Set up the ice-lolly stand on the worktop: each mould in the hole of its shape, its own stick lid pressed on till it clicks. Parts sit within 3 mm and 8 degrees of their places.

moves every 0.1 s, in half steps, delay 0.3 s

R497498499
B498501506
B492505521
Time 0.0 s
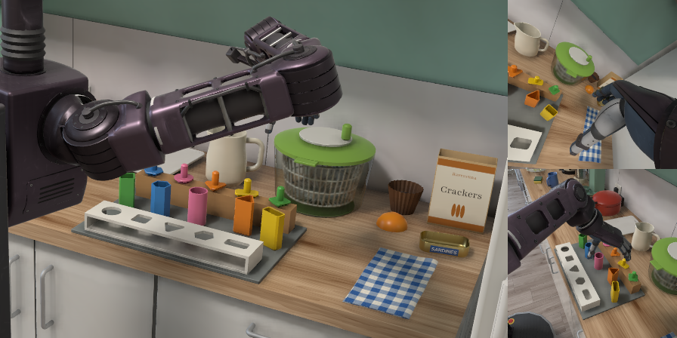C522 R524629628500600500564500577081t513490603i518589604m503590605r489590602l476588586e524584544

B485508536
B483509542
B486508534
B493505518
hold
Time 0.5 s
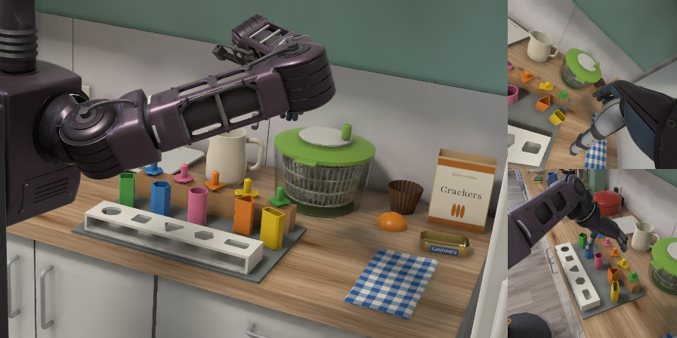C522 R511629636500600500556500583081t513490603i518589604m503590605r489590602l476588586e519584552

hold
hold
hold
hold
hold
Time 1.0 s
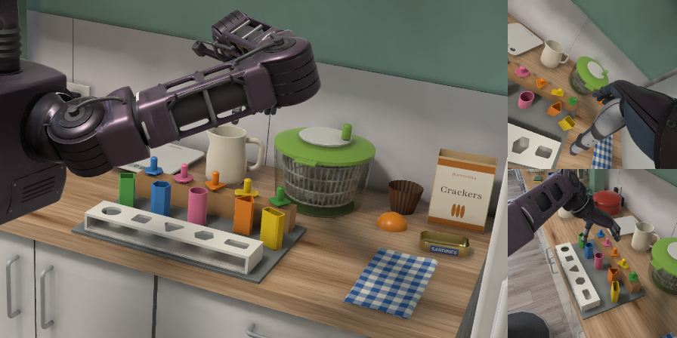C522 R507630638499600500554500584081t513490603i518589604m503590605r489590602l476588586e517584554

hold
hold
hold
Rr500495501l500499500
Ri501500500m501500500r500472498l501485506
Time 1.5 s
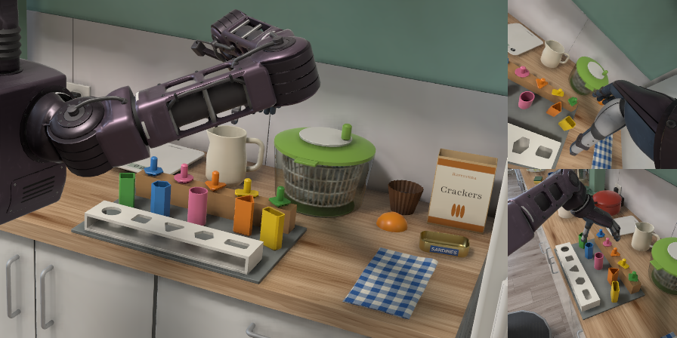C522 R507629638500600500554500584081t513490603i518589604m503590605r489590602l476588586e517584554

Ri502500500m502500500r501448478l504459500
Rr502453460l506448479
Rr501474458l504463462
Rr501493477l501486466
Rr500499493l500499482
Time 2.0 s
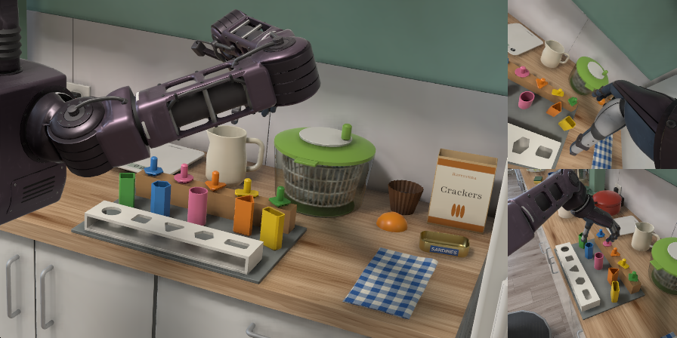C522 R506629638500600500554500584081t513490603i519589604m505590605r491540582l480547586e517584554

Rr500500498
R499508503t500510501i500487501m500489500r500501496l501500497
R505524504500504500500t500512501i500485501m500488500
R515546508500506500500t500513501i500487500m500488500
R524568512500510500500t500512500i500489500m500488500
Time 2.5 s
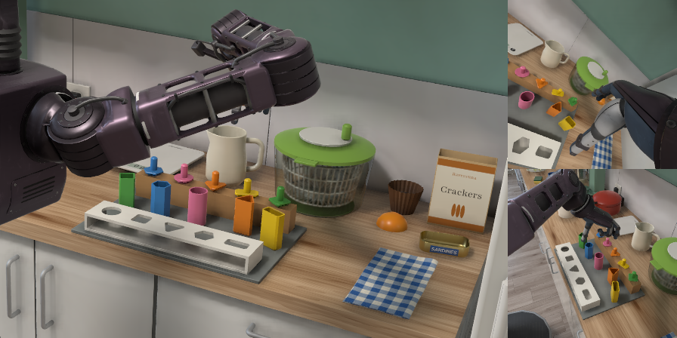C522 R507630638500600500554500584081t513492604i520586605m505587605r491533558l482533551e517585554

R528584515500512500500t500512500i500488500m500488500
R531592516500512500500t500512500i500490500m500488500
R531594516502512499500t500505500i500495500m500495500
R531594516501512497500t500503500i500498500m500495500e503542528
R531594516499512498500t500503500i500499500e499538530
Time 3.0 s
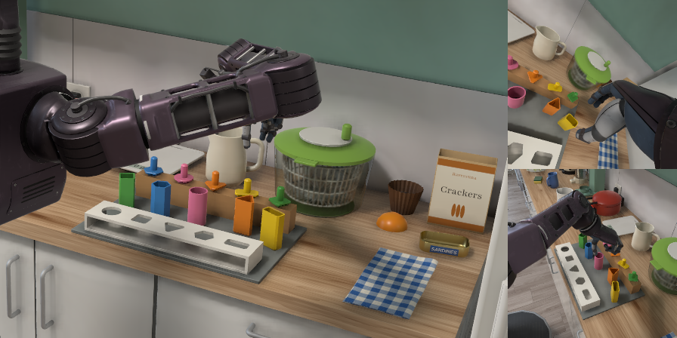C522 R513648642499600500561501579042t513512605i520564605m505567605r491534555l482533550e519593559

R528588515500512500500i500498500
R524574512502510499500i500499500
R518552509502508499500
R512534505
R504520503500504500500
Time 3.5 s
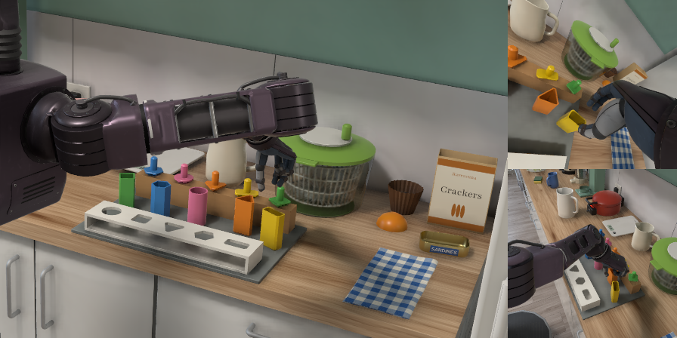C522 R521671646500600500569501573033t513516605i520561605m505562605r491534555l482533550e519604566

R501512502
hold
hold
hold
hold
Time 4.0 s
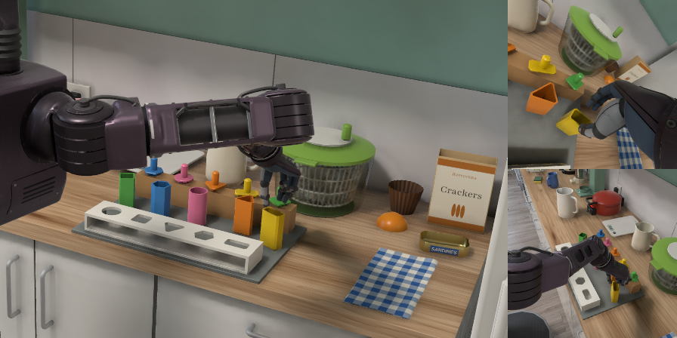C522 R523677647499600500571501571033t513516605i520561605m505562605r491534555l482533550e519607568

hold
R495496498
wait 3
R497518499
R496536497
R495544498501500497500
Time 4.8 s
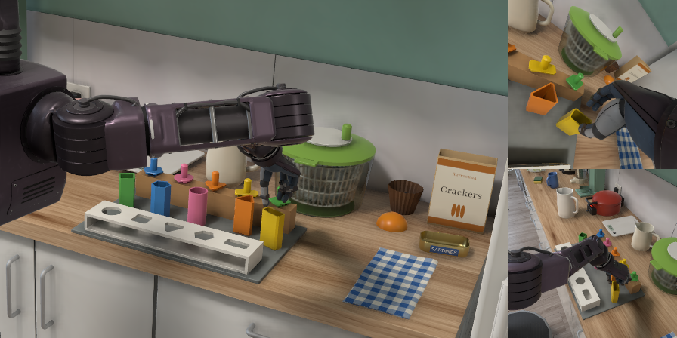C522 R523677647499600500571500571033t513516605i520561605m505562605r491534555l482533550e519607568

R496538497t500505500i500496500m500495500
R496528497t500505499i500497499m500497499
R497516499t500504500i500497500m500496500
R497508499t500504499i500498499m500498499
Rt500499500i500501500m500501500
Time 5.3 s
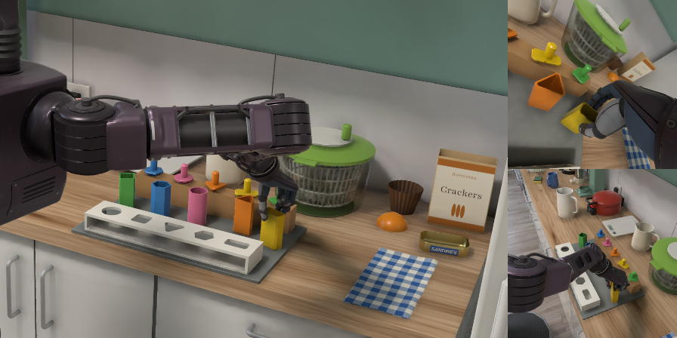C522 R523686646500600500571500571027t513520605i520559605m505559605r491534555l482533550e518612569

Rt500504499i500498500m500498499
Rt501509498i500496500m500495499r500500497l500500498
Rt501513497i500494499m500494498
Rl501500498
Ri499494498m500494498r500500498l501501498
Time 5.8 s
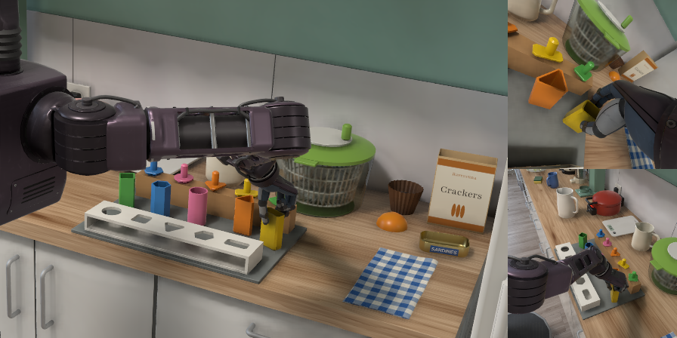C522 R523687646500600500571500571021t513523604i520557605m505557605r491534554l482533549e518613569

Rr500500498
Rr500500498l500500498
Rt501512497r500500498l500500498
hold
R496486500r500500498l500501498
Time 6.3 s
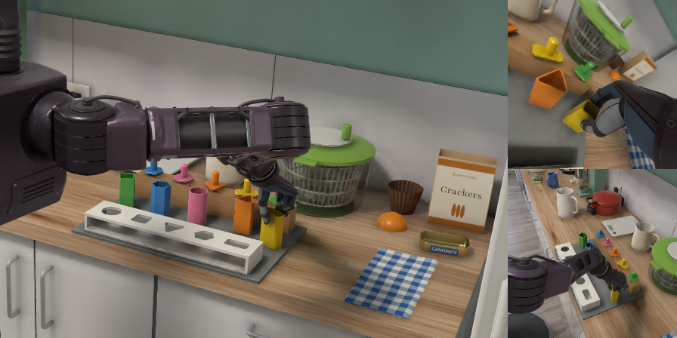C522 R523687646500600500571500571020t513524604i520556605m505556604r492534551l482533546e518613569

R496468500
R491446491500496500500
R479430477498488501500r500501499l500501499
R464434460498478501500
R451460444500470500500e513470437
R445484436500466500500e513486433
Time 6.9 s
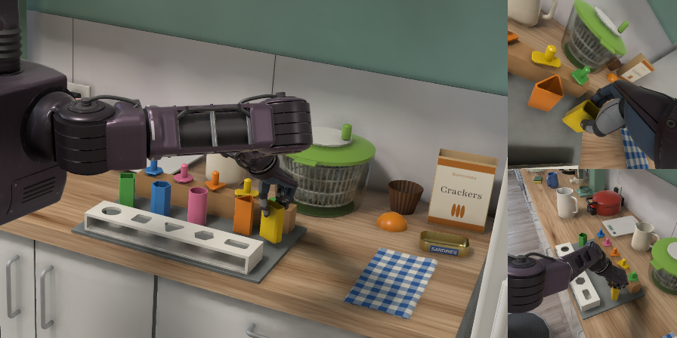C522 R522679645500600500569500572020t513524604i520556605m505556604r492534549l482534544e520607565

R442496435498466501500r500501499e511496434
R449498445498470501500
R460500457500478500500
R473500473500486500500
R483500484498490501500
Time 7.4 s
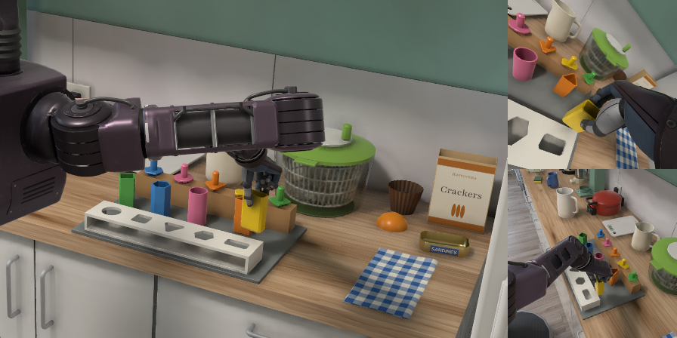C522 R510672631500600500548500588020t513524604i520556605m505556604r492535548l482535543e522604550

R491500491
hold
R497500499
hold
hold
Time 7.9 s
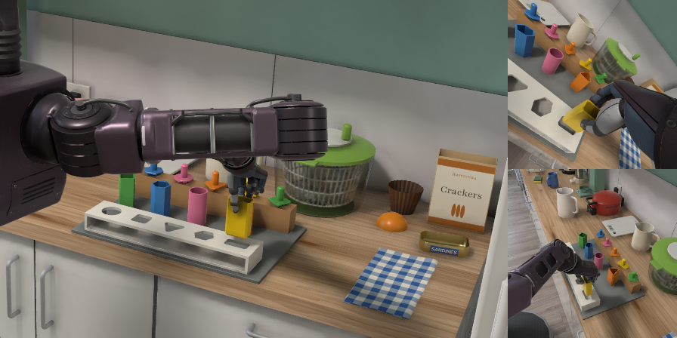C522 R505672625500600500539500592020t513524604i520556605m505556604r492535547l482535543e523604546

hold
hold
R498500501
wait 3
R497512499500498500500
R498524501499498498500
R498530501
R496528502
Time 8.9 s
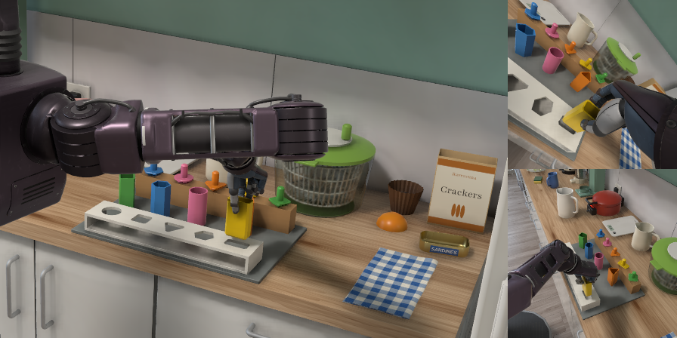C522 R505673625500600500538500592020t513524604i520556605m505556604r492535547l482535543e523605546

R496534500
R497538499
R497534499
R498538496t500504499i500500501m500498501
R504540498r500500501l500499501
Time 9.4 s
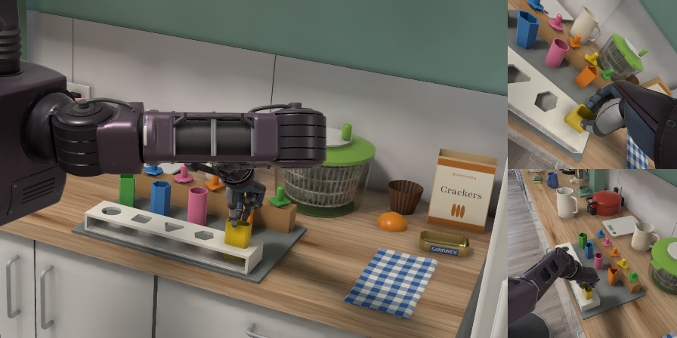C522 R505680626501600500538499593016t513526604i519553603m505555603r492535547l482535543e523609548

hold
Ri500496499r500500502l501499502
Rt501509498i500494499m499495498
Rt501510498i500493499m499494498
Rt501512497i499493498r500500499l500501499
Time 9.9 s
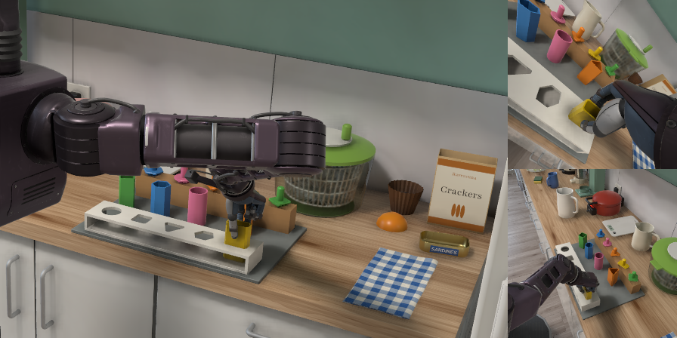C522 R506686625501600499538501593021t513523604i520556605m506556605r492535548l482534544e523612549

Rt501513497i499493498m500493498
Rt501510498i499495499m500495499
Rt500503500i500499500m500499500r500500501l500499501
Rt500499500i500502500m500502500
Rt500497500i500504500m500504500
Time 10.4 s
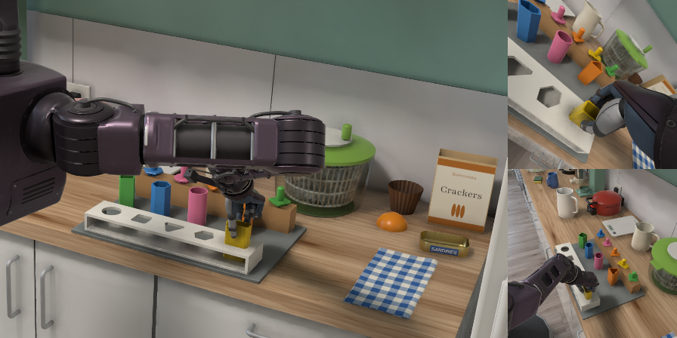C522 R505685625501600499538500593020t513523604i520555605m505555605r492535548l482535544e523611549

Rt500496500i500504500m500504500
hold
Rt500499500i500502500r500500502l500500501
Rl500499503
R496494500
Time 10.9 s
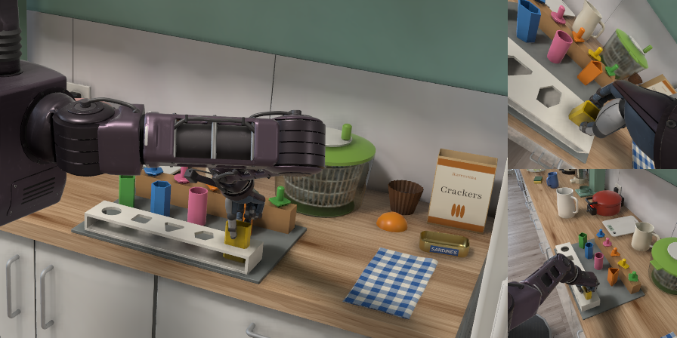C522 R505685625501600499538501593029t512518605i520560605m505560606r492535550l482534545e523612549

R496476500r500500502l500500503
R492458506500498500500e499474498
R470456524500492500500e497468521
R445466546500486500500t500493500i500506500m500507500r500500502l501500501
R427480564500480500500
R417492571500478500500
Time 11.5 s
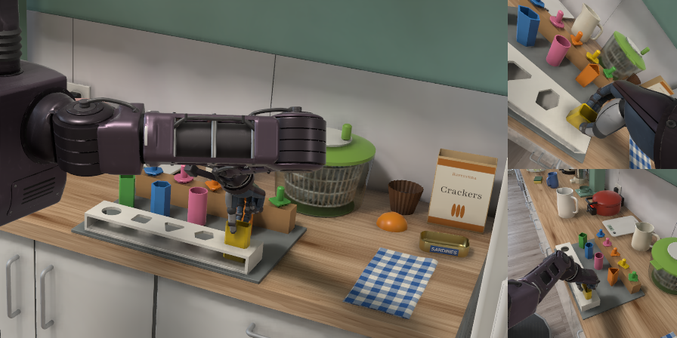C522 R503679627501600499536500593029t512519605i520560605m505560606r492535553l482533549e523607550

R414498573500478500500r500499501l500500501
R415500570500478500500e468496588
R416500569501478502500e461496587
R416498572503478501500
R415498570503478501500
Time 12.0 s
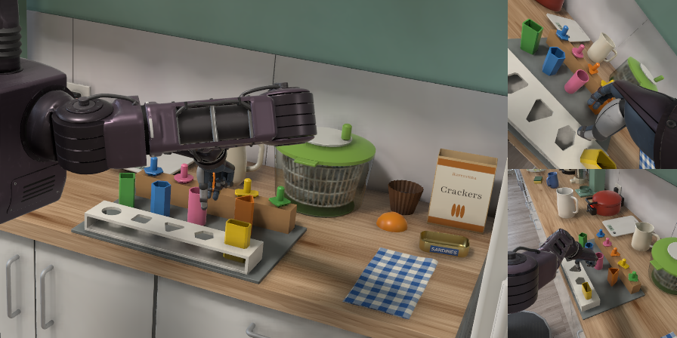C522 R483676645501600499518501598042t512512605i520566605m505567606r492534555l482533550e517606573

R415500570500478500500
R416500570500478500500
R416500570503478501500
R418498569503478501500
R424498563502480499500
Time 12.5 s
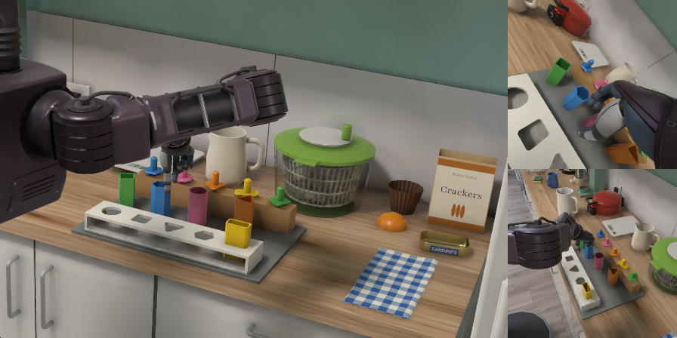C522 R464676661500600499500501600042t512512605i520566605m505567606r492534555l482533550e504606594

R440498549502484499500
R455500534501488502500
R471498522
R482498514500496500500
hold
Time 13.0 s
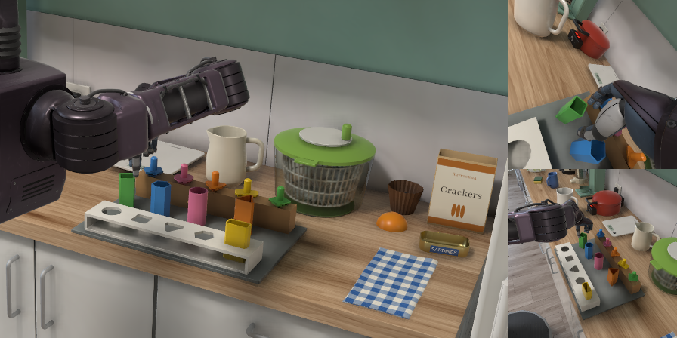C522 R446676677500600500483500598042t512512605i520566605m505567606r492534555l482533550e489608606

hold
hold
hold
hold
hold
hold
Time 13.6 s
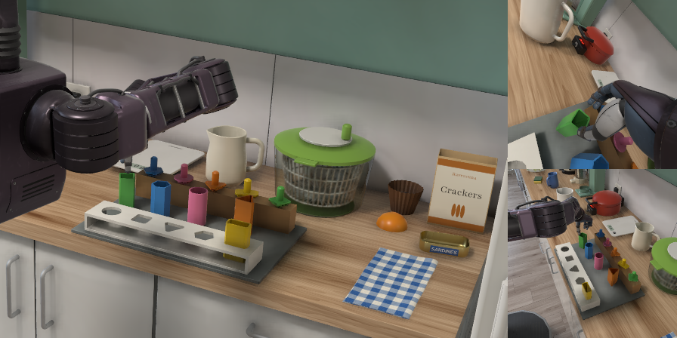C522 R443676680500600500480500598042t512512605i520566605m505567606r492534555l482533550e487608608

R498518496502502499500
R498538496
R498546496500504500500
R497540499t500504500i500496500m500496500
R497530499t501506499i500497499m500497499l500500499
R497518499500502500500t500504500i500497500m500496500l500499500
Rt500505499i500498499m500498499l500500499
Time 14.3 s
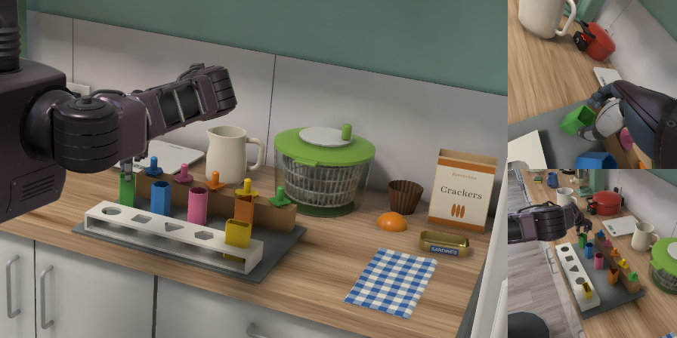C522 R443684679500600500482500598042t512512605i520566605m505567606r492534555l482533550e486614608

Rt500499500i500501500m501500500l501500500
Rt500499500i500499500m501500500
Ri500496500m500496500
hold
Ri500496500m500495500
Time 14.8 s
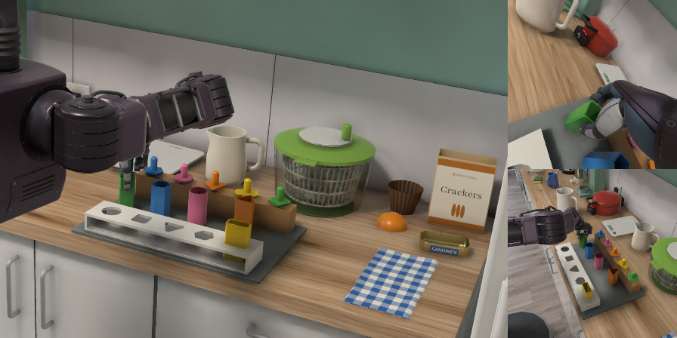C522 R443687679500600500483500599034t513517604i520563605m505563605r492534555l482533550e486616609

Ri500501500m500501500
Rt500507499i500499500m500499499
Rt501512498i499497499m500497498r500500498l500500498
Rt501514497i499494499m500493498
Rt501512498r500500498l500500498
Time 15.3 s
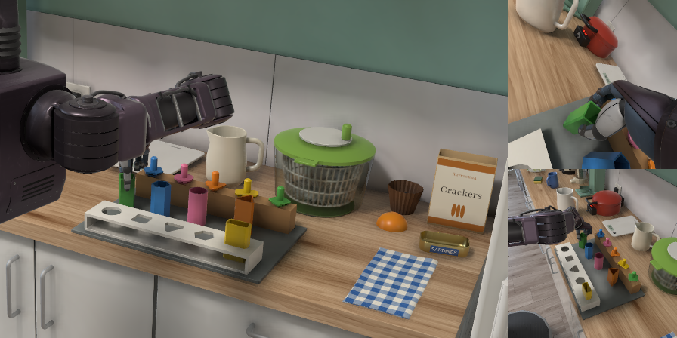C522 R443687679500600500483500599032t513516604i520560605m505560605r492534555l483533550e486616609

Rt501512498i499493499r500500498l500500498
Rr500500498
Rr500500498l500500498
Ri500494499r499500498l500500498
hold
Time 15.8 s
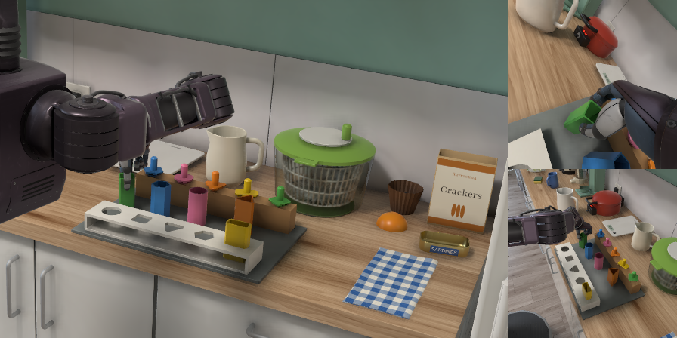C522 R443687679500600500483500599030t513517604i519560605m506560605r492534552l482533547e486616609

R497496499r500500498l500501498
R499478498
R499456494
R503436480502508499500r500501498l500501499e517448489
R511430461502518499500
R519448441500528500500
R526474428498534501500
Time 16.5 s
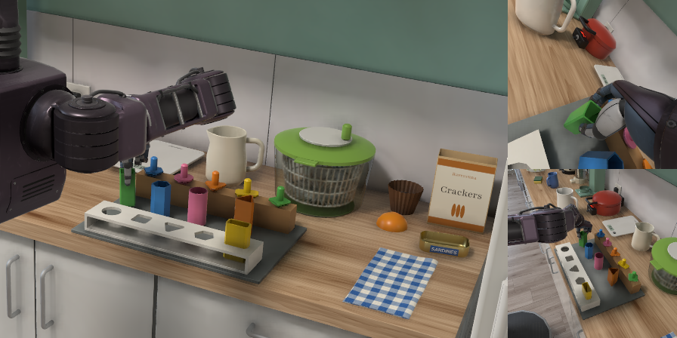C522 R443679678500600500485500599030t513517604i520560605m506560605r492534548l482534544e488610607

R528492423498538501500r499501499
R528498423500538500500
R526500424500536500500
R524500425500534500500
R520500438497530499500e512484485
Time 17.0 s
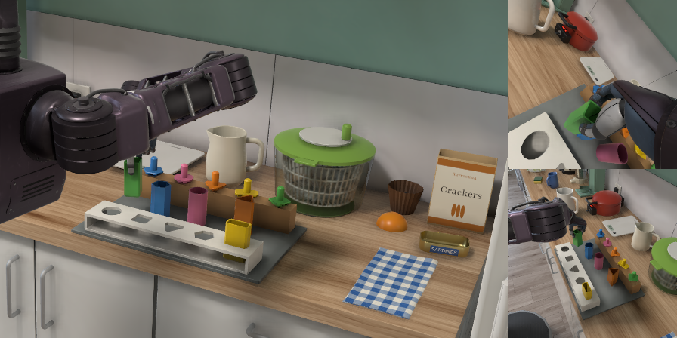C522 R449672662500600501511499599030t513517604i520560605m506560605r491535547l482535543e498603599

R515502454497522499500e501472493
R508502471497514499500e496470497
R503502483499508498500e497480499
R500500491499504498500e496490502
R498500496e500494500
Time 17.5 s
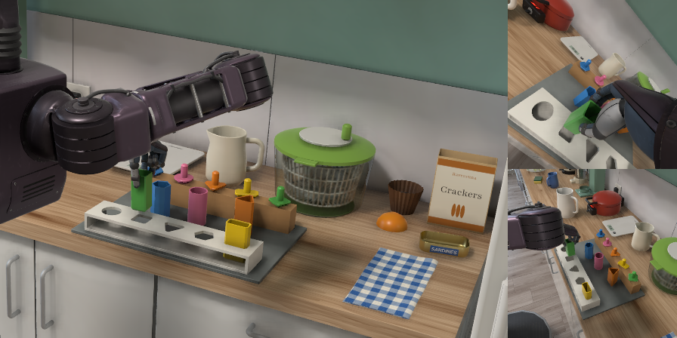C522 R455672647500600501536499593030t513517604i520560605m506560605r491536547l482535543e501600595

hold
hold
hold
hold
hold
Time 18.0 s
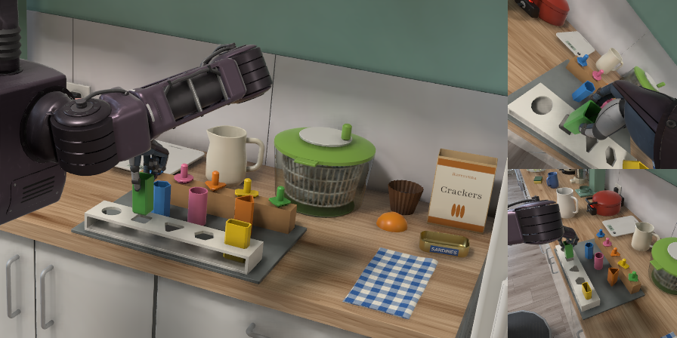C522 R456672646500600500538500593030t513517604i520560605m506560605r491536547l482535543e501598595

R496500500
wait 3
R498512501500502504500
R497524504501502506500
R498528501
R498528501501502502500
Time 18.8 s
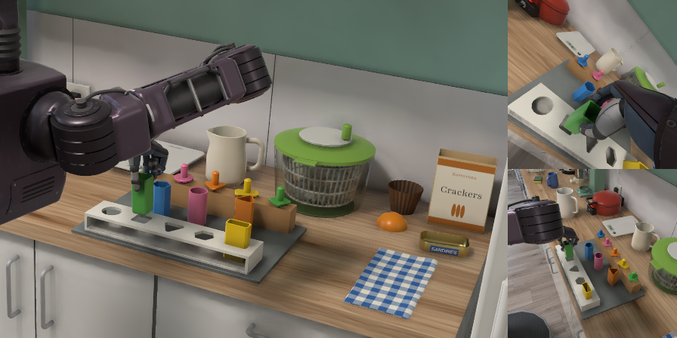C522 R455673646499600500538500592030t513517604i520560605m506560605r491536547l482535543e501599595

R497534499
R497538499
R497534499
R497526499
hold
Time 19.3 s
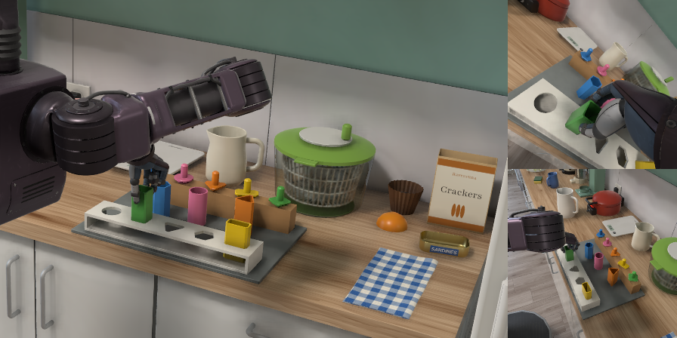C522 R455683646497600501539501592030t513517604i520560605m506560605r491536547l482535543e501606596

R497504499
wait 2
Rt501510498i499495499m499495499
Rt500503500i500498500m500498500
Rt500499500i500501500m500501500
Rt500497500i500503500m500503500
Rt500496500i500504500m500504500
Rt500497500
Rt500499500i500503500m500502500r500499502l500499502
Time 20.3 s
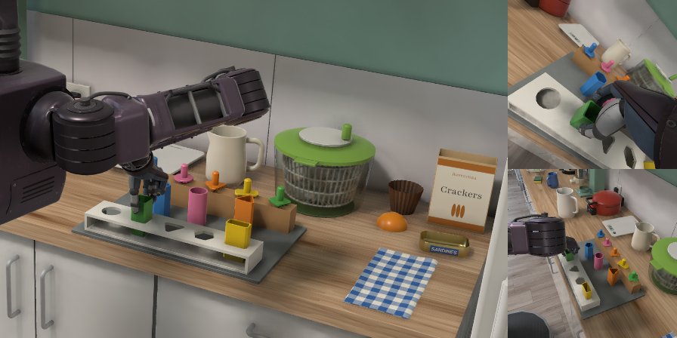C522 R456685646497600501539500592033t512515604i520561605m506561605r491536547l482535543e501609597

Rm500502500r500499505l500499503
R497496499r500499504l501498503
R497478499l501499504
R502460504r500500502
R523456520500504500500l500500503
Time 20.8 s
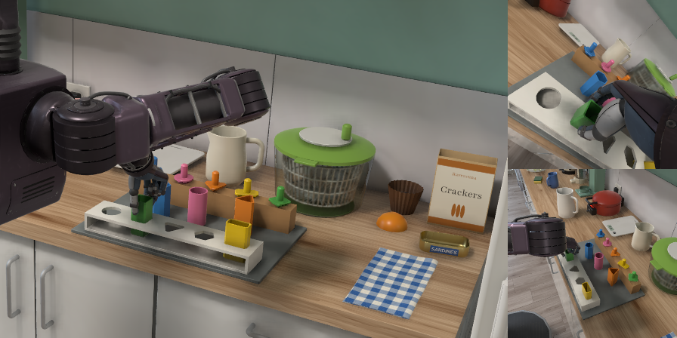C522 R455685646497600501539500592039t512513604i520565605m506565605r491534551l482533546e501609597

R548462536499510498500t500496500i500504500m500504500r500500502
R567478553499516498500r500500502
R578492561499518498500
R578500561501516497500r500500502
R570500554500516496500
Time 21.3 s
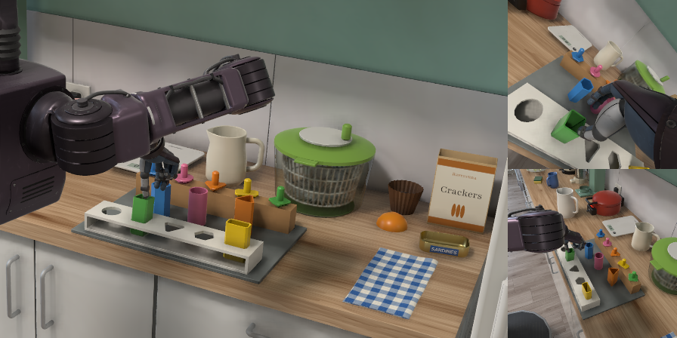C522 R466676654498600500547501588046t512510604i520568605m506569605r491534554l482533550e503602594

R552498541501512497500e493500508
R535498529501508497500
R520498517501504497500
R511500508499504498500
R504500503500502500500
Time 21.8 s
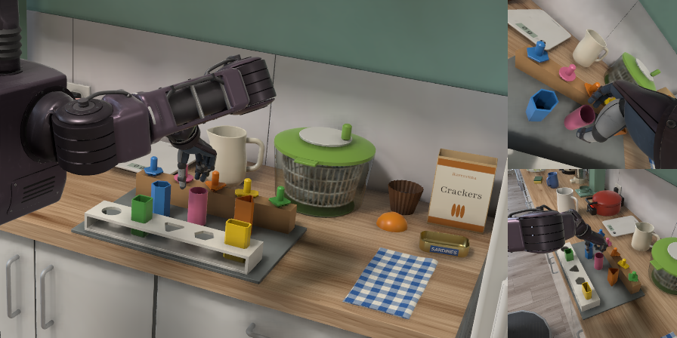C522 R481677665499600500555500583047t512509604i520569605m506569605r491534555l482533550e502603594

hold
R497498499
hold
hold
R497518499
R497536499
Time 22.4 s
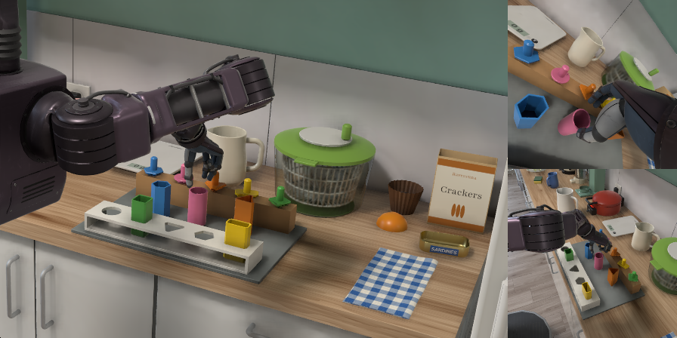C522 R483677667500600500557500582047t512509604i520569605m506569605r491534555l482533550e502603595

R497544499
R497540499t500504500i500496500m500496500
R496528500t500505500i500498500m500498500
R496516500t500504500i500496500m500496500
Rt500504500
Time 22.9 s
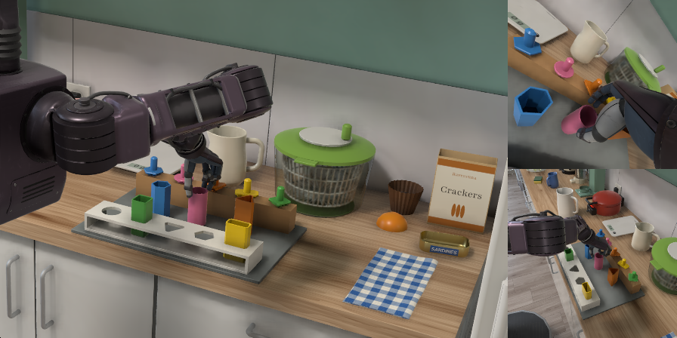C522 R483685666500600500557500582046t512510604i520568605m506569605r491534555l482533550e502608596

R497502499t500499500i500499500m499500500
Rt501500500m500499500
Rt500499500i500495500m500495500
hold
Ri500495500m500495500
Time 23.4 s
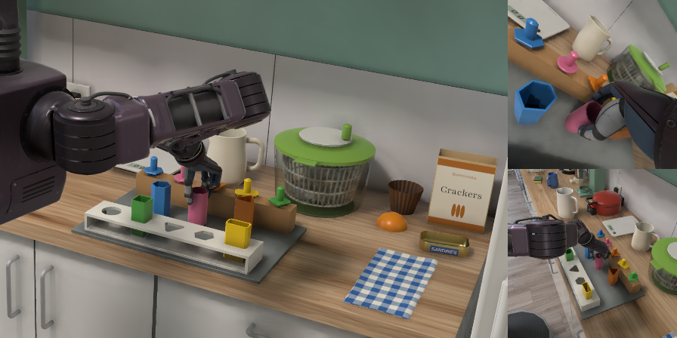C522 R483687667500600500557500582039t513513604i520565605m505565605r491534555l482533550e501610596

Rt500504500i500499500m500499500
Rt501510499i499498499m500498499r500500499l501500499
Rt501516498i499496499m500496499r500500497l501500498
Ri499494499m500494498
Rt501515498i499492499m500492498l501500498
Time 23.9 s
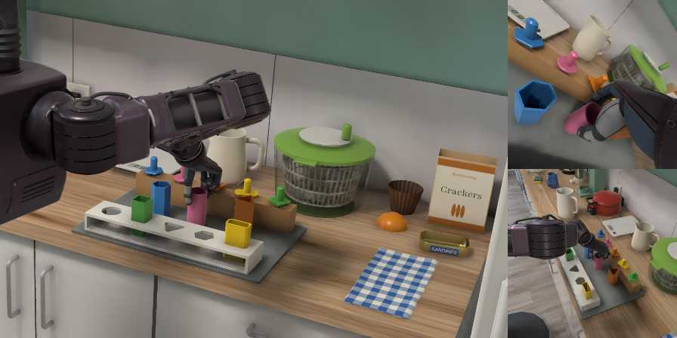C522 R483687667500600500557500582037t513513605i520562605m505562605r491534555l482533550e501610596

Rr500500498l501500498
Rr500500498
Rt500514497r500500498l500500498
R497494499
R497476499r500500498l500500498
R496452497
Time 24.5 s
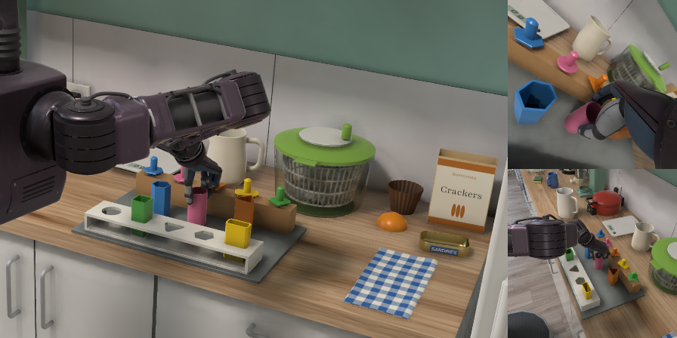C522 R483687667500600500557500582035t513515605i520562606m506562605r492534551l483533546e501610596

R495422498
R492404497r500501498l500501499
R470402490499500498500
R442416483
R416446476e471454515
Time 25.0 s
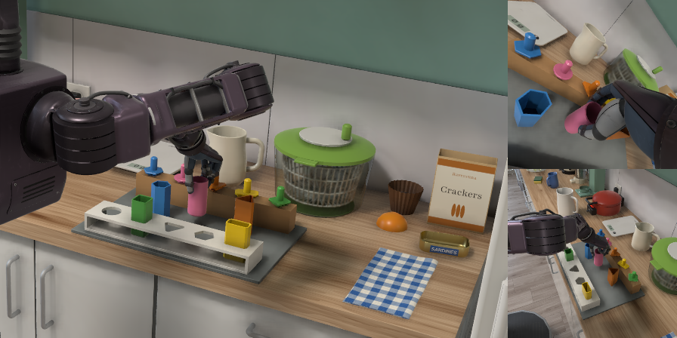C522 R483675666500600500557500582035t513514604i520561605m506562605r492534549l482533544e503601594

R398472471e462464526
R389488467e446460534
R388492465e438460536
R391496466e428464539
R396502468e425472538
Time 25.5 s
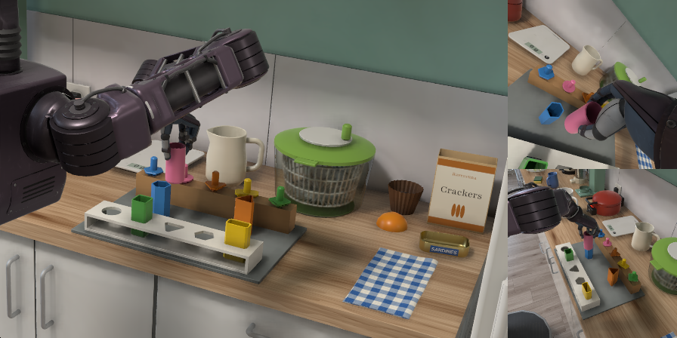C522 R465660661500600500557500582035t512514604i520561605m506562605r492535548l482534543e494589598

R420526476e438496536
R449550483e467534532
R476556492e486548525
R492548497e504552516
R500532500
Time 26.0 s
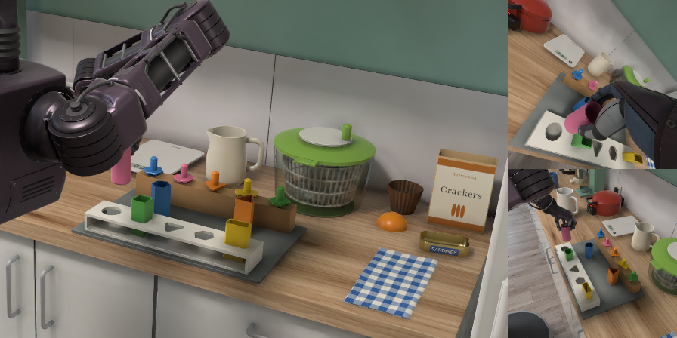C522 R440663653501600500557499582035t512514604i520561605m506562605r492535548l482534543e479586608

R499518498
R497506499
R497502499
hold
hold
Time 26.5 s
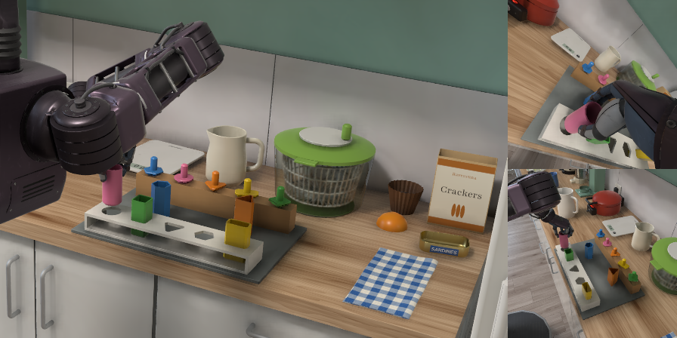C522 R439672653500600500557500582035t512514604i520561605m506562605r492535548l482534543e479594610

hold
hold
hold
R499498498
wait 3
R499512498
R499524498501500502500
R497528499
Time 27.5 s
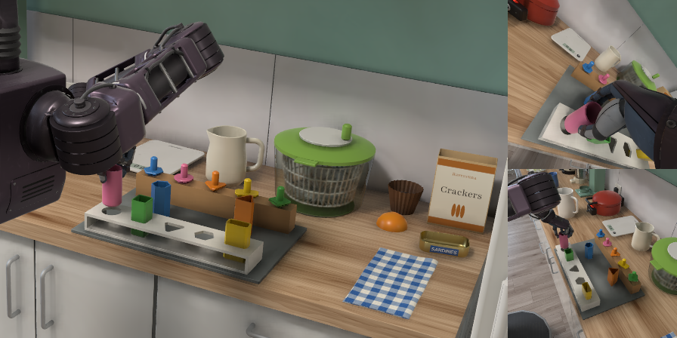C522 R439672653500600500557500582035t512514604i520561605m506562605r492535548l482534543e479594610

R497528499e506532504
R497534499e503538505
R500538500e506546504
R497534499e502538504
R497524499e499524503
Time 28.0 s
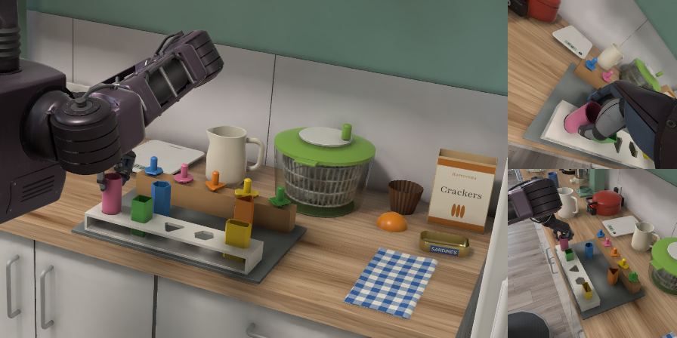C522 R439679653499600500557500582035t512514604i520561605m506562605r492535548l482534543e480601611

R497512499e501514502
Re498502501
R499500498
hold
hold
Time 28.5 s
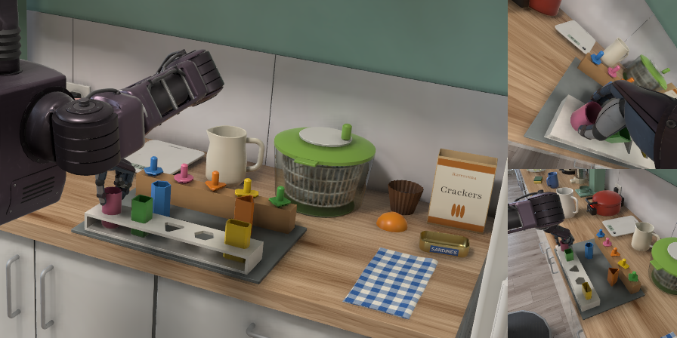C522 R439685653499600500557500582035t512514604i520561606m506562605r492535548l482534543e480606612

Rt501507499i500496499m500496499
Rt500501500i500500501m500499500
Rt500498500i500502500m500502500
Rt500496500i500504500m500504500
Rt500496500i500504500m500504500
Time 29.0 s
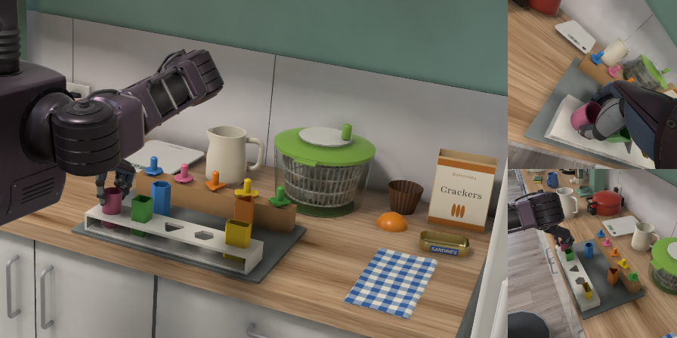C522 R439685653499600500557500582035t513514604i520562605m506562605r492535548l482534543e480606612

Ri500503500
Rt500499500i500503500m500502500r500500502l500500502
Rt500501500r500499505l500499503
R497488499l500499505
R497468499
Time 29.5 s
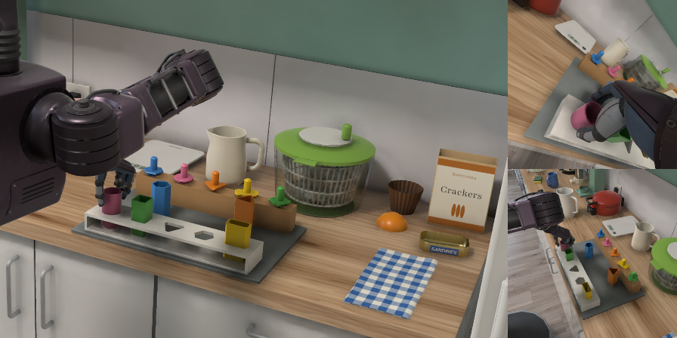C522 R439685653499600500557500582045t513509605i520567606m506567606r492535549l482534544e480606612

R511456508500506500500r500500502l500500503e495450496
R532458524500520500500r500500502e499454494
R549472540500530500500m500501500e500474496
R559488549499536498500r500500502l501500501e497490499
R561498550499538498500e495500503
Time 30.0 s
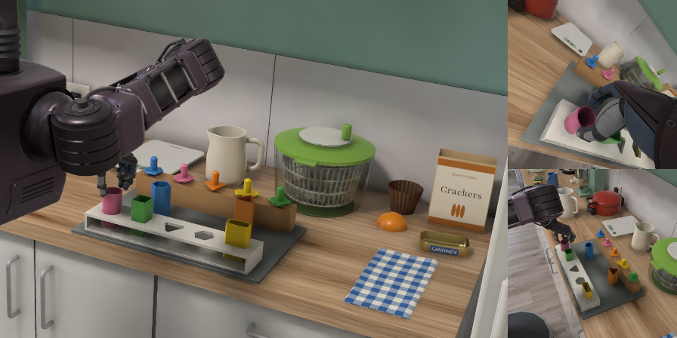C522 R443677656499600500564500577045t513510605i520568606m506568606r492534554l482533549e480599611

R561500550500538500500e499514503
R556500543502534499500e502524504
R544498534501526497500e505530502
R530498523501518497500e502526504
R518500513500512500500
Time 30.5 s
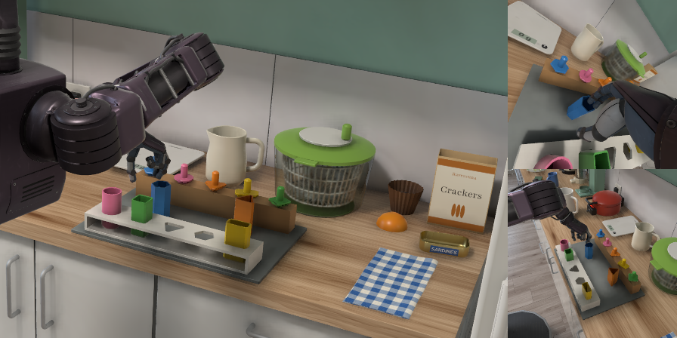C522 R457677667499600500583501555045t513511605i520568606m506568606r492534556l482533550e480600611

R508500507500506500500
hold
hold
hold
R497518499e501522502
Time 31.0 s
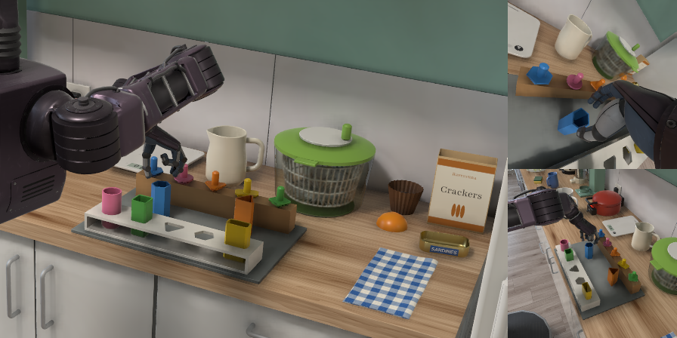C522 R463677671500600500588500547045t513511605i520568606m506568606r492534556l482533550e480604611

R498538501502502499500e501538502
R500544500e501542502
R500538500t500504500i500496500m500495500e499536503
R497528499t500505499i500498499m500497499r500500499
R496518497t500504500i500496500m500496500r499500500e500522500
Rt500504500i500497500m500498500r500500499e504516498
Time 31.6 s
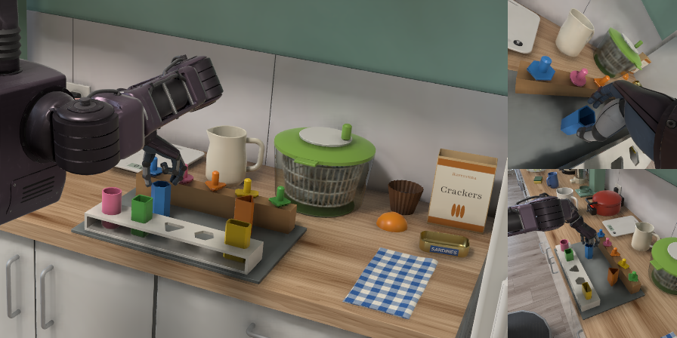C522 R463684671500600500589500546045t513511605i520568606m506568606r492534556l482533550e480612612

R499502498t500499500i499500500m499500500r500500501
Rt500499500i500499500m499500500
Ri500494500m500495500
Ri500495500
Ri500494500m500495500
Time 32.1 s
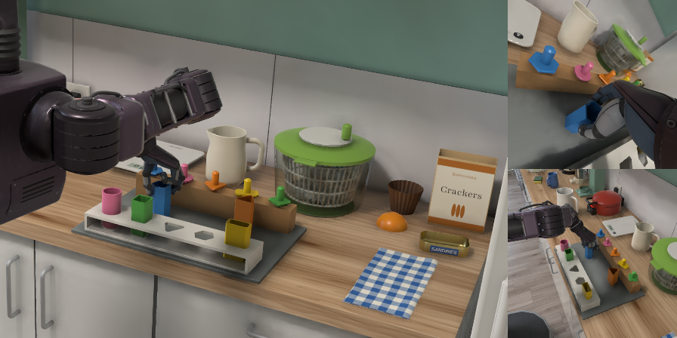C522 R463687671500600500589500546037t513515604i520564605m505564605r492534555l482533550e480615612

Rt500503500i500498500m500499500r500500499
Rt500509499i500497499m500498499r500500498l500500499
Rt501515497i499495498m500496498r500500497l500500498
Rt501516497i499493498m500494498
Ri499492498m500493498r500500497l501500498
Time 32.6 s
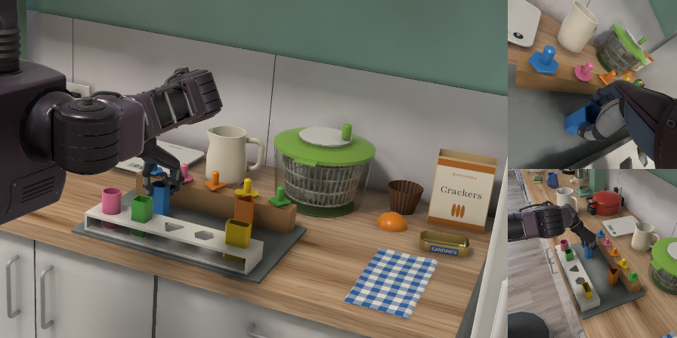C522 R463687671500600500589500546035t513513604i520560606m505560606r492534556l482533550e480615612

Rl501500498
Rr500500498
Rr500500498l500500498
hold
R497488499r500500498l500500498
R497466499
R503444489500496500500
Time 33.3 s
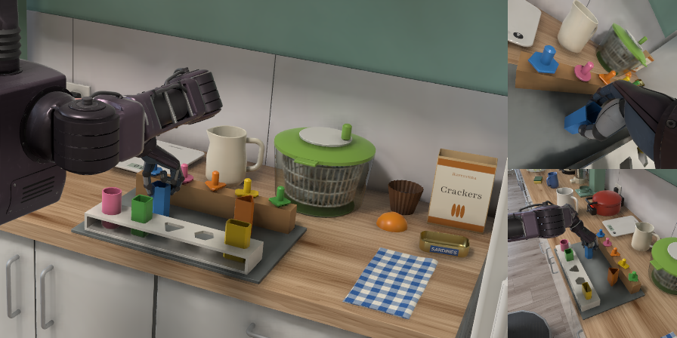C522 R463687671500600500589500546032t512515604i520560605m506560605r492533550l482533546e480615612

R513428473500488500500r500501498l500501499e512392485
R528436454500478500500e531388468
R542460436497470499500e557422449
R547484429498464501500
R549496428500462500500
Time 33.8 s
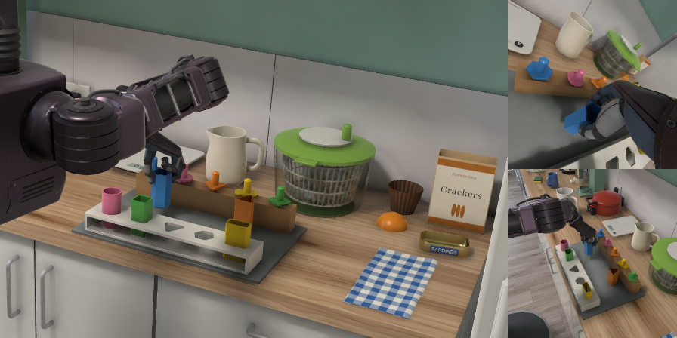C522 R465675668500600501586499551032t512515604i520560605m506560605r492534548l482534544e484598608

R548498426500462500500t502514498r499501499l500501499
R545500425498462501500
R543498426498464501500e574508406
R543500426499464498500e576528394
R537500436500468500500e565536398
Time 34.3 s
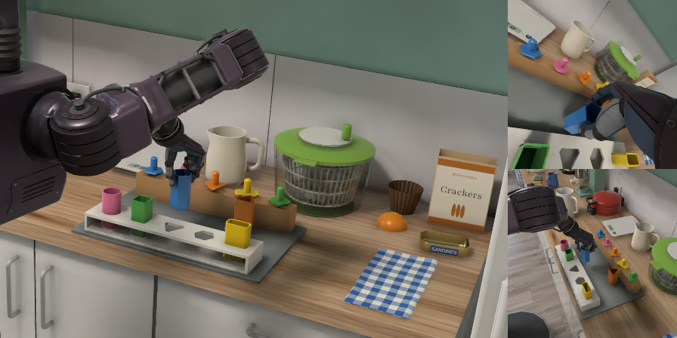C522 R477672650500600501565499576032t513515604i520560605m506560605r492535547l482535543e504591589

R529500451500476500500e546532414
R519498468500484500500e527526439
R511500481499490498500e518520460
R503498489498494501500e510512475
R500500496
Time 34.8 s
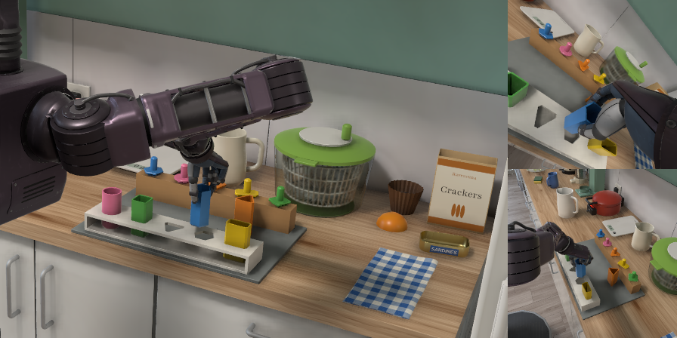C522 R487672634500600501542499591032t513515604i520560605m506560605r491535547l482535543e518598566

R499500498500500500500
hold
hold
R499512503497500499500
R500524504
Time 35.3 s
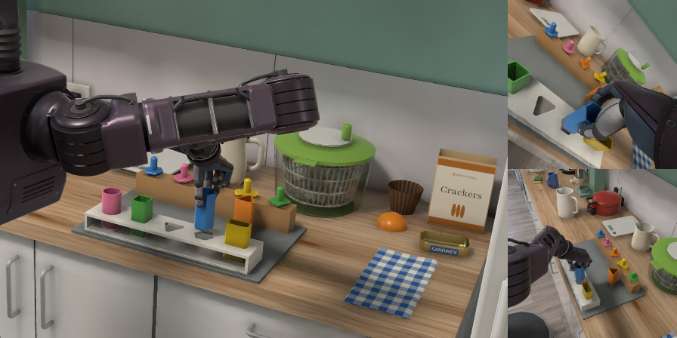C522 R489672632500600500539500592032t513515604i520560605m506560605r491535547l482535543e519600563

R497528504499500498500
R496526502499500498500
R497532499e501528506
R497538499e503544501
R497534499
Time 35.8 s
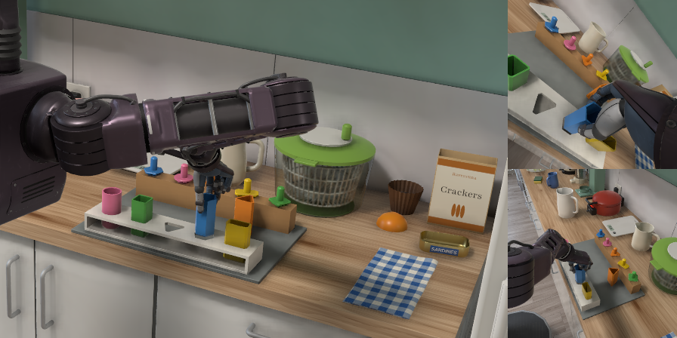C522 R489677632501600499539501592032t513515604i520560605m506560605r491535547l482535543e519603565

R498526501t500515497i499493499r500501500
R498512501
hold
hold
R497500499t501511498i500494499m499495499
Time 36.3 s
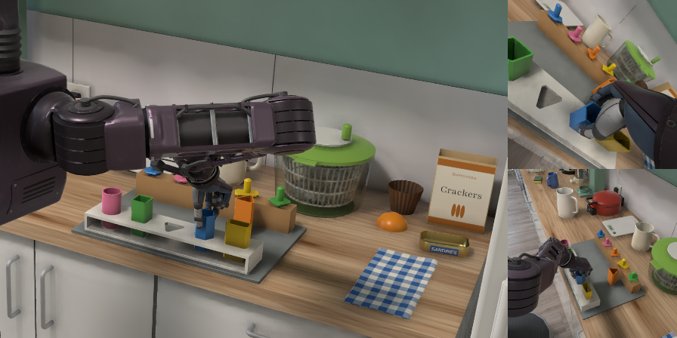C522 R489685633501600498539501592032t513515604i520560605m506560605r491535547l482535543e520610566

Rt500504500i500498500m500498500
Rt500499500i500501500m500501500
Rt500497500i500503500m500503500
Rt500496500i500505500m500505500
hold
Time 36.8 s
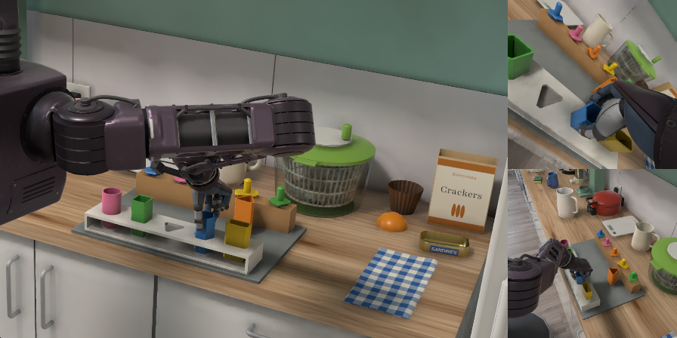C522 R489685632501600499539501592034t512514605i520560606m505561606r491536547l482535543e520610566

Rt500499500i500504500m500503500r500499502l500499502
Rr500499503l500499503
R497496499t500501500r500497504l501498505
R497478499r500499505
R500460504l500500503
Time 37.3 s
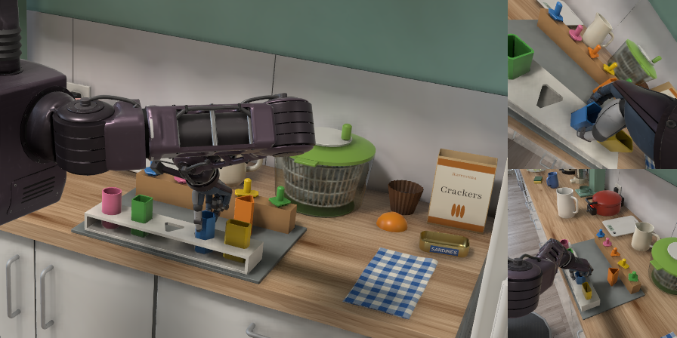C522 R489685632501600498539501592043t512511605i520566606m505566606r491535549l481534544e520610566

R516454528500502500500r500501503l500500501
R536462553t500499500i500501500m500501500r500500502l500500501
R550480576502502499500r500500502
R557492585503502501500l500500501
R558500583
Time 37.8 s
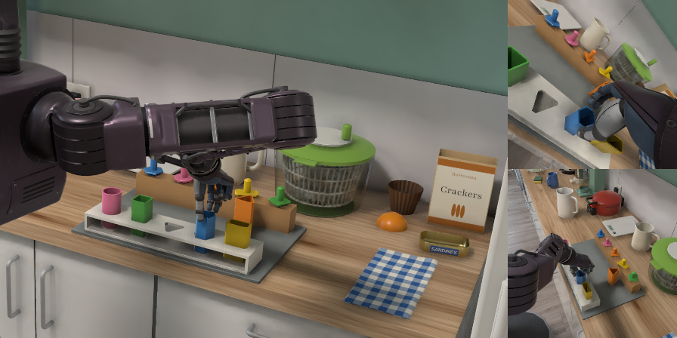C522 R493677638501600498539501592043t512511605i520567606m505566606r491534554l482533549e519605566

R554500576502502499500l501500501
R541500558502502499500e482498539
R526498543502502499500e486502530
R515498526e491502518
R509500513
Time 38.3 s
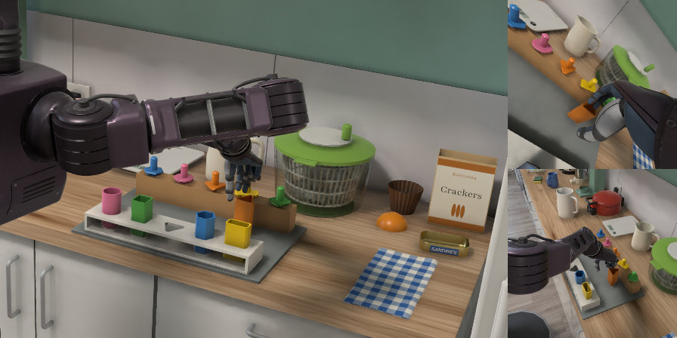C522 R506677656500600499541501591044t512511605i520568606m505567606r491534555l482533550e515605577

hold
R498500501
hold
hold
hold
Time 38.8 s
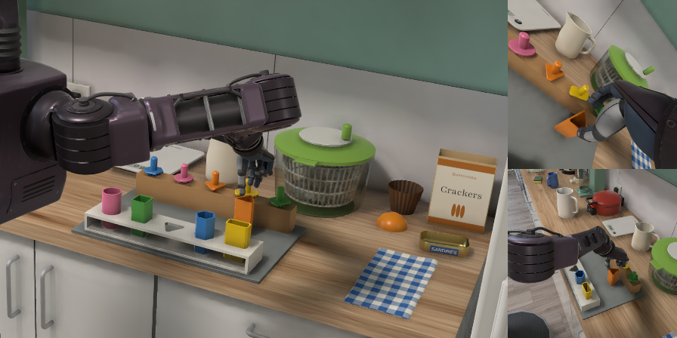C522 R509677661500600500541500591044t512511605i520568606m505567606r491534555l482533550e513605579

R497518499
R497536499
R497544499
R497540499t500505500i500496500m500496500
R496528500i499497499m500497499
R497516499i500496500m500497500
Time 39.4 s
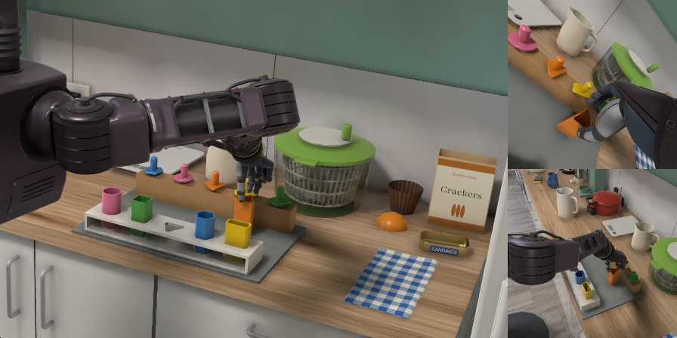C522 R510683661500600500541500591044t512511605i520568606m505567606r491534556l482533550e513609581

Rt501504500i500497500m500497500
Rt501500500i500501500m500500501
Rt500505499i500498499m500497499r500500499
Rt500510498i499496499m500496498r500500497l500500498
Rt500506499i500497500m500497499
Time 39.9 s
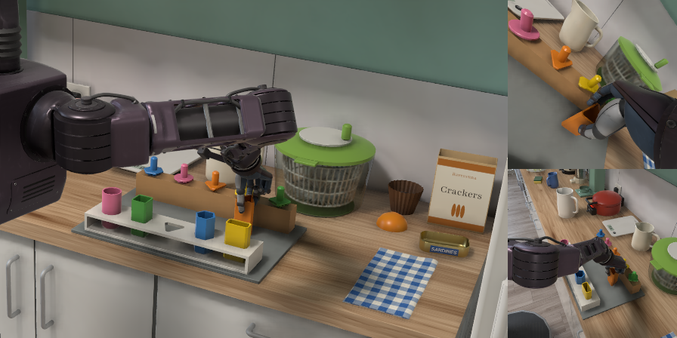C522 R509687661500600500541500591035t513516605i520563605m505563606r491534556l482533550e513612581

Rt501505499i499497500m500497499l500500498
Rt501506499i499496500m500496500r500500498l500500498
Rt501508499m500495499r500500498
Ri500496499r500500498l501501498
Rt500510498i500495499m500495499r500500498l501501498
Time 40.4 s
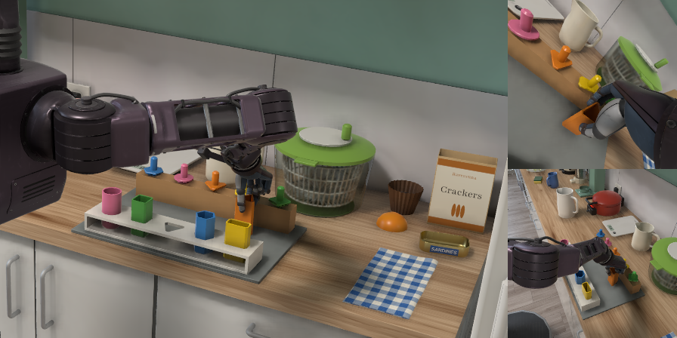C522 R509687661500600500541500591032t513518604i520562605m505562605r492534552l482533548e513612581

R497496499i500494499r500500498
R496478500500502500500t500510498m500495499r500500498l500500498
R494458496r500501498
R484438490500510500500t501510498m500494498
R472432485500520500500t501511498l500501499
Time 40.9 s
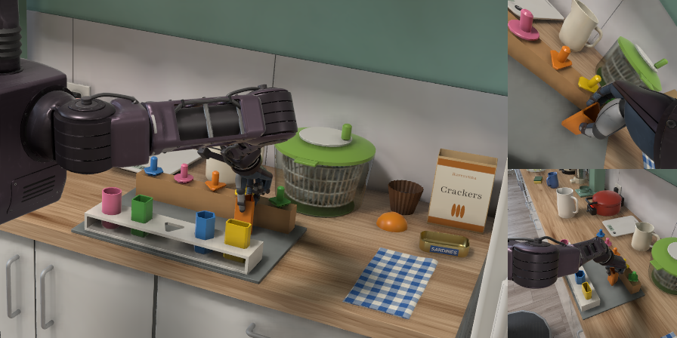C522 R509686661500600500542500591030t513519604i521561605m505561605r492534549l482534545e513611581

R460448480500528500500i498495499r500501499
R455470474500534500500t501513497i498494499
R452488473498536501500e489484514
R452494473498538501500r500501499
R450500472499536498500
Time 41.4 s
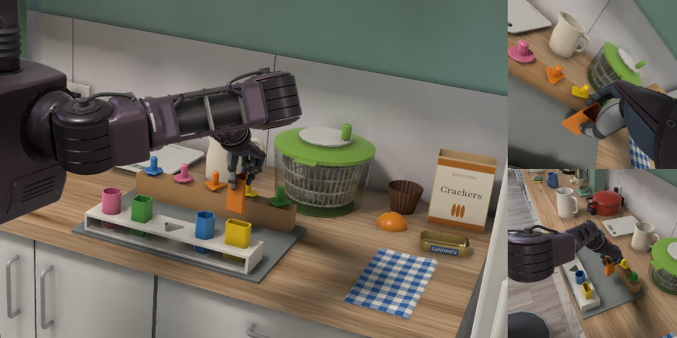C522 R501672656500600500561500579030t513519604i520561605m505561605r492535548l482535543e513603579

R450500472499536498500e478488531
R450500472500536500500e470476538
R451498471500538500500e467468537
R451498471500538500500e462472540
R451498474498538501500e456472542
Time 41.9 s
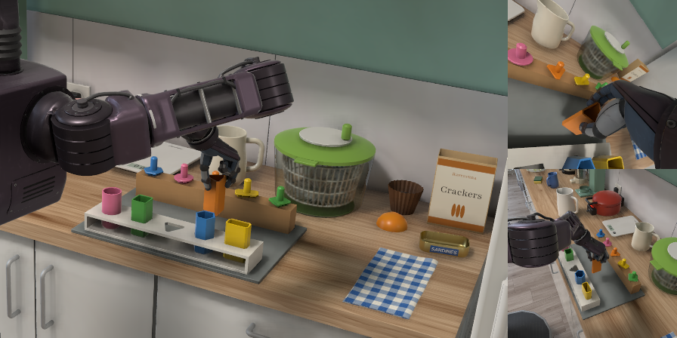C522 R489672649500600500583500556030t513519604i520561605m505561605r492536547l482535543e508599586

R451500474498536501500e448466544
R452498473500536500500e443462542
R458498474500532500500e446464534
R463498476500528500500e454472528
R474498484498520501500e465482520
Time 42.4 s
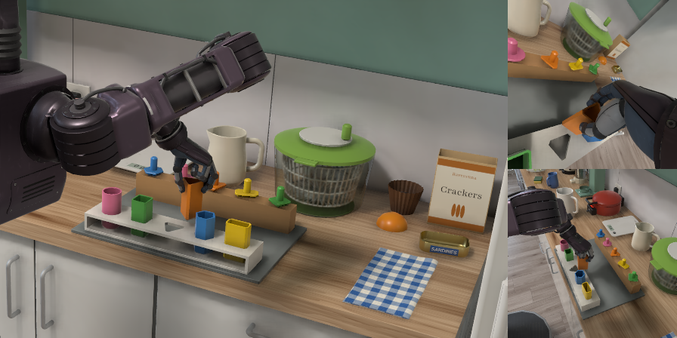C522 R478672642500600500597500525030t513519604i520561605m505561605r492536547l482535543e496591597

R481498489498512501500e475488513
R491500496500506500500
hold
hold
hold
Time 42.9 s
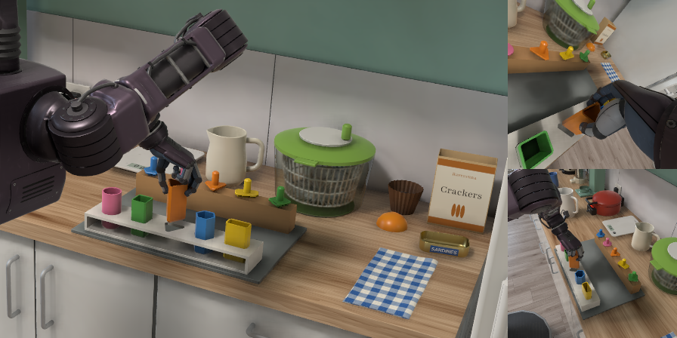C522 R473672639500600500599500513030t513519604i520561605m505561605r492536547l482535543e488586601

R495512498499500498500e485498510
R494524496501502497500e475498517
R493528499e480506517
R496528500e490514512
R499534498
R499538498
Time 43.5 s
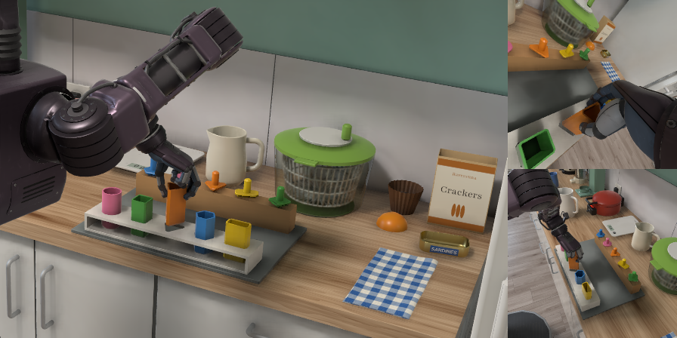C522 R473675639501600501599499512030t513519604i520561605m505561605r492536547l482535543e485586604

R497534499
R497524499
R497512499
R497504499
hold
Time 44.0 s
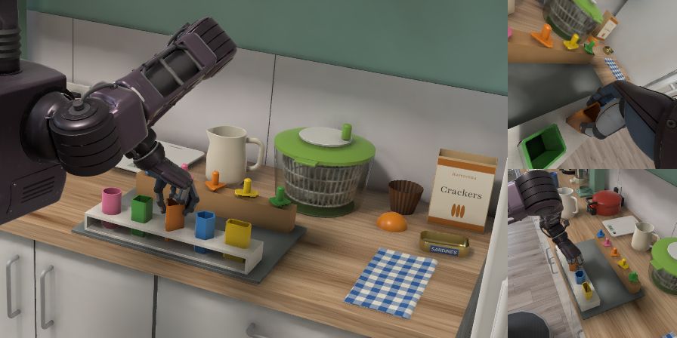C522 R472684639501600500599499512030t513519604i520561605m505561605r492536547l482535543e484593607

hold
Rt500506499i499496499m501497499
Rt500499500i500499500m500499500
Rt500498500i500502500m500502500
Rt500496500i500504500m500504500
Ri500504500m500504500
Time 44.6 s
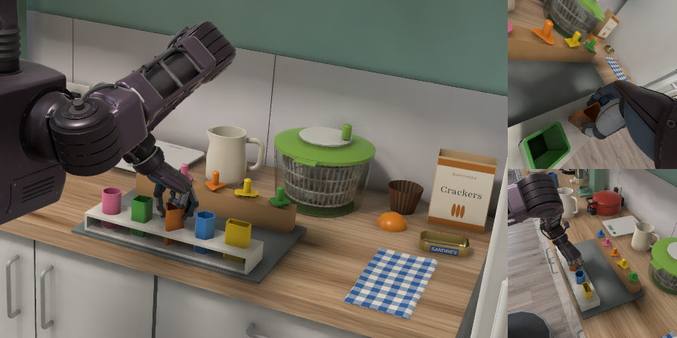C522 R472685639501600501599499512031t513518604i520561605m505562605r492536547l482535543e484593607

hold
hold
Rt500498500r500500503l500499501
R497488499r500499503l500498504
R497470499m501500500r500498506l500499503
R507452505r500499504
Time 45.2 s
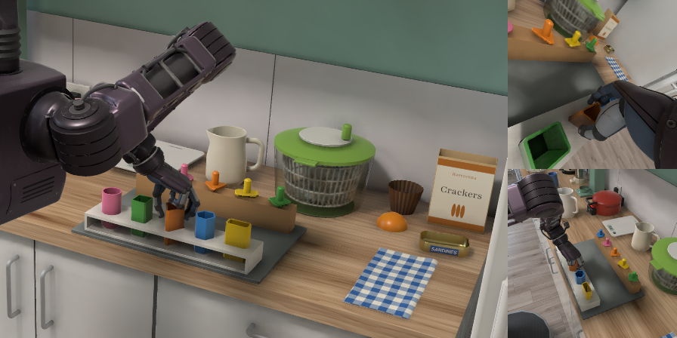C522 R472685639501600501599499512039t513514604i520566605m505566605r492536547l482535543e484593607

R522438513l500500501
R544448525t500505500i499495500m500495500r500500503l501499504
R567474540500502500500
R584494549i500495500m500495500
R589500551t500504500i500496500m500495500
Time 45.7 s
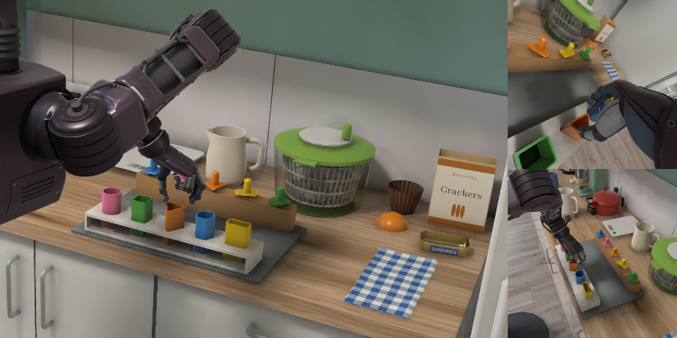C522 R479674643501600501599499512036t513515604i520563605m505563605r492534554l482533549e487585602

R589500551500500500500i500496500
R587498552500502500500t500503500e526538494
R588498549t500503500e521542498
R588500549t500502500
R584500549t500504500i500498500m500498500
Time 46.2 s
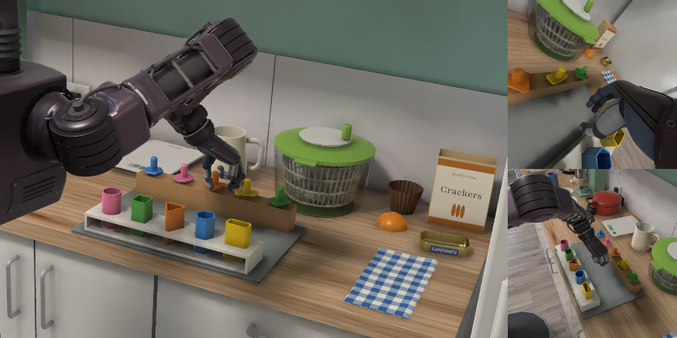C522 R502673656500600500600500510025t513520604i520557605m505557605r492534555l482532550e494591599

R579498549502502499500t500500501i501500500m500500501e500558513
R567498542t500499500i500501500m500501500e496556513
R550500528i500501500m500501500e493544513
R530500519e493534513
R517500511e495526507
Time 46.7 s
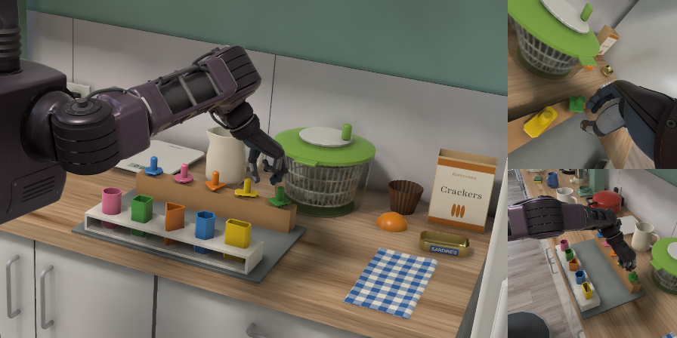C522 R522673667499600500600501509022t513522605i520557605m505557606r492534555l482532550e496604601

R508500507e496516505
R502498504500500500500e496508505
Re498504501
hold
hold
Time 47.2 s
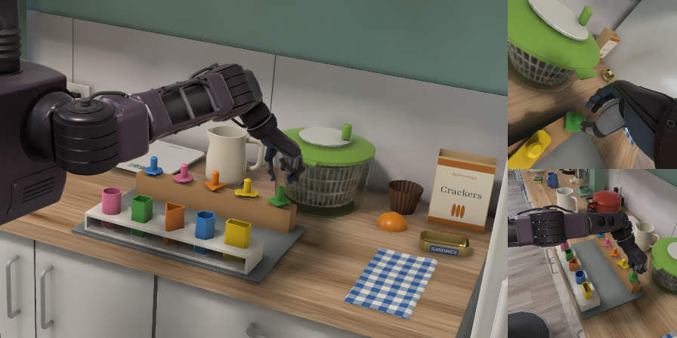C522 R527673670500600500600500509024t513521604i520557605m505557605r492534555l482532550e494609603

R497518499
R497536499
R496542500
R497536499t500505500i500496500m500495500
R497528499i500499500m500498500
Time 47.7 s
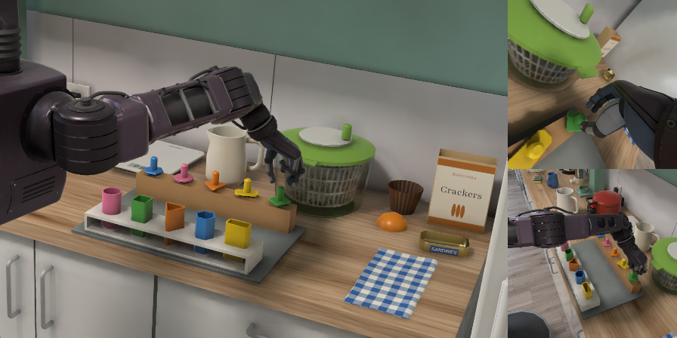C522 R527677670500600500600500509024t513521604i520557605m505557605r492534555l482532550e494612603

R497516499i500496500m500496500
Rt500504499m500498499
Rt500501500m500498500
Rt500504499m500498499l500500499
Rt500502500i500496500m500496500l500501500
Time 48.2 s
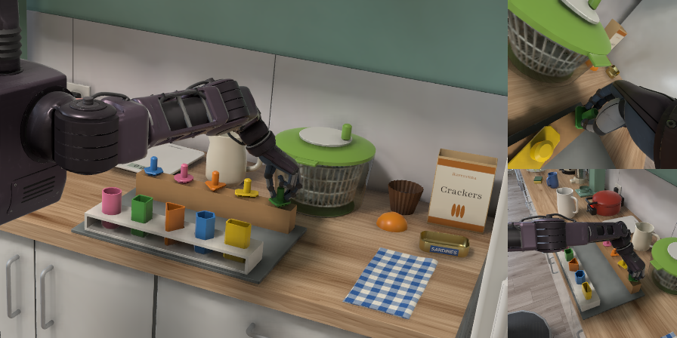C522 R527684670500600500600500509015t513526604i520554605m505553605r492534555l482532550e492617604

Rt500503500i500495500m500496500
Rt500498500i500495500m500501500
Rt500502499i500499499m500499499
Rt501508498i499498499m500497499r500500499l500500499
Rt501511497m500496499r500500497l500500498
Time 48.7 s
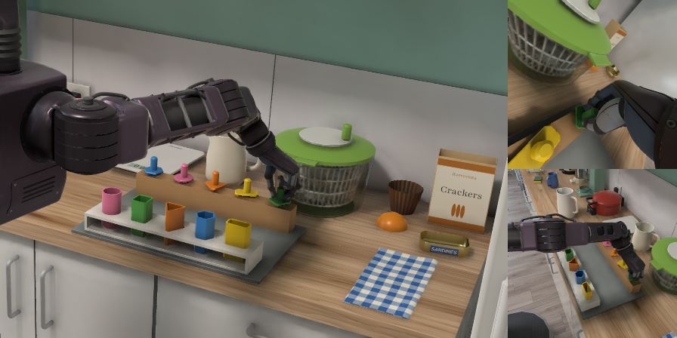C522 R527683670500600500600500509012t513526604i520549606m505551605r492534555l482533550e492616604

Rt501508498
Rt501508498i499496499l501500498
Rr500500498l501500498
Rt501509498i499495498m499495498r500500498
Rr500500498l500500498
R496488500
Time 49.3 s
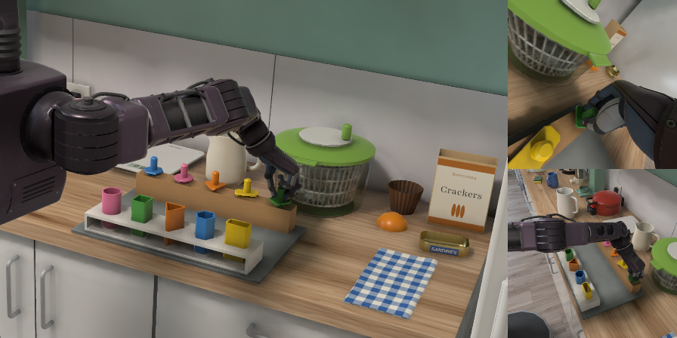C522 R527683670500600500600500509010t513528604i520550606m506551605r492534552l483533547e492616604

R496468500m500496498r499500498l500500498
R497440499
R496414497
R483404493499498498500t500509497r500501498l500501499
R460408487499492498500
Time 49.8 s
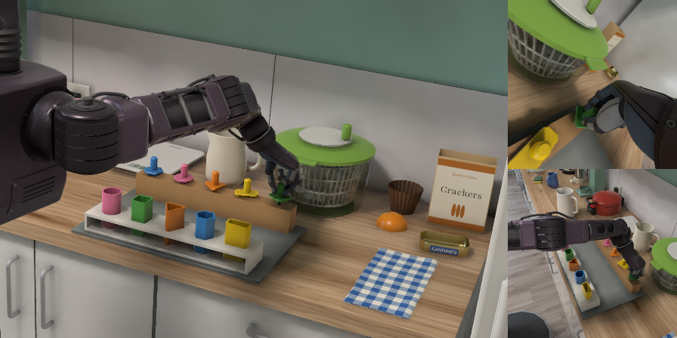C522 R527677670500600500600500509009t513528604i520550605m505550605r492534549l482533545e494612603

R433430478500486500500l500501499
R411460471500480500500t500511496i499494498m500495498r500501499l500501499e511428470
R400484466500478500500t501512496m500494498e500434478
R394494464498478501500r500501499
R391496463498476501500
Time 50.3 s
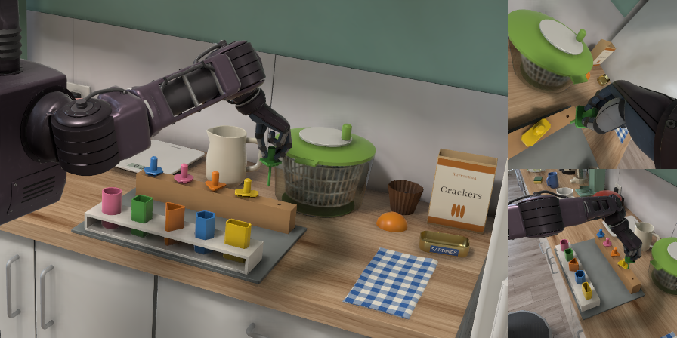C522 R515658666501600500598499518009t513529604i520550605m505550605r492535547l482535543e498594597

R391496463498476501500e478452496
R394496464499478503500e470452502
R391494463498478501500e469460505
R391494463500476500500e472472507
R392496465500476500500e470478511
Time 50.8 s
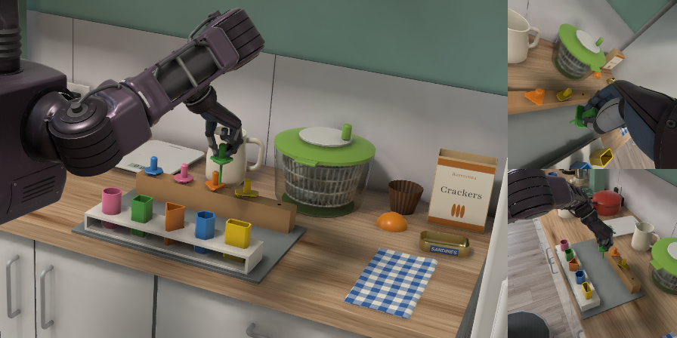C522 R486657656501600500592499539009t513529604i520550605m505550605r492536547l482535543e494581595

R398496467498478501500e467482515
R403496469498478501500e465484515
R419502474498482501500e463484516
R446510483498488501500e463484515
R470514490e470488511
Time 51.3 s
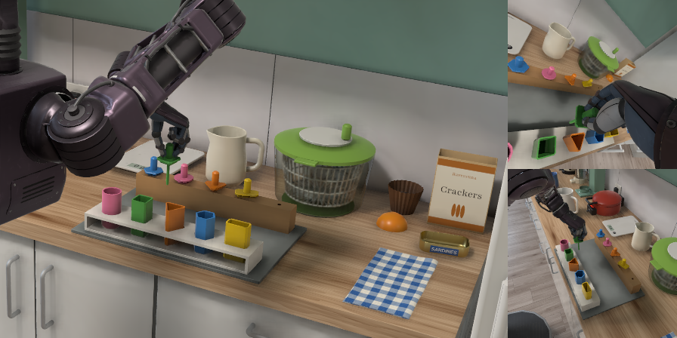C522 R463656648501600500583499556009t513529604i520550605m505550605r492536547l482535543e485575598

R487516496501498502500e484498508
hold
R497504499
hold
hold
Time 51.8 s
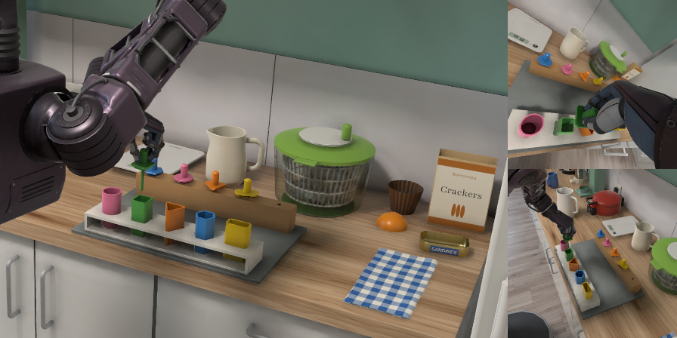C522 R455659646500600500580500560009t513529604i520550605m505550605r492536547l482535543e479573600

hold
R499518498498496496500
R499538498495492496500t500512496m500494497
R497556499
R498560501499496498500
R499556498
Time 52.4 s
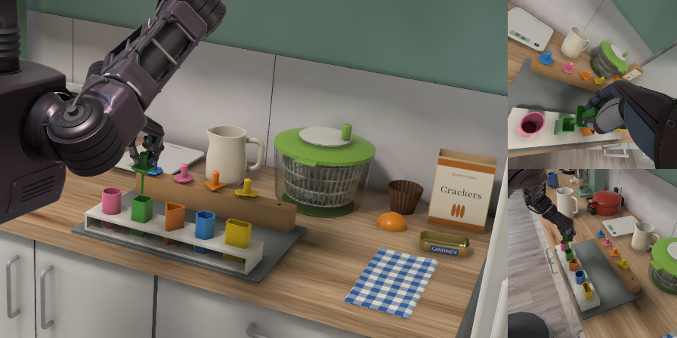C522 R455664645502600498578500563009t513529604i520550605m505550605r492536547l482535543e479575602

R499544498e504540516
R499532498e507532510
R497522499e504522507
R497518499e505522506
R497516499e509524504
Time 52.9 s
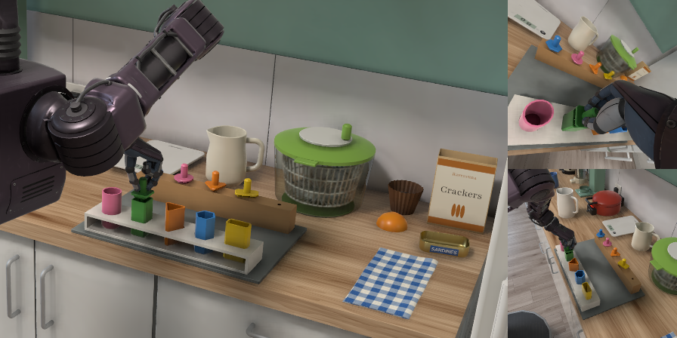C522 R455676645503600498577499564009t512529604i520550605m505550605r492536547l482535543e479586607

R497522499
R499526498
R499524498
R500524500
hold
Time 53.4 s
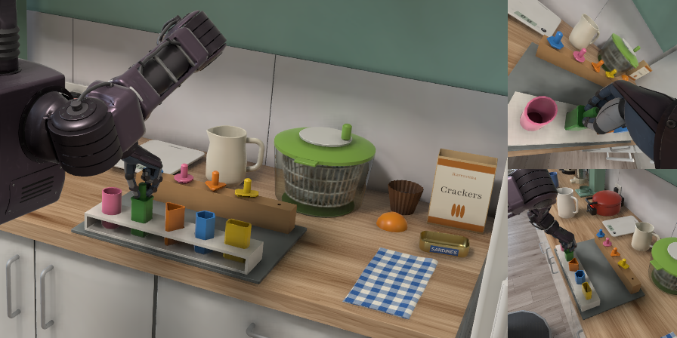C522 R455678645503600499577498564009t512529604i520550605m505551604r492536547l482535543e480589608

hold
R500512500
R500502500t501508498i499495499m500495499
R500500500t500503499i500498499m500498499
Rt500499500i500501500m500501500
Rt500497500i500504500m500504500
hold
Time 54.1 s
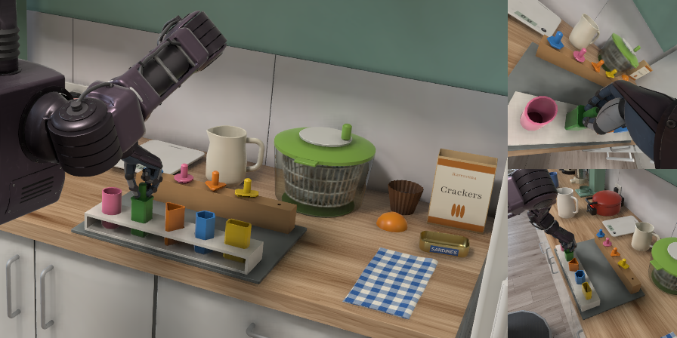C522 R455678645502600499577499564009t512529604i520550605m505551605r492536547l482535543e480589608

hold
R497498499
R497482499
R499462503i500501500r500500501l500500501
R506450521500498500500t500498500i500501500r500500503l500498502
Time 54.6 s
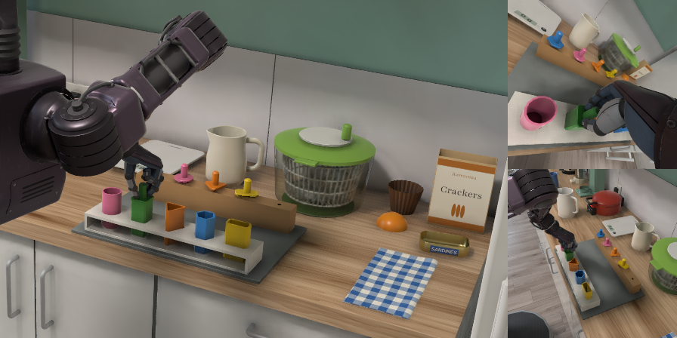C522 R455678645502600498577499564015t512527604i520553605m505554605r492536547l482535543e480589608

R514454545500496500500t500496500i500503500m500502500r500499503l500499502
R525472570501492502500r500498505l501498503
R531492587501490502500r500499504l501499505
R535506595501488502500m500501501e514546511
R535512595503488501500t501499501r500500503e518566513
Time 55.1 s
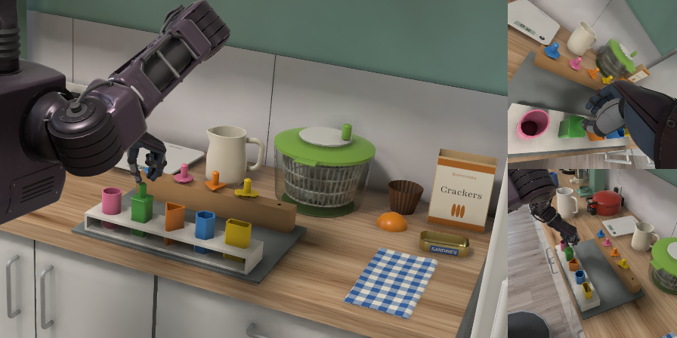C522 R457668651502600498576499565020t512523604i520556605m505555605r492535549l481534545e482584605

R536516594503488501500r500500502e514576515
R535516590503490501500l500500501e505578515
R531516583503490501500r500500501e491566518
R527516576502490499500
R518510558
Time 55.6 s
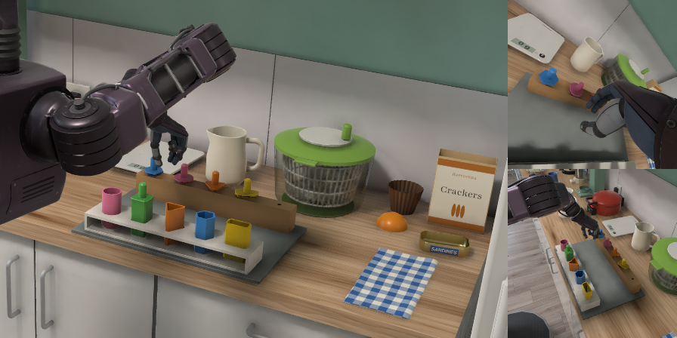C522 R467670676501600499569501573023t513521605i520557605m505557606r492534555l482533549e485599608

R511506539502496499500e480532513
R506504524503496501500e492530506
R505504513e497524504
hold
R498500501
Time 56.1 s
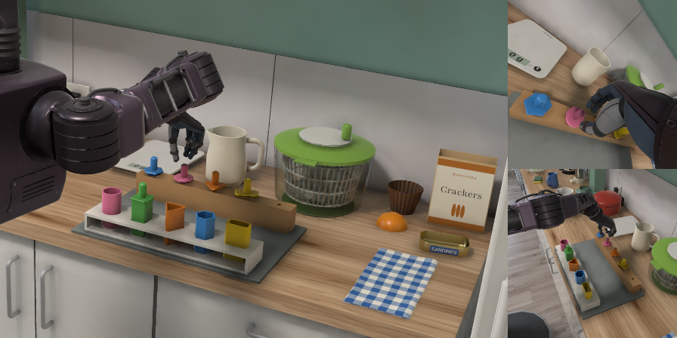C522 R473673691500600499564501577023t513521605i520557605m505557606r492534555l482533550e480609612

hold
hold
hold
R497518499
R497538499
R497544499e498552501
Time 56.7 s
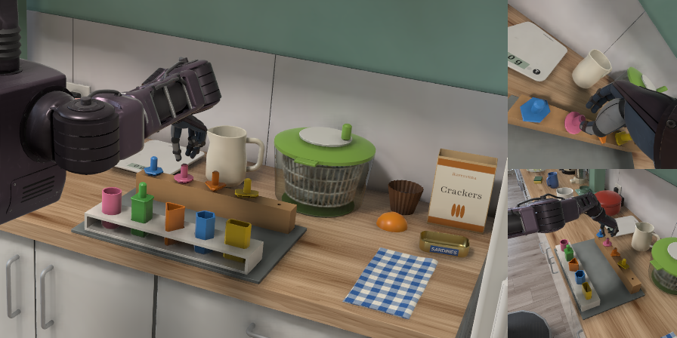C522 R473673693500600500564500577023t513521605i520557605m505557606r492534555l482533550e479611612

R499538498t500505500i500496501m500496500e503554496
R501528497e502538495
R499516498t500503499i500499500m500498499e499522498
R497506499t500502500i500498500m500499500
hold
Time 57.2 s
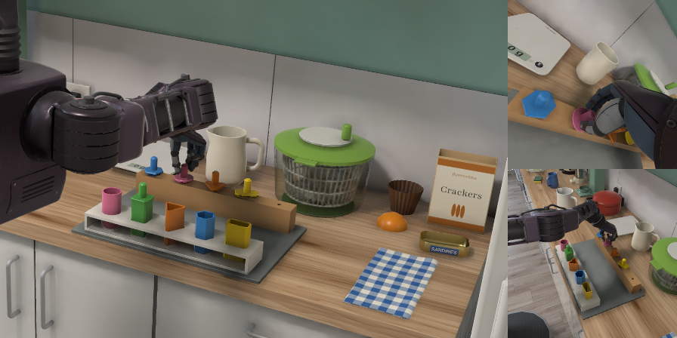C522 R473683693500600500564500577017t513524605i520554606m505554606r492534555l482533550e479620612

Ri500499500m500499500
Rt500505500i500493500m500495500
Rt500506500m500494500
Rt500504500i500493500m500497500
Rt500505499i500497499m500498499
Rt501511496i499495497m500496497r500500499l500500499
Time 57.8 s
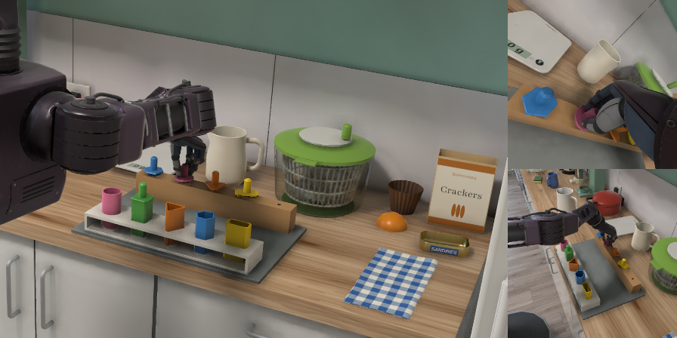C522 R473684693500600500564500577011t513527605i520550606m505552606r492534555l482533550e479622612

Rt501515495i498494497m500494497r500500497l501500498
Rt501512496i499495498
Rl501500498
Rr500500498l500500498
Rr500500498l500500498
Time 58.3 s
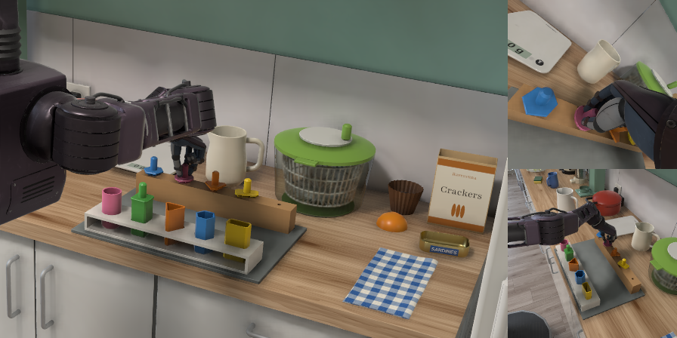C522 R473684693500600500564500577009t513528605i520548606m506551605r492534553l482533549e479622612

hold
R499496498r500500498l500500498
R499478498
R497454499
R497426499i498494498r500501498l500501498
R495408494
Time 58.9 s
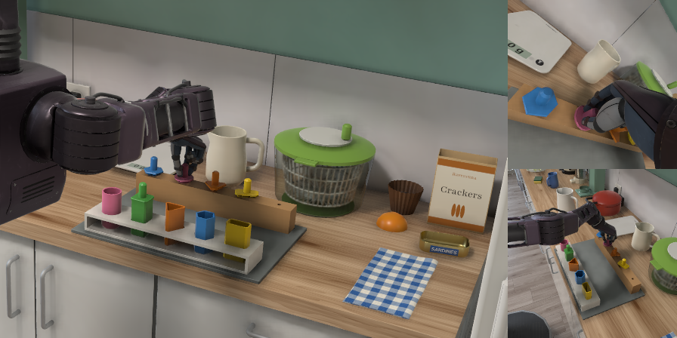C522 R473683693500600500564500577009t513529605i521548606m506551606r492534550l482533546e480621612

R480406479
R465414462
R447442440r499501499l500501499e520424481
R433472426t502513496m499493497e505414484
R426488416t502514495i499493498e489412488
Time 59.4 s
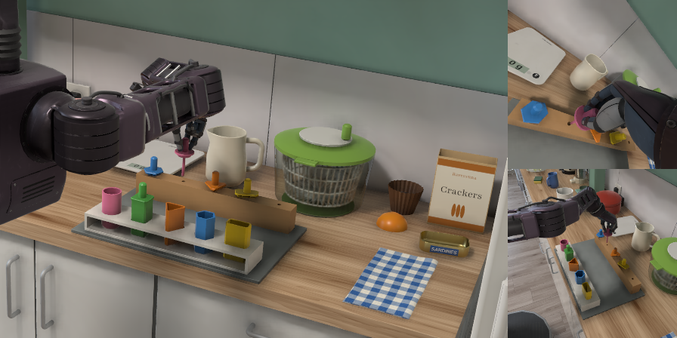C522 R471663690500600500564500577009t513528605i520548606m506551606r492535548l482534543e484607609

R425494415t502515495m499492497e483426489
R427494414i498492497r500501500e474436493
R429494417e466438495
R431494421e462446497
R437498429e466464499
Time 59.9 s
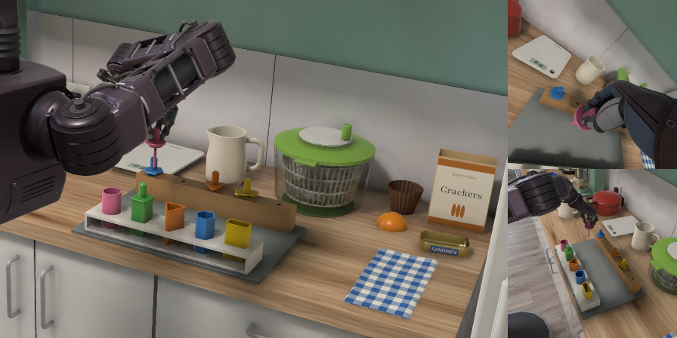C522 R452657669500600501564499577008t513529605i521548606m505551606r491536547l482535543e483587606

R452506446e478486505
R469514466e491510509
R486516485t501512496i499494498m500494497e503524510
R495516494t500510496i499495498e511528508
hold
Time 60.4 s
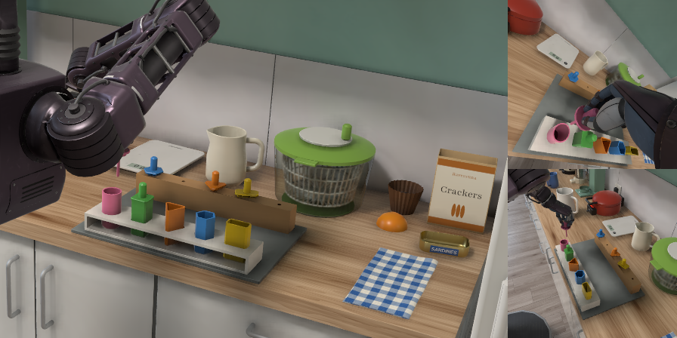C522 R439657653500600500564499577008t513529605i520548606m505550606r491536547l482535543e476580606

hold
Rt500511497m500495498
hold
hold
R498518501501500497500
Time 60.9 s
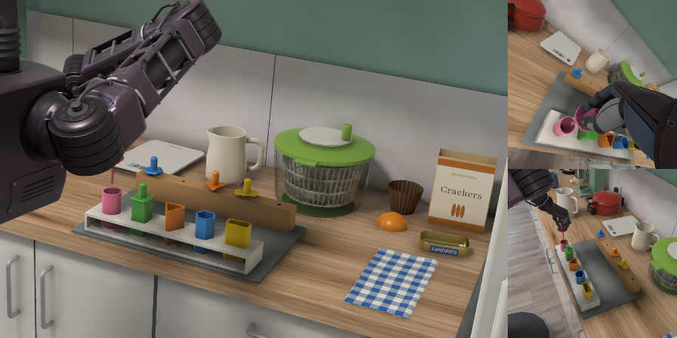C522 R439659653500600500564500577008t513528604i520548605m505550605r491536547l482535543e477583607

R497538499503500496500e501540515
R496556500e507562519
R498562501502500499500e506564517
R500558500e498552514
R499546498e498540510
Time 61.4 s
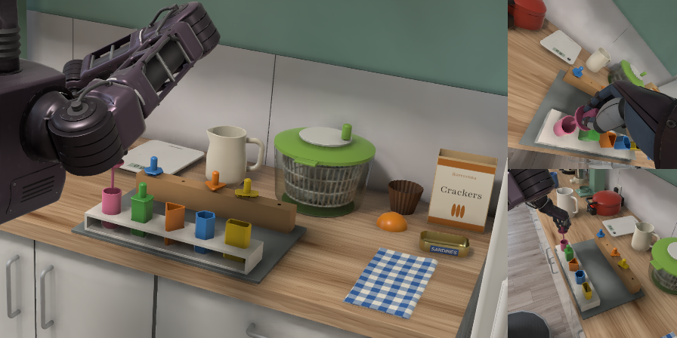C522 R438664653501600501564498577008t513528605i520548605m505551605r491536547l482535543e478590609

R497532499
R497524499
R497518499
R499518498
R499524498t501512496m501494497
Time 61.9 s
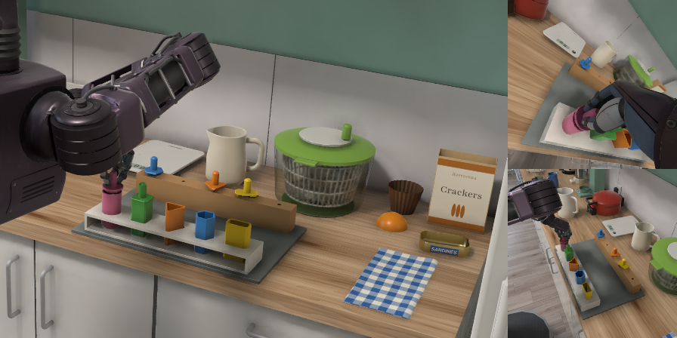C522 R439676653502600501564498577008t513528605i520548605m505551605r491536547l482535543e478600612

R500528500t501514495i499495498
Rt501514495i499493497m500493497
R503528501
hold
hold
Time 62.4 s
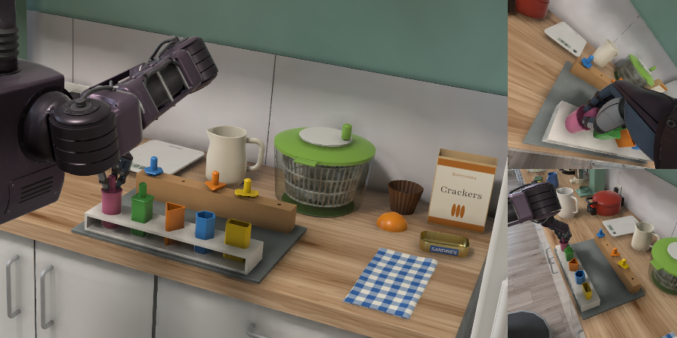C522 R438678653502600502564497577008t513529604i520548605m506551605r491536547l482535543e477601612

R501514502
R501502502t501510497i498495498m500494498
R501500502t500504499i499498499m500498499
Rt500499500i500501500m500501500
Rt500497500i501503500m500503500
Rt500496500i501504500m500504500
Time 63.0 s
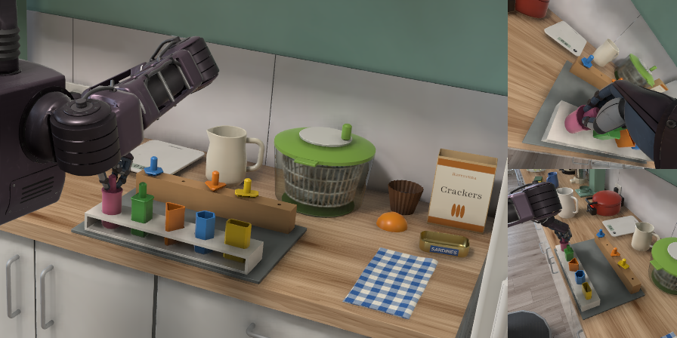C522 R439678653502600501564498577009t513529604i520548605m505551605r491536547l482535543e478601612

hold
Ri500502500m500501500
hold
R497498499t500498500
R497482499t500497500
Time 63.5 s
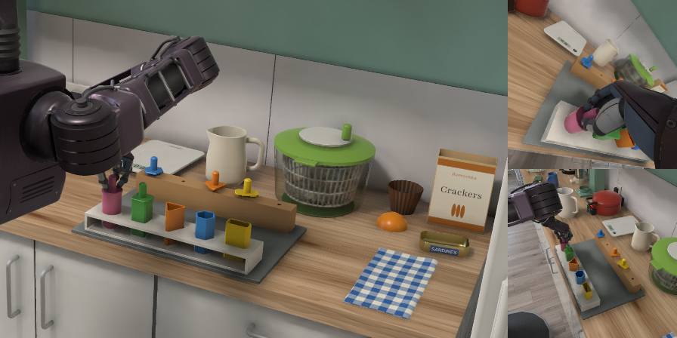C522 R439678653502600501564498577015t513526604i521552605m505555605r491536547l482535543e478601612

R499464503t500498500i500503500r500500501l500500501
R506452521500498500500i499503500r500498503l500499503
R516454544500496500500t500498500i499504500m500502500r500497504l501498503
R524470569500494500500t500498501r500499504l501499504
R528492587500492500500r500500503
R530506595500490500500r500500503l500500502e505544506
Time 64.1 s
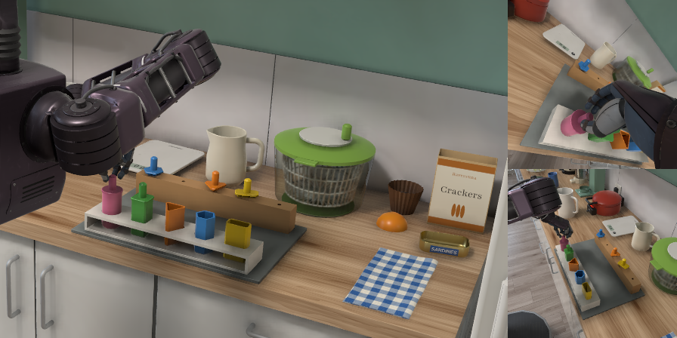C522 R440670656502600501563498578019t513523604i521555605m505555605r491535549l482534544e479595610

R531512596500490500500e505568509
R532516594500492500500r500500502l500500501e497582511
R531516592501492502500r500500502l500500501
R530516586503492501500l500500501
R524514578502492499500l500500501
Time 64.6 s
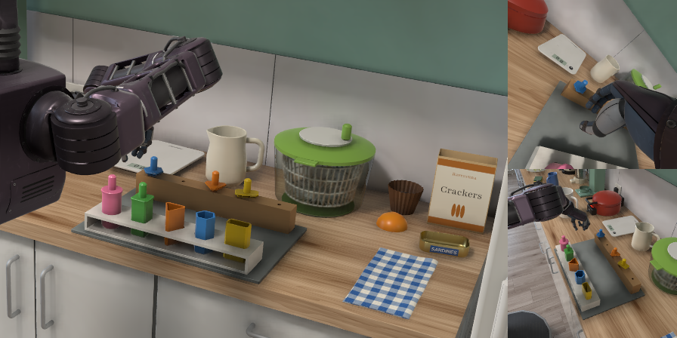C522 R448670681501600500557500582023t513521605i520557605m505557605r492534554l482533548e479607612

R518512558e461562511
R511508539502496499500
R511508521l501500501
R505502513
hold
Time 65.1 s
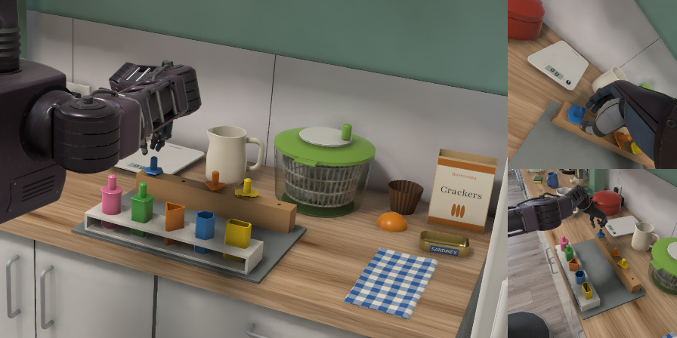C522 R454673697500600499552500585023t513521605i520557605m505557605r492534555l482533549e469619616

hold
hold
hold
R497518499500502500500
R497536499e486534503
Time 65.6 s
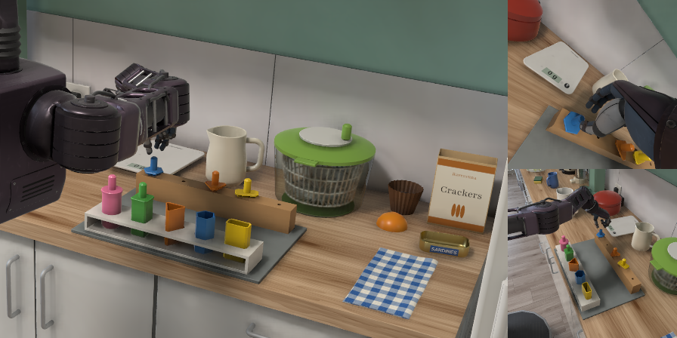C522 R455673700501600500552499586023t513521605i520557605m505557605r492534556l482533550e467620616

R496544500498502501500e483540497
R499538498501504502500t500505500i500496501m500496501e488530499
R496528497
R498516496500502500500t500502499i499500500m501500500
Rt500507498i499497499m500497499r500500499l500500499
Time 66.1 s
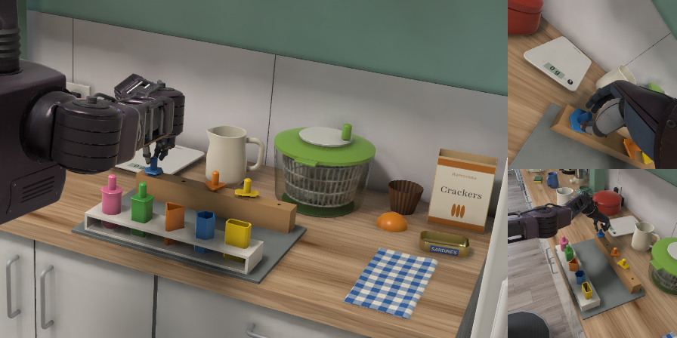C522 R455681700500600500553500585022t513522605i520556605m505556605r492534556l482533550e464626616

Rt500501500i500499500m500499500r500499500l500499500
R497500499r500499500
Rt500497501i500495500
Ri500494500r500501500
R499498498i500494500
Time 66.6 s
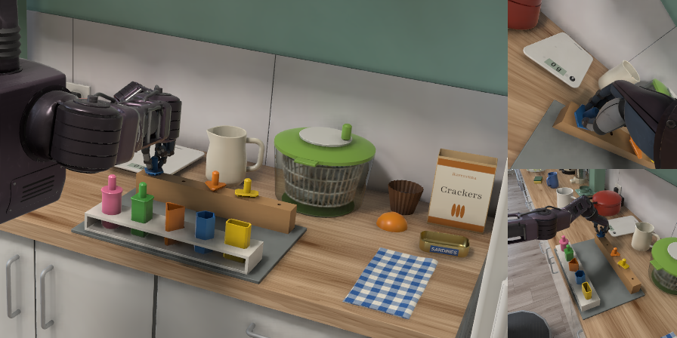C522 R455684700500600500554500584014t513527604i520553606m505553606r492533556l482532550e463627616

Ri500494500
Rt500505499i500498499m500498499l500501500
Rt501510497i499497498m500496498r500500498l500501498
Rt501509498i499498498
Ri499496498r500500497
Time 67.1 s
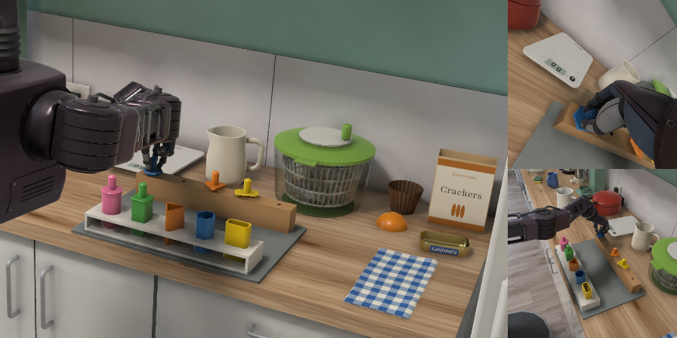C522 R455684700500600500554500584013t513524605i520547606m505552605r492534556l482532550e463627616

Rt501507498i499495498m500497499l501500498
Rt501508498i499494498m500496499r500500498
Rt501509497r500500498l501500498
R497496499r500500498l500500498
R497478499r500500498
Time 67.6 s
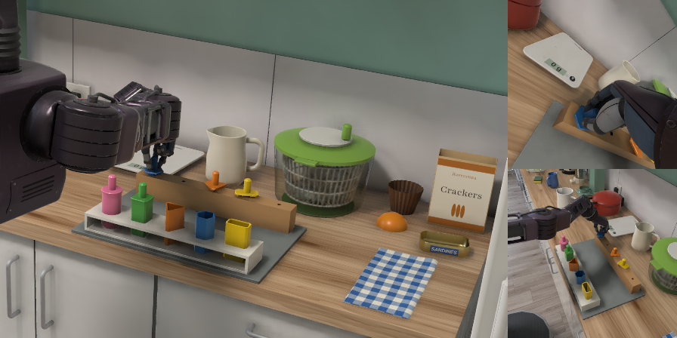C522 R455684700500600500554500584009t513527604i520548605m505551605r492534552l483533547e463627616

R499454498r500500498l500500498
R499426498
R501406493r500501498l500501498
R510404475
R521416453500502500500
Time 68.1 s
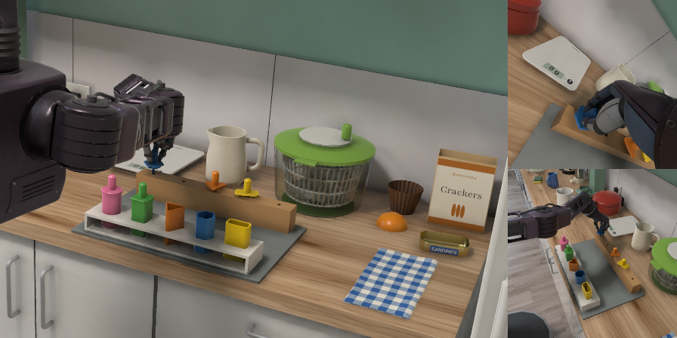C522 R455675700500600500554500584009t513528604i521547605m505551605r492534549l482533544e466623616

R533444429500504500500t502511497i498493498m500495498r499501499l500501499
R542474411500506500500t502512497m499494498
R548490399500508500500t502513496m499494497
R548496397498508501500i498493497r500501499
R547498398497506499500e549354437
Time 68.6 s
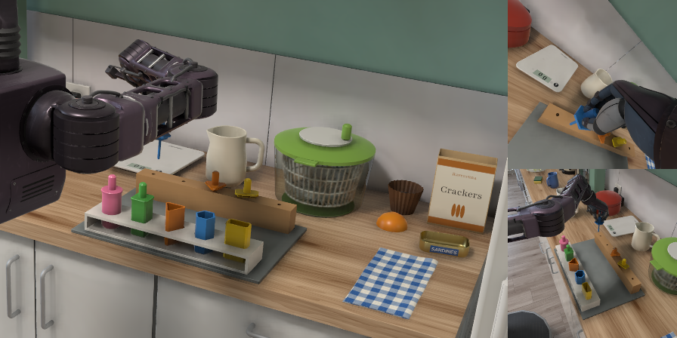C522 R463658684500600501557499582008t513528604i520547606m505550605r491535547l482535543e485612609

R546498400497506499500e532340439
R557494392496512500500e544394424
R553496392496510502500e559464418
R549496399498506501500e554482421
R548496401498506501500e543468417
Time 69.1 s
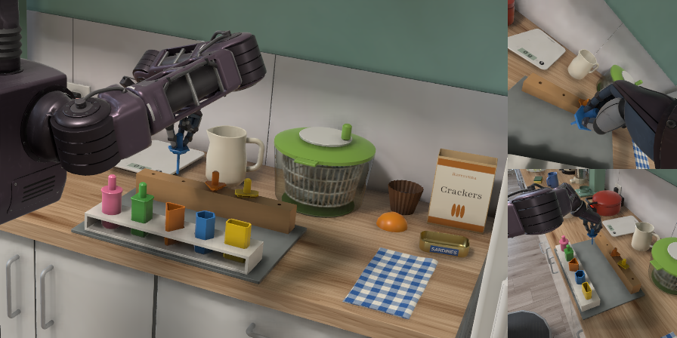C522 R474657661501600501561499579008t513528604i520547605m505550604r491536547l482535542e501590592

R542496407498506501500e535470419
R537498414498506501500
R526506437497506499500
R516514461
R507516483t501510497i499494498m500495499
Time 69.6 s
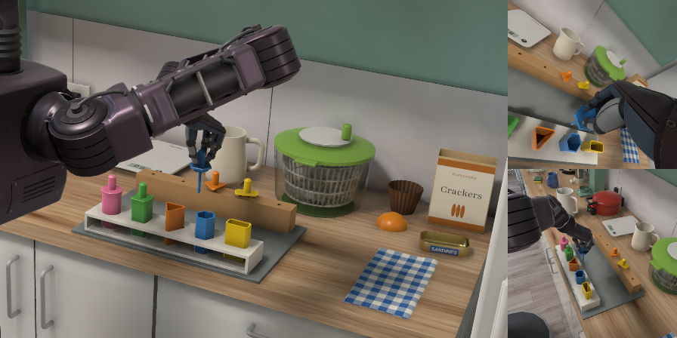C522 R487656635500600501566500575008t513528604i520547605m505550604r491536547l482535542e512585572

R502514495t501508498i499495498m501496499
hold
Rm500496498
Rt501509497
hold
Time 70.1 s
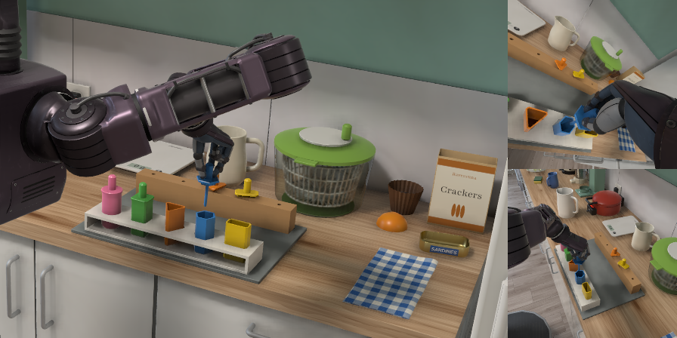C522 R489659632500600500566500575009t513527604i520547605m506550605r491536547l482535542e514587568

R496500502
R496510502499504498500
R496528502498512496500
R499546503498516496500
R499560503498512496500
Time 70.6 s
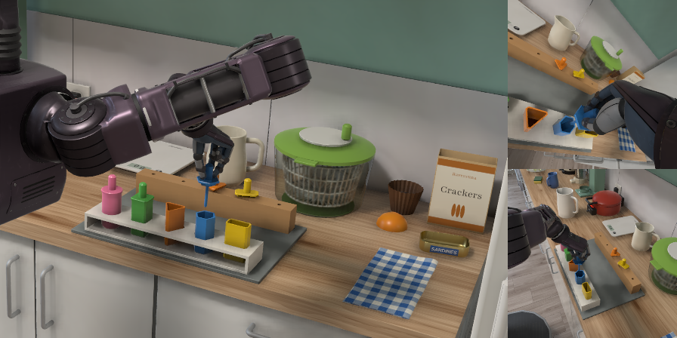C522 R489659632501600499567500574009t513527604i520547605m505550605r491536547l482535542e514587569

R498562501499508498500
R497554499
R497540499
R496526500e498512510
R496520500
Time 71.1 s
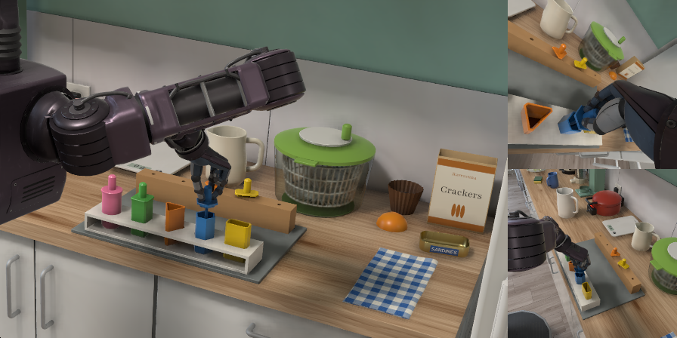C522 R489673632502600498574500567009t513527604i520547605m505550605r491536547l482535542e513596576

R497518499
R497518499
R499526498t502511497m500496498
R500528500t501512496i499494498
R501528497t502514496m500495498
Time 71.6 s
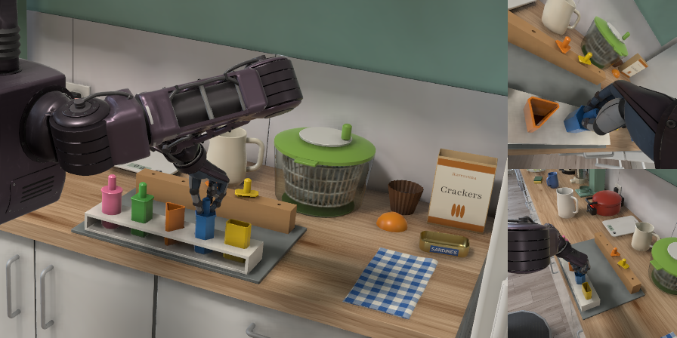C522 R488678632503600499574499568009t512527604i520547605m505550604r491536547l482535542e513598578

hold
hold
R502514499
R502502499t501510498i499495499m500496499
R500500500t500503499i500498499m500499499
R500500500t500499500i500501500m500501500
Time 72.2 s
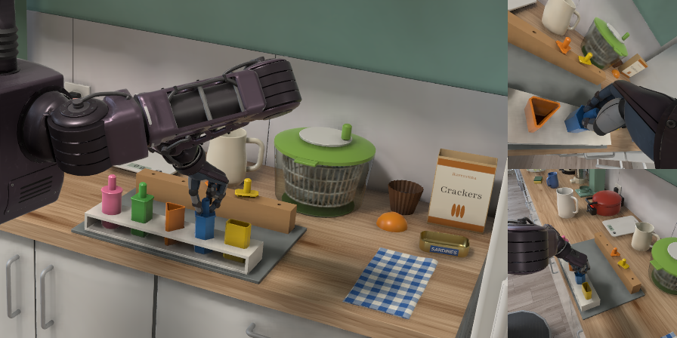C522 R488678632503600499574499568008t513528604i520547605m505550604r491536547l482535542e513599578

Rt500497500i500504500m500503500
Rt500497500m500503500
hold
Rt500498500i500502500
Rt500498500
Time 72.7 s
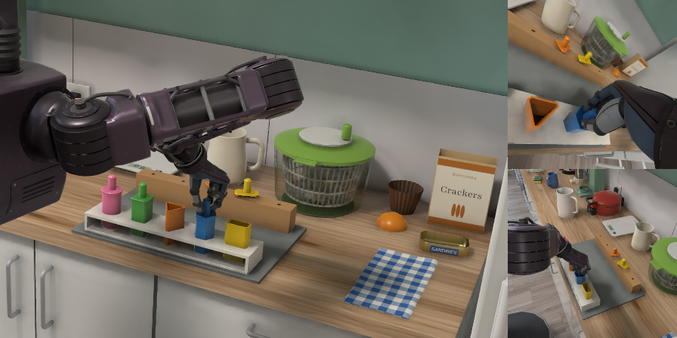C522 R489678632502600498574500568013t513526604i520549605m505552604r491536547l482535542e513598578

R497496499
R497480499
R497460504t499500500i500504500r500500501l500500501
R498452526500496500500t500501500m500501500r500499503l500498504
R499454552500492500500t500499500i500505500m500503501l500499503
R500472579500488500500r500498505l501498503
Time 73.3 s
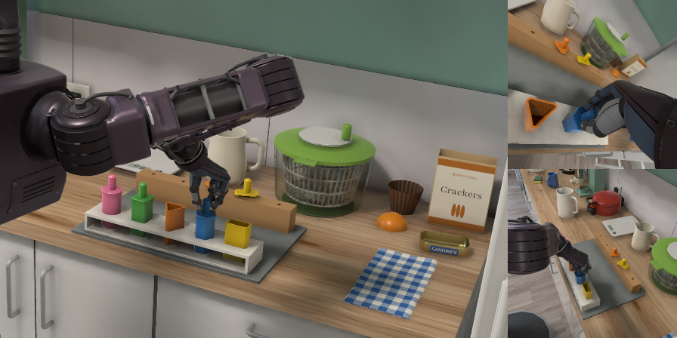C522 R489674632502600498574500568017t512523604i520552605m505554604r491536547l482535542e513596577

R502494596501486502500r500500503l501499504
R502508605501486502500m500501500r500500503e469512554
R503512604503486501500r500500503e466518556
R501514603503486501500r500500502l500500501
R503514602503486501500l500500501
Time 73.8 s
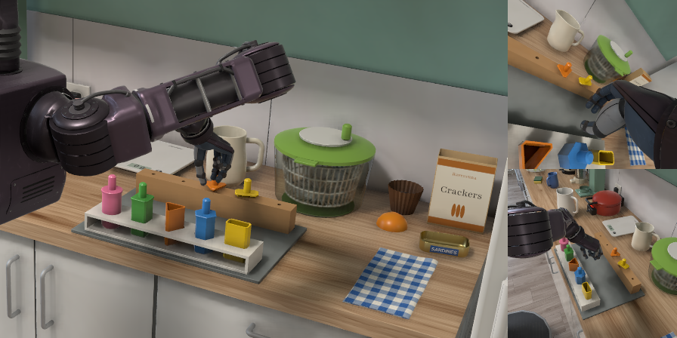C522 R490669652501600498567501575022t512522604i520557605m505557605r492535552l482532548e508594585

R503514597503486501500r500499501
R502514587503488501500
R500510565503490501500
R499506546503492501500e482540522
R498504528
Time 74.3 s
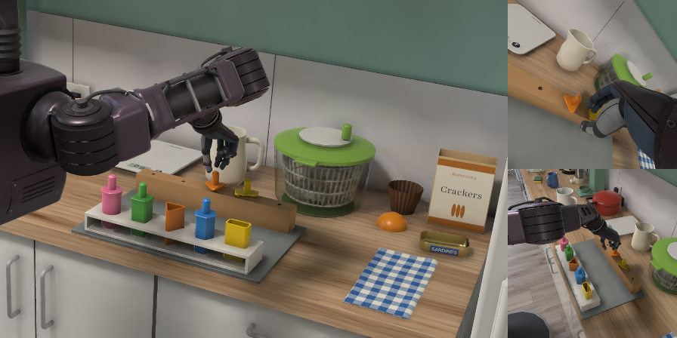C522 R491672678500600499557501582022t512522604i520557605m505557605r492534555l482532550e498602599

R499504516502498499500
hold
hold
hold
hold
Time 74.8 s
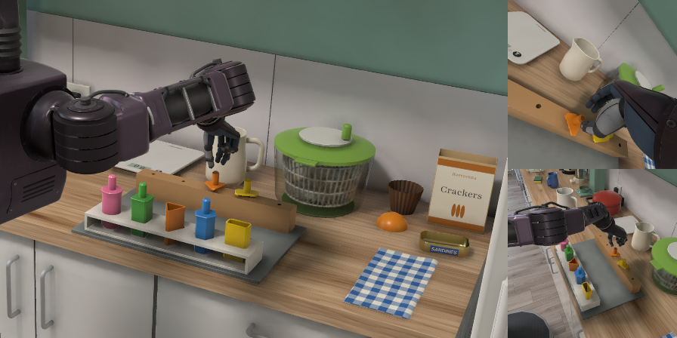C522 R491673685500600500554500584022t512522604i520557605m505557605r492534555l482532550e494607603

R497518499
R497536499
R497544499
R498538501t500503500i500496500m500496500
R499528498
R499516498t500501500i499500500m501500500
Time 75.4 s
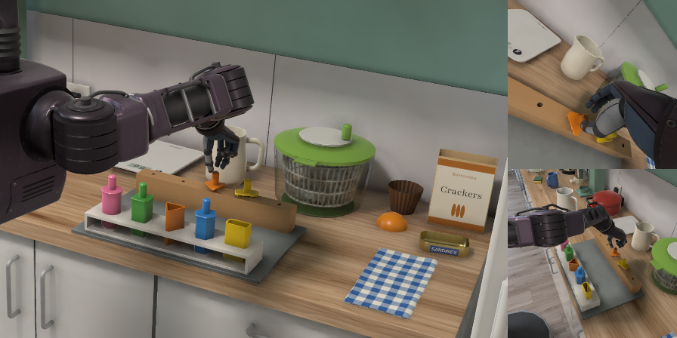C522 R491679685500600500554500584022t512522604i520557605m505557605r492534555l482532550e494611603

R497506499t501505499i499498499m500498499r500500499
Rt501500500i500499500m500499500r500501500
Rt501505499i500497499m500496499r500500499l500500499
Rt500501501i500498501m500497501r500500501l500500501
Ri500497501m500496501
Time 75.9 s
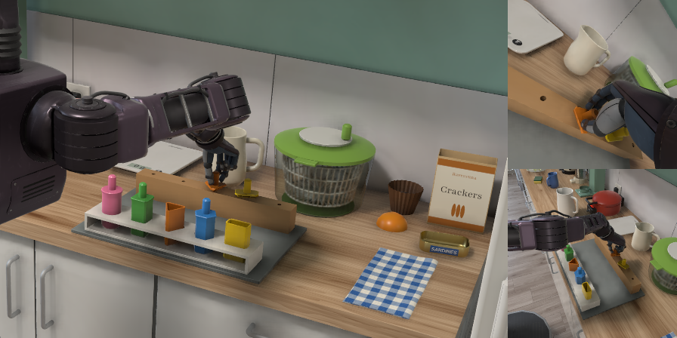C522 R491684685500600500554500584014t513527603i520553605m505553604r492534555l482532550e493614604

Rt499496501m500501501
Ri500495500
Ri500494500
Ri500494500
Rt500502500i500495500m500499500
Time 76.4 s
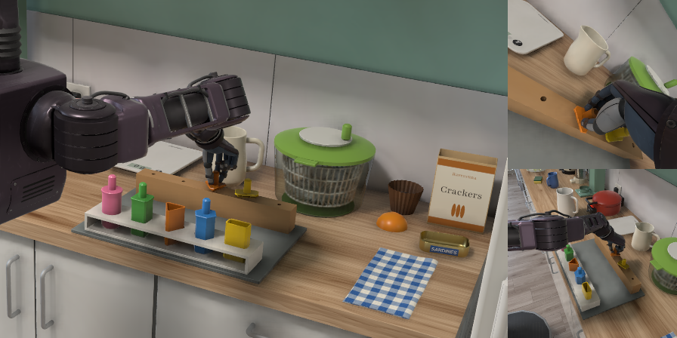C522 R491683685500600500554500584013t513525605i520550606m505552606r492534556l482532551e493614604

Rt501507498i499497498m500496498r500500499l501500499
Rt501508498r500500497l501500498
hold
Rt501507498i499495498m500497499l501500498
Rt501508498i499494498m500496499r500500498l500500498
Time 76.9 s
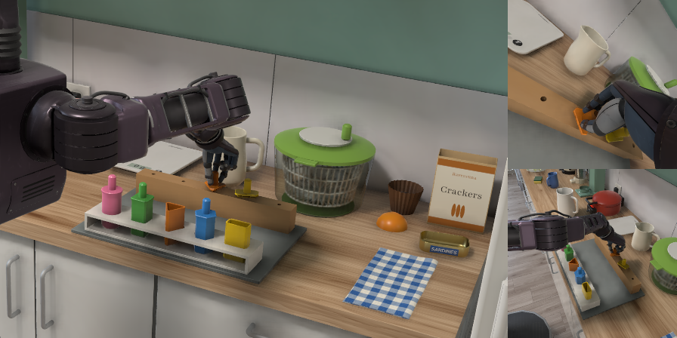C522 R491684685500600500554500584010t513526604i520546606m505550604r492534555l482532550e493614604

Rt501509498i499493498r500500498
Rr500500498l500500498
R497486499i499495498r500500498l501501498
R497464499r500500498
R496436497r500500498l500501498
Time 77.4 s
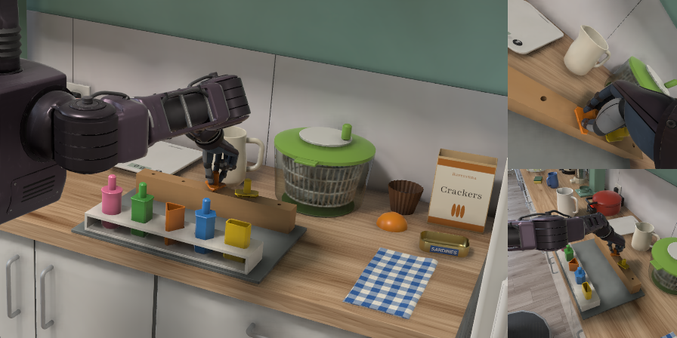C522 R491684685500600500554500584009t513526604i520546605m506550605r492534552l482533547e493614604

R497410495
R490402480500504500500
R479412455500508500500t501510497m499495498r500501499l500501499
R466440425499512498500
R458470405499514498500t501511497i498494498r500501499l500501499
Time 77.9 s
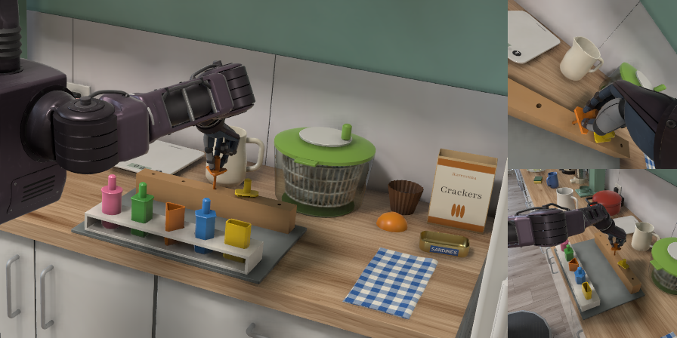C522 R491667684500600500555500584009t513526604i521546605m506550605r492534549l482534544e496603601

R454492396498516501500t501512497m500494498
R453500394498518501500t501513496m500494497r499501499e521466462
R454502396498518501500i498493497e504454473
R454502396498516501500e490442480
R458500409498514501500r500501499e481442489
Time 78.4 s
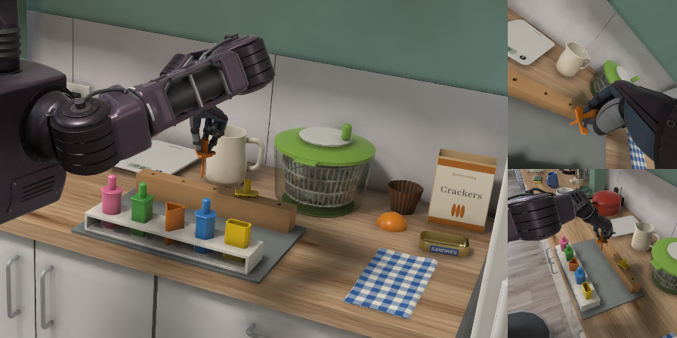C522 R482659663500600501564499577008t513527604i520546605m505549605r492535548l482535543e503591590

R469502430497512499500e476450497
R478502453497508499500e479464499
R486502473t501511497i499495498e488482499
R491500487498502501500t501509497m500495498
R495500494t500509498i499496499
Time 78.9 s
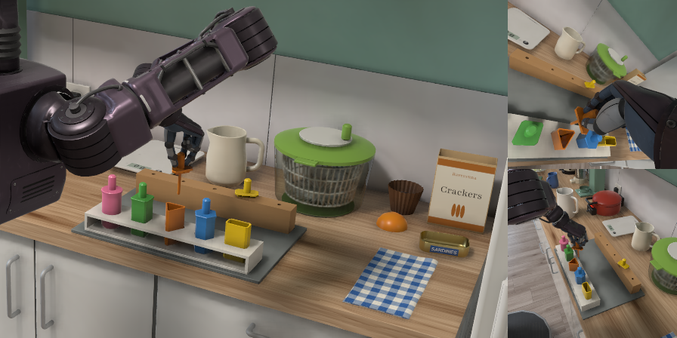C522 R473659641501600501573499568008t512527604i520545605m505549604r491536547l482535543e499579587

R496500497
hold
hold
hold
hold
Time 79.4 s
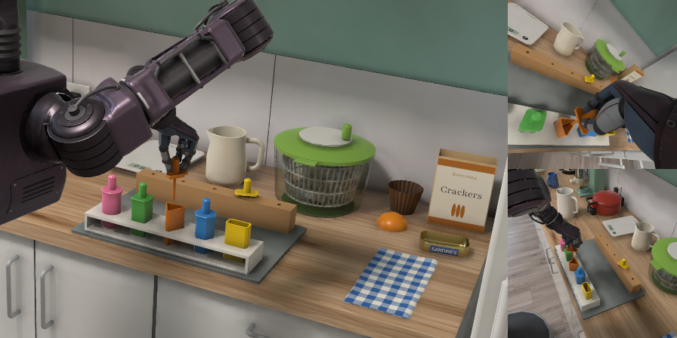C522 R472659639500600500574500568009t512526605i520546606m506549605r491536547l482535543e499578587

R496500502
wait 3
R496518502500498500500
R497538504498496501500
R497554504498496501500
R496560502498496501500
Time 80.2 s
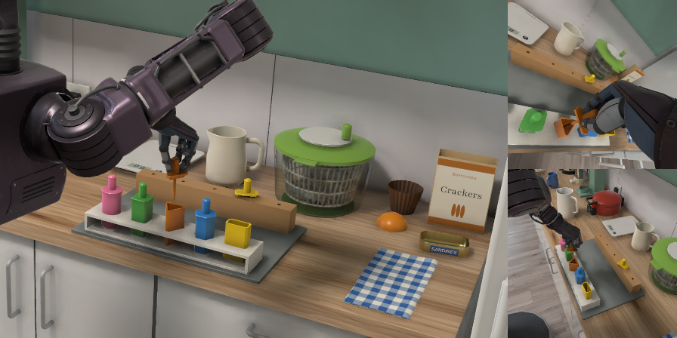C522 R472660639500600500573500568009t512526605i520546606m506550605r491536547l482535543e499579588

R497556499
R497544499
R497532499
R496524500
R497518499
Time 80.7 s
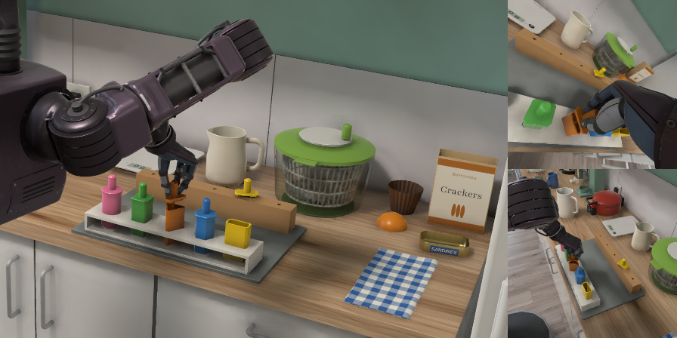C522 R472674639499600498571502570009t512526605i520546606m506550605r491536547l482535543e500589593

R497516499
R497522499t502511497m499494498
R497526499t502512496
R497526499t502514495i499494497m500495498
hold
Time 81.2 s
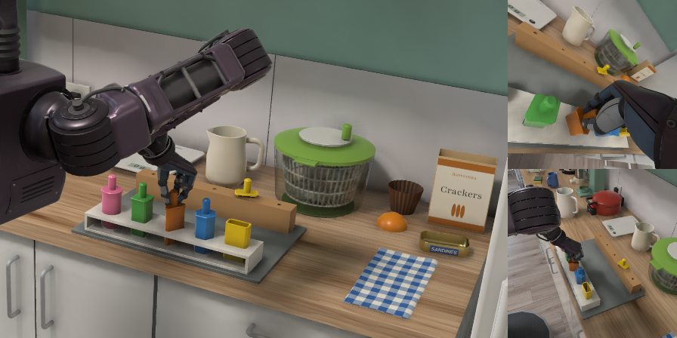C522 R472678640500600499571501570008t512526605i520545605m505549604r491536547l482535543e500592594

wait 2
R500512500
R499502498t502510497i499496499m500496499
R497500499t500503500i499499500m500499500
R497500499t500499500i500501500m500501500
Rt500497500i500503500m500503500
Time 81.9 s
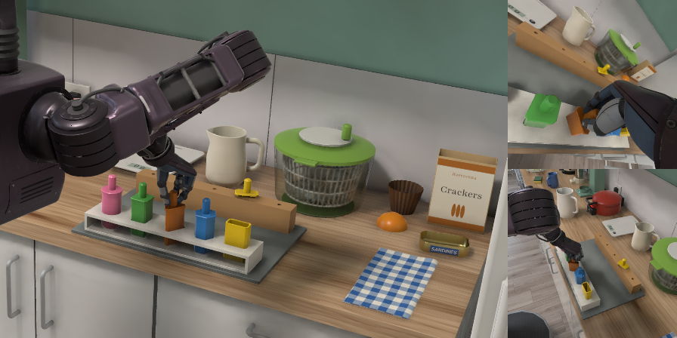C522 R472678639499600499571501570008t512527604i520545605m506549604r491536547l482535543e500592594

Rt500496500i500504500m500504500
Rt500497500
Rt500500499
Rt500501500i501503500m500499500
R498496501t500501500m500499500
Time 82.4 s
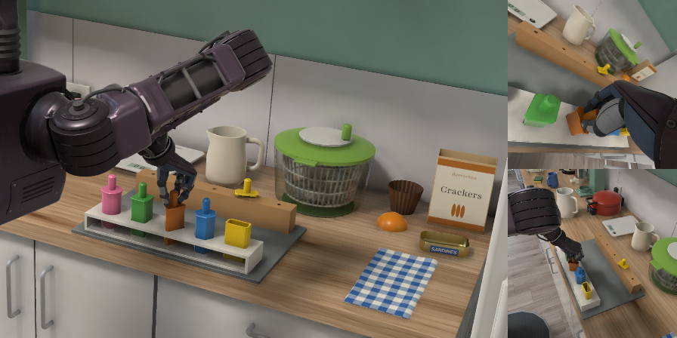C522 R472678639499600499571502570015t512523604i520547605m506553604r491536547l482535543e500592594

R498480501e497478495
R500460504i500505500m500501500r500500501l500500501
R515452517500498500500r500499503
R534454536500494500500t501498501i499505501m500504501l500498504
R553472556502490499500t501498500i499504501r500498505l500499503e521500476
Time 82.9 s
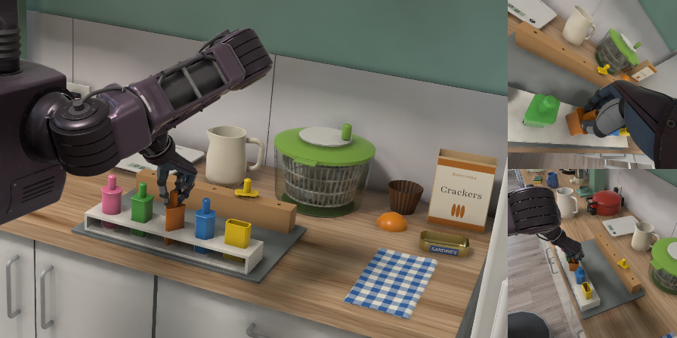C522 R472675640499600499571502570016t512523604i521551605m506553604r491536547l482535543e499588593

R564492568502486499500r500500504l501499504e531538482
R571508574502486499500i500501500r500500503l501499503e532556488
R572514575502486499500r500500502e518548500
R571516574502486499500r500500502
R569514573502486499500l500500501
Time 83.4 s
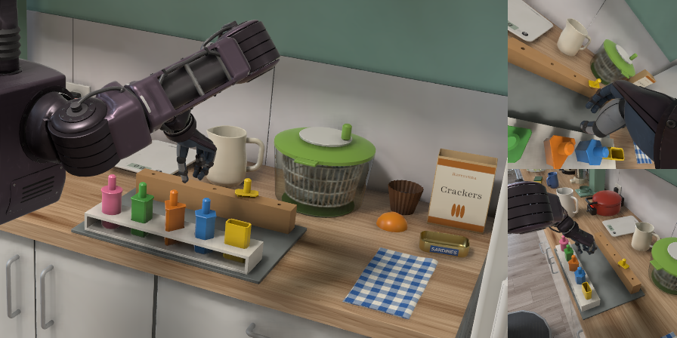C522 R484668652499600499566501575023t513521604i520557605m506557605r492534553l482533548e505591588

R565514570504488498500r500500501
R559512562504488498500
R544510547502490499500r500499501
R529506535502494499500
R515504521
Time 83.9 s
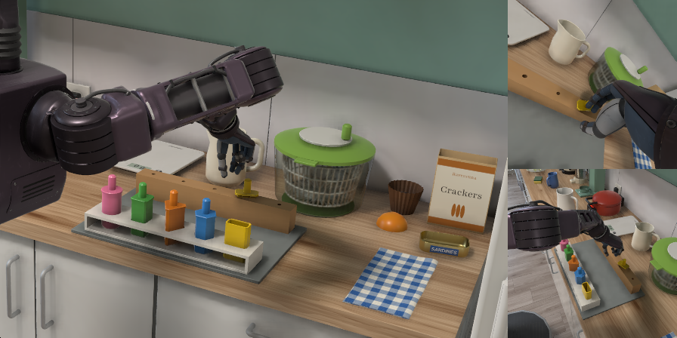C522 R502672671500600500557501582023t513521604i520557605m506557605r492534555l482533550e504600592

R508502512501498497500
hold
hold
hold
R497518499
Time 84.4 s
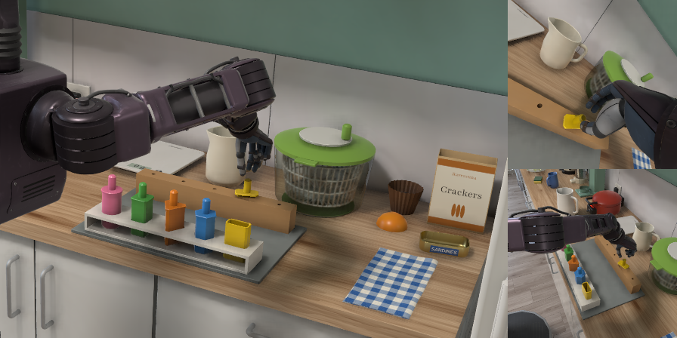C522 R509673678500600500553500585023t513521604i520557605m506557605r492534556l482533550e502604595

R497536499
R498544501
R498540501t500504500i500496500m500496500
R497528499
R496516497
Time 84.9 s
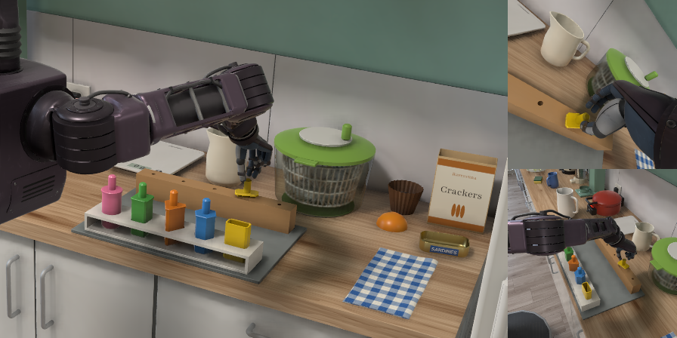C522 R509679678500600500553500585023t513521604i520557605m506557605r492534556l482533550e502608596

R497506499t500502500
Rt501506499i500496499m499497499r500500498l500500499
Rt500501500i500499500m500499500r500500499l501500500
Rt500505499i500496499m500497499l500500499
Rt500509497i499495498m500495498r500500498l500500498
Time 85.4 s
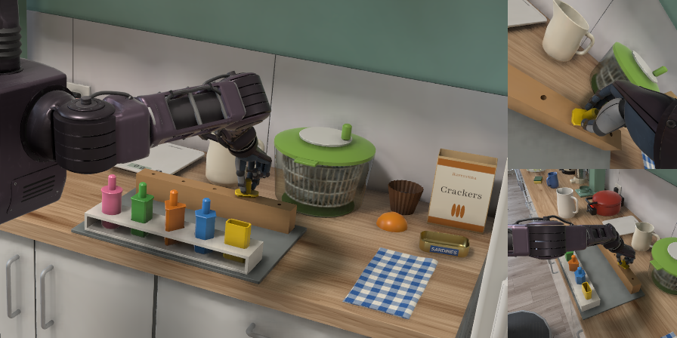C522 R509684678501600500553500585014t513526604i520552605m505552605r492534555l482533550e501611596

Rl501500498
Ri499496499m500495498r500500498l501501498
Rt501508498r500500498l501501498
Rm500494498r500500498
Rt501509497i499495498r500500498l500500498
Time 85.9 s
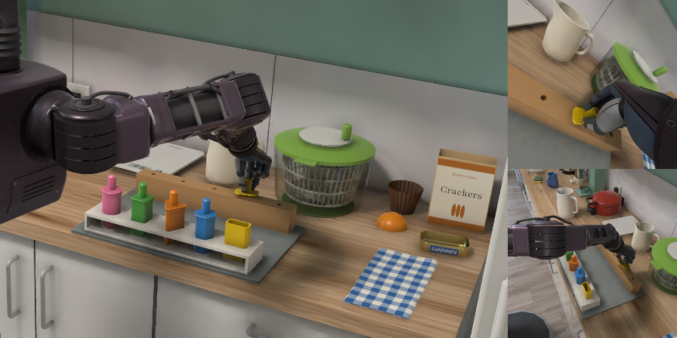C522 R509684678500600500553500585010t513529603i520550605m505551605r492534553l483533547e501611596

Rt501510497i499495499r500500498l500500498
R497486499m499494498r500500498
R497466499t501511497r500501498l500501498
R497440499i499494498
R496414497
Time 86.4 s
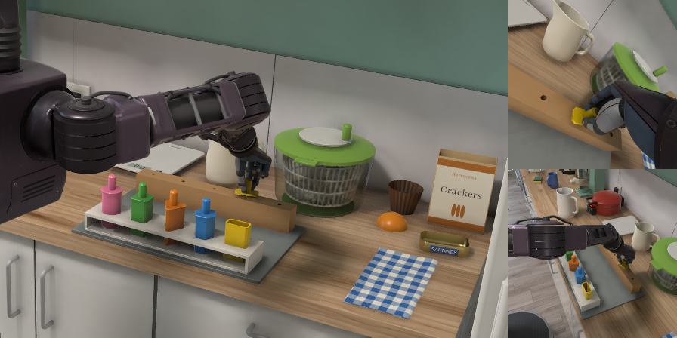C522 R509682678500600500553500585009t513528604i519550605m505551605r492534549l482534544e501610596

R496404484500502500500
R493408461501506502500r500501499e519428459
R493430434499510503500e526432444
R492458410498516501500e534450431
R490482393498520501500e543480422
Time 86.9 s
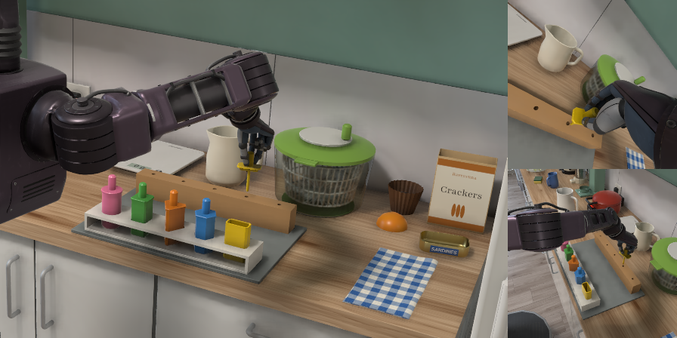C522 R509661673500600501555499583009t513528604i519550605m505550605r492535548l482535543e505597590

R489490391500522500500r499501499l500501500e542492420
R489492391500522500500
R488492389498520501500
R488494394498520501500
R489494400497520499500
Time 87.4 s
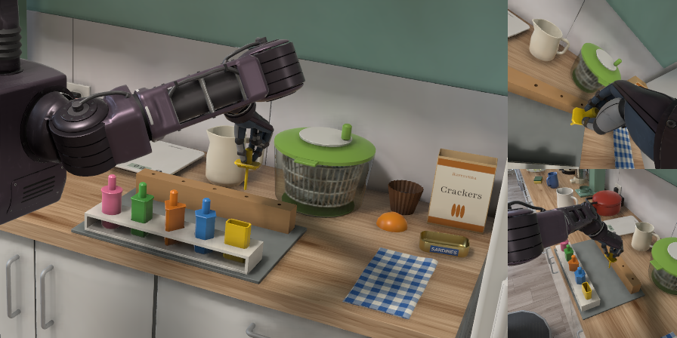C522 R507656646500600501569499572009t513528604i519550605m505550605r491536547l482535543e514589571

R491502417497516499500
R492512444498510501500
R496516471498506501500
R496516488
R496510497
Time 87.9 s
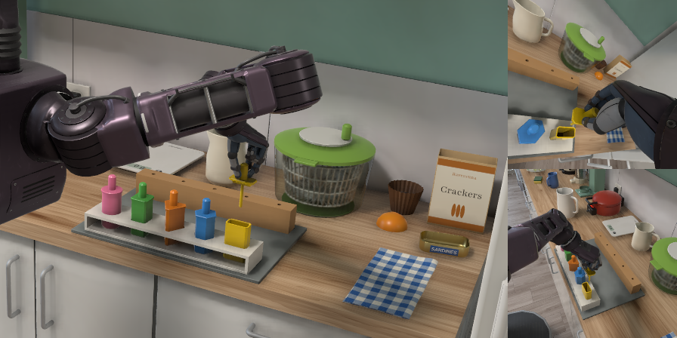C522 R505656626500600501577499563009t513528604i519550605m505550605r491536547l482535543e519589555

R497504499
hold
hold
hold
R496518502502494499500
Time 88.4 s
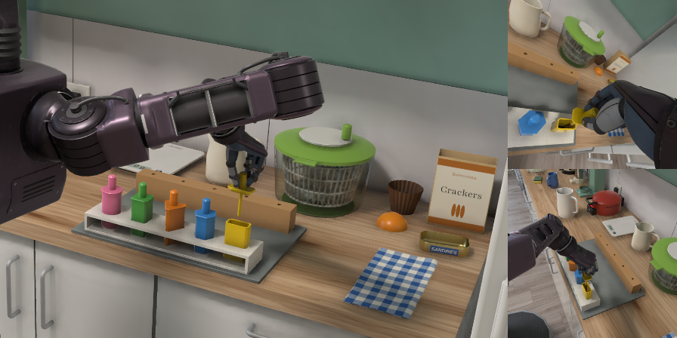C522 R505659624500600500578500562009t513528604i519550605m505550605r491536547l482535543e519591554

R496538502505490497500e504520500
R496556502505490497500t500511496e505528506
R498562501504494498500
R498556501
R497546499
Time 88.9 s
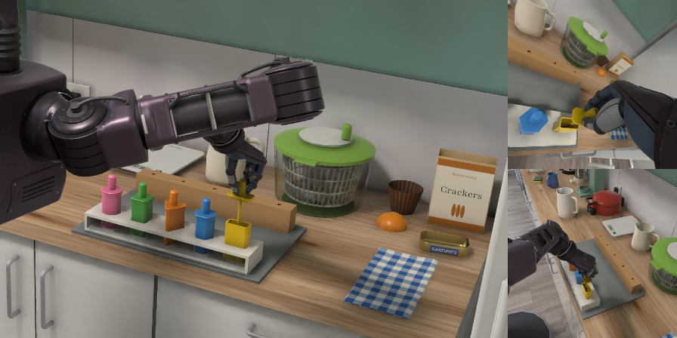C522 R505666625501600502575498566009t513528604i519550605m505550605r491536547l482535543e520594555

R496532500
R496522500e504522500
R498518501e504524498
R499518498e505524493
R499520498
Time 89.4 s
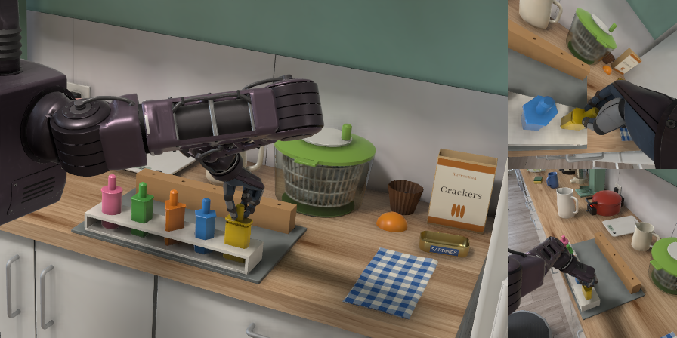C522 R505677625501600503574497567009t513529604i519549605m505550605r491536547l482535543e521601558

R499526498
R500526500
hold
hold
R500512500
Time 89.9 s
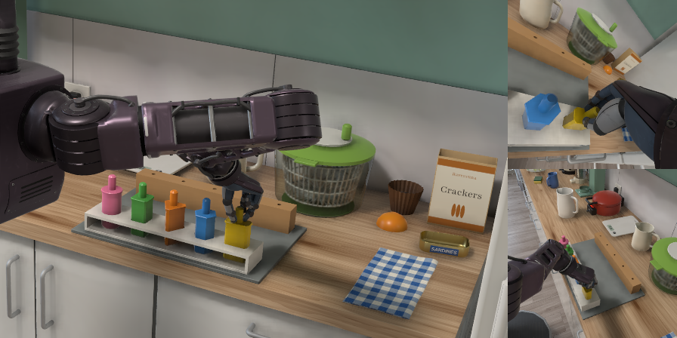C522 R505678625502600504574496567008t512529603i520549605m505551605r491536547l482535543e521604557

R500500500t501507498i499496499m500495499
R500498500t500503500i500499500m500498500
Rt500499500i500501500m500501500
Rt500498500i500503500m500503500
hold
hold
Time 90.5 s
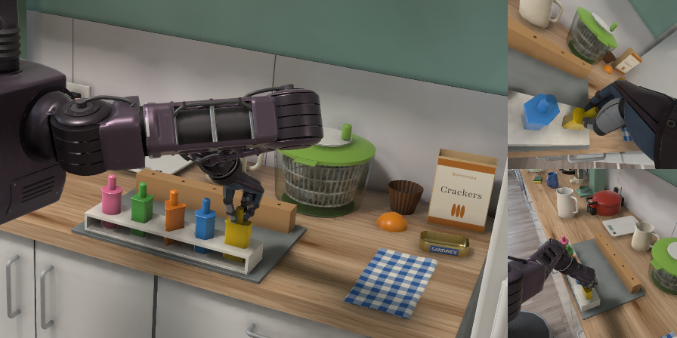C522 R505678625501600503574497567010t513528604i520550605m505551605r491536547l482535543e521604557

R498496501
R498482501t500501500
R497460499i500501500m500501500
R499436498
R504420495
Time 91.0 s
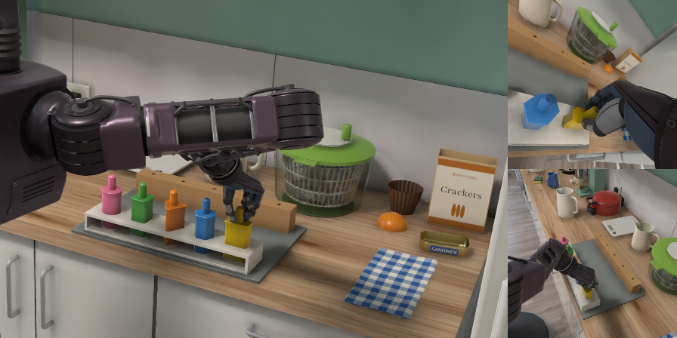C522 R505677625501600503574497567014t513526603i520553605m505553605r491536547l482535543e521603557

R518414486498500501500t500499500i500501500m500501500r500499502l500499502
R531416477496500502500t500493501i500506500m500506500r500499503e498462438
R542428472t500480501i500518500m500518500r501497504l501498505e496472435
R542444472496500500500t500469501i500529500m500528500r500499505l500499502
R534462478t500470499i500529499m500529500l501498503
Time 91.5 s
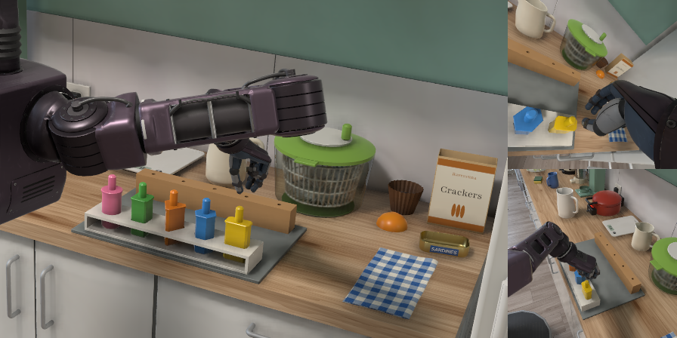C522 R509657622500600502574498567017t513526604i520555605m505556605r491535549l482535544e521594547

R522474486t500480498r500501503l501499502
R513484491r500500502l501499502
R506490495r500500502
Rl500500501
hold
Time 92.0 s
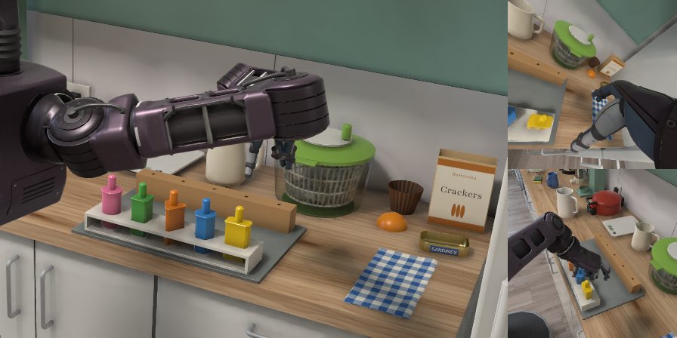C522 R517648617500600500574500567081t513490604i520589604m505589605r492534554l482532549e520592537

R498500501
hold
hold
hold
hold
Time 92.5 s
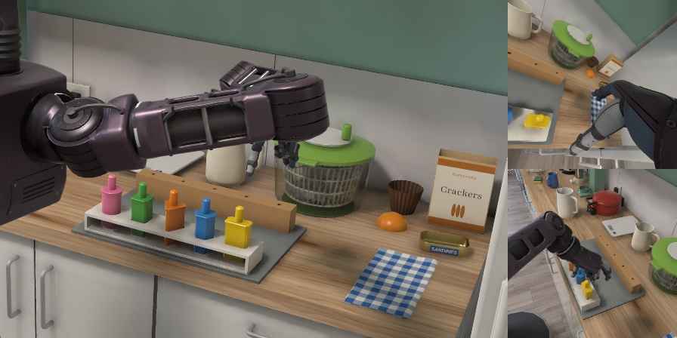C522 R518647617500600500574500567081t513490603i520589604m505590605r492534556l482532550e520592536

hold
hold
hold
hold
hold
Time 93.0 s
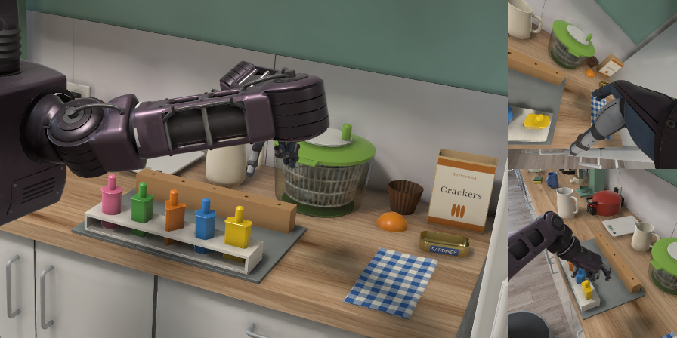C522 R518647617500600500574500567081t513490603i520589604m505590605r492534556l482532550e520592536

done
